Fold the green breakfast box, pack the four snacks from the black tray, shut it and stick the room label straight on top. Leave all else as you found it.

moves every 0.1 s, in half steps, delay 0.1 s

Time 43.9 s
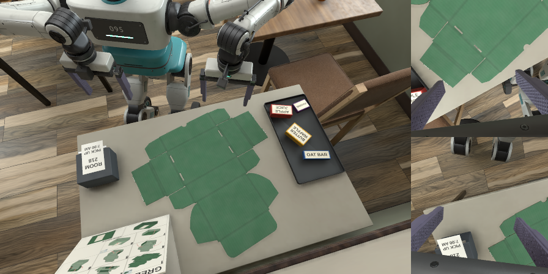C567 R418663358500600500599500487128e348608382 L514670357500600500401500513128e553617419

hold
R500496500 L500496500
R500484500e500484500 L500484500e500484500
R500468500e500466500 L500468500e500466500
R500454500e500456500 L500454500e500456500
R500446500e501454502 L500446500e497452500
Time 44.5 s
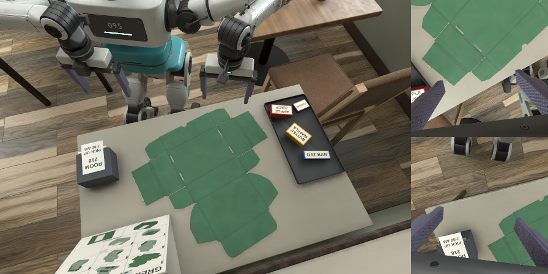C567 R418657358500600500599500487128e348605382 L514665357500600500401500513128e553613419

R500452500e501456502 L500452500e497454500
R500458500e500458500 L500460500e500458500
R500460500e500458500 L500460500e500458500
R500458500e500458500 L500458500e500458500
R500460500e500460500 L500458500e500460500
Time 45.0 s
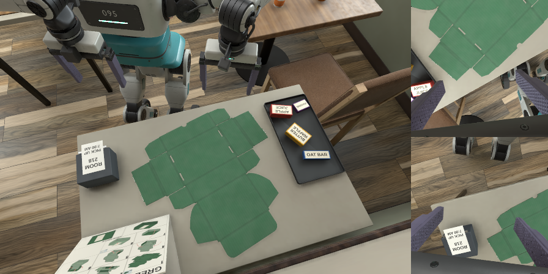C567 R418645358500600500599500487128e349593382 L514652357500600500401500513128e553601419

R500464500e500462500 L500464500e500462500
R500474500e497466497 L500474500e503468500
R500488500e497480497 Le504482499
hold
hold
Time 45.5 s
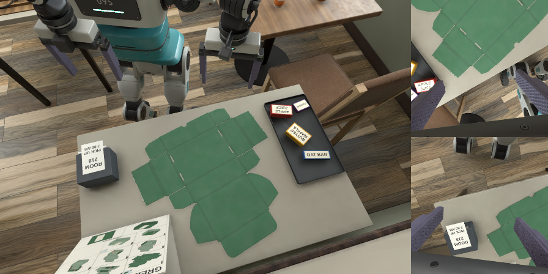C567 R418638358500600500599500487128e348583382 L514645357500600500401500513128e553592419

L500498500
hold
B500500499
B500500492
B500500478
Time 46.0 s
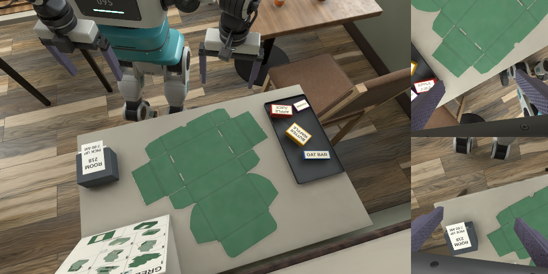C567 R418638358500600500599500487128e348584382 L514645356500600500401500513128e553592419

B500500462
R497500500 L496500498 B500500449
R497500500 B500500439
B500500432
B500500430
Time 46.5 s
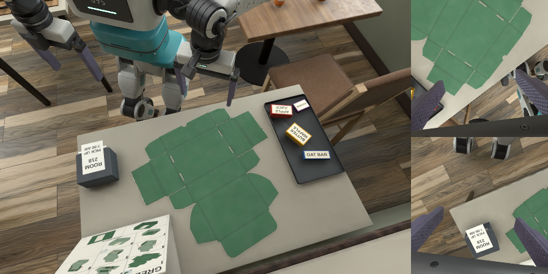C567 R402638360500600500595500469128e339584394 L496645342500600500405500531128e547591400

R498500501 B500500432
B500500437
B500500446
B500500458
B500500473
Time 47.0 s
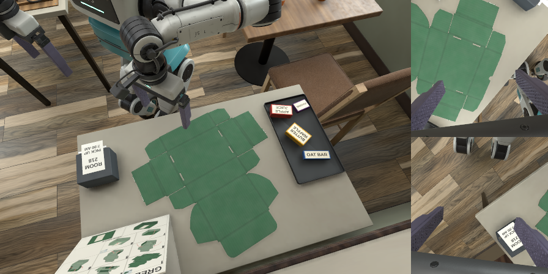C567 R381638369500600500585500448128e327584417 L468645329500600500415500552128e530591372

R502500499 L503500500 B499500488
R503500497 B492500498
L503500500 B478500501
B463500501
B452500500
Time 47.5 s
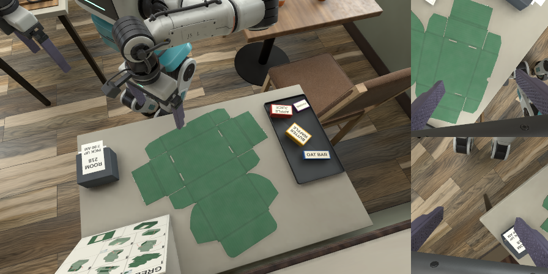C567 R382638374500600501584500445128e328584425 L467646332500600501417500555128e529592370

B447500500
B449500500
B458500500
R499500498 B473500500
B489500500
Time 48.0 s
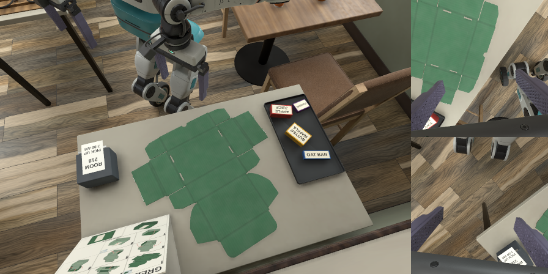C567 R397638397500600500584500445128e343584447 L482645354500600500417500555128e544592392

B500500505
B503500515
B501500527
R504498502 L504498502 B500500537
B499500547
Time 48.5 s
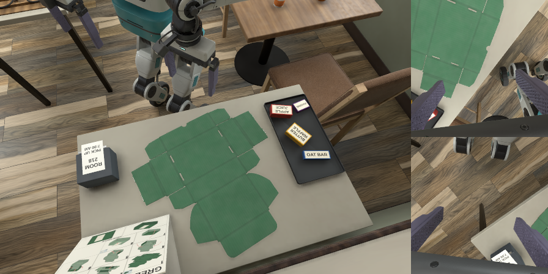C567 R401638395500600500587500450128e345584445 L489645357500600500413500550128e548592398

B499500555
B500500562
L501500502 B500500569
R502500499 B500500574
L501500502 B500500576
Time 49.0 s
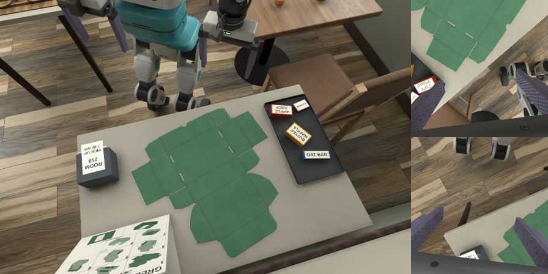C567 R422638387500600500596500471128e355584425 L516645371500600500404500529128e563592423

B500500577
B500500578
B500500577
B500500573
B500500568
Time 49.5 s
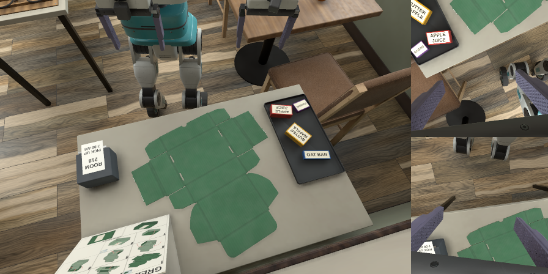C567 R450638385500600500600500501128e375584401 L544645397500600500400500500128e574593461

B500500562
B500500555
B500500546
B500500536
R497500500 L499500498 B500500526
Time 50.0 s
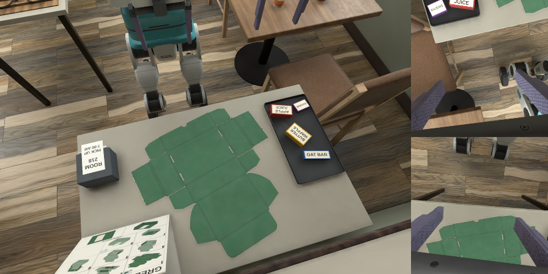C567 R469638389500600500598500522128e394583388 L559645420500600500402500479128e575593491

B500500516
R499500498 L500500497
R499500498
L499500498
hold
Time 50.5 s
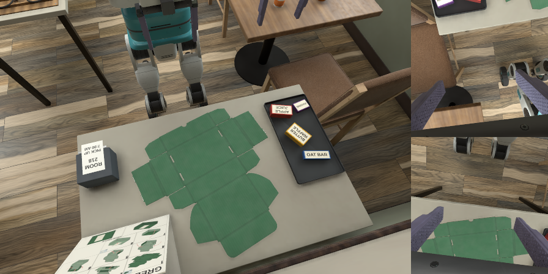C567 R472638390500600500597500525128e398584385 L561645425500600500403500475128e574592497

hold
R472516479497524497460
R443532456496550493460
R431536448496558493460
R432536449496558493500
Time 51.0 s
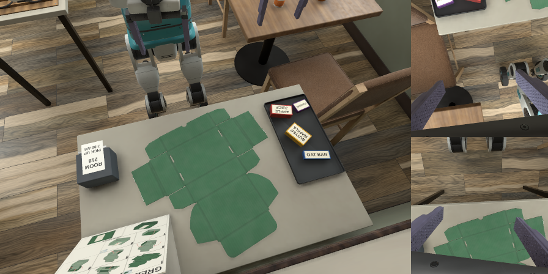C567 R464642383503600498600497502128e390585384 L561645425500600500403500475128e574592497

R434536451495558494460
R432536449495560494460e424510508
R431536448496560493460e426512511
R432536449496558493460e431516513
R432536449495558494460
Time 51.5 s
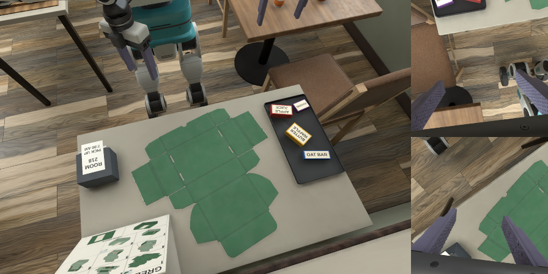C567 R446652370507599491585489448071e368589384 L561645425500600500403500475128e574592497

R432536449495558494460
R432536449495558494460
R431536448495558494460
R430536449496558493460
R435534453496554493471
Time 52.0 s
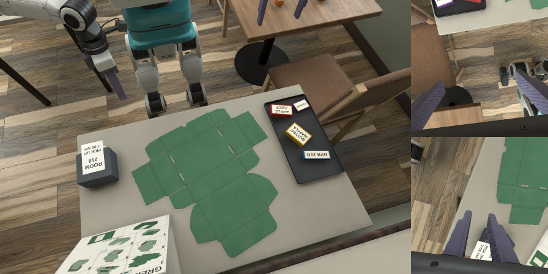C567 R427662356507598483544482412018e352595389 L561645425500600500403500475128e574592497

R459520472497534497500e476508512
hold
R502498499
hold
hold
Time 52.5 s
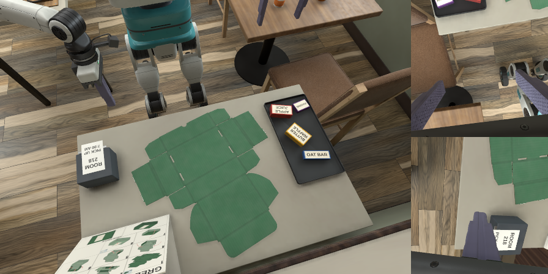C567 R420666350505598480524480405000e346598391 L561645425500600500403500475128e574592497

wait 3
L500502497498498501500
L501506492496498501500
L503510485493496501500
L502514480491492502500e502508506
L502518475488490505500e502508509
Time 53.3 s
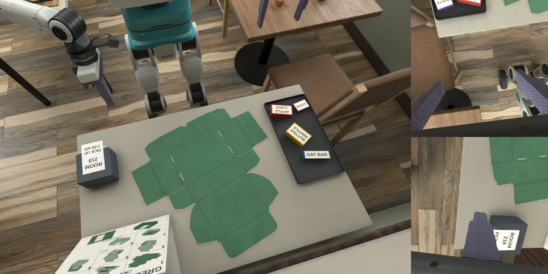C567 R420666350505598480525480405000e346598391 L561646423499600497404499473128e574593497

L503520469484490506500e505516509
L502522462481490505500e508524509
L502526455479488507500e509528508
L501526450476486509500e509530508
L498526444473486512500e509532508
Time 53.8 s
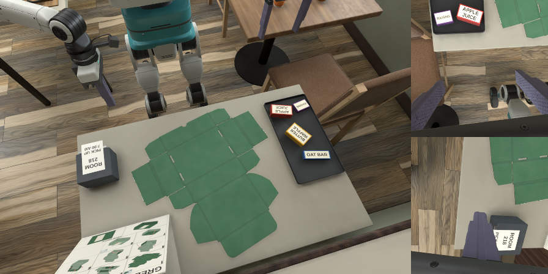C567 R420666350505598480525480405000e346598391 L562652413495598482407489464128e576598499

L493526438472486513500e509536505
L488524432470484514500e509538505
L483520429467484517500e508540501
L476514424466486518500e510544500
L466508421464488519500e510548497
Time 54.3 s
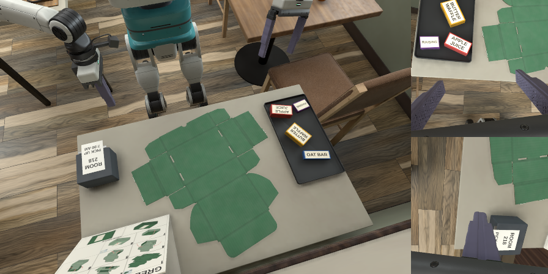C567 R420666350505598480525480405000e346598391 L560659396487588455416466457128e578608501

L457502419462490523500e509548492
L445494418460494527500e509546485
L435484421460496530500e509542482
L422472427459498532500
L411458433457502533500e507544474
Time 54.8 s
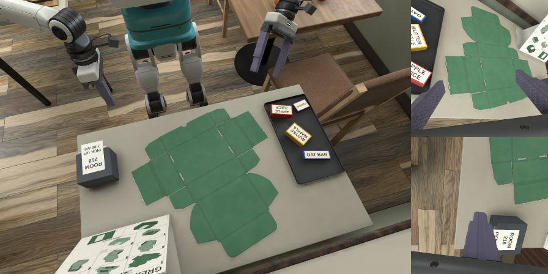C567 R420666350505598480525479405000e346598391 L546659374474563427431434469128e581621497

L411444439452510527500e505542468
L428422440440516506500e504536463
L453404446426518473500e502530462
L477396454417514444500e502520465
L489400465416510424500e500512469
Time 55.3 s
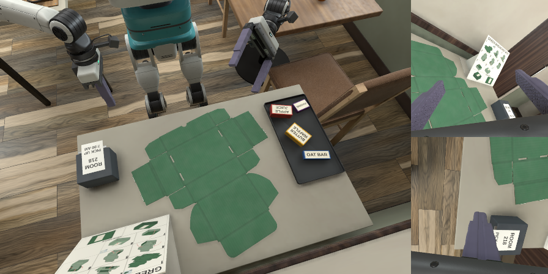C567 R420666350505598480525480405000e346598391 L526641357459516410437424515128e582632488

R500500500 L487408477417508415500e500506469
L475416489416506411500e500506469
L457424502412506406500e499504464
L446440510414506408500
L437460521418508410500
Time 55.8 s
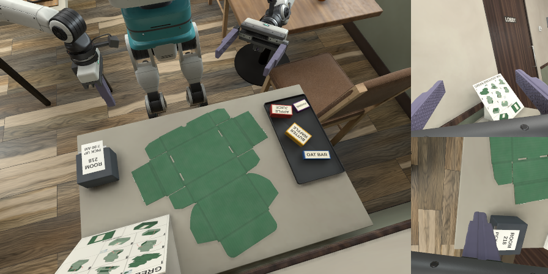C567 R420666350505598480525480405000e346598391 L519617353448481417415519549128e582634478

L429482530419512411500e498492466
L424504537419516411500e498488466
L419522543422520414500e496488464
L415540552427526420500e495486463
L419554562433534425500
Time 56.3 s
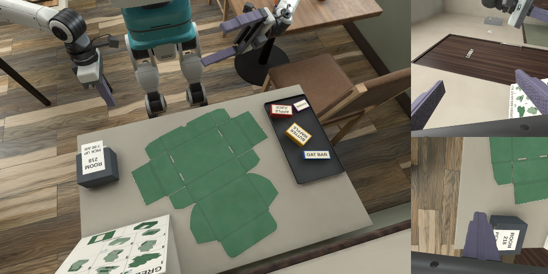C567 R420666350505598480525480405000e346598391 L499614361420481444473596505128e581632469

L427568568441538429500
L439580571451540431500
L455588568457542432500
L476594559461542434500
L498598548464540434500
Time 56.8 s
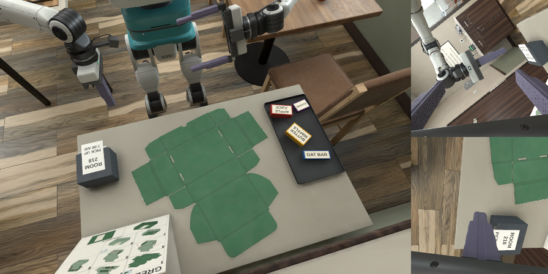C567 R420666350505598480525480405000e346598391 L481633379405520478529583452128e580627461

L519594536468538436500
L538586523472534438500
L550578511473530439500
L559568503474528441500
L567556494479526443500
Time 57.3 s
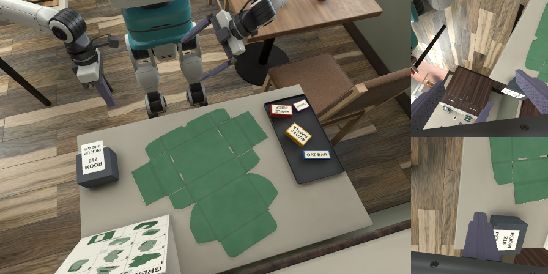C567 R420666350505598480525480405000e346598391 L487657388428569494544539419128e578622454

L571542488481522446500
L573530484484518449500
L571520483486514455500
L569510480487512459500
L563502479488510461500
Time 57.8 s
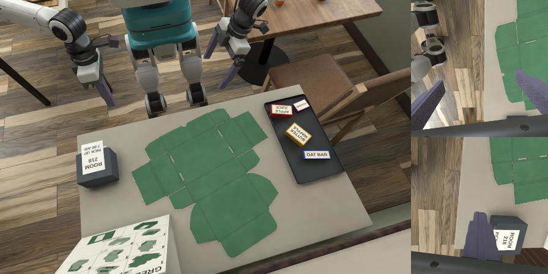C567 R420666350505598480525480405000e346598391 L507668385467594490537503407128e575616449

L556496480489508465500
L550494482491506471500
L543492486494504474500
L535492489495502478500
L526492491494502484500
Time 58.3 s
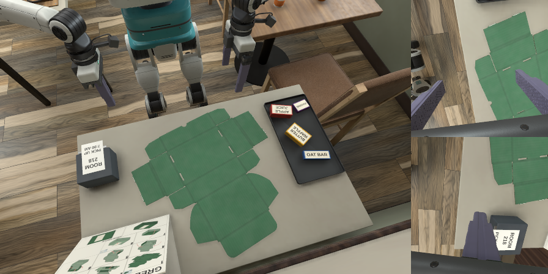C567 R420666350505598480525480405000e346598391 L522667380496598483528484405128e573612447

L519494495495502488500
L510496497
L503498497
hold
hold
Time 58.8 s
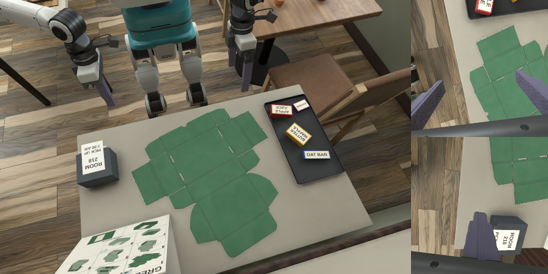C567 R420666350505598480525480405000e346598391 L526666378505598480525479405128e573610447

R532518460495494497500 L502524462495492497460
R564536421489488496500 L506548422486484493460
R577546405489484496500 L508562406484480493460
R576542406488484495500e569518461 L506558407484480493500
R574540408485484494500 L506556407484480493460
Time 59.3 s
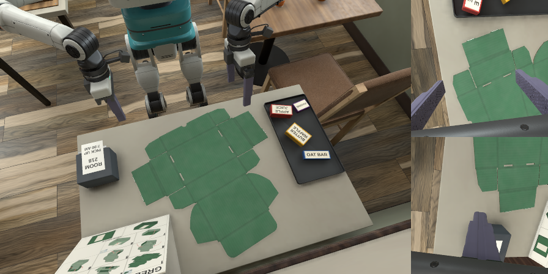C567 R431672337509597476531474409000e356601384 L527674365511596474533472410120e569613439

R577542405485484494500 L508560406482482494460
R579544404486486493500 L511568413485484494460
R577544405485486494500 L514572426488488495460
R573550409485486494500 L517576439492494496460
R568562416488488495500 L520576455494498499471
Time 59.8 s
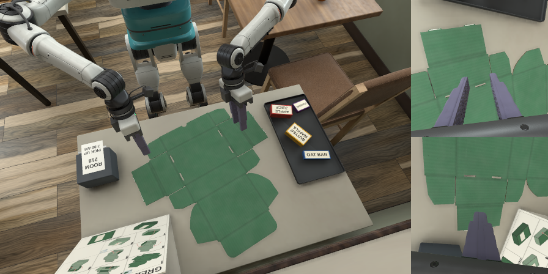C567 R451684312517593467541462417000e377610375 L530691341521591465544459420029e559622426

R552578428492492496500 L512550474
R538582445 L505518491
R519554469
R507518489
hold
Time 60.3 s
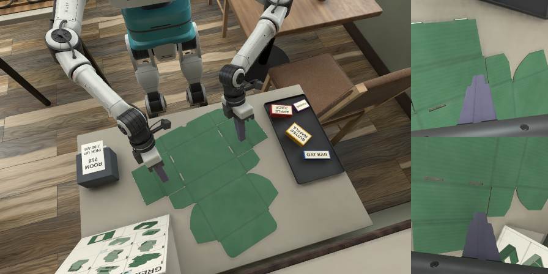C567 R463702295521591463545458422000e398627374 L532702335522590463545457422000e556627423

hold
R507536499 L506536501
R512568498 L511568501
R510564500 L510562500
R503532500 L503532500
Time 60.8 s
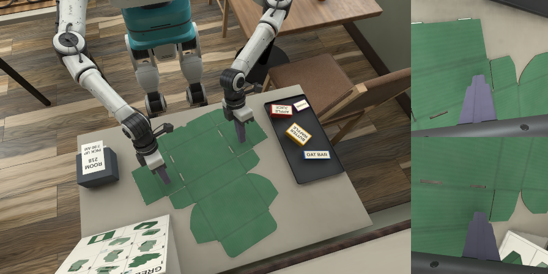C567 R465709295522590463545457422000e401631374 L534709335522590463545457422000e556631423

R498512501 L498512501
R498510504 L498512504
R489510522501502502500 L493512516503502500500
R479510546501506502500 L487512531503506500500
R468512571503510500500e427458490 L481512547503510500500e523492522
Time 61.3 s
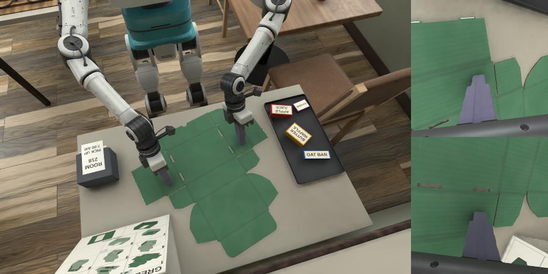C567 R465712296522590461545455422000e399632374 L534712336522590462544456422000e556633424

R460512587504512502500e427456496 L476514556504512502500
R454512598504514502500e429460502 L473512564504514502500
R453512603504514502500e434466505 L471512568504514502500
R453512606504514502500e445476506 L471512568504514502500
R453512606506516501500e448480509 L469514567504514502500
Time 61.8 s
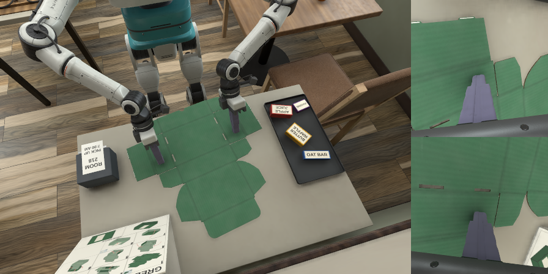C567 R455712318518589458535454418000e380621374 L528712349518589459535455418000e564630431

R456512601506514501500 L471514565504514502500
R460512593505512503500 L473514561504514502500
R466512578505512503500 L477512550504510502500
R471512563506510501500 L480514542506508501500
R482512541 L489514527
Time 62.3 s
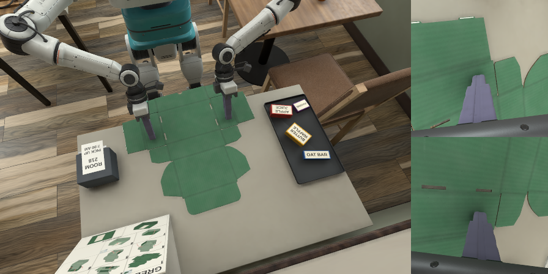C567 R444712342513589456525454415000e369618376 L521712364513589457525455414000e569631438

hold
L498512510
L498512507504500502500
R495510507 L499512508
R494510515503502503500 L497512513504502502500
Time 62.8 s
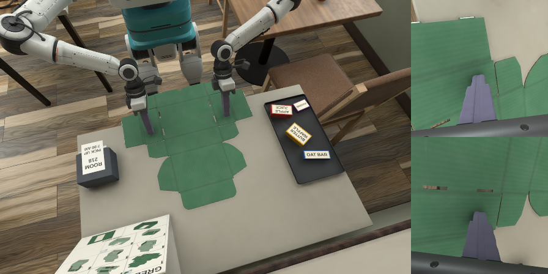C567 R443712346512589457523455414000e367618376 L520712367512589457523455414000e569631438

R491510523503504503500 L497512515504504502500
R491512520 L496512514
hold
hold
hold
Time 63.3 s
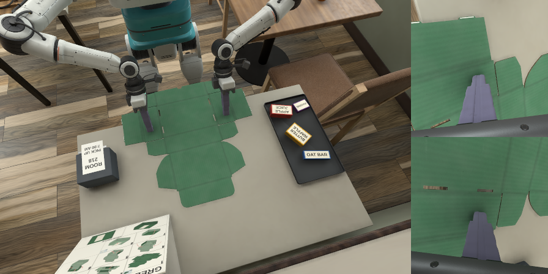C567 R442712349511589456522455414000e367618376 L519712368511589457522455413000e570631439

R499488508507500496540 L499470506
R504470515512498490540 L501434502502500506500
R517470520520492473540e444488520 L509428480497496518500
R528488531531488459540e425506528 L516454466493492532500
R532500536535486451532e421526534 L522480451488490546500
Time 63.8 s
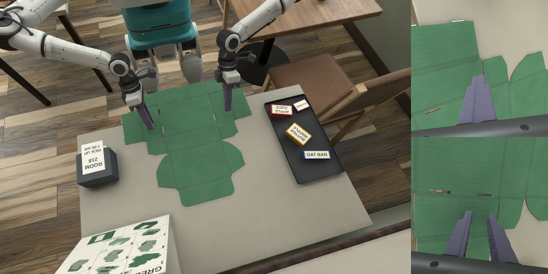C567 R444708353525591468519462409038e361616379 L520701366503590456527457414000e573626443

R533504537535486448500e431534533 L525494443486490555500
R534502534533486449500e446546529 L529496437483488558500
R530500530533486452500 L530498436483488558500
R527500530533486452500 L530498436485488557500
R528498531532486450500 L532494438485488557500
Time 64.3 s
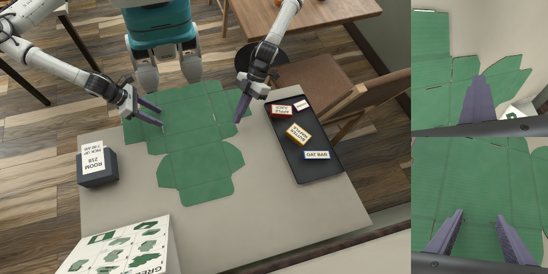C567 R453708362566575501519485403060e344627387 L528699350465575444556469423000e578631456

R526498535532486450500 L532494438483488558500
R524494532530488455500 L533494436483488558500
R515496519518492472500 L534492438485486557500
R506498508505496488500 L534490444484488552500
L522494467488492533500
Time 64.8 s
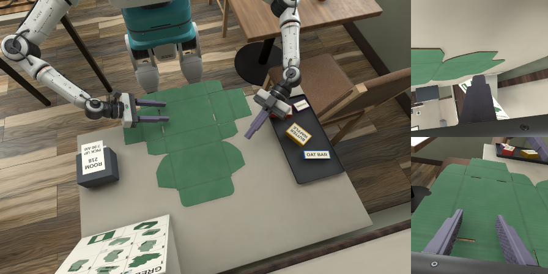C567 R458707368587544523526500403060e343649393 L537697333441540430575495434000e573650454

R500500500500500500500
L502498499
hold
R501502502
R501510502 L498500501
R500520500 L498498504
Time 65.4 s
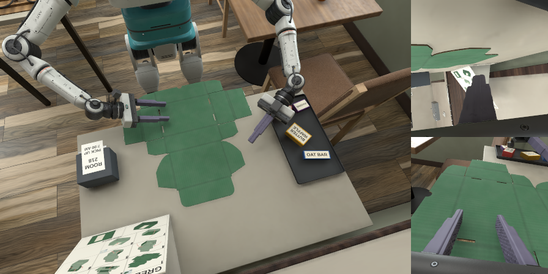C567 R458707368587544523526500403060e343649393 L539697330439531427577500436000e569656451

R500518500489500496500
R500512503476500493500
R498506504471500493500
R497506503465500492500
R497506503464500491500
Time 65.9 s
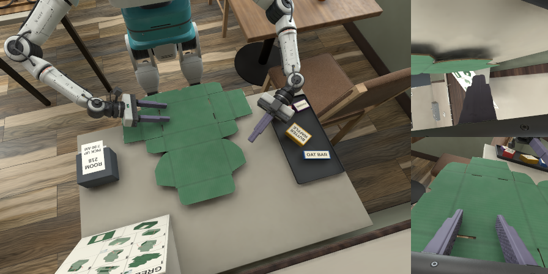C567 R458711369589543517526485405060e341652396 L538696330439531427577500436000e569656451

R497506503467502491500 L495502494
R497506500479502497500 L471516465
R499504498492500499500 L445528434
L436534423
R499504498501500502500 L444528429
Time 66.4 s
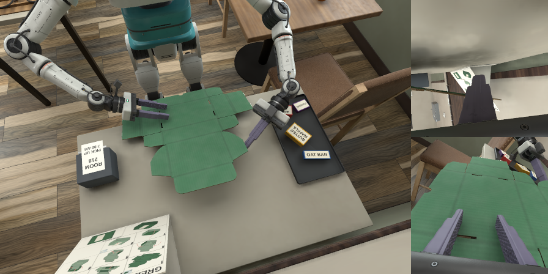C567 R458711370591540507524462410060e337654401 L532700323439531427576500435000e564658444

R500506497511500504500 L457522448
R501506494522500508500 L469514463
R499506493529502510500 L483500483500500500500
R501508494533502512500e521484472 L490482500500504500500
R499510496536500512500 L493472516500510500500
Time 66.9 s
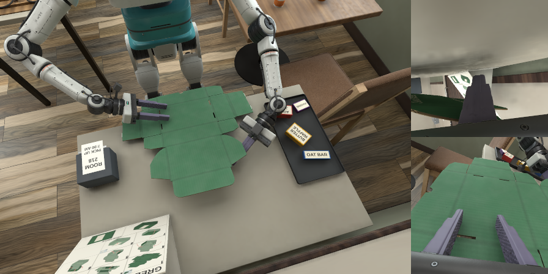C567 R458711369590542513525476406060e339653398 L521704311438531428576500435000e551660430

R497514497536500512500 L489466525500516500500
R496518498530502511500 L482460535500522500500
R496522498522502511500 L476442546502526499500
R496522501 L449400558506534492500
R495520504508500506500 L419366569510540487500e548410507
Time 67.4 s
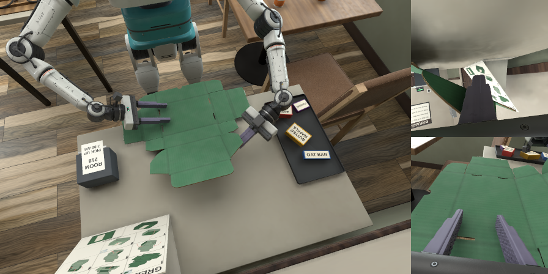C567 R459710368588542524526501403060e344652393 L518695317429531436567500426000e557655433

L401374569507540489500
R495522504 L397404564505538496500
L402434573503536500500
L415452588500532500500
L439476602500520500500
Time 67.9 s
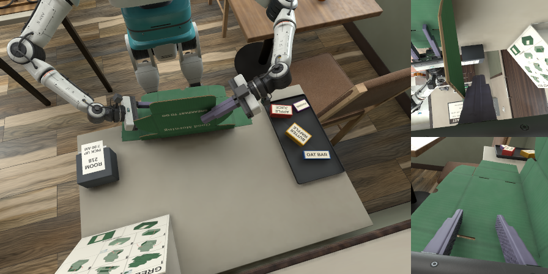C567 R459710368587542525526504403060e345652393 L493664338414540468534500406000e564639433

L459498611
L469522614e549504584
L470538608e538506578
L471554597e526512566
L475568586e517516556
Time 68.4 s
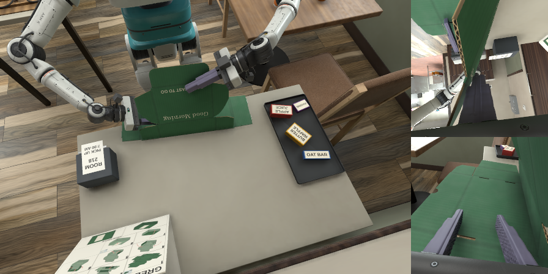C567 R459710368587542525526504403060e345652393 L481666367412540475527499404000e575639451

L479574575
L483572561
L490548535
L497514505
L507474474
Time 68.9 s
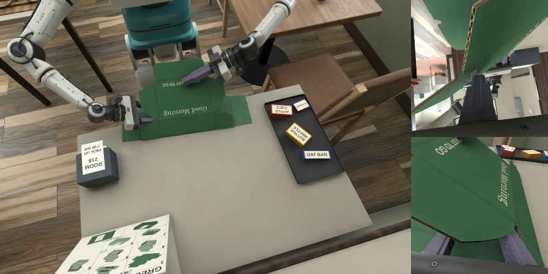C567 R459710369587542525526504403059e345652393 L476682385411539475527499404000e578643463

L516444448
L540430426
L564432411
L589460403
L600494402e478498448
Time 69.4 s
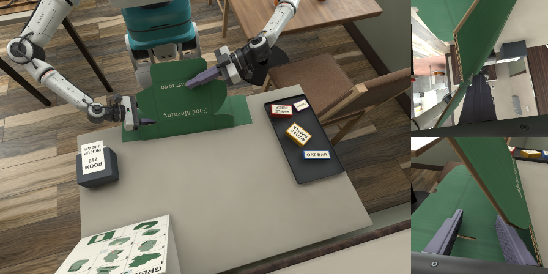C567 R459710368587542525526504403060e345652393 L484669371411540476526500403000e576640454

L595526411
L584550423
L576570435
L569572448
L541548471
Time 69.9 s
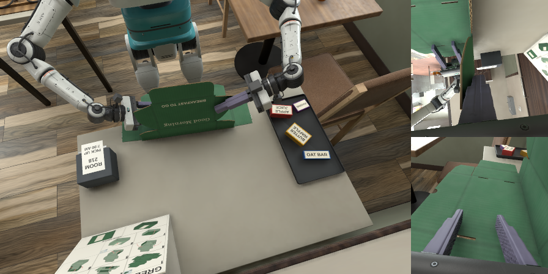C567 R459710368587542525526504403060e345652393 L509676348411539477525500403000e567643439

L514520489
hold
L502504499
hold
hold
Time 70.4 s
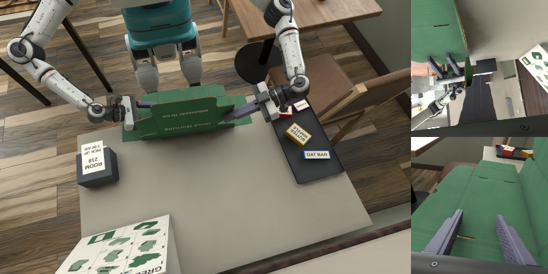C567 R459710368587542525526504403060e345652393 L514682345411539476526500403000e563645434

L499504498
hold
hold
hold
L538520477502484496500
L573538460504468492500
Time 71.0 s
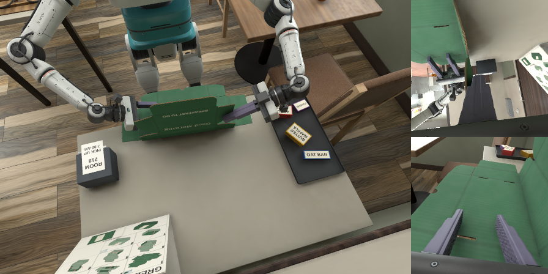C567 R459710368587542525526504403060e345652393 L514682345411540476526500403000e563645434

L585534484502466480500
L572524518499474467500
L546520543490488454500
L519522554481500443500
L502524556478506438500
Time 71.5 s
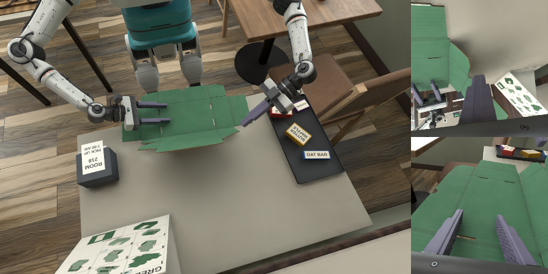C567 R459710368587542525526504403060e345652393 L532690345431558456546488412000e573641449

L490526554480508438500
L480530545491506442500e512462524
L471536531501502445500e499466483
L461544519514498445500e483482439
L456552510522494445500
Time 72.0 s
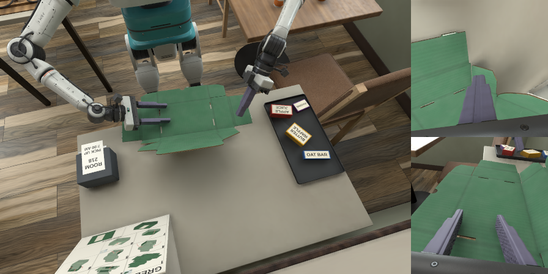C567 R459710368587542525526504403060e345652392 L529697358469581450526456414000e579631460

L460560502522490451500
L467564501517490460500
L481548502509494477500
L494528499
L500514500
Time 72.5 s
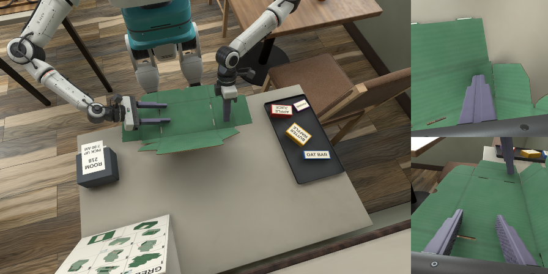C567 R459710368587542525526504403060e345652393 L519712360506592463515462409000e568633436

L500510500501500502500
L500510510501494502500
L499510521501490502500
L499512530504488502500
L497512531504488502500
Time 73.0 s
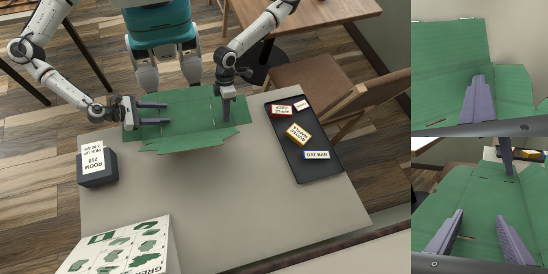C567 R459710368587542525526504403060e345652393 L519712361508592462518461410000e568633436

L498512525504492502500
L498512517504496502500
L499512511
hold
hold
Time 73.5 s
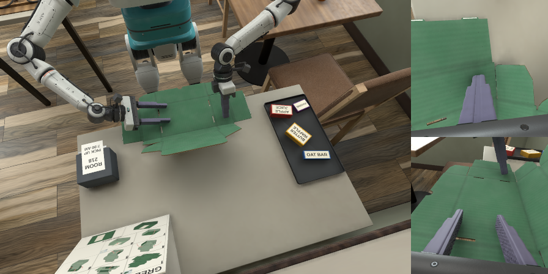C567 R459710368587542525526504403060e345652393 L519712365510592462524461411000e568634437

hold
R500492500501500514480 L491472518
R506470495498500525500 L478438533
R521466485490500542500 L453440557501502502500e504472502
R528486480485500557500 L432472584500504503500e500484497
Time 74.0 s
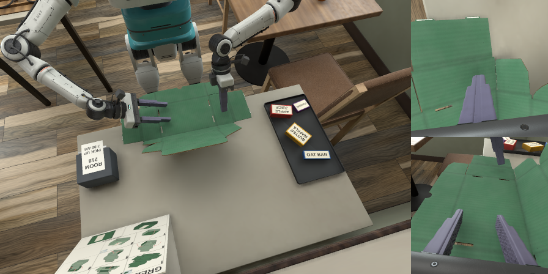C567 R460707367581553524525505403060e345646390 L515704370510592463525462411000e569631438

R528496474481500562500 L423490595500504503500
R524500472481500562500e610388448 L421494596501504504500
R521496469478502562500 L418496596503504503500
R521500469478502562500 L419506593503504500500
R518516475484502550500 L416520587504502499500
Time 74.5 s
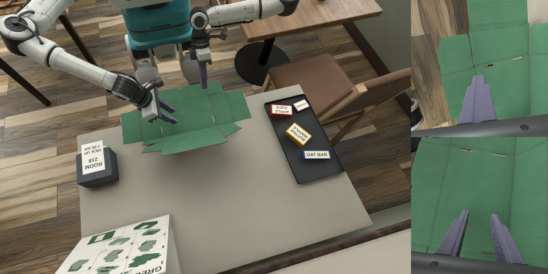C567 R467705360538592511523501403040e371618375 L494701396507593463522462410000e565631433

R513530484490502535500 L419538577506500498500
R505524493494500518500 L440564550506500498500
L467580520504498499500
L488556507
L497520503
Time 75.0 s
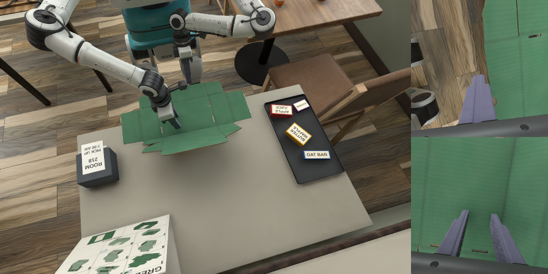C567 R469710357517599504523500403040e392612374 L479716410509594467522465409000e547645419

hold
hold
hold
hold
L500498500
hold
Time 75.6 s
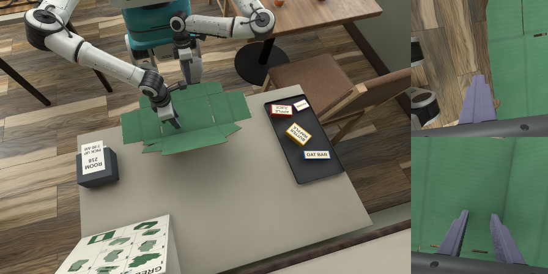C567 R469710357517598504523500403040e392612374 L479717410508594467522466409000e547646419

hold
hold
R500512500 L503510487
R500524500 L505520478
R500524500 L505518478
R502516499 L503504482
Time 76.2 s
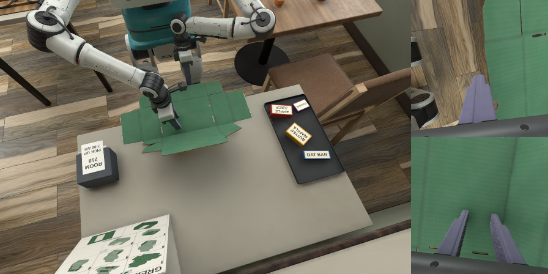C567 R469712357517598504523500403040e392614374 L479719408508594467522466409000e547646420

R500514500 L501490489e503484497
L499480493
L499476493
L500470490
L501466486
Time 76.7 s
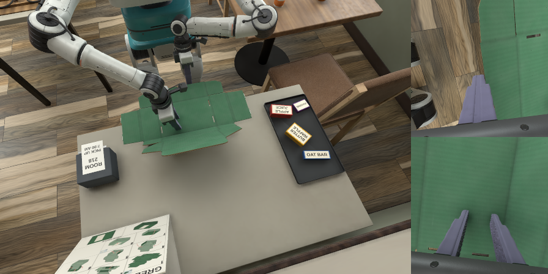C567 R469713357517598504523500403040e392614374 L480716406508594467522466408000e548643420

L502462480
L504458473
L505456465
L509460454
L511466447
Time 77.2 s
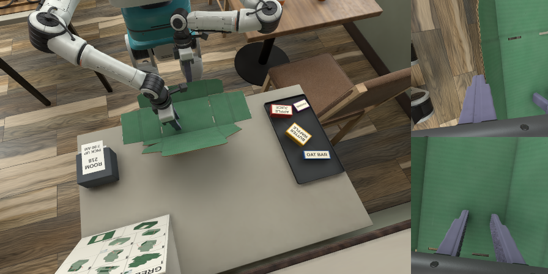C567 R469713357517598504522500403040e392614374 L481707401508594467521466408000e550637419

L513476443
L513488443
L511502444
L511512444
L511526450
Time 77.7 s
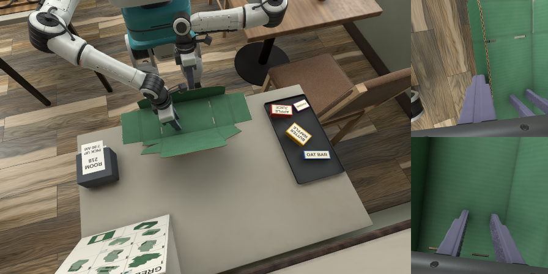C567 R469713357517598503522499403039e392614374 L484702388508594467521466408000e552632420

L510534458
L508534472
L504528483
L504524489
L503516497
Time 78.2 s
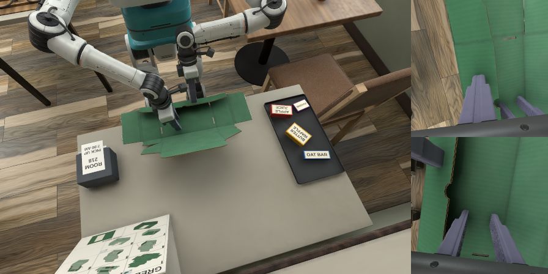C567 R469713357517598503522499403039e392614374 L485707379508594466522465409000e552635421

L497494518
L492472543
L485472564
L483488574e492494494
L480516579
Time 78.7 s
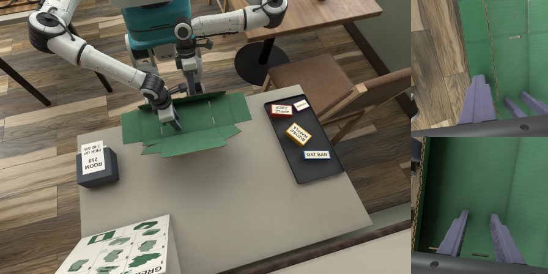C567 R469713357517598503522499403039e392614374 L484703385508594466522465409000e553633420

L488536577504500502500
L527524558514502514500
L567502538524504527500
L583498522525504536500
L581504513520506540500
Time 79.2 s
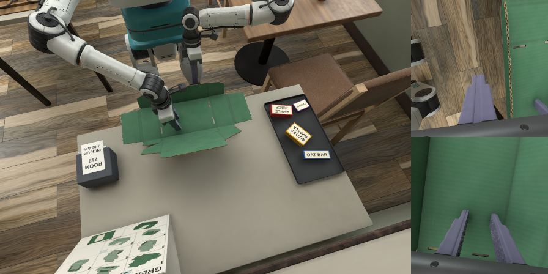C567 R469713357517598503522500403039e392614374 L488706404498597475523476406000e564635431

L582512505518506544500
L584516501514506548500
L561512496506504536500
L529506497
L504502499
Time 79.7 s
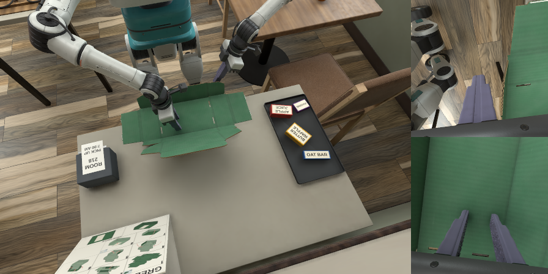C567 R469713357517598503523499403039e392614374 L509709406460591490523499403000e581632471

hold
hold
L500500500500500500500
L503498487
L515496452500502500500
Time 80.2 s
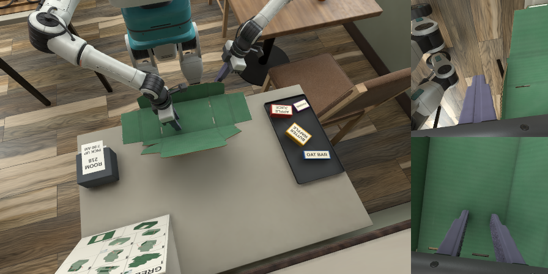C567 R469713357517598503523499403039e392614374 L510709406459591490523500403000e581632471

R499516506 L522490423500504500500
L514484423e487494441
L503484435e487492446
L487484441e485502450
L474488446e480502444
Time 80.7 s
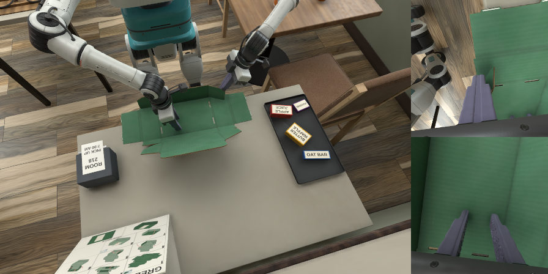C567 R469713357517598503522499403039e392614374 L513706390459591491521500402000e579632459

L463492455e481504451
L455494467e480506457
L451498481e481500461
L448502494500500500500e483500467
L450504502
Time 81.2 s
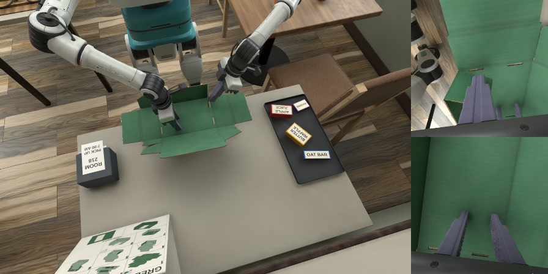C567 R469713357517598503522499403039e393614374 L502704380459591491521500402000e574632446

L460506507
L475506510
L487506506
L494504502
hold
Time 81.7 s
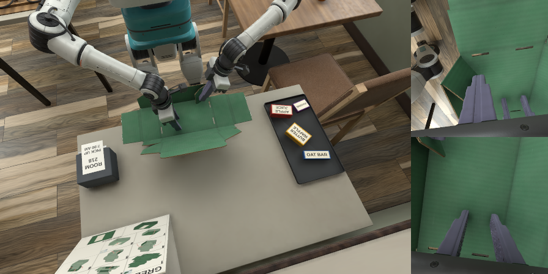C567 R469713357517598503522499403039e392614374 L493705381459591491521500402000e571633442

hold
hold
hold
hold
L502502499
hold
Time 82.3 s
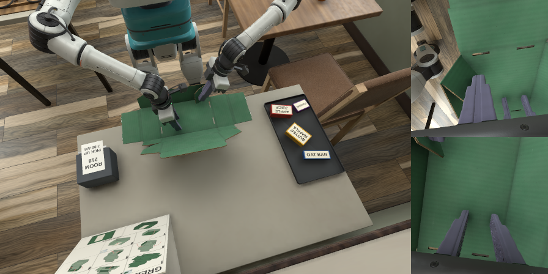C567 R469713357517598503522499403039e392614374 L493705381459591491521500402000e571633442

hold
hold
L504502499
L524498491
L547494485
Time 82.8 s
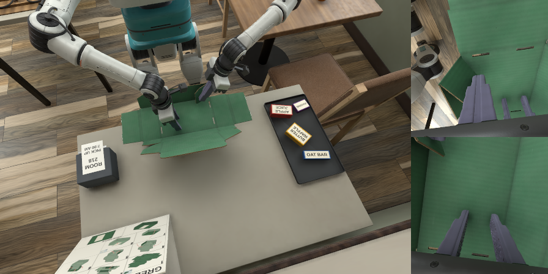C567 R469713357517598503522499403039e392614374 L494705381459591491521500402000e571633442

L563494495
L572500508
L591502503502500493500
L606502487504500486500
L602504460505500481500
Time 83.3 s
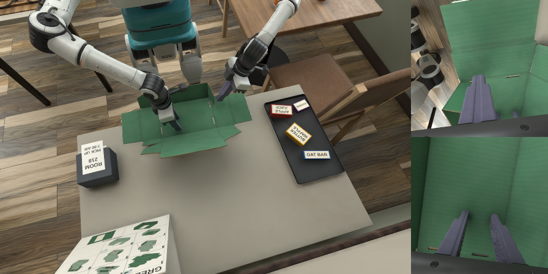C567 R469713357517598503522499403039e392614374 L514704380462592492521500402000e576632450

L590508436505500478500
L575510418504500476500e464488428
L563514407505500478500
L544518396503500485500
L523524393
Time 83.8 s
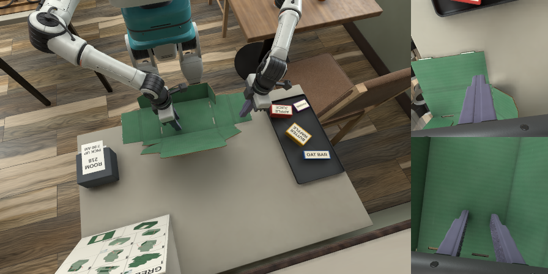C567 R469713357517598503522499403039e393614374 L536706360479598497521501402000e569630438

L495522400497500503500
L469520419495500512500
L438514463492500528500
L420506504491498536500
L442496537492498525500
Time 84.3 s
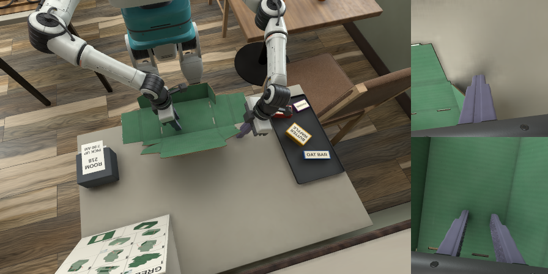C567 R469713357517598503522499403039e393614374 L528711342466594494521501402000e551636420

L471488553
L479478556500490503500
L477472550501478502500
L468468540500464500500
L456474531500456500500
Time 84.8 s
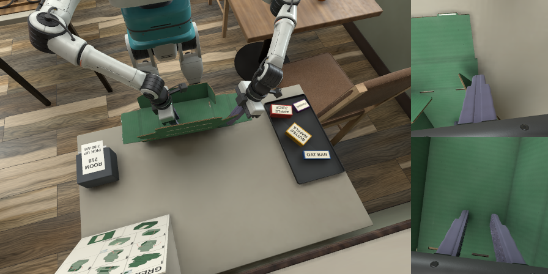C567 R469713357517598503523499403039e392614374 L520705356461591486533499406000e566636435

L447480520501452502500e517476520
L444486510503454503500
L443494497501458502500
L447502486501464502500
L454508479501478502500
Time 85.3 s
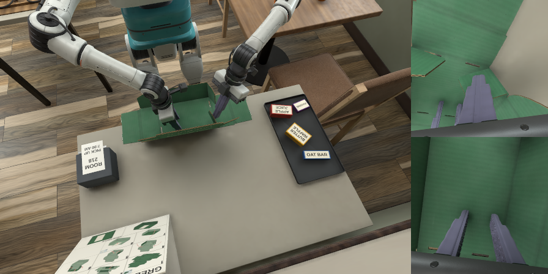C567 R469713357517598503523499403039e393614374 L506701359470591471569499427000e570631440

L464510475
L478512479
L489508486
hold
L503500500
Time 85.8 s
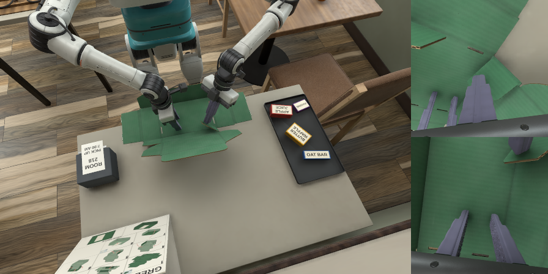C567 R469713357517598503523499403039e393614374 L499703354472591470573500432000e565632433

L520494515
L539488528500504500500
R499516506500498500500 L556492527500524500500
R499516508500496500500 L566498523500542503500
R499516511500494500500 L563502544498536507500
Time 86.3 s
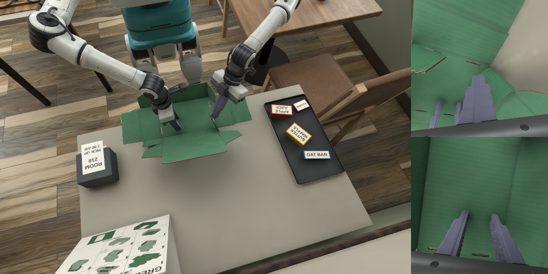C567 R469713357517598503523499403039e392614374 L508701359468591473564500423000e570631439

R497516513501494502500 L553502570493520511500
R497516515501494502500 L550502583492512512500
L552502582490510513500
R496516511500496500500 L555506574490508516500
R498516510 L562510568491506520500
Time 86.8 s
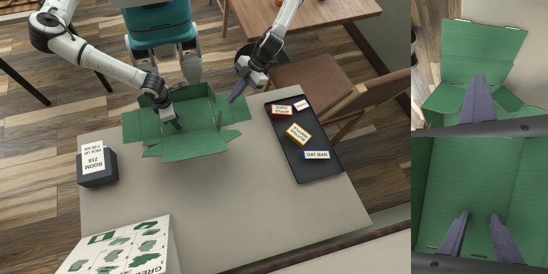C567 R469713358517598504527499404039e393614374 L523702379454584472551499414000e580633463

L568512563489504522500
L566512557488502520500
L541508534493502514500
R498516507503500500500
R498516507
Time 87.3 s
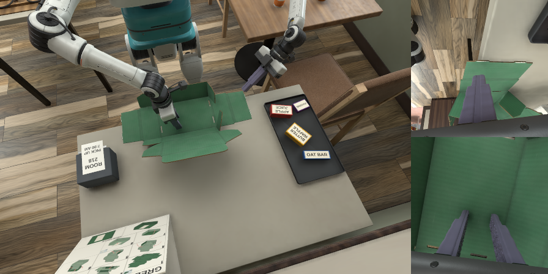C567 R469713358517598504528499404039e392614374 L538704392441573467549500413000e582631486

L499500498500500500500
hold
hold
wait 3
L497502500
hold
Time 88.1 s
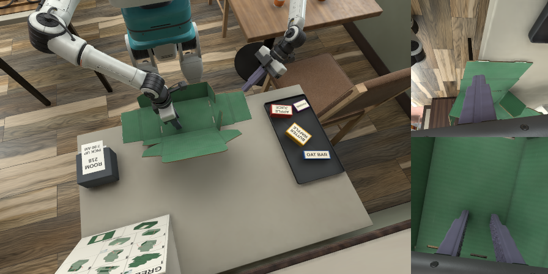C567 R469713358517598504528499404039e392614374 L538704392440573467549500413000e582631485

hold
hold
L528522518496506508500
L551544533491510515500
L529564523491506515500
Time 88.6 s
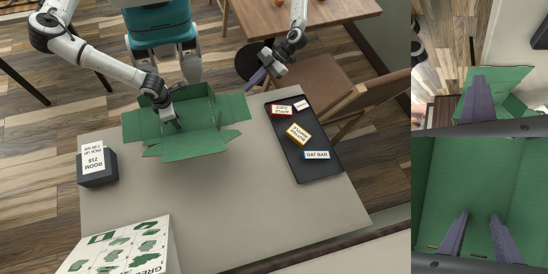C567 R469713358517598504528499404039e392614374 L541707395437570467546500411000e582631486

L487570503496504511500
L455556493498506504500
L444528489498508501500e499512470
L453488490500514500500e501496476
L463452489500520500500e500494482
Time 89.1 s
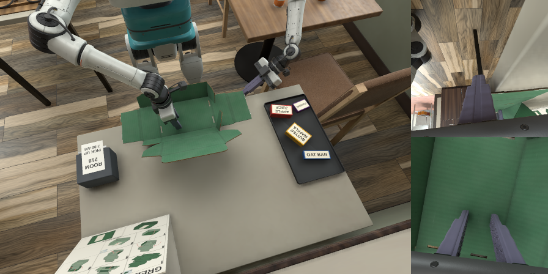C567 R469713358517599504528499404039e392614374 L535720395430564469540500408000e581637481

L465440490500522500500
L470440491500524500500
L492436494493524498500
L511432491482526494500
L504430476456542482500
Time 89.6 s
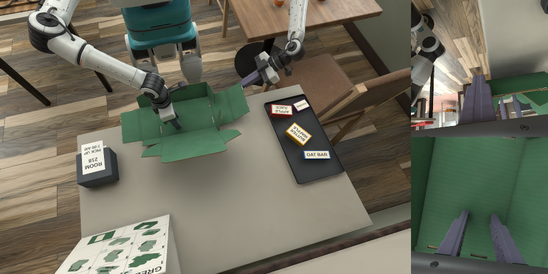C567 R469713358517599504528499404039e392614374 L530703393426565482519495402000e582635476

L481432458432560468500
L462440448423570460500
L454446444424572459500e497486458
L447454442429574458500
L443462443432574458500
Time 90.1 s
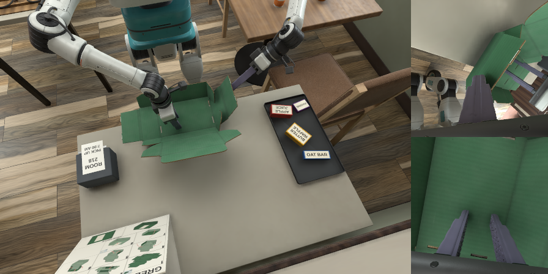C567 R469713358517599504528499404039e392614374 L522686382438576479454443431000e581632470

L440476446438572460500
L435488450449562467500
L426502460471536480500
L422512474
L447512486
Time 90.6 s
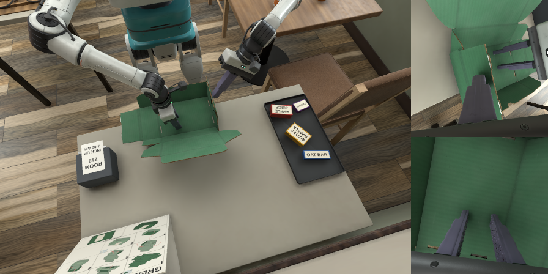C567 R469713358517599504528499404039e392614374 L503682369449582474417445492000e577631453

L483506496500500500500
L525490505501498494500
L553474511504496489500
L542452510504498492500
L515440503e502466499
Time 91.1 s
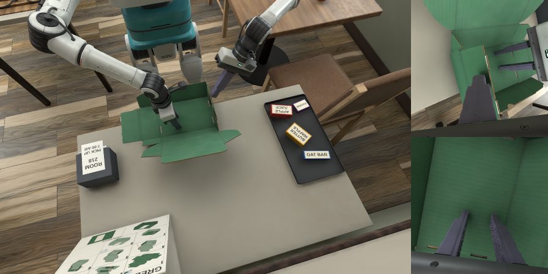C567 R469713358517599504528499404039e392614374 L506679370454585474414450490000e576630451

L502458499e499476496
hold
L500502500500500500500
hold
hold
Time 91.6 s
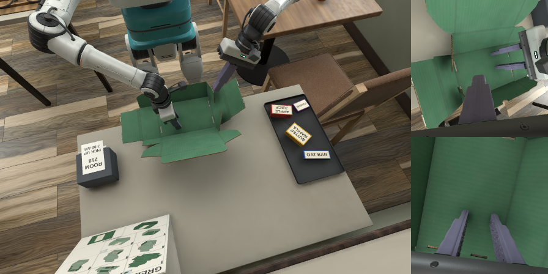C567 R469713358517599504528499404039e392614374 L506672370454585474414451490000e576626451

hold
L502500499
L503500497
hold
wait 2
R501464507500500500461 L501502494516478500540
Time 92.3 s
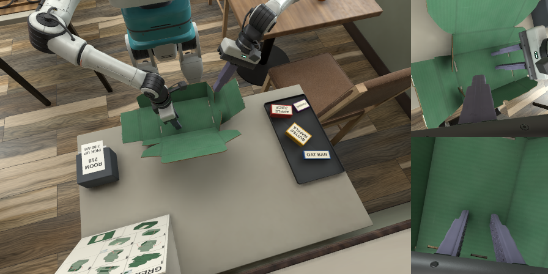C567 R469713358517599504528499404039e392614374 L507672370454585474414451490000e576626451

R498416510 L498502491530456499500
R485396513499502496500e458436512 L498500491534448498500
R463416531502502493500e435444515 L496502493536448496500
R439444548504502489500e407460519 L492504491537444498500
R420466563505504488500 L490508490537442498500
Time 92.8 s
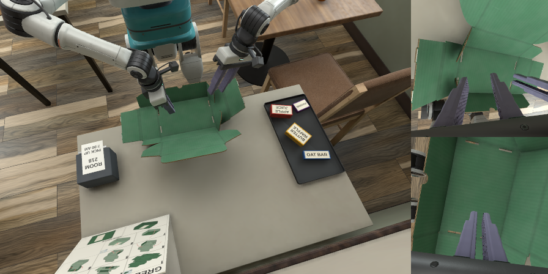C567 R463693364520598504527499404000e383603376 L506673368465592483427462444040e572622442

R412476573505506488500 L485510491532442497500
R409480575504506486500 L481514490527444496500
R412486573506504485500 L475520489523448497500
R417498566507504486500 L469524487519450498500
R437532549505502491500 L463532486516446494500
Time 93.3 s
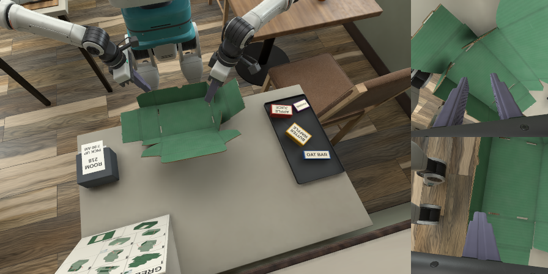C567 R440687383534594506522498402000e349600388 L501676365474596493466484407040e564619431

R459566529504500492500 L456538484516440492500
R475598510504500492500e469580510 L458548483515442493500
R486606501502500493500e484578500 L463556486512450495500e465508467
R492570499 L474566493509464498500
L485574494506478498500
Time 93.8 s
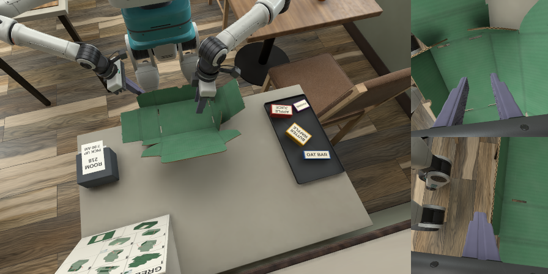C567 R431708388541591509521500402000e335617395 L490689361483598496515498401040e553620421

R500502500 L493592498
L497598500
L501564502498500501500
L500520500
hold
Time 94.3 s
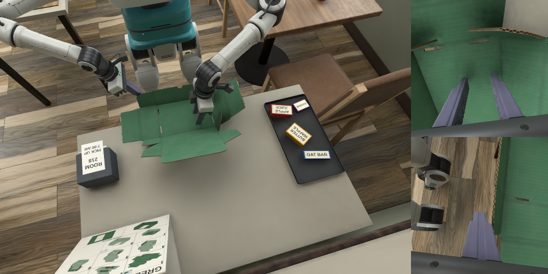C567 R431709388541591508521499402000e335618395 L489709361483599497521500402040e550630418

L500500500
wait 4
L498500501
hold
hold
hold
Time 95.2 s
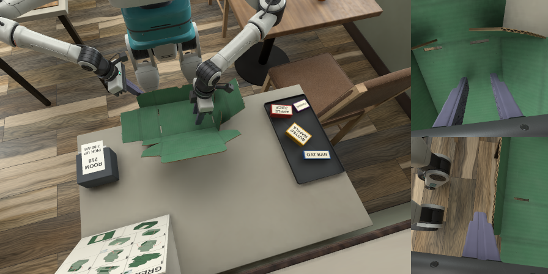C567 R431709388541591508521499402000e335618394 L489709361483599496521500402040e550630418

R497500500 L498512501
R497500497 L496526501
R503498469 L498530501
R510492440 L500524500
R516486435 L502516499
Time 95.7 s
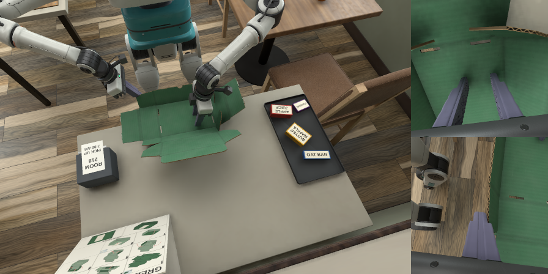C567 R431708384541591508521499402000e335618394 L488713362483598496521500402040e550632418

R524482441
R536480449
R547482459
R554488474 L501516502
R554492487e545486473
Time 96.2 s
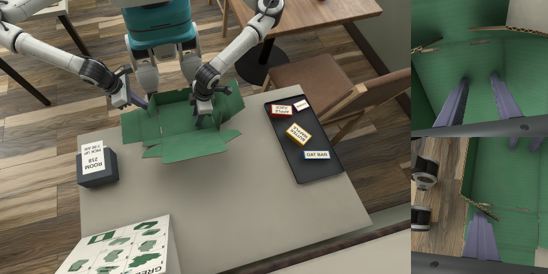C567 R440704370541591509522500402000e344617387 L488713361483598496522500402040e549632418

R552496501
R551502512
R545506520
R536508525502502499500
R522506521
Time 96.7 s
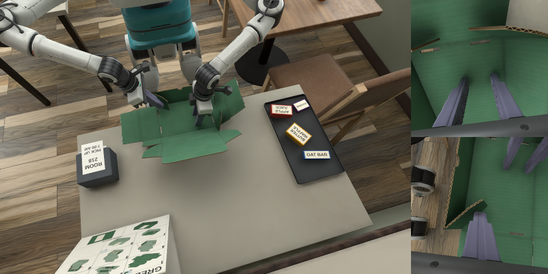C567 R453704373541591508521499402000e356615380 L488713361483599496522500402040e549632418

R510504512
R504502505
hold
R502502499
hold
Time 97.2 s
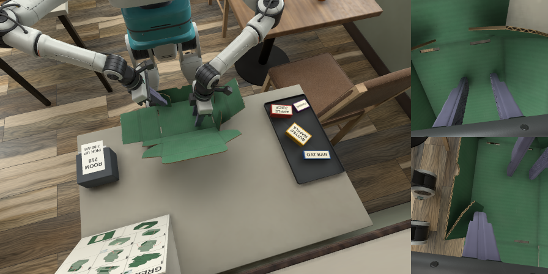C567 R456704375541591508521500402000e359615379 L488713361483599496522500402040e549632418

hold
hold
hold
R500502497
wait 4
R497502497
R482498481
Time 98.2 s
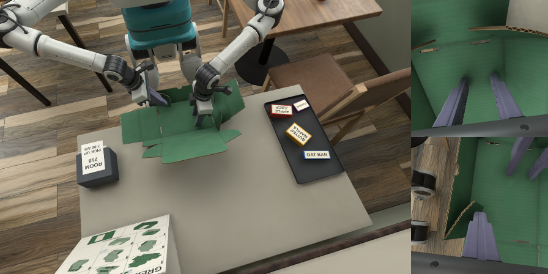C567 R456704375542591508521500402000e359615379 L488713361483598496522500402040e549632418

R463494468
R446494469
R433500475e448500528
R417504462498500507500
R410506442497500515500
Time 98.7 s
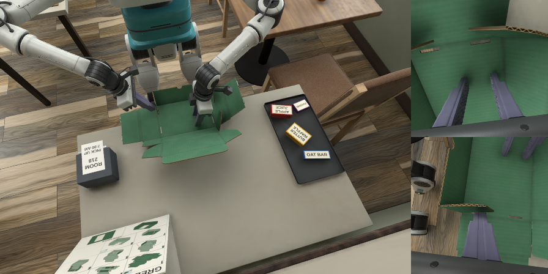C567 R442703368541591508521500402000e349616384 L488713361483598496521500402040e549632418

R423506419497500521500
R446508400495500522500
R468510392495500522500
R482514387495500522500
R502522387497500515500e588512459
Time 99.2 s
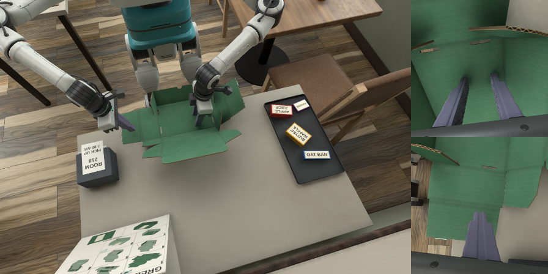C567 R426705344524597505521500402000e350616383 L488713361483599496521500402040e549632418

R523526390498500507500
R544524409497500497500
R563520438501500486500
R574514489504500471500
R572506537505500462500
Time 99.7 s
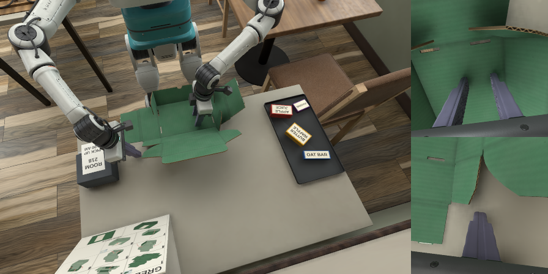C567 R436711321527596507521501402000e373624374 L488713361483598496521500402040e549632418

R537494560504502473500
R504486564501502489500
R497478562500510497500
R500468554500522500500e453460518
R515466547500536500500e469448515
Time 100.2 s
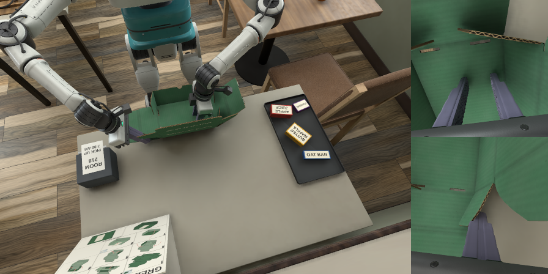C567 R442707337542591506515499401000e360624378 L488713361483599496521500402040e549632418

R527470545502544499500
R539478538502548499500
R547486529503548500500
R552494519503544500500
R553502511502536499500
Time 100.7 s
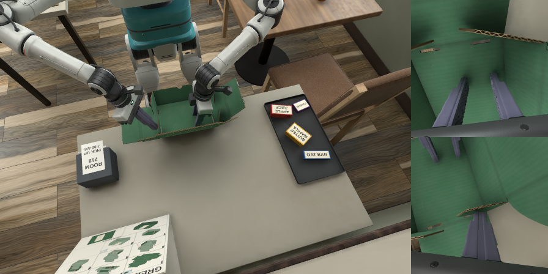C567 R451701347540591488474499403000e358611380 L488713361483599496521500402040e549632418

R550510501502522499500
R543514493
R528512490
R515508493
hold
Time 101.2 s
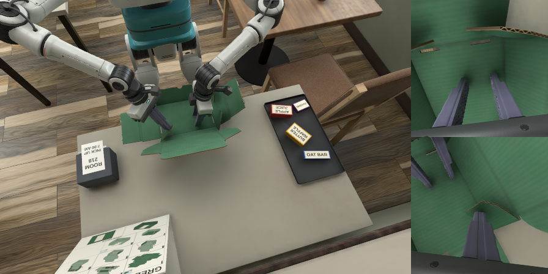C567 R461703347539591483461499408000e370609377 L488713361483599496521500402040e549632418

R499500498
R478494505
R455488508500496500500
R438490500500476500500e426522520
R428498495502456499500e418542523
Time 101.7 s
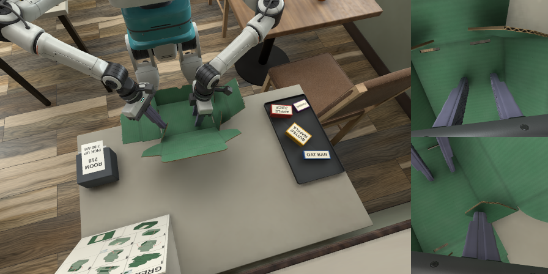C567 R455701348539591484465499406000e365608378 L488713361483598496521500402040e549632418

R411506514501460492500
R399506541499470483500
R391506551497478477500
R390510546497486474500
R388514538499492470500
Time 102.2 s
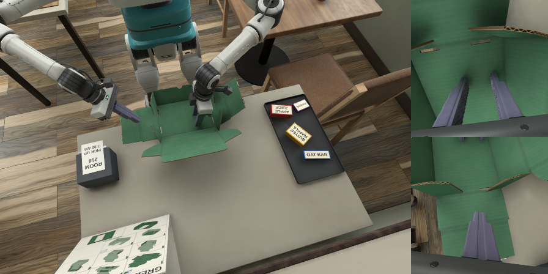C567 R429702356555584496493499400000e336619394 L488713361483599496521500402040e549632418

R394516528499494470500
R432510515500496482500
R477504503501498494500
hold
hold
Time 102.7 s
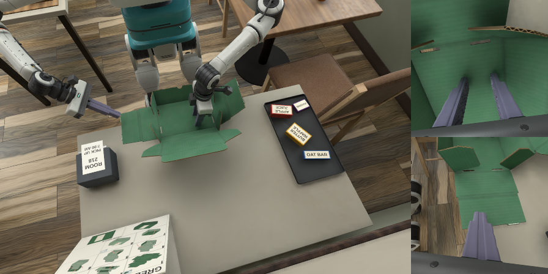C567 R411704361569573497496500400000e319626415 L488713361483598496521500402040e549632418

R472524500501498492500
R447548502499498483500
R468566505499498483500
R514570507500498490500
R545554510501496494500
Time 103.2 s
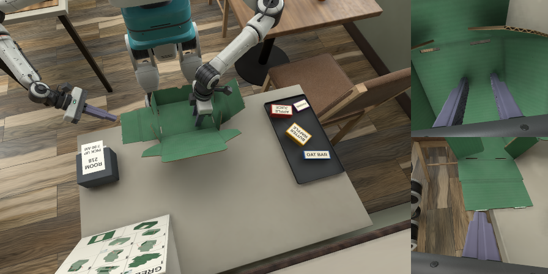C567 R405715362576565498498500400000e319629417 L488713361483599496521500402040e549632418

R556526511500492497500
R546486509498486501500e517494470
R538454508500480500500
R534442506500478500500
R528442506500476500500
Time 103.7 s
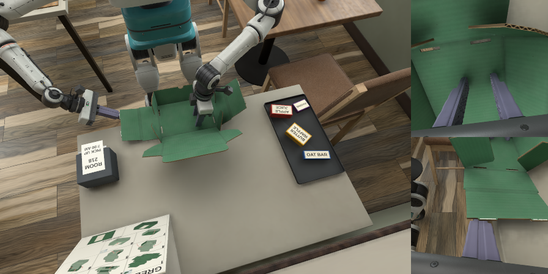C567 R416715365577564506508499400000e323630408 L489713361484599496521500402040e549632418

R509436498493476501500
R493430488480474498500
R506430482452458498500
R535434479425440500500
R556440477414430503500e518478475
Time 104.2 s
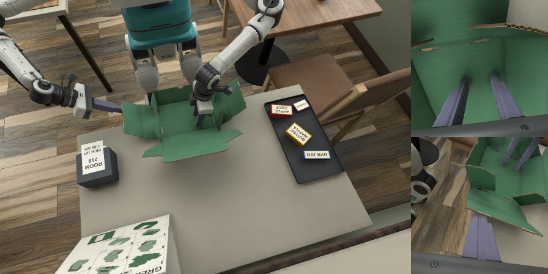C567 R420696363573567514540474412000e324626407 L489713361484599496521500402040e549632418

R565446478415428508500e531470462
R569454480417426509500
R573464481420424509500
R577476483430428509500
R581488488440438508500
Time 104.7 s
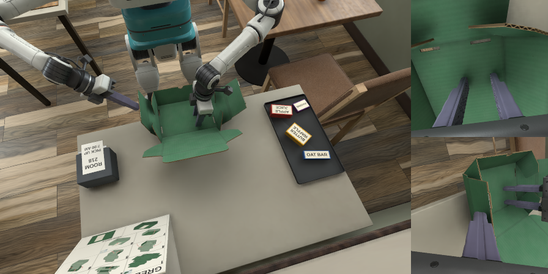C567 R438683358561579503579439497000e332620397 L489713361484599496521500402040e549632418

R582500499465464505500
R581512511488490502500
R554514510e538492474
R522510505e515494490
Re502500499
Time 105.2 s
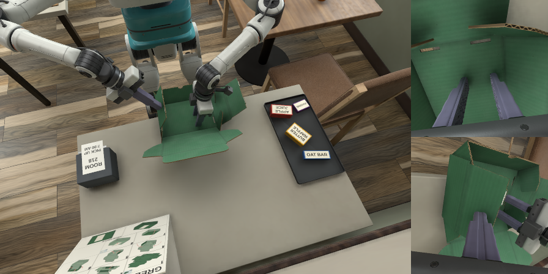C567 R456683359558582498579445528000e347616385 L489713361484599496521500402040e549632418

R500504500502500499500
hold
hold
R449500485500500503540 L497514503501500502540
R399502472501502504540 L497512503501500502540
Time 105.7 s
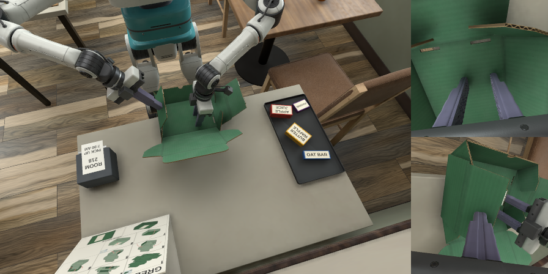C567 R455683359558581498578445528000e347617385 L489713361484599496521500402040e549632418

R381514469503504503540e432510553 L497510503500500500540
R386530472505508503540 L498508504500500500540
R397540482511518504540 L499502511500500500540
R413544489517526502526 L501492520500498500540
R449528495511518501500 L509456524501498494540
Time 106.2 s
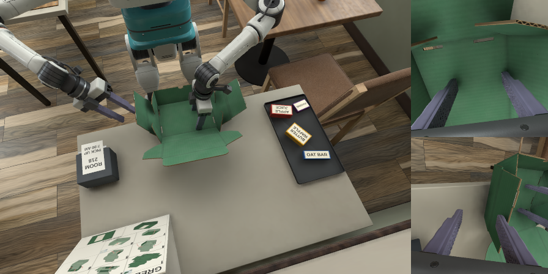C567 R425690352555583498582446516066e331621399 L488713363484599497521500402080e550632418

L519422523503500487540
Re502496499 L528412521506500485521e504438502
R500500500500500500500 L537422519504500486500
L558442514503500487500
L577464512501502489500
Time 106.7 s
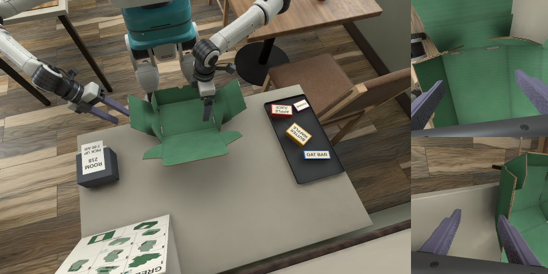C567 R421692352555583498583445510066e328622402 L494695368494600498522499402126e553620420

R502500499 L574494509501502492500
L558520504501500494500
L533526502
L510518500
L500514500
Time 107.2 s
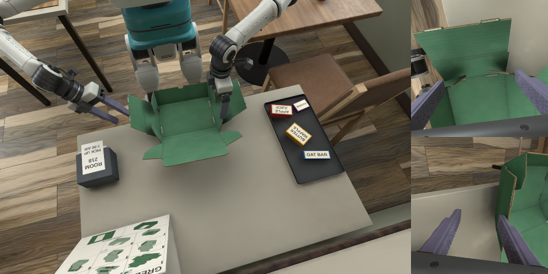C567 R421692352555583497583445510066e328622402 L510693370500600498522498402126e560618427

hold
hold
L497512503
L494512502502502499460
R504498499500498500500 L481516502499502498460
R510494500497496500500 L467518504497500500460
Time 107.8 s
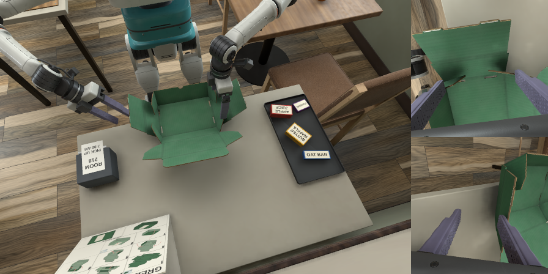C567 R421692352555583497583445510066e328622402 L511693370501600498522498402126e560619427

R520488499494492499500 L465520505497500500460
R526484500493490501500 L476520502498500501500
R518490500
hold
R502500499500498500500
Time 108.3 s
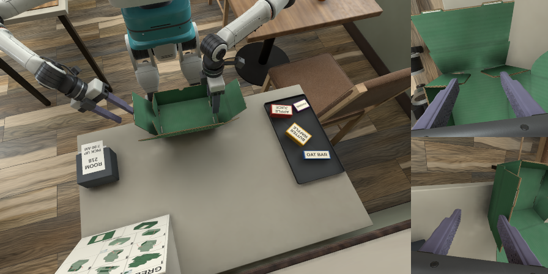C567 R425689352555583497582446517066e330621400 L505694370502600494522494403075e558619425

hold
hold
R525494502495492497500 L498524507506500501460
R552486506491486492500 L498532510510498502460
R567486509494488492500 L499536511510498502460
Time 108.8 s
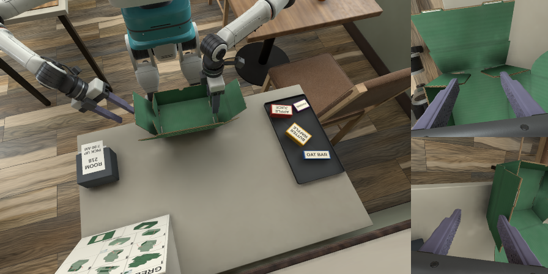C567 R427689352556583497581445521066e331621399 L505694370502600495522494403075e558619425

R566490511 L500538510508500501500
R541496505499498498500 L501538507508500501500
R516498500 L503528503506500501477
hold
hold
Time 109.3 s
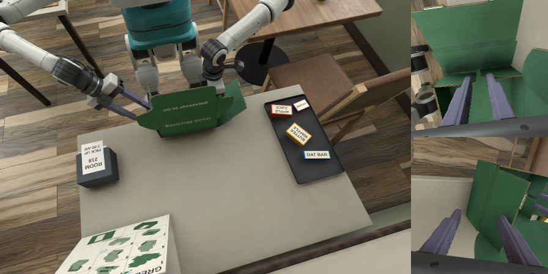C567 R440686355559581498578443527066e336621394 L504697371501600499523499403027e557620424

hold
hold
R521508503504498492500e509500492
R543516508504498486500e513512487
R552524509503498487500e517520483
R547530510502498490500e523518478
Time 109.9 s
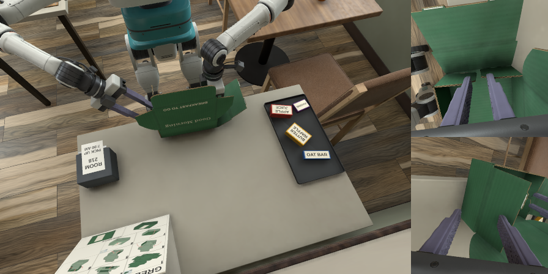C567 R444687356564577500574439527066e337622392 L504697371501600499523499403027e557620424

R542534510501500504500
R539534509497502521500
R533534512490506547500
R523532509486512568500
R514534504483514576500e673422448
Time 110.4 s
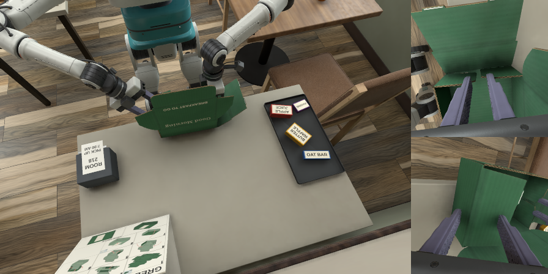C567 R455696359553585497582450527066e351618383 L504697371501600499523499403027e557620424

R502538499483514571500e674442468
R485542494487510547500
R472544492492504522500
R471544493
R481536495501500502500
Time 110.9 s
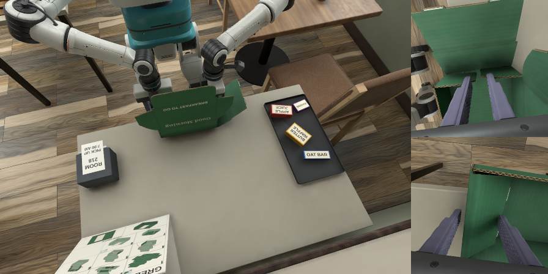C567 R454706359505598483598499521066e383607375 L505697371501600499523499403027e557620424

R490524498501500502500
R493514498
R496508498
hold
hold
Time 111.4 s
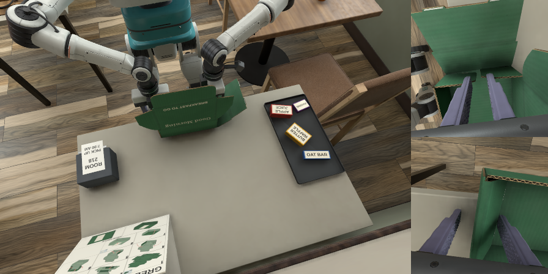C567 R451711358504598483598499521066e382610375 L505697371501600499523499403027e557620424

R499502498500500500460
R497502497500500500460
R497502497500500500460
hold
R497500500501500502460
R492500499500500503470
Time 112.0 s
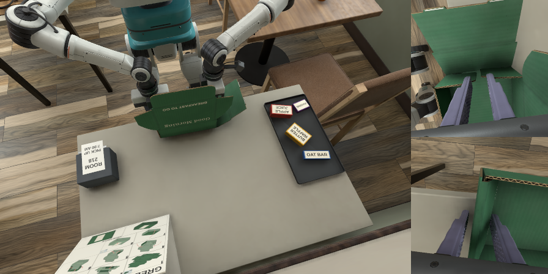C567 R452711358506598483598498521030e381610375 L504697371500600499523499403027e557620424

R493500498500500503500
R493500498
R503500500
R503496500
L500514503503500500500
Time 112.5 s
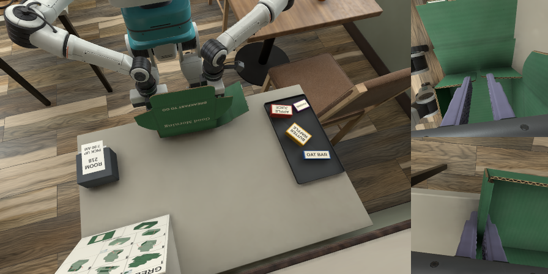C567 R450711358504598483598500521009e381610375 L504697371501600499523499403028e557620424

hold
R503498500
hold
hold
R502506499500500497505
R499514498
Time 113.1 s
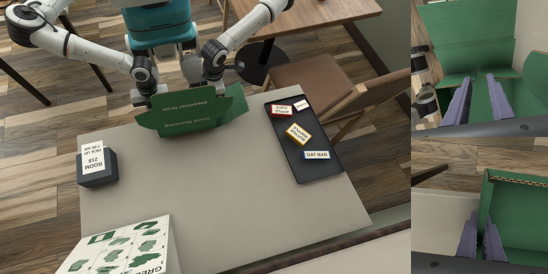C567 R450711358503598483598501521008e381610375 L505697371501600499523499403028e557620424

R499520498
R499526498
R499532498
R499534498502500499505
hold
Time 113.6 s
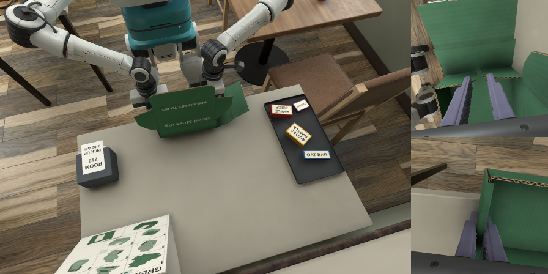C567 R450712358504598482598500521010e381611375 L504697371501600499523499403028e557620424

hold
R498514501503500500500
R498502501
R498500501
hold
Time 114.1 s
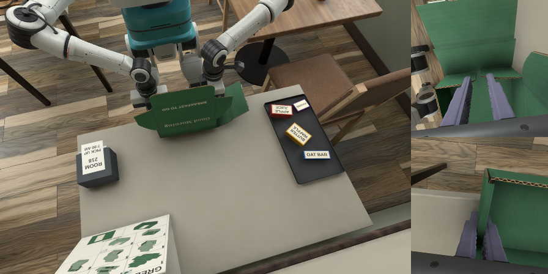C567 R450712358504598482598500521009e381611374 L504697371501600499523499403027e557620424

hold
R500502500503500500540
R500504500503500500540
R500504500503500500540
R498504501503500500540
R500502500503500500536
hold
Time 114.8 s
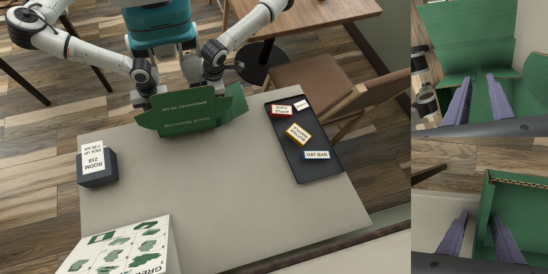C567 R449713358504598483598500521051e381611374 L504697371501600499523499403027e557620424

R502502499500500500500
hold
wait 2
R502464499500500500465 L499494506503500500539
R500428497 L502474512501504502500
R499414498 L518456522495530509500
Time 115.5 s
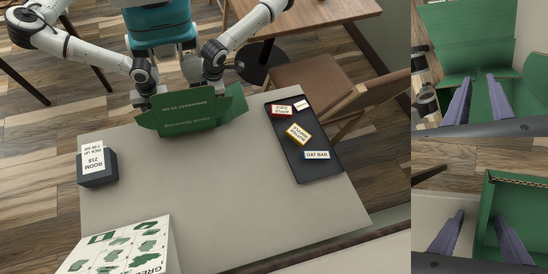C567 R450710358504598483598499521055e380610375 L505697372501600500523500403028e557620424

R494420499e483456514 L535452530491558518500
R489446499508500504500 L554460531488568517500
R483476496514500504500 L566468526484566516500
R486506496511500501500 L578480519480564514500
R494524499 L591490513475560513500
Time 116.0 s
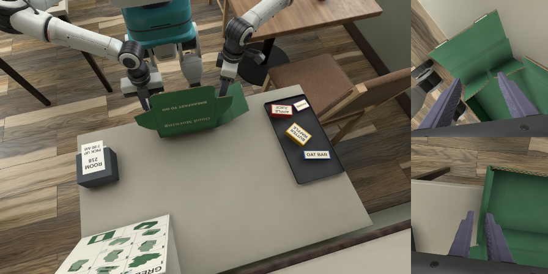C567 R447693357503599488598500521020e375602377 L516686379487599493476490403066e572619442

R500530500 L599494509472558513500
R500530500 L600500508470556511500
R499534498 L588520506470552514500
R499536498 L571542504471548519500
L555566504472542523500
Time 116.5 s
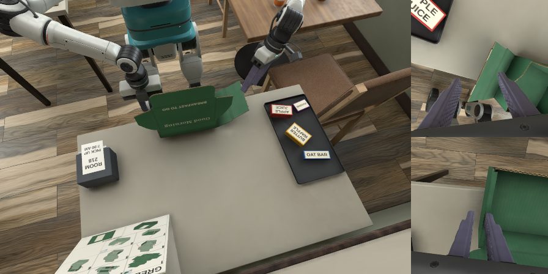C567 R447695357504599490598498521020e374604377 L541685382466592479435461435066e581625468

R497532500 L539580504473534524500e502522524
R497520500 L523554499483518514500
R499506498 L509518498
R499492498 L499502498500502500500
R499480498e505482503
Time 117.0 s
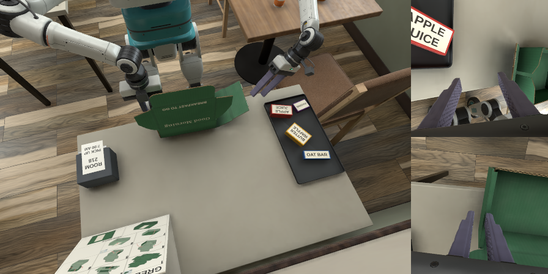C567 R447695357504599491598498521020e374604377 L550699383447581474430441460066e582630474

R500482500
hold
hold
L500500500
hold
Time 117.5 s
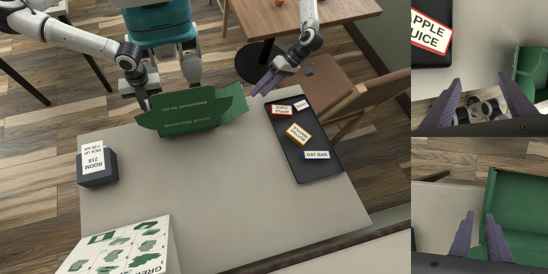C567 R447692357503599490598499521020e375601378 L550699383447581474430441460066e582629474

hold
R500500500
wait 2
R510502502492500499540 L488518495498500501500
R517508504486500499540 L474534490498500504500
R517536504490500498540 L470536489
R510568502497500500540 L473528489500500503500
R504582502498500504522 L478508492
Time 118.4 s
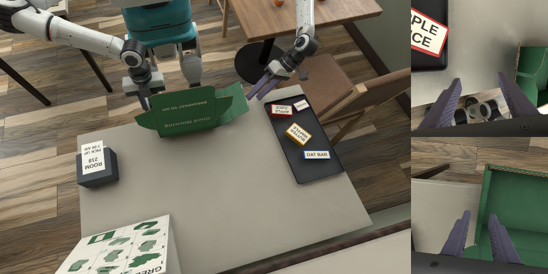C567 R449695358504598483598500521044e377602377 L546704381445579473431439461066e582631472

R504576502498502507500 L486486496
R503558500 L485470497499502498500
R500540500500500503500 L478462492496506495500
R499524498 L464452485489514493500
R500520500 L451446478484524493500
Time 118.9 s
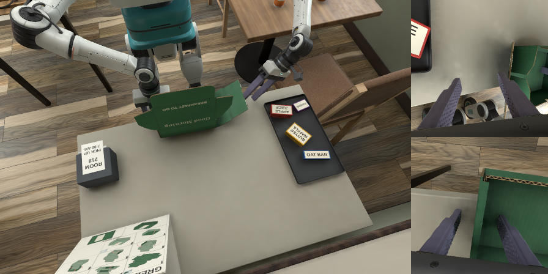C567 R450713358500598482598504520065e384611374 L540700379445580474430439463066e581631470

L437450471481530490500
L425454466481530490500
L418468469486522493500
L419482474492512499500
L417500481495508507500
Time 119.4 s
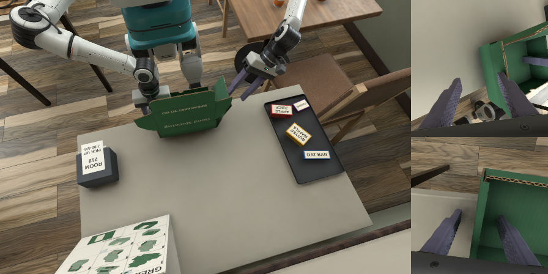C567 R450713358501598483598503520065e383611374 L524687373447580473419443490065e580629462

L433512485496504511500
L450524489499502511500e492510478
Re513500500 L453534490501502507500
L455540490503500495500
L461542493506496479500
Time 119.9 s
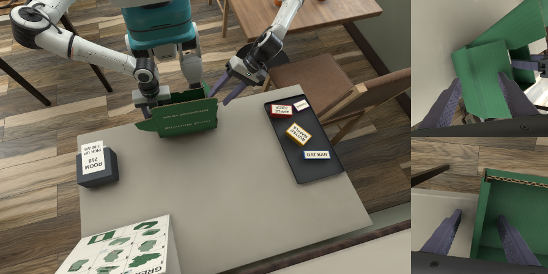C567 R450713358501598482598502520065e383611374 L506689369439575473423436496066e578631455

L467542498512492454500
L474538500516488432500
L486538499517486424500
L500542497515486428500
L518546500510490453500
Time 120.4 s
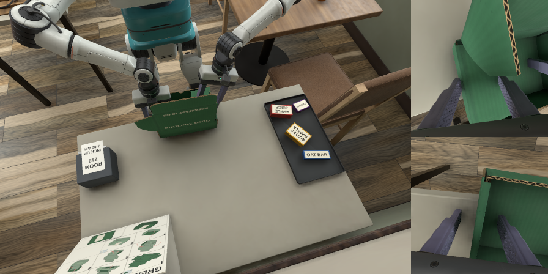C567 R450713358501598482598502520065e384610374 L498698368480596479404477484066e566623433

L531546503503496479500
L531544506502498493500
L522536505
R498520501 L514526501
L510518500
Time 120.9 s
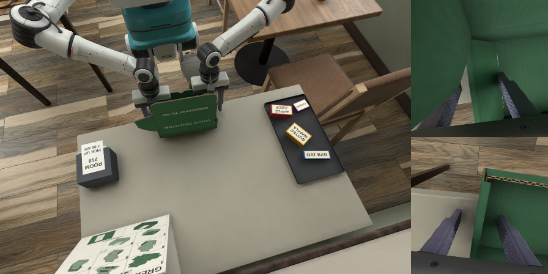C567 R450713358501598482598502521065e384610374 L503709369503598483402500479066e559623425

hold
hold
hold
L502502499500500500460
L504502499500500500460
L504502499502500499460
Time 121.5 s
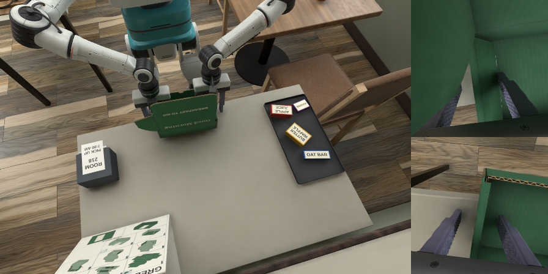C567 R450713358502598482598502521065e384610374 L504711369503598482402499479067e559624426

L504502499502500499460
L507504499502500499460
hold
L511504501
L508504501
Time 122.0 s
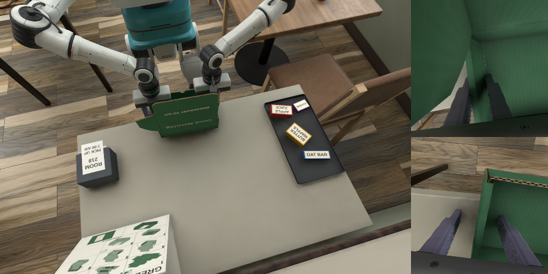C567 R451713358502598482598502521065e384611374 L505710370502598482402499479016e560624426

L496504498
L497502497
hold
L499502498
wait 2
L499510498500500500505
L502516499
L502524499
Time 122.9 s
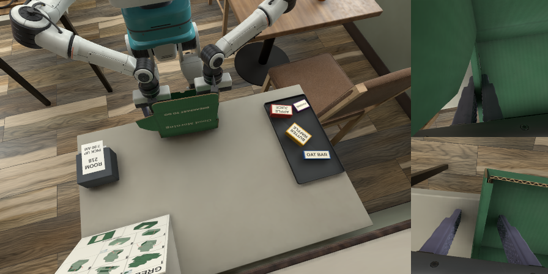C567 R451713358502598482598502521066e384611374 L506710370504598483402500479009e560624426

L502532499
L502538499
L502540499500498500505
hold
L501530502504498502500
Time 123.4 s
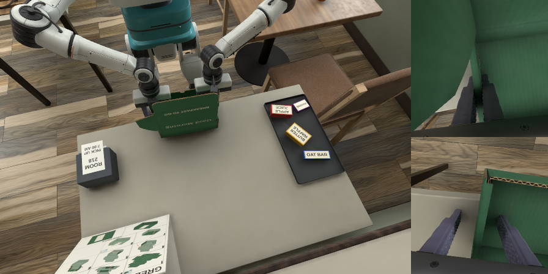C567 R451713358502598482598502520066e384611374 L506712369504598481402500480010e560625426

L500516503
L500506503e497494497
L500502503
hold
hold
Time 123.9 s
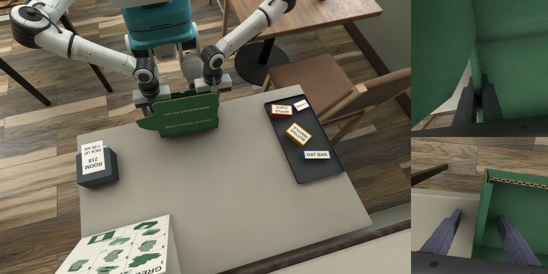C567 R451713358502598482598501520066e384610374 L506712369504598481402500479009e560624426

L501504502506500501540
L501506502506500501540
L501506502504500499540
L501506502504500499540
L500502497503500500531
hold
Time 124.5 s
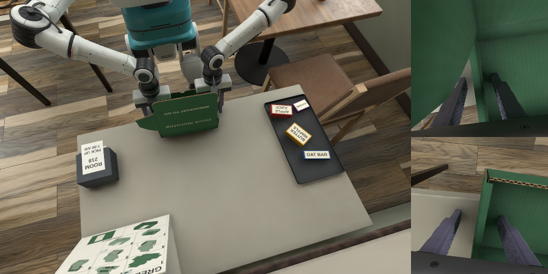C567 R451713358502598482598502521065e384610374 L506712370504598482402500479049e560624426

hold
hold
hold
R496502501500500503460 L500466497501500502465
R497488500501500502460 L500430497
R499474498500500500460 L502414499
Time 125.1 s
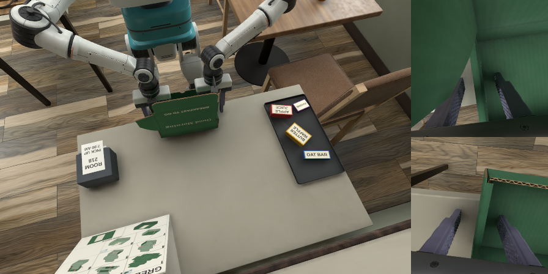C567 R451713358502598483598501521066e383610374 L506710370503598482402500479055e560623427

R500466500499500498500 L504420502502500499500
R500478500499500498460 L513446503508500501500
R500492500500500500460 L518478503514500501500
R500498500 L513508503511500501500
L503524500
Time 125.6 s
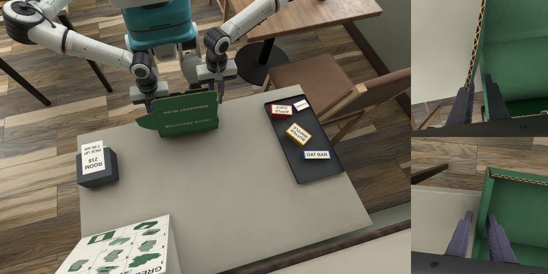C567 R451707358503598483598501520018e381607375 L508693370503599488402500479020e561615429

L500528500
L501528502
L503532500
L503534500
hold
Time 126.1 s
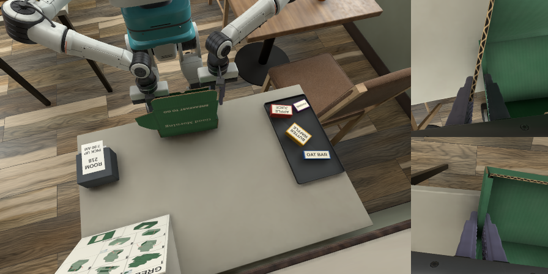C567 R451707358503598483598501520009e381607375 L509695370502599489402499480020e561617428

L503532500
L504520502
L504504502
L503490500
L500480500
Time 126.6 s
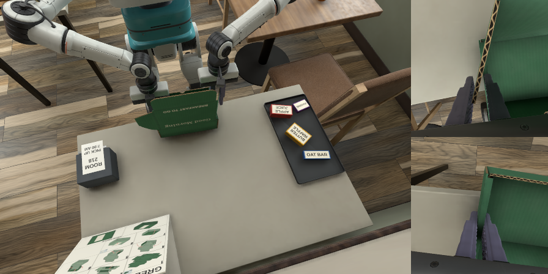C567 R451707358503598483598501520009e381607375 L509695370502599490402499480020e561617428

L500482500
hold
hold
L500500500
R500498500 L504496502500498500540
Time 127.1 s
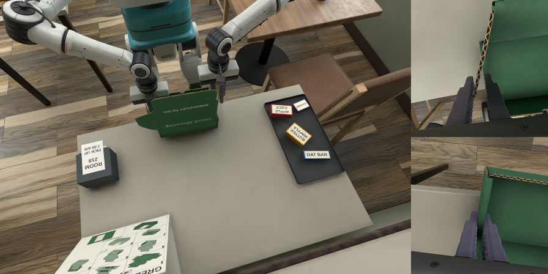C567 R451707358503598483598501520009e381607375 L509692370503599490402500479020e561615428

R501484494 L523478512499484498540e511480517
R500470487500498500500 L549464525499468498540
R499474470 L574472540497450497540
R499488454502496499500 L593492550499438496535
R501498448500496497500 L601502554498434494500
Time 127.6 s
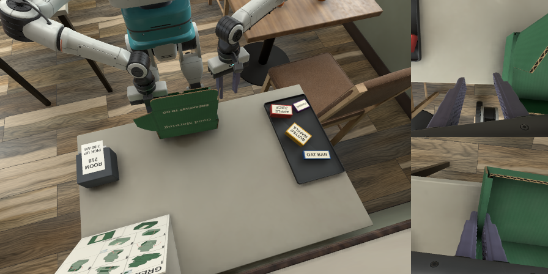C567 R450702353503598483598501522009e380606376 L521686377507599489412501452060e567612436

R499500449499496498500 L601502554498434494500
R498498447497496500500 L599500554498434494500
R501498450499496498500 L599500554499434496500e529502570
R500500469 L600500555499434493500
L600500555499434493500
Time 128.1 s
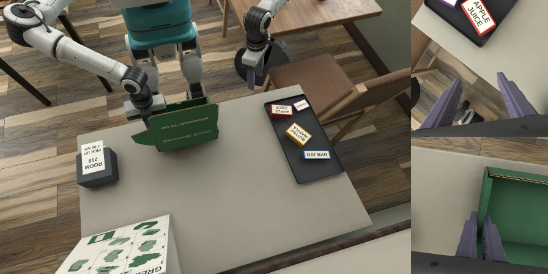C567 R450702340504599483597500526009e381609375 L549686391517598495458503409063e578613456

L597500555498434494500
L597500555498434494500
L598500556498434494500
L597506555498436494500
L577526543499448496500
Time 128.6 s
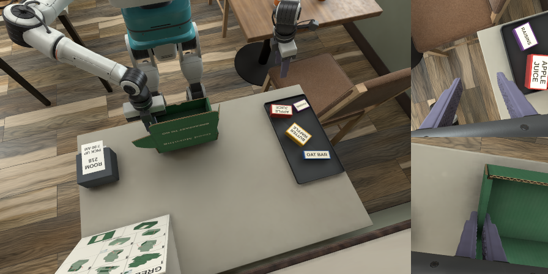C567 R450702339504598483597500526009e381609375 L576686407522597505520501402063e582618474

L551544530500464497500
L526534515500482497500
L508512504500496497500
L500500500
hold
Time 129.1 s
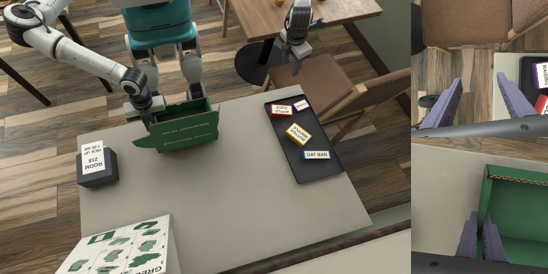C567 R450702339504598483597500526009e381609375 L586693412522597510542500409063e582621479

hold
hold
B504500500
B515500500
B530500500
B544500500
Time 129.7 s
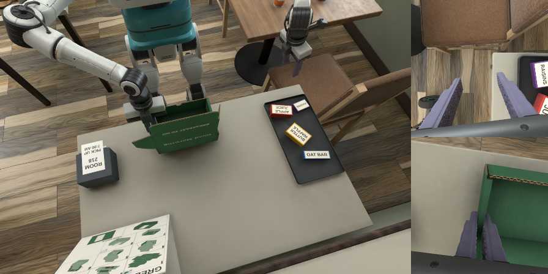C567 R451702337505598482597500526009e381609372 L586693410522597510541500409063e583621477

B553500500
B556500501
B553500501
B546500500
B534500500
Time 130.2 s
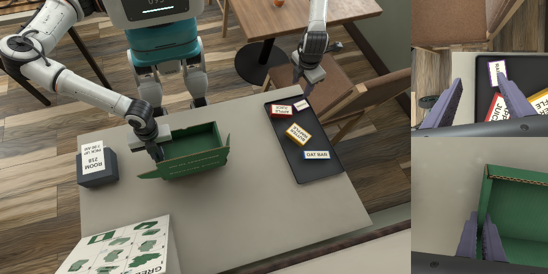C567 R457702313504598483597500526009e388609346 L593693386522597510541500409063e590620451

B519500500
hold
hold
hold
hold
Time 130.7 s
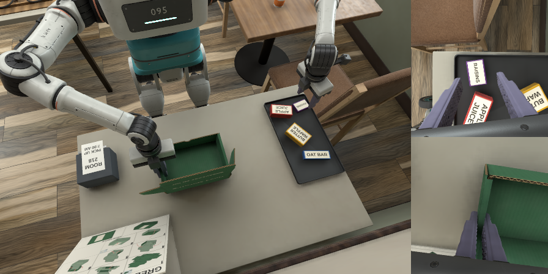C567 R460702301504598483597500526009e391609336 L596693374522597510541500409063e592620441

hold
hold
R501510502
R503522500
R500524500
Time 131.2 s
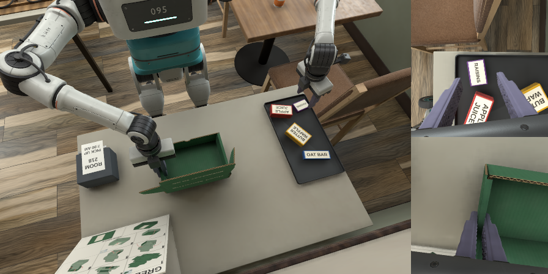C567 R460703301504598483597500526009e391610336 L596693374522597510541500409063e592620441

R500518500
R498514501501500502500
hold
hold
hold
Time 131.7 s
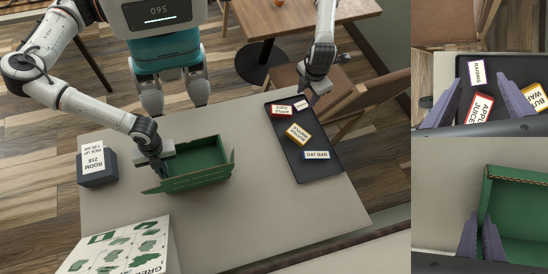C567 R461705301505598481597500526009e391611336 L596693374522597510541500409063e592620441

R497512503504500502521 L505528503
L511556507
L512564508500498500500
L511558507
R498510501 L508552504
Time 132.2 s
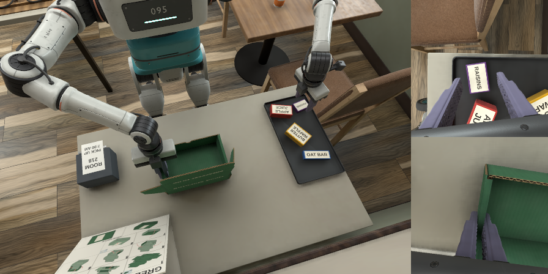C567 R461705301505598480597500526009e391611336 L598704376522597510542500409063e592622441

R498508501 L504544502
L502526499
R498500501
hold
hold
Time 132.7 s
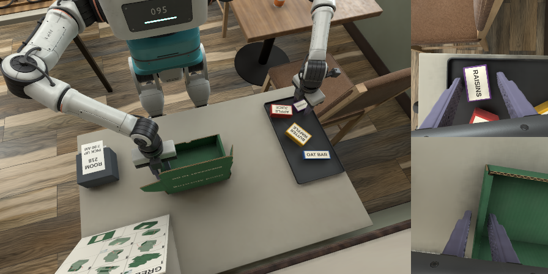C567 R460706301504598482597501526030e392612336 L599711376522597510542500409063e592624440

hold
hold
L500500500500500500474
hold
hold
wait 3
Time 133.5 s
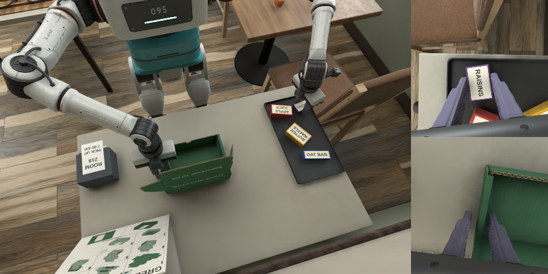C567 R460706301504598483597501526030e392612336 L599711376522597510542500409041e592624441

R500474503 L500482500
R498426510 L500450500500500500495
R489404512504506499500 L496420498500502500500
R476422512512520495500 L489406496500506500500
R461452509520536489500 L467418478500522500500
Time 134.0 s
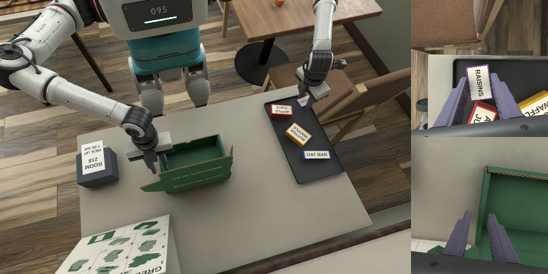C567 R459691303504599484598499522030e388605338 L598699376522597509541500409041e592623443

R447472505526552484500e441498513 L433446454502546499500e498478466
R440484503532560482500e435508515 L405472435502564499500
R442488501532560482500e436514517 L392488429501572502500
R444490502530558483500e437518518 L388496427501574502500
R446490500530558483500e440516521 L385498426498574501500
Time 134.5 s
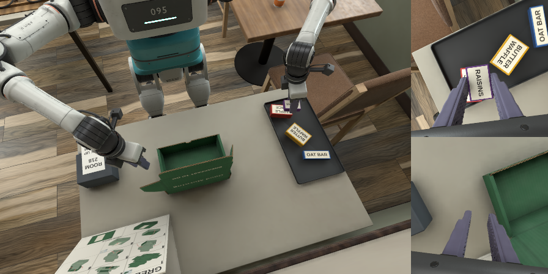C567 R444685304517598505594485470030e372605342 L576688361525597498490500400040e592618433

R445490499530560483500 L385498426498574501500
R445488499530558483500 L385498426500574503500
R448488499530558483500 L385498426501574502500
R448486496530558483500 L383498428500576500500
R447486495530558483500 L383496428498572501500e452488420
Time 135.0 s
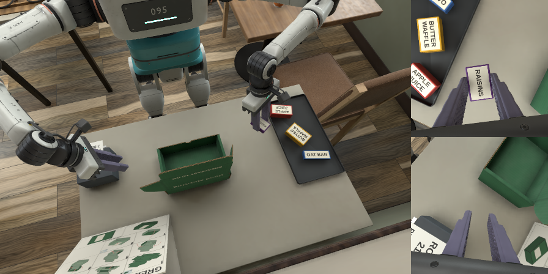C567 R429681304540590516560488421030e356610349 L544688341517597483428501431040e584614410

R445486496530558483500 L385498429498564501500
R458492496523546487500 L385498429498550501500
R480496498511522494500 L384500432498536501500
L384502432498520501500
R502500499500498500500 L387504432498508501500
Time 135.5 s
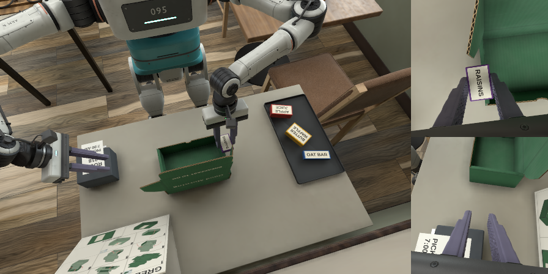C567 R419679303556582514525500403030e344615358 L512687322507597477404501473040e568613387

L387504432
L387504432
L395512436
L406522440
L431550451
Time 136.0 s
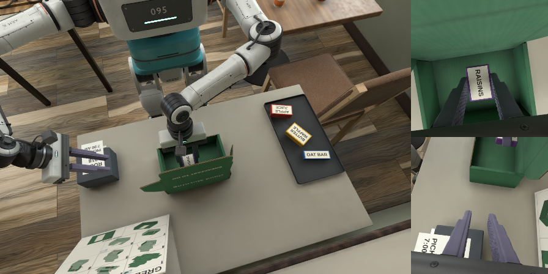C567 R419679303555582515526500403030e344615357 L482690304506597478403501475040e538616369

L465588467
L492600481
L504582489
L506550495
L504520499
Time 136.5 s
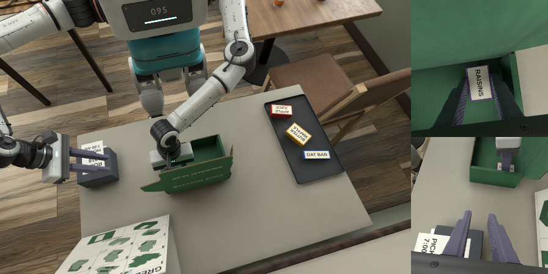C567 R420679303555582515526500403030e344615357 L474710298506597477403500475040e522629366

L503504500
hold
hold
L500500500500500500510
L500500500500500500508
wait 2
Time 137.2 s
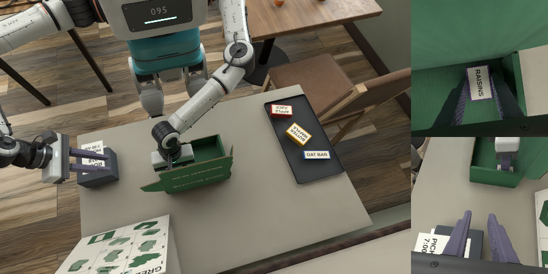C567 R419679303555582515526500403030e344615357 L474712298506597477403500475050e522630366

hold
hold
L501478502
L500440503
L505412509
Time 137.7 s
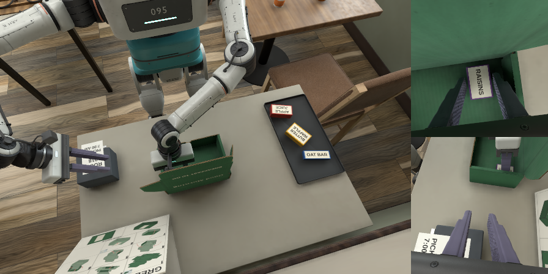C567 R419679303555582515526500403030e344615357 L475708298506597476403500475048e523629366

L514400520
L541418534
L578454550
L605482561
L616494568e620478554
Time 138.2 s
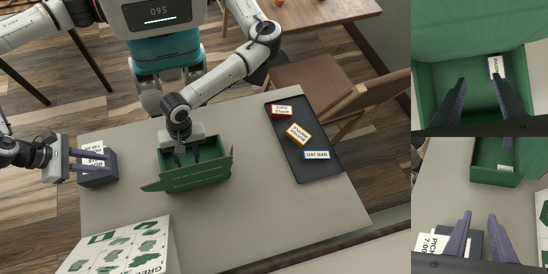C567 R419679303556582515526500403030e344615357 L487688307506597476403500475048e537616369

L617496569e612482563
L617498567502498499500
L621498558502490499500
L625500545502478499500
L631504527500464497500
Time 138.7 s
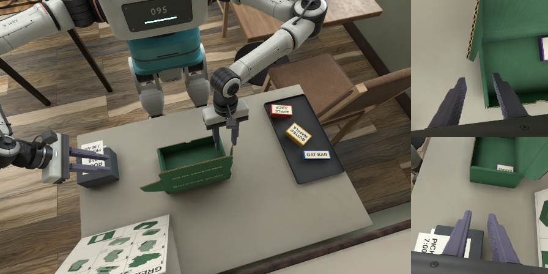C567 R419679303556582515526500403030e344615357 L519687324507597476405500470048e568613387

L635504510498450494500
L640504496496440493500
L640504491496434493500
L640506491498432494500e510500515
L639504492496432493500e505496509
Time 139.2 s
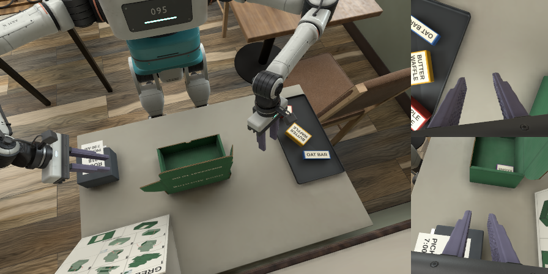C567 R419679303556582515526500403030e344615357 L552688325522596480428502431048e579615401

L639502492495432491500
L636502492496432493500
L627512494495438494500
L611528494495446494500
L577530496498462494500
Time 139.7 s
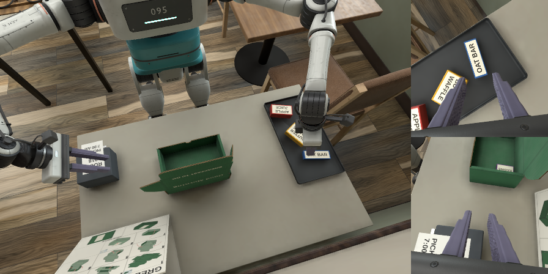C567 R419679303555582515526500403030e344615357 L592690323535594497489501401048e579616399

L533516496499484496500
hold
hold
hold
hold
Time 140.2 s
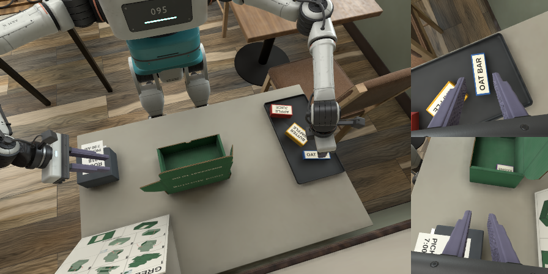C567 R419679303555582515526500403030e344615357 L600693322538593501501500400048e577619396

hold
hold
L497500500
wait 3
L507528499500500500509
L516554500
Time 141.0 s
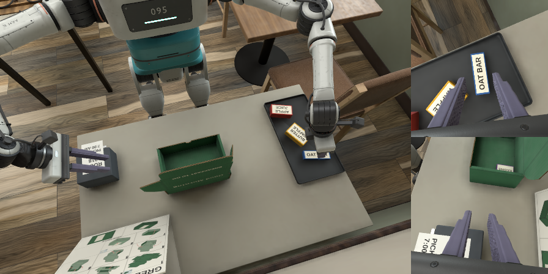C567 R419679303555582515526500403030e344615357 L599693322538593500501500400048e577619396

L518564500
L514556499
L510550500
L507542499
L503524500
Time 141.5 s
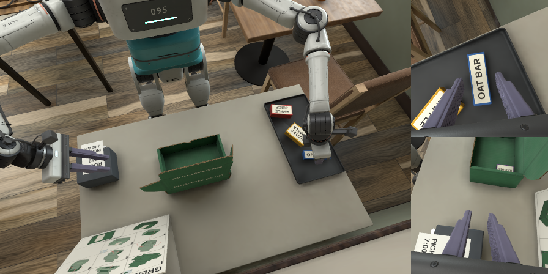C567 R419679303555582515526500403030e344615357 L603708322537593501501500400057e575626394

L500508500
hold
hold
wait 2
L501498502
hold
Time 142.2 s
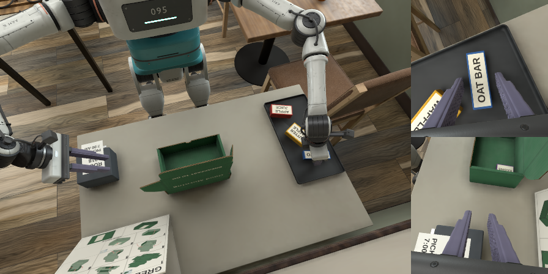C567 R419679303555582515526500403030e344615357 L603711322538593500501500400057e575628394

hold
hold
L500500500500500500473
hold
hold
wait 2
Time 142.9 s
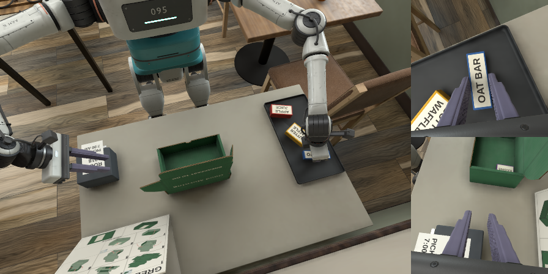C567 R419679303555582515526500403030e344615357 L603711322538593500501500400033e575628394

hold
L500482500
L500448500
L496418501500502500500
L486406501500506500500
L457420504500520500500
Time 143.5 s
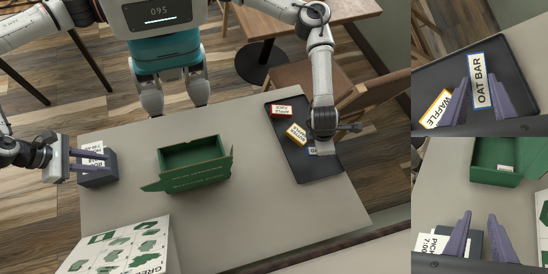C567 R419679303555582515526500403030e344615357 L603698322538593500499500400033e577623396

L416448512500538500500
L385472517500550500500e522474539
L369488517501556502500e513482525
L365496518503560500500e507488515
L362498518501560502500e502492506
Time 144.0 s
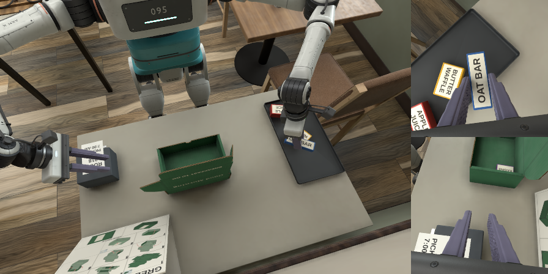C567 R419679303556582515526500403030e344615357 L576687326535592484459500409033e582615405

L360498519501560502500e497492497
L360498519501560502500e491494486
L360498519501560502500e485490479
L360498519501560502500e481494471
L368498513501554502500e473494460
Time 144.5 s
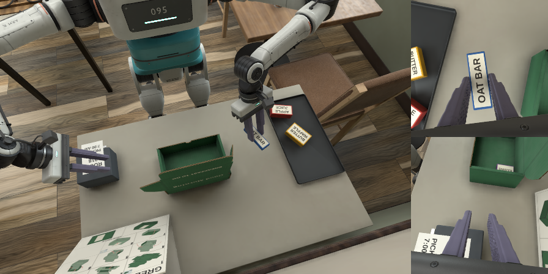C567 R419679303555582515526500403030e344615357 L538686332521592468416500445033e580612403

L379498498501546502500
L394500478501532502500
L408504454501518502500
L422512440501508502500
L436524438
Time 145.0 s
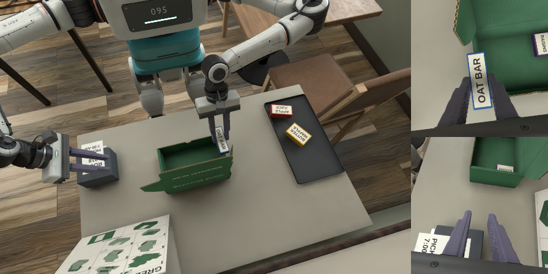C567 R419679303555582515526500403030e344615357 L509687326510593464403500474033e569611388

L461554449
L489594468
L506606482
L508586491
L506554498497500500500
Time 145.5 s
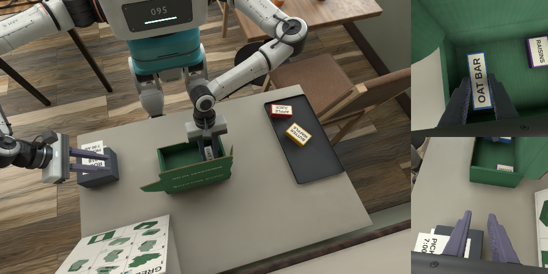C567 R420679303555582515526500403030e344615357 L502706316510593465403500474033e557622378

L503524500
hold
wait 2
L501500502500500500509
hold
hold
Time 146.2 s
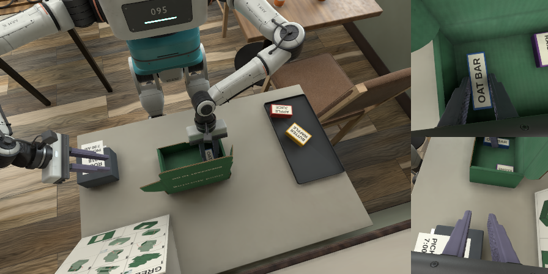C567 R419679303555582515526500403030e344615357 L503711316510593464403500474033e557625378

hold
hold
hold
L500480500
L498446501
L498414507
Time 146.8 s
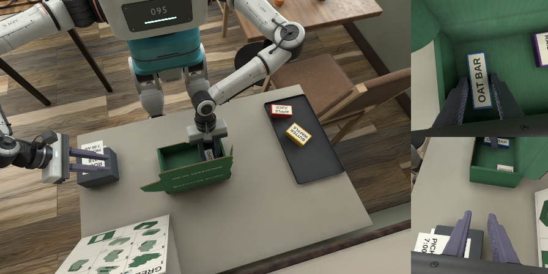C567 R419679303555582515526500403030e344615357 L503710316510593464403500474042e557625378

L499394514e510436512
L522408521
L561446527
L594478529
L611494531503496500500
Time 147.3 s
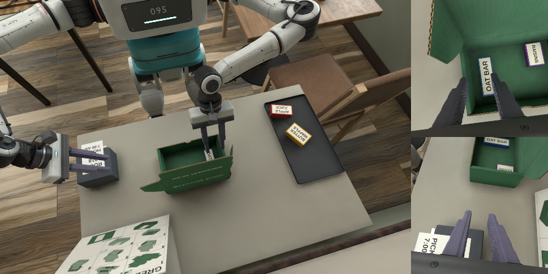C567 R419679303556582515526500403030e344615357 L506688320510592463403500475042e565612385

L616502534504490502500
L620504536504484502500
L621504537504478502500
L620504539507472502500
L620504539508470504500e532504570
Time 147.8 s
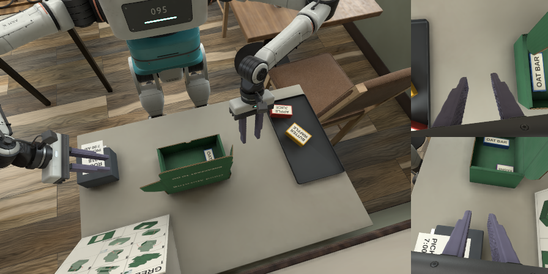C567 R419679303556582515526500403030e344615357 L540687330512594467407499464042e583614407

L620504539508470504500e525502565
L618504540508468504500
L618504540508468504500
L609512537507472502500
L595528533506476501500
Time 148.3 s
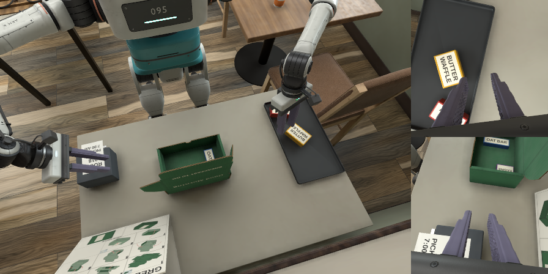C567 R419679303556582515526500403030e344615357 L573688340515596478421498439042e590617425

L566530523506482501500
L532514510
hold
hold
hold
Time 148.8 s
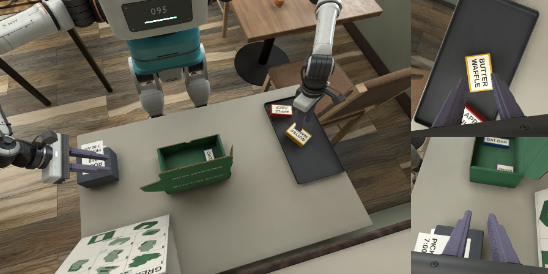C567 R419679303555582515526500403030e344615357 L588693345517597483430500429042e591619430

hold
L500510497500500500537
L502524496
L506550495500502500500
L506570492
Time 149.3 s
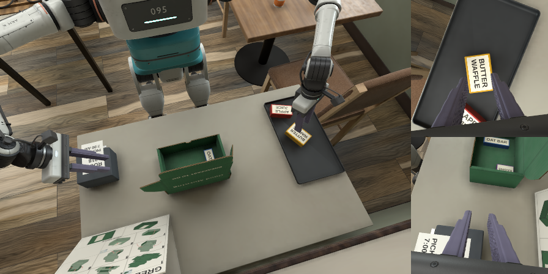C567 R419679303555582515526500403030e344615357 L588695345517597483430500429042e591620429

L506574492e496510483
L505560496e498510488
L503534497e499508496
hold
hold
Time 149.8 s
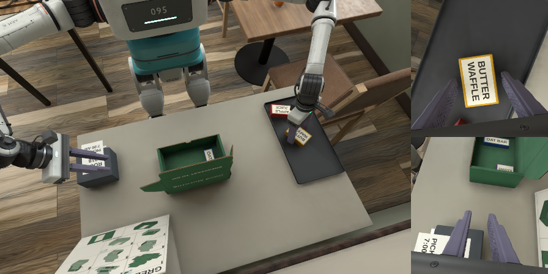C567 R419679303555582515526500403030e344615357 L589711344517597483429500430079e591623426

hold
L500500500500500500473
hold
hold
hold
hold
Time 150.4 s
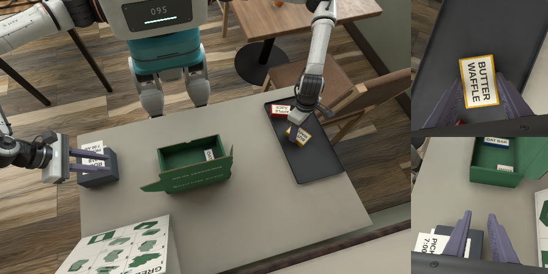C567 R419679303555582515526500403030e344615357 L589711344517597483429500430057e591623426

hold
L500482500500500500495
L500452500
L497424500
L489408499500502500500
L464416494500508500500
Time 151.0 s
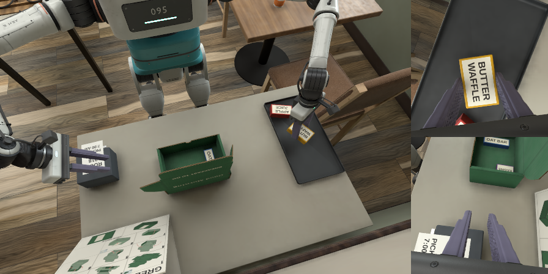C567 R419679303555582515526500403030e344615357 L589704344517597483429500430056e591621428

L427442487500516500500
L398468480500522500500e489480462
L380486477500526500500e486482452
L373494478500528500500e481484443
L373498478500528500500
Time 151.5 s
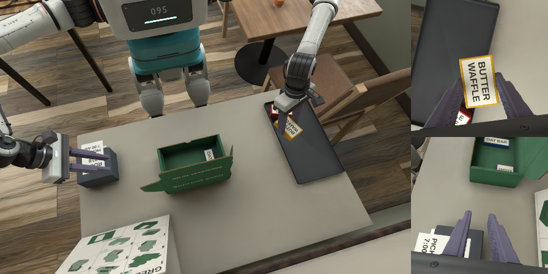C567 R419679303555582515526500403030e344615357 L568688340514597480419500442056e589616421

L373496478501528502500
L372498476501528502500
L373498475500526503500
L375498474498524501500e446486422
L377498467498518501500
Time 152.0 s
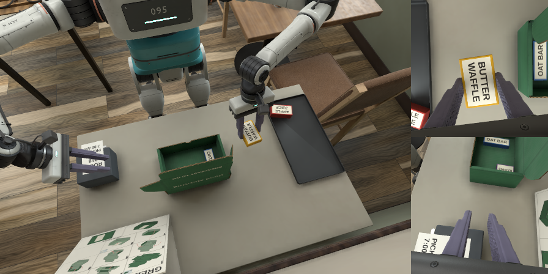C567 R419679303555582515526500403030e344615357 L533687334509597478406501465056e580613402

L380502459498512501500
L381504453
L383504449500502500500
L391514450
L408528454
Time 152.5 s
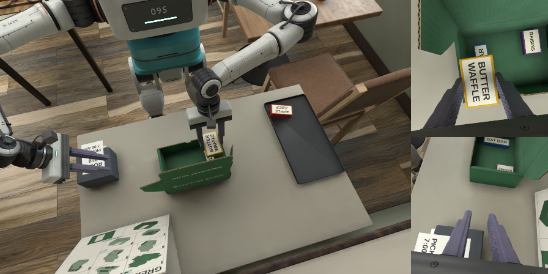C567 R420679303555582515526500403030e344615357 L500688322507597477403501474056e557612379

L435554463
L470588473
L493598485
L504580492
L505548496498500501500
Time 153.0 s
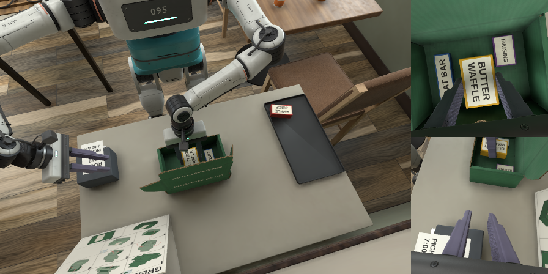C567 R419679303555582515526500403030e344615357 L485705314507597477403501474056e541622370

hold
L503504500
hold
hold
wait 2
L500500500500500500510
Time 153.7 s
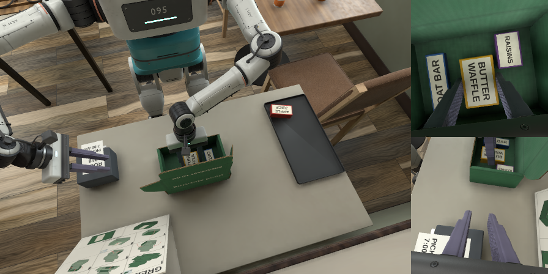C567 R419679303555582515526500403030e344615357 L485712313506597477403500474056e541626370

L500500500500500500508
hold
hold
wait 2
L498482501
L500448503
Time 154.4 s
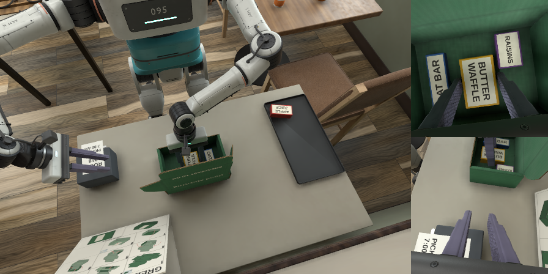C567 R419679303555582515526500403030e344615357 L485711313506597477403500474064e541626370

L501416507
L504400515e516440510
L523408522e531442519
L560440526
L591472529
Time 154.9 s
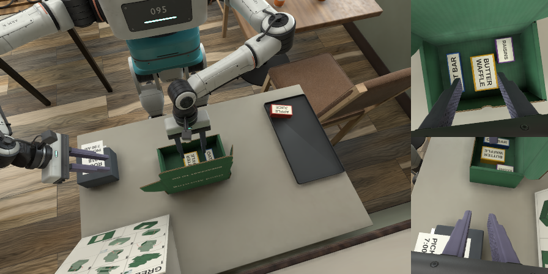C567 R419679303556582515526500403030e344615357 L489689317506597476403500474064e546614372

L612490532
L619498534500498500500
L620502536502494499500
L617502544502484499500
L613502555502468499500
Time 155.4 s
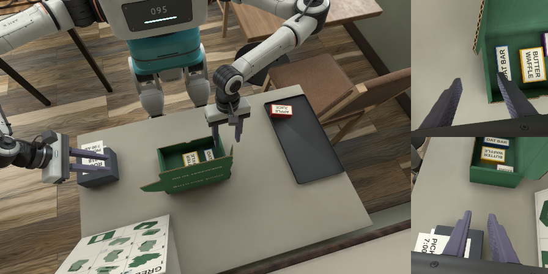C567 R419679303556582515526500403030e344615357 L520687326507597476404500471064e569612389

L607504567502454499500e554496578
L600504578502440499500
L597502583500432500500
L596504584500428500500
L595506587503426500500
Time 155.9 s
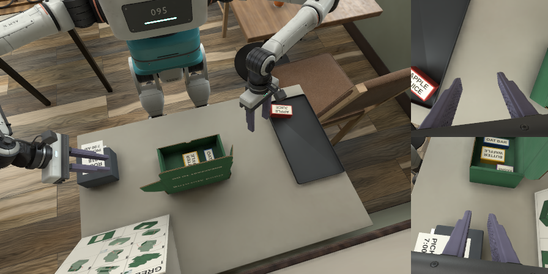C567 R419679303556582515526500403030e344615357 L548688346517597482431499428064e585613412

L594504589503426500500
L587510584502432499500
L578526573502440499500
L556530552502456499500
L526516525502478499500e501500517
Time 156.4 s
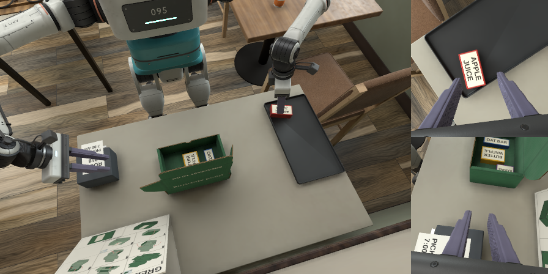C567 R419679303556582515526500403030e344615357 L571692368523597496487499401064e592619435

L507504505
hold
hold
hold
L504528499500500500504
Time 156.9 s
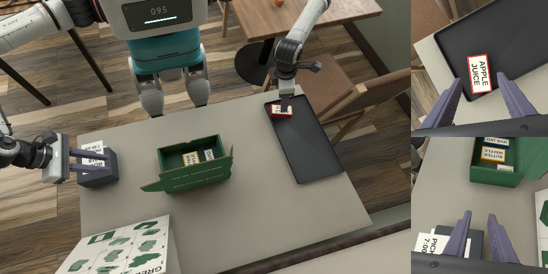C567 R419679303555582515526500403030e344615357 L573693370524597498492500400064e592619437

L508556501
L510564500
L509556498
L506550501
L503542500
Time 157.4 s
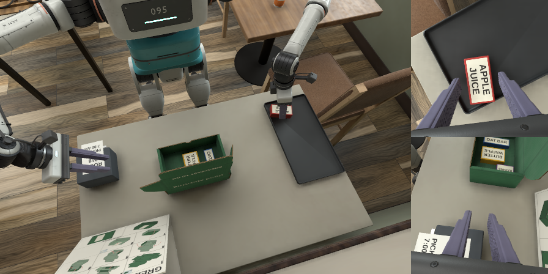C567 R419679303555582515526500403030e344615357 L575707370524597498493500400068e592622436

L502526499
hold
hold
hold
L500500500500500500473
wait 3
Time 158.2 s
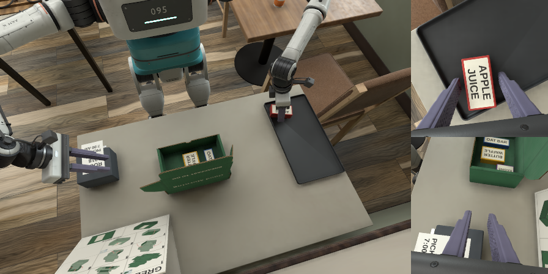C567 R419679303555582515526500403030e344615357 L576711370524597498493500400068e592623435

hold
hold
hold
L500500500500500500496
L500482500
L500450500
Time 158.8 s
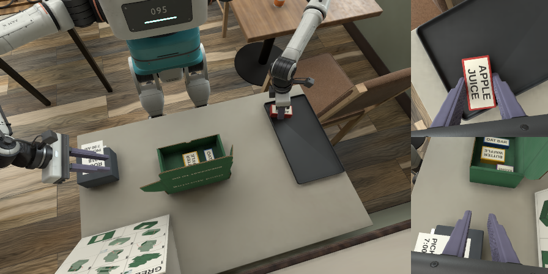C567 R419679303555582515526500403030e344615357 L576711370524597498493500400045e592623435

L496420498500502500500
L491404492500506500500
L468416477502522499500e496470480
L435444453502544499500
L408470433500560500500
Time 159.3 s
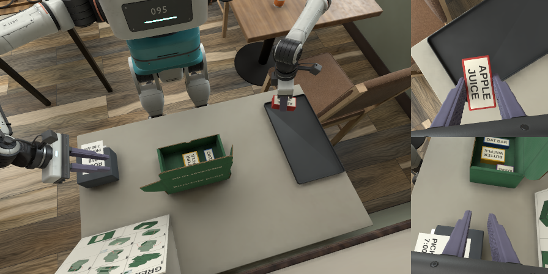C567 R420679303555582515526500403030e344615357 L571691366524597495480500402045e592619436

L394488424500568500500
L388496421500570500500
L387496422498572501500e465484410
L387496422500570503500e457482413
L388494424498568501500
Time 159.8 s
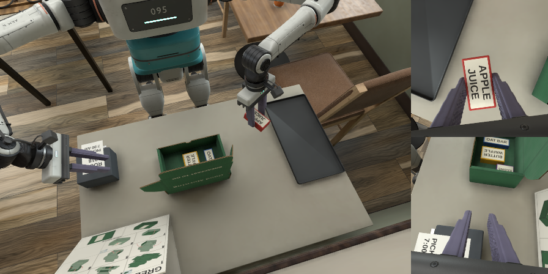C567 R419679303555582515526500403030e344615357 L544688348518597483429501429044e585613411

L386496425498560501500
L385498429498548501500
L384502432498532501500
L385504436498516501500
L385506439498506501500e404500424
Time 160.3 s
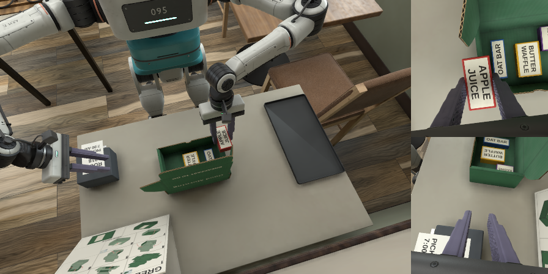C567 R419679303555582515526500403030e344615357 L510688326507597477404501473044e568612387

L386510441
L407530447
L441564460
L476580473
L496572485
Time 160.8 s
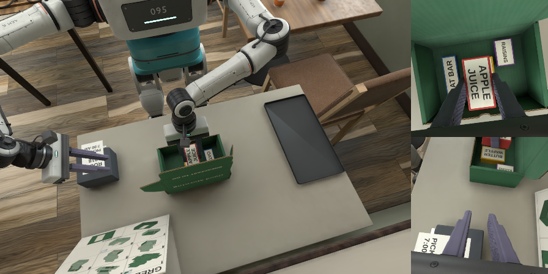C567 R419679303555582515526500403030e344615357 L485698313506597477403501475044e543616371

L503548495
L504520499
hold
L503500500
hold
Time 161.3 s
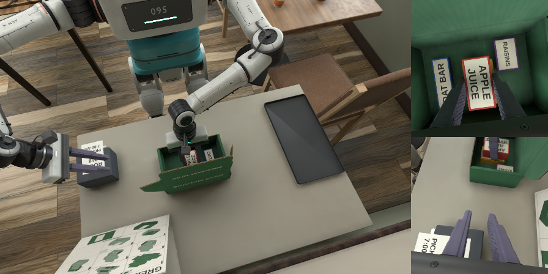C567 R419679303555582515526500403030e344615357 L486706312506597477403500475044e541622370

hold
R500500500500500500515 L500500500500500500510
L500500500500500500508
hold
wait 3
L500494500
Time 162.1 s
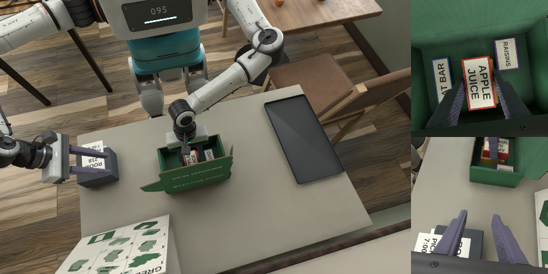C567 R419679303555582515526500403045e344615357 L486706312506597477403500475052e541623370

L500462503
L501426507
L507402515500500503500
L515400521501500504500
L525418521501500507500
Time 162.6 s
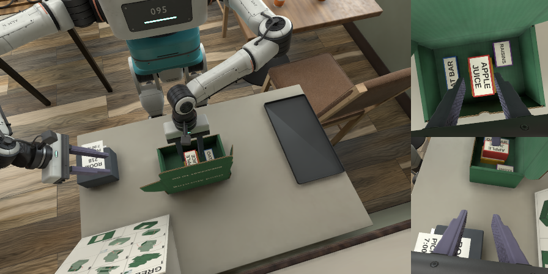C567 R419679303556582515526500403045e344615357 L487689314505597476403498475052e544615372

L531440516502498509500
L529460510503488510500
L524472507503478510500
L519474505502468512500
L521474503502458512500
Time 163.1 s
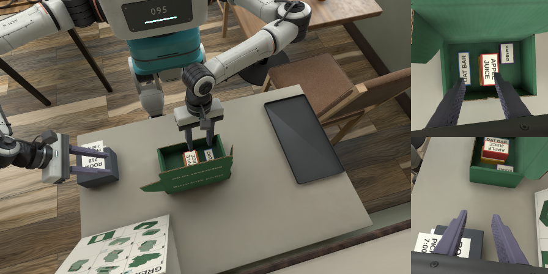C567 R419679303556582515526500403045e344615357 L494676318499597478407490463053e554609378

L520472502503446513500
L520470502504436517500e514482514
L521470501504424520500
L524470501504414520500
L521470501505410522500
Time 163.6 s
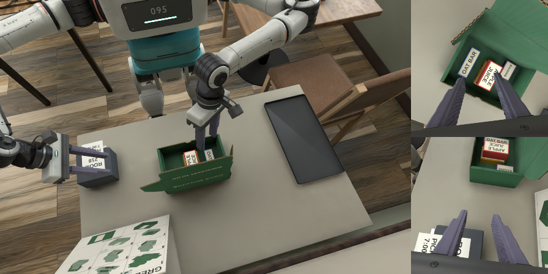C567 R419679303555582515526500403045e344615357 L500668318496598479447480418053e558605381

L518470500503408523500
L517474499504416520500
L514478499504428517500
L514480499503434516500
R506494498500500497500 L513480500503432516500e505482512
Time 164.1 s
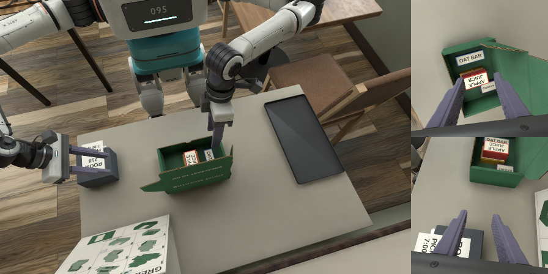C567 R419679303555582515526500403045e344615357 L504661318494598479518480404053e561603385

R543464483506500482500 L516476500504422517500
R581432467510500465500 L520474496505412519500
R599420460510500458500e551500458 L525480495504416520500
R599416457511500457500e558508457 L525486495503426516500
R599414457511500457500e565514457 L522490495502438512500
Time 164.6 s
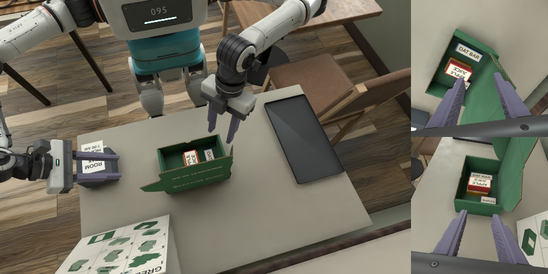C567 R437665296574564520526500403045e352615351 L510655317494597478584493447053e563598388

R598418458511502457500 L523498494502450509500
R597426464511502460500 L534516488501456504500
R599442473508500465500 L539536481500460503500
R606480496503500479500 L527570476498474501500
R604516516502502493500 L510592474
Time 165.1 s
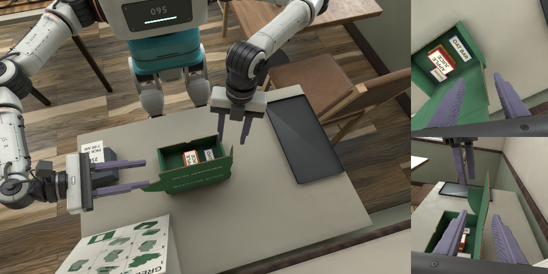C567 R464646287591533525526500404045e371621340 L518659314498597476599499488052e565599389

R565518516 L499566483
R521508506
hold
hold
hold
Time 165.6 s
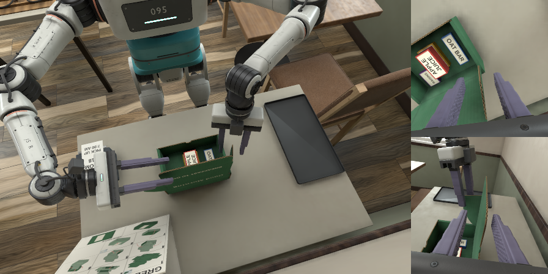C567 R475648289592531524526501403045e376623338 L518670311499597476599499490052e565605387

hold
R500500500499500498460 L500500500500500500460
R500500500499500498460 L500500500500500500460
R500500500500500500460 L500500500500500500460
R500500500
R500500500500500500460 L500500500500500500460
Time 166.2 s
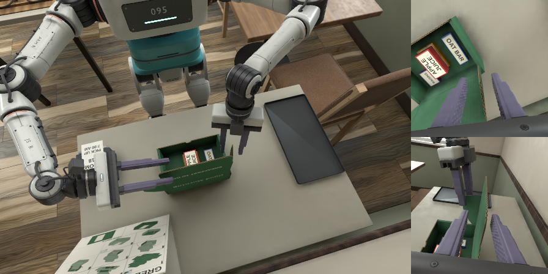C567 R475648289592531524525500403030e376623338 L518670311499597476599499490033e565605387

L500500500500500500477
hold
hold
hold
hold
R499502506483500496500 L506500501502512499500
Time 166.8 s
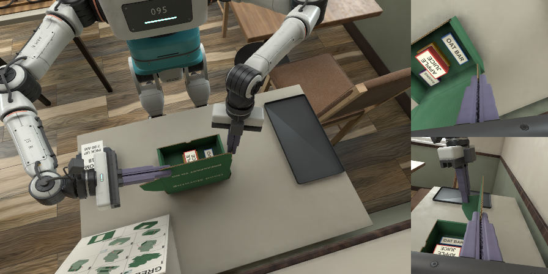C567 R475648289592531524526500403002e376623338 L518670311499597476599499490002e565605387

R498504517450500487500e440504518 L514500499502532499500
R496510527420500478500e417518535 L514500499500534497500e507504505
R493516529400498473500 L507500499500518497500e504500505
R493524526393498471500 L501500502
R494528521395498473500
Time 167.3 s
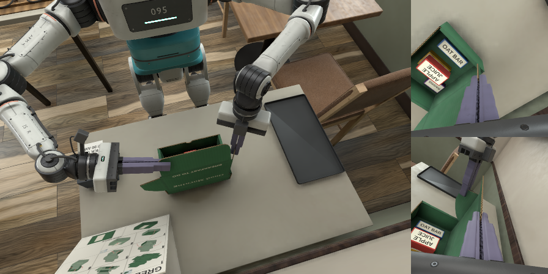C567 R474650294596526508522447418002e360627345 L521670311495597476596498471002e567606389

R494528515408500477500
R498522507432500484500
R500518503453500490500
R501514502461500491500e506550516
R503512503461500491500e518580524
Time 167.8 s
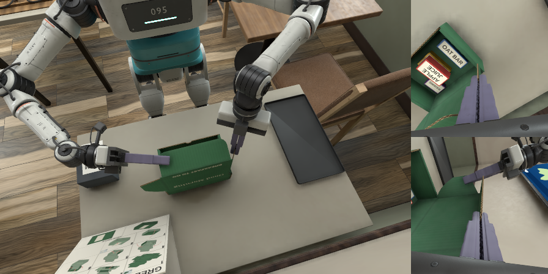C567 R473656298600507496506403477002e352646353 L521670311495597476596498471002e567606388

R503512503464500491500e532604533
R504510502465500490500e550614539
R503506500483500496500e545582530
R500498500510500502500e523534512
R502486499542500510500
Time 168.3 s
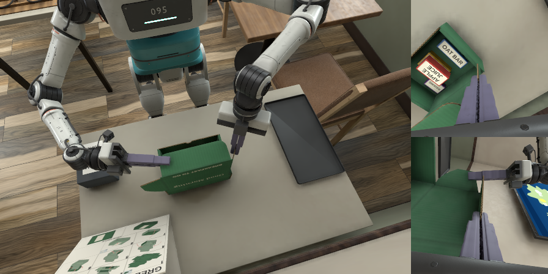C567 R473658298600499495499400505002e361669361 L521670311495597476596498472002e567606389

R503476495569500518500
R505474491584500524500
R504474486590500524500
R504482489566502518500
R502492496530502509500 L499500498
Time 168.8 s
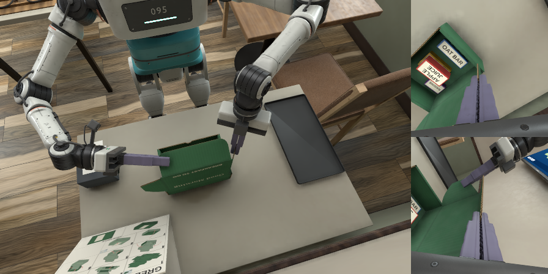C567 R474652297598518501516418445002e360655352 L521670311495597477596498472002e567606388

hold
hold
R503502500500500500538
hold
hold
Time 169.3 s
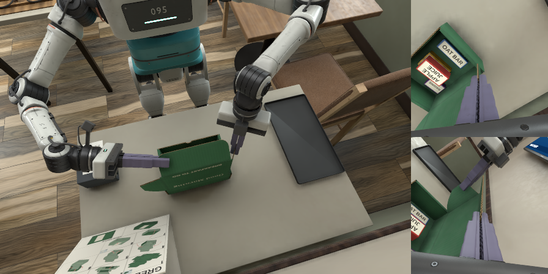C567 R474651296598521503518427434002e360652351 L521670311495597477596498471002e567606388

hold
hold
hold
hold
R475492498506500501500
R437480493514500504500
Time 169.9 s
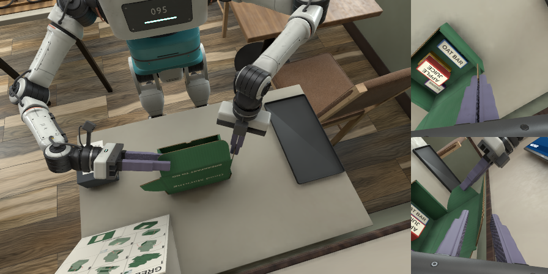C567 R474652296598521503518427434040e361652350 L521670311495597477596498471002e567606388

R427480487516504510500
R451488488515506519500
R474498488515510531500
R479506481518516547500
R481510477521520560500
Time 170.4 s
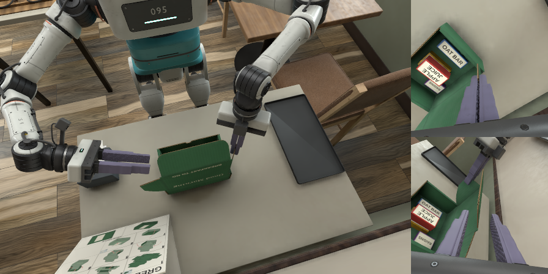C567 R461648293594535502524440423040e355643351 L521670311495597477596498471002e567606388

R480512472523526572500
R481516471522528577500
R480516472522528577500
R482516478520526569500
R487516485515520555500
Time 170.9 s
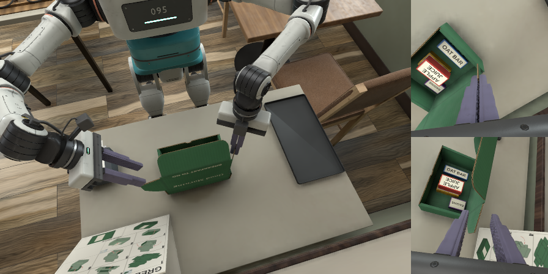C567 R455652286553585498532478408040e372620340 L521670311495597477596498471002e567606388

R492522491509514539500 L500500500500500500500
R499528496506508526500
R509554498503504513500
R518586500501502504500
R516578500
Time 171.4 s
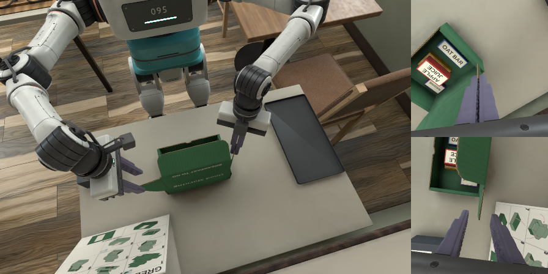C567 R454660284521598502524496403040e390613336 L521670311495597477596498471002e567606388

R508536501
hold
hold
R500500500500500500460
hold
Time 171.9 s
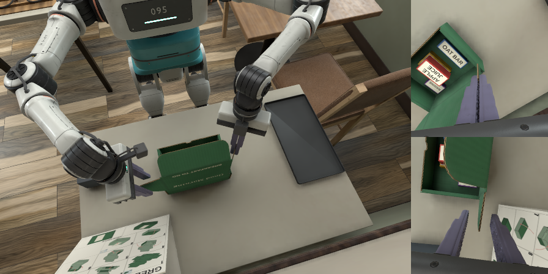C567 R456670284521598502524497403040e390618335 L521670311495597477596498471002e567606388

hold
hold
hold
hold
hold
R499500506499516498500 L498500501500494500500
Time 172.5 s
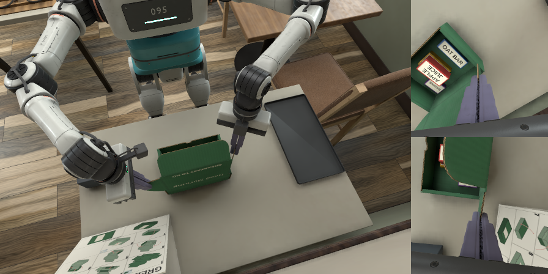C567 R456670284521598502524497403002e391618335 L521670311495597477596498471002e567606388

R500500513497540497500 L496500501500484500500
R501500523499562496500 L491500502500474500500
R503500532499580496500 L487500503500468500500
R508502535498590494500 L485502504497466500500
R513504538496594493500 L485502507496466501500
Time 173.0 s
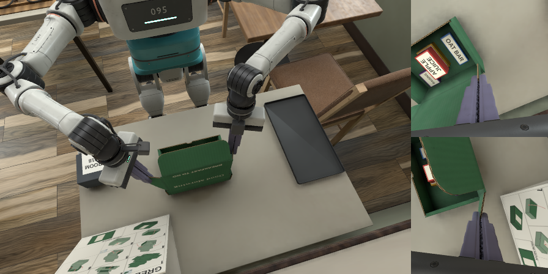C567 R456670290521597490473496404002e382619337 L519670311499597474600498492002e566604388

R518504537494594489500e485490504 L482504510493464501500
R521508537489592486500e498488501 L482506512487464500500
R521510535483586483500 L481510515482468500500
R520514533481574480500 L484514518479474499500
R516518529478558479500 L487518519475478498500
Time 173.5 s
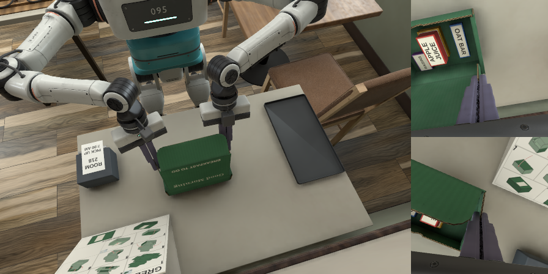C567 R461672300514592464410496457002e378617338 L514672314510592462597500524002e565602387

R509522526473542480500 L488520520472484497500
R502524524470524483500 L492522522471490496500e501502502
R498526523469510487500 L495526522471496493500e496506495
R492528519467504491500 L497528521470498491500
R493528516467502491500 L495528519470500491500
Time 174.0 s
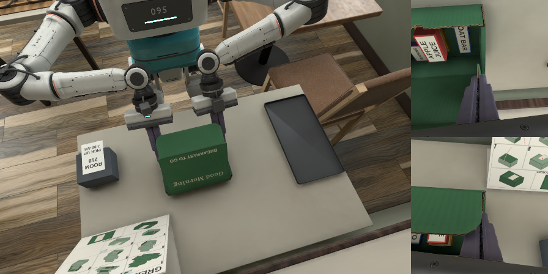C567 R463678307515576437402504481002e379622337 L511678320519576437594504533002e565602388

R494526515470500491500 L496526517472500492500
R496524511474500493500 L497522513476498493500
R498516507483502496500 L498514507485498497500
R498506501493502498500
L500500500
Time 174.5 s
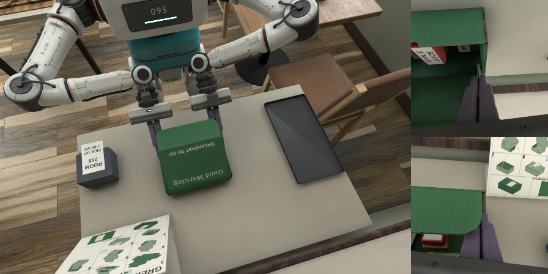C567 R462684310519559422402506480002e380630337 L510684323523559422594506532002e562611383

hold
L500500500500500500540
L500500500500500500540
L500500500500500500540
L500500500500500500540
L500500500500500500540
L498500501503500500540
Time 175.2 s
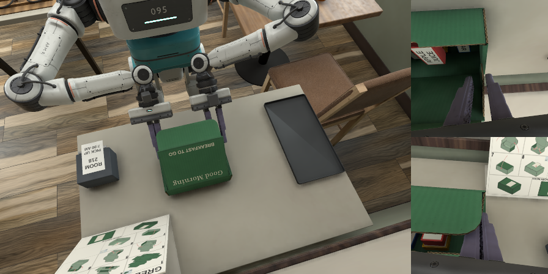C567 R462684310519559422402505480002e380630337 L510684323523558422594506532034e562611383

L498500501503500500528
L500500500500500500500
hold
hold
L500500500
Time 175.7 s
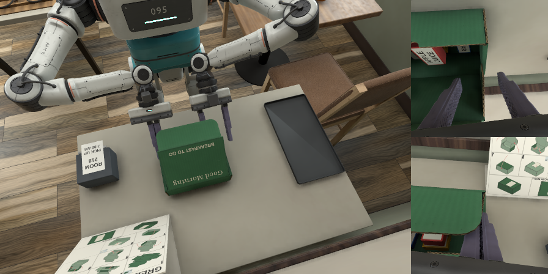C567 R462684310519559422402505480002e380630337 L510684323523559422594506532070e562611383

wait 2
L499496506
L496488514e498488501
Re500494500 L509478526502510496500e520472525
L535472539507524489500e563458567
L551474533517538489500e595454616
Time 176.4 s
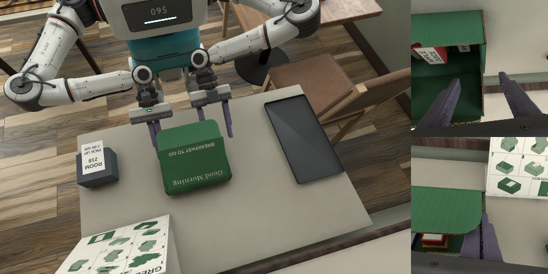C567 R462684310519559422402505480002e380630337 L511681326521559422595505529070e564608385

L553482514526548494500e594458645
L541486500530550499500e568464636
L530482496527546501500e537468602
L523478497526542500500
L508466494526540497500e496468527
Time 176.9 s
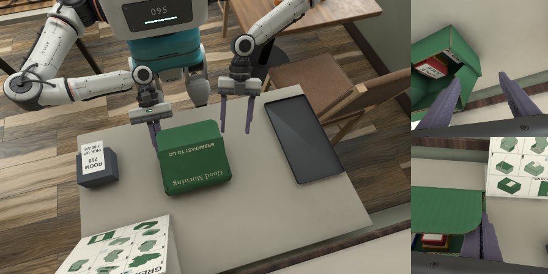C567 R462684310519559422402505481002e380629337 L523676330494574433599498489070e583598417

L489454493528538493500e491484492
L469450494529540491500e484492464
L455454493531546493500
L440464487530552499500
L425480479528556506500
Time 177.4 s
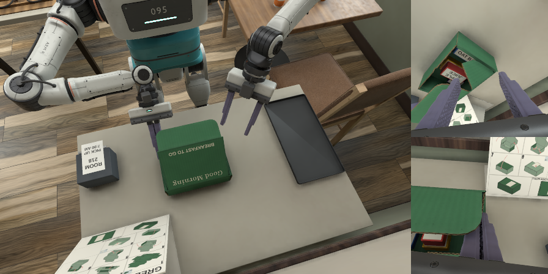C567 R462684310519559422402505481002e380629337 L519664328478589460588501452070e579592414

L419492474525558511500
L419496471521558513500
L425496471521554513500
L430496472520550512500
L437504477517546512500
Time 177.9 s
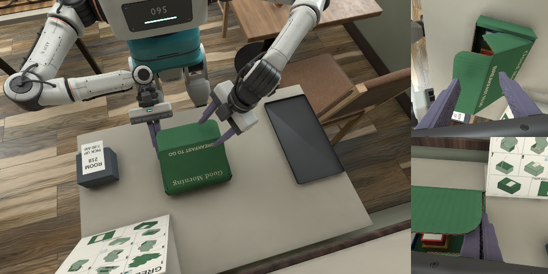C567 R462684310519559422402505481002e380629337 L498661321459591500551523417070e562598387

L451530494513534510500
L468550508508520506500
L486536509
L498512501500502500500
hold
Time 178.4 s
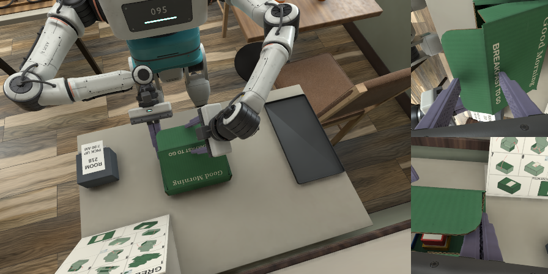C567 R462684310519559422402505480002e380629337 L487667320455586522524536410070e547608374

hold
R502500499500500500540
R502500499499500498540
R502500499499500498540
R500498500500500500540
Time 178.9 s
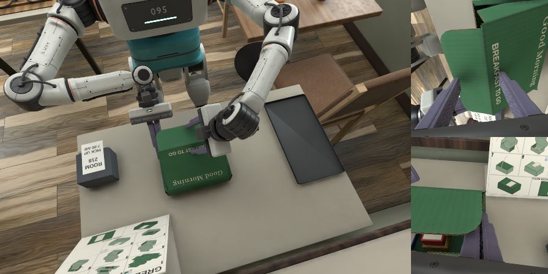C567 R462684310519558421402506480012e380630337 L487667320455587523524536410070e546608374

R500500500503500500537
hold
R500500500500500500500
hold
R500500503
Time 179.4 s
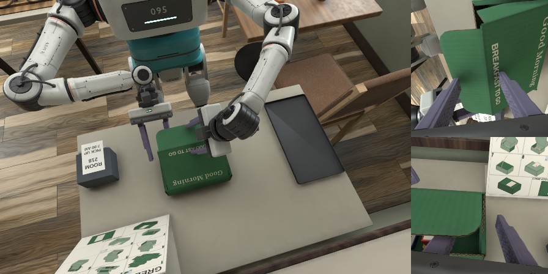C567 R462684310519559422402506481060e380629337 L487667320455587523524536410070e547608374

R498494510
R490484519500496503500
R464474519499484508500
R441470513504468515500
R442478496514456517500
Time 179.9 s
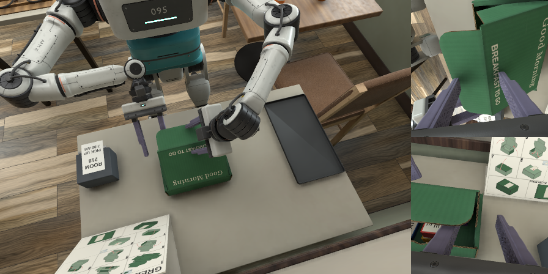C567 R457680313523560424404501472060e375627338 L487668320455586523524536410070e547608374

R455486480524450517500
R463486474527450514500e402456576
R467484476525452511500e436460561
R480488485515468506500e468476534
R495494494505486503500
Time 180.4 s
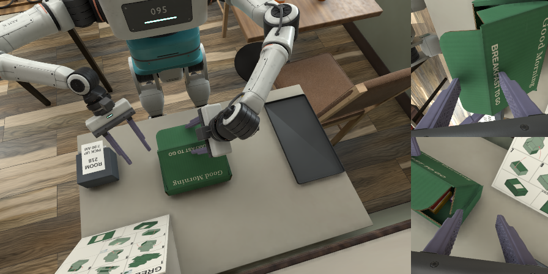C567 R445675308542577452425500434060e345615357 L487668320455587523524536410070e547608374

R500500500501496502500
hold
R500502500500500500460
R514506473499484498460
R530510442496462495460
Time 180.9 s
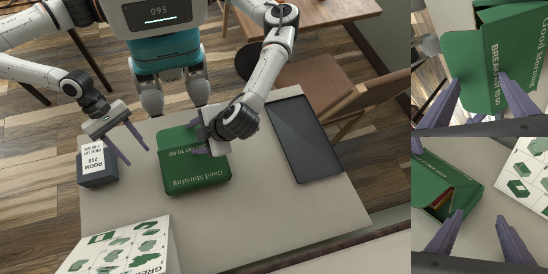C567 R445675307544578455428500430060e343614358 L487668320455587523524536410070e547608374

R537512425496452493460 L498502501500500500500
R543512426495450491468
R548512429494450492500e551536455 L500500500
R564522439494450492500e568556447
R583534453496448493500
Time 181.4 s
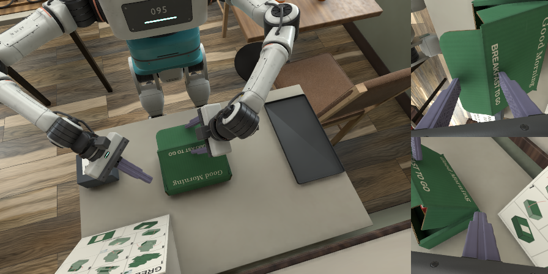C567 R457679288564573477465501406000e352619350 L487668320456587522524536410070e547608374

R589540466496452493500
R588538474496456493500
R588542484496462495500
R594550498497468497500
R590558514497476497500 L498504501494500499500
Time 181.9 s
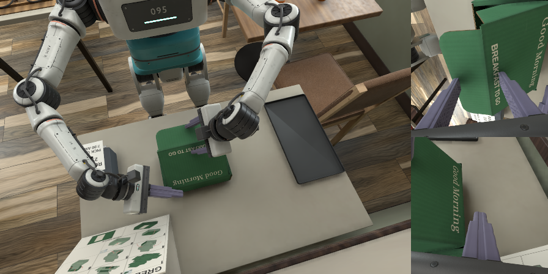C567 R481690281573568506507501400000e383634337 L487668320456587522524536410070e547608374

R577560530499484498500 L497512503486500496500
R552548532499490498500 L497522505474500493500e540478527
R524524517 L498530504460500489500e550466539
L500532497457500489500
L502528490464500491500
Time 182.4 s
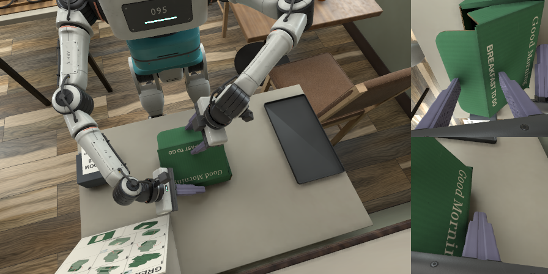C567 R496701287573567514519500402000e403642337 L486672321460592505526516405070e555603380

L503530485474500493500
L503534482483502496500
L506536482489502496500
R500502500 L506532485490500498500
L504530489490498498500
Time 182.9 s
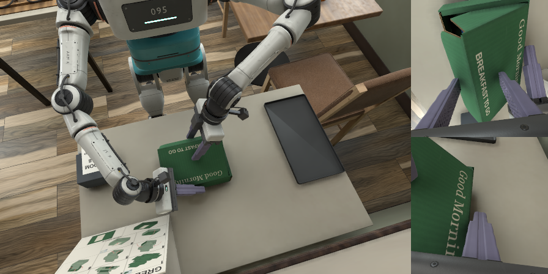C567 R496701287573567514518500402000e403642337 L487681317466592483525491404070e559602383

L503528495486500496500
L500526500479500494500
L499524506472498492500
L497520513485500494500
L497514521518500503500
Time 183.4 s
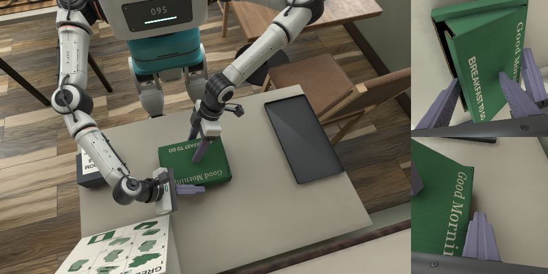C567 R496701287573567514518500402000e403642337 L487687318470589467525474407071e561601385

L496516524539500509500
L495518519543500511500e487536477
R489486493500502500500 L495520512536502509500
R468456483498506501500 L495520507529502507500
R441434479500512503500 L497520505522500505500
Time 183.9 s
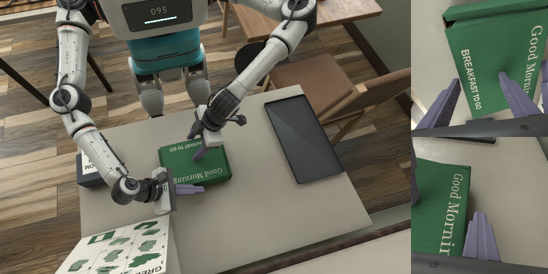C567 R494699286573567513517500402000e402642337 L486691321463593493525503403070e559607381

R420432491501516502500 L495516504514500504500
R407444510500520500500 L497512503
R401456525500520497500e363470532 L497506503504500502500
R399464534502520496500e369472546 L497500503501500502500
R396472537502520496500e380476555 L495492504497502500500
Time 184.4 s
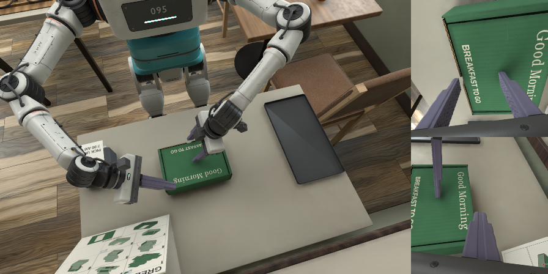C567 R473684286574567501502499400000e372633340 L486694321461592500526511404070e556611378

R396472537501520494500 L495486504496502498500
R396470537501520494500
R416478530500514497500
R459490516502506499500 L501500502501500502500
hold
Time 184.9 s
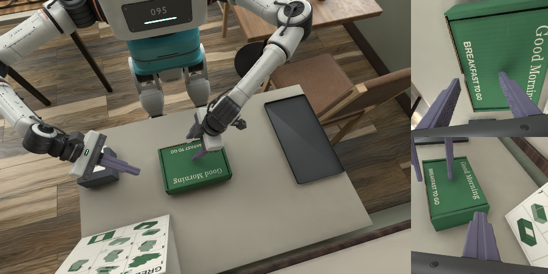C567 R445676296575564486482499402000e343628358 L486692322462593498525509404070e557610379

hold
hold
R456502526517518489530 L505472493499500498460
R411502553533536480500 L516446484499500496460
R390500562539542475500 L534450466497500490460
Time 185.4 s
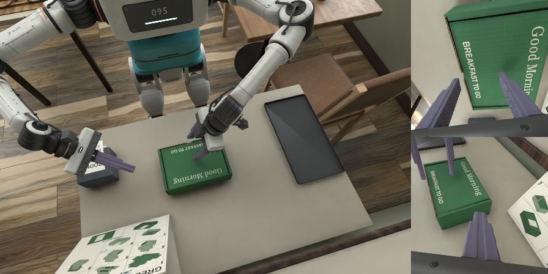C567 R439677299577562484473510404000e339628363 L487688320462593498525508404066e557609380

R395500561539542475500 L555474447494500484460
R396504560541542474500 L564488437495500481467
R396504560541540474500 L563488441495500481500
R405504555538538477500 L538492464495500488500
R417506547536534478500
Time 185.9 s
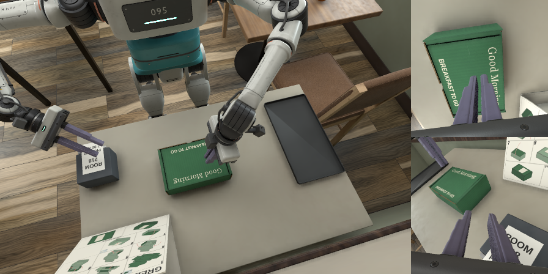C567 R410677316582550473447551432030e322624396 L501681307476597494526501403000e552606377

R429512540537530472500
R438522535540530467500
R445530530545530460500e498504535
R449534529550532456500e499510521
R455538524550530454500e499510506
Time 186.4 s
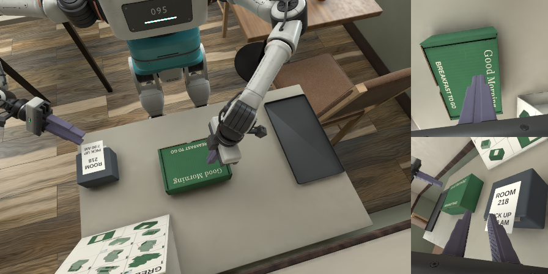C567 R392682326586536464454585476030e321620414 L502681306477597494526500403000e551606377

R461540522547528453500
R463538518544526456500
R466532515541524461500
R479520509527516476500
R494508502
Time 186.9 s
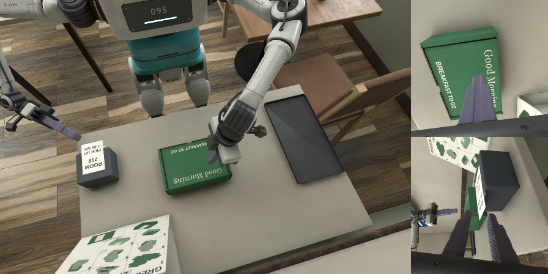C567 R381692332587518453492597522030e321623412 L502681306477597494526500403000e551606377

hold
hold
hold
hold
R501500502
hold
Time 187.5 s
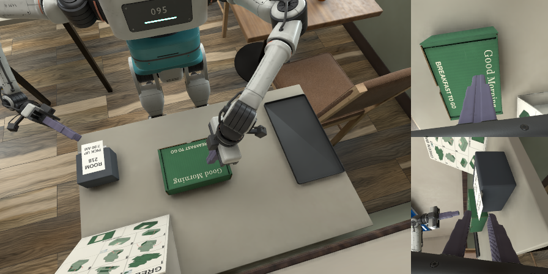C567 R381692332586517453493597523030e321623412 L502681306477597494526500403000e551606377

hold
hold
R515502493
R531506485e502500475
R537508479e503502469
R536508481e500504469
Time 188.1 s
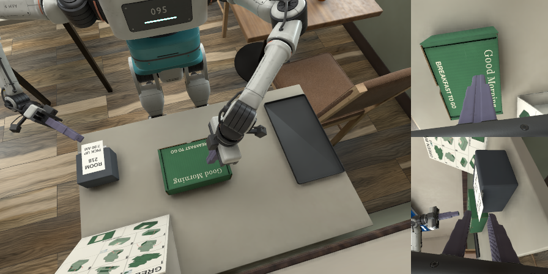C567 R385693330586517453494597523030e321623410 L502681306477597494526500403000e551605377

R536506481e500504469
R533506480e503504472
R521504488e500504484
Re499502496
hold
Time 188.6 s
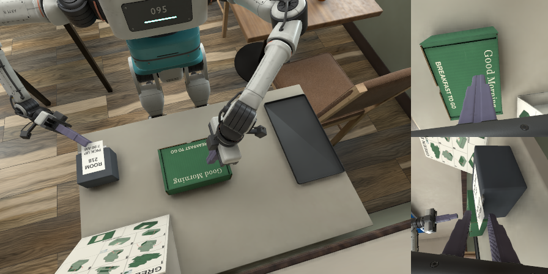C567 R393695325587517453493597523030e321624402 L502681306477597494526500403000e551605377

hold
R500500500500500500470
hold
hold
hold
hold
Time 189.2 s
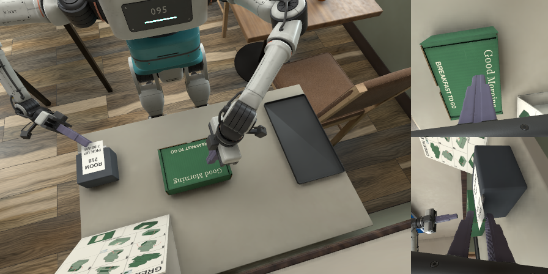C567 R393695325586517453493597523011e321624402 L502681306477597494526500403000e551605377

hold
hold
Re499496493
Re503490487 Le500500500
hold
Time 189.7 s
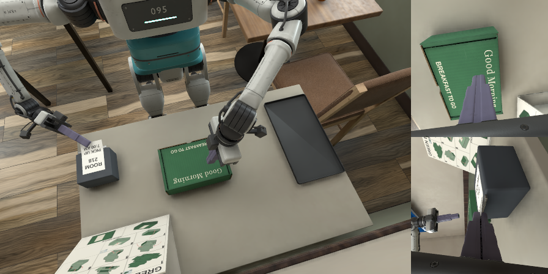C567 R393694325587516453494597522000e321624402 L502681306477597494526500403000e551605377

Re501492489 Le499502498
hold
Re503490487 Le499500498
hold
Re503492487 Le501500502
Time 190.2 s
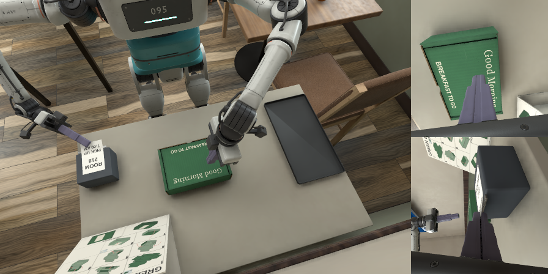C567 R393694325587516453494597522000e322622399 L502681306477597494526500403000e551606377

hold
Re502492490 L502500499e501500502
Le497494500
Re504492489
R498504501507502502500
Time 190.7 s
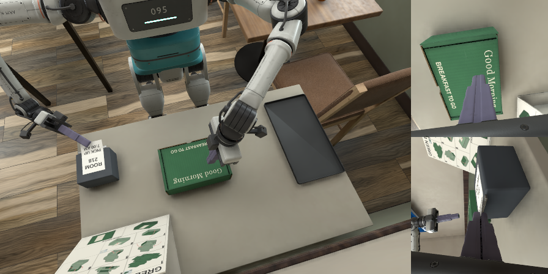C567 R393694325587516453494597522000e322620396 L502681306477597494526500403000e551605377

R500498500511502504500
R500488497518500506500e502466506
R502478493526500507500e503454510
R502472490530502509500e504452517
R504464486528502508500
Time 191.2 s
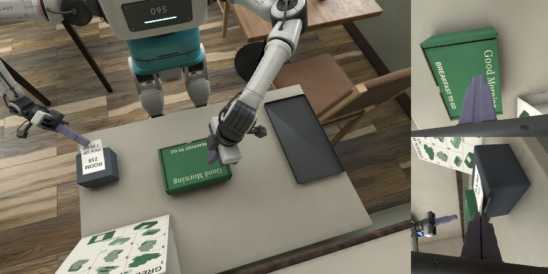C567 R393691325586525456491593535000e323613397 L502681306477597494526500403000e551605377

R504462486524500507500
R503460487518500506500
R504454489510500502500
R510446490499500498500
R535452492493500498500
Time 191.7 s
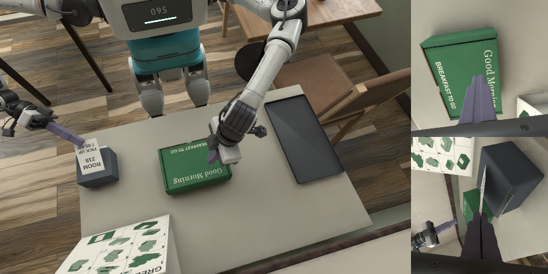C567 R395680321584538461486584552000e325602400 L502681306477597494526500403000e551605377

R572472493492500496500
R603490493491500495500
R621498493489502496500
R630500494490502498500
R633502494490500498500
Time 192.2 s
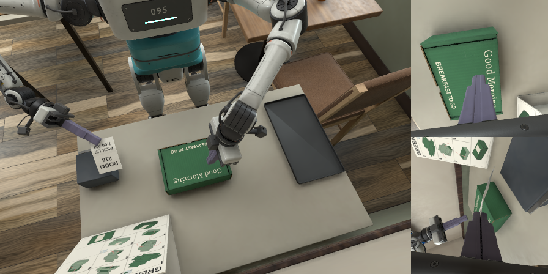C567 R416674319585533458488589545000e324608398 L502681306477597494526500403000e551605377

R634502493490500498500
R634502493490500498500
R633500491490500498500
R633500491489502499500
R629506492489502499500e586636437
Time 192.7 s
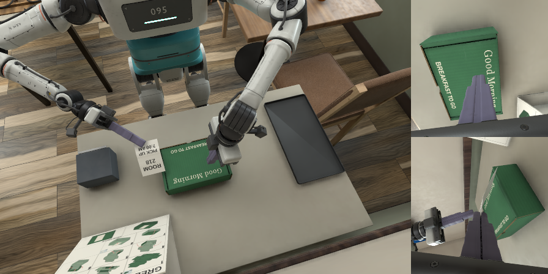C567 R452674318586527456490592537000e329639381 L502681306477597494526500403000e551605377

R620510494490500498500e596622450
R593524496492500496500e581594472 L480504491500500497500
R553544495490502498500 L444508479502500493500
R518554500493500498500 L425514471504500492500
R500546510493500498500 L429518473502500493500
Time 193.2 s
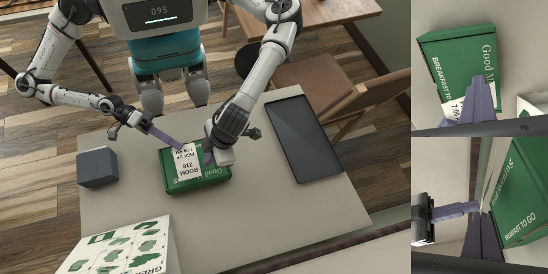C567 R479679316586521452493596528000e349667370 L497682304479598494526500403000e545605374

R497538515 L453530481501500494500
R497532515496500498500 L480542491
R498528510 L495540497
R498524507 L499520498
R498514504498500501500
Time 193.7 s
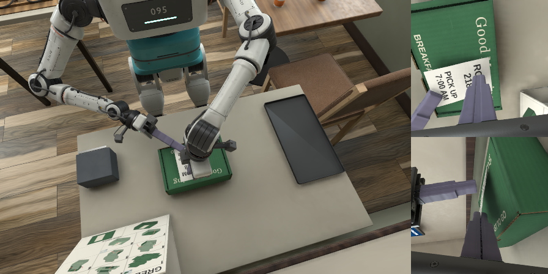C567 R479689319586517452494597524000e351675379 L486691300483598496526501403000e532612368

hold
hold
hold
L500512500
L500522500
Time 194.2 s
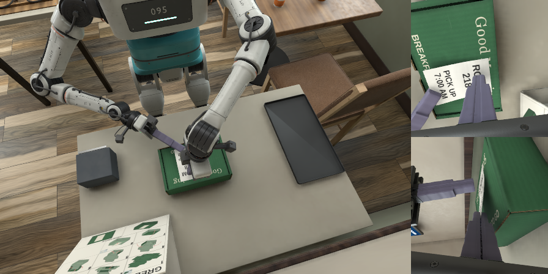C567 R479691319586517452494597523000e351676380 L486691300483598496526500403000e532612368

L500526500
L500520500
L500514500
hold
hold
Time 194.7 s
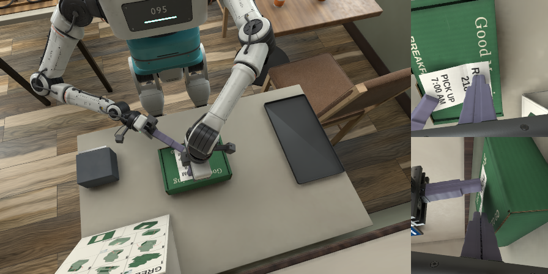C567 R479691319586517452494597523000e351676380 L486695300483598495526500403000e532614368

R500502500500500500514
hold
R500500500
hold
hold
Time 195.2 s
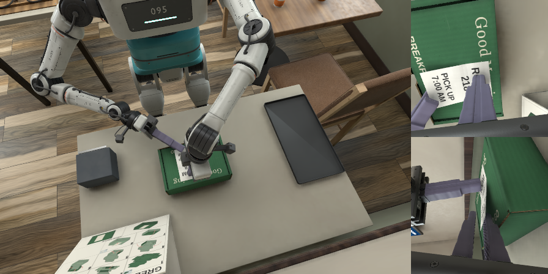C567 R479691319586517451494597523014e351676380 L486695300483598495526500403000e532614368

hold
R497500503
R491500505
R475494510 L500510500
R453488521 L500506503
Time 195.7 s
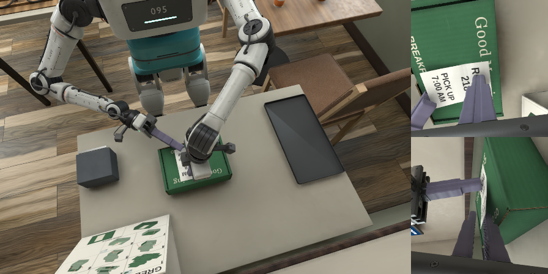C567 R477690321586517452494597523014e350676381 L486695300483598495526500403000e532614368

R434478523 L498496510
R422462518 L495482522
R424452511498498501500 L491480533
R434456508494496505500 L489492540
R439464504486492514500 L491510533
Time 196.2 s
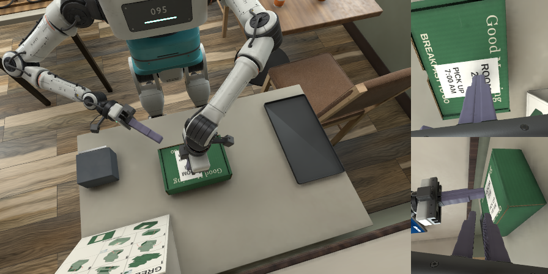C567 R458681325586518452492597522014e334662389 L484692305483598495526500403000e535610369

R440470503475486526500 L495518519
R456478503475486526500 L496518508
R478490502484490516500 L500510503
R493496501491494508500 L500504500
R493498498494498505500
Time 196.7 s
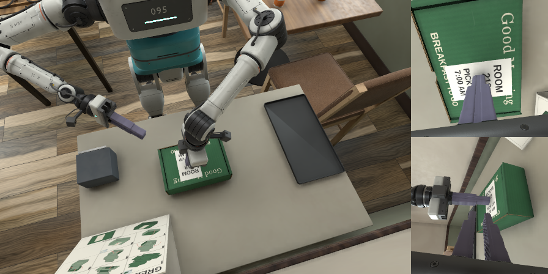C567 R447676327587526457473596504014e325638390 L483695309483598495526500403000e538610370

R493500498495498507500 L500506500
R494500499495498507500
R494498499494498505500
R493500501494496505500 L500508500
R493500498494496505500
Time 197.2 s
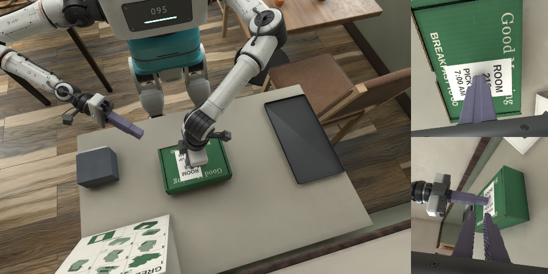C567 R445675327586528458468595498014e325633390 L483695309483598495526500403000e538610370

R493498498497498505500
R494498499497498505500 L500510500
R498498501495496507500
R500500503494494505500
R498500501494494505500 L500512500
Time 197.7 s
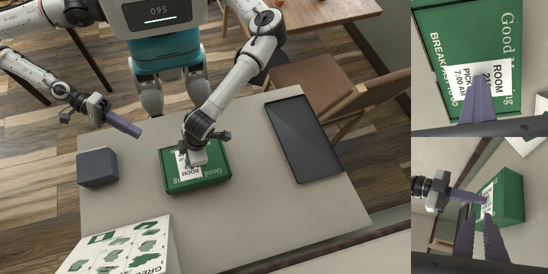C567 R444674327586531459463593492014e324629389 L483695309483598495526500403000e538610370

R492498496495498507500
R481496495490496510500 L500510500
R473496499482492520500 L500506500
R469494500476488525500 L500502500
R464490501472484529500e507422512 L499494508e505510509
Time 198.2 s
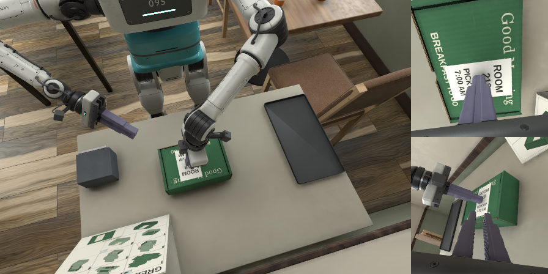C567 R441674327585536461455587482014e324620388 L483695309483598496526500403000e538607370

R452486498462480536500e514402520 L494482521e510502515
R460486499471484531500e518418522 L493480532e511484517
R484492503486490514500e512462511 L489488540
Re503492503 L490506535
R502502499500500500500 L494518518
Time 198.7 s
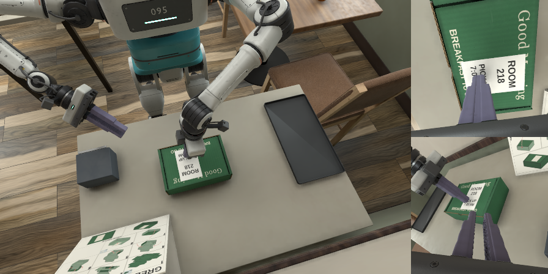C567 R432671327580547462440567456014e327602392 L481692317483598495526500403000e541604372

L499524508
L500518503
L500512500
hold
hold
hold
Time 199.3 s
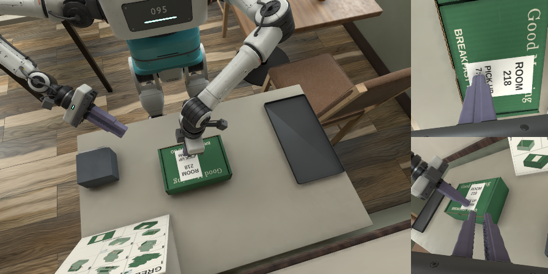C567 R432671327580547462440567456014e327602391 L481695318483598495526500403000e542605373

hold
hold
R500500497
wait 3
R499500498500500500526 L507468505500500500540
L516428510500500503500
L545424523496496508500
L577450540496492514500
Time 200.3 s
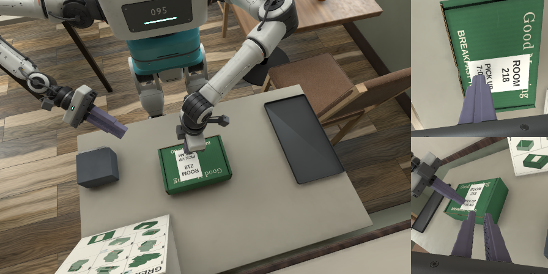C567 R432671326580547462440567457027e327602391 L482688319482598495526500403000e544601375

L593466547496488517500
L596468550496488517500e603492591
L596468550496490514500
R500502500 L596470550496490514500
L598472549497490515500
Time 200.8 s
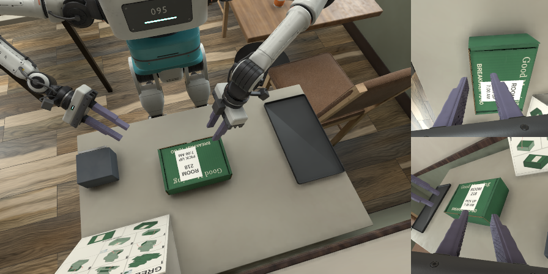C567 R432671326580547462440567456040e327602391 L506677331470594487535499406040e572598398

L592472546497490515500
L555482529
L518494509500498503500
hold
hold
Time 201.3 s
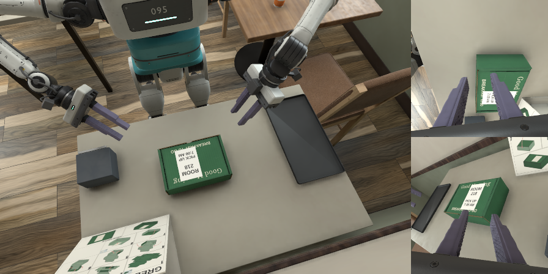C567 R432671326580547462440567456040e327602391 L524671341461590482542500409040e586604419

hold
hold
hold
R498500501
hold
hold
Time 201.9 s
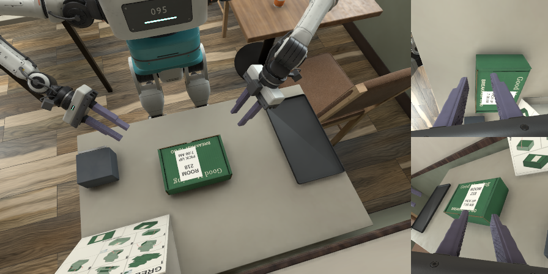C567 R432671326580547462440567457040e327602391 L524671340461590482542500409040e586604418

hold
hold
hold
hold
hold
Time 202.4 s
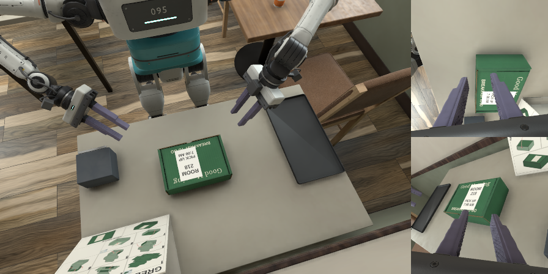C567 R432671327580547462440567456040e327602392 L524671340461591482542500409040e586604418

hold
hold
hold
hold
hold
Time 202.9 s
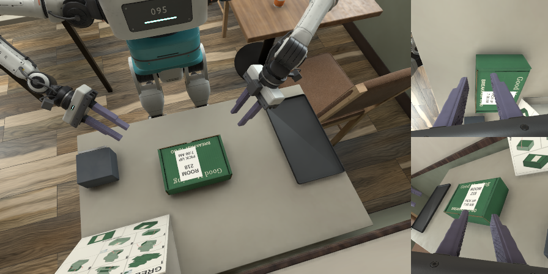C567 R432671327580547462440567457040e327602392 L524671340461591482542500409040e586604418

done
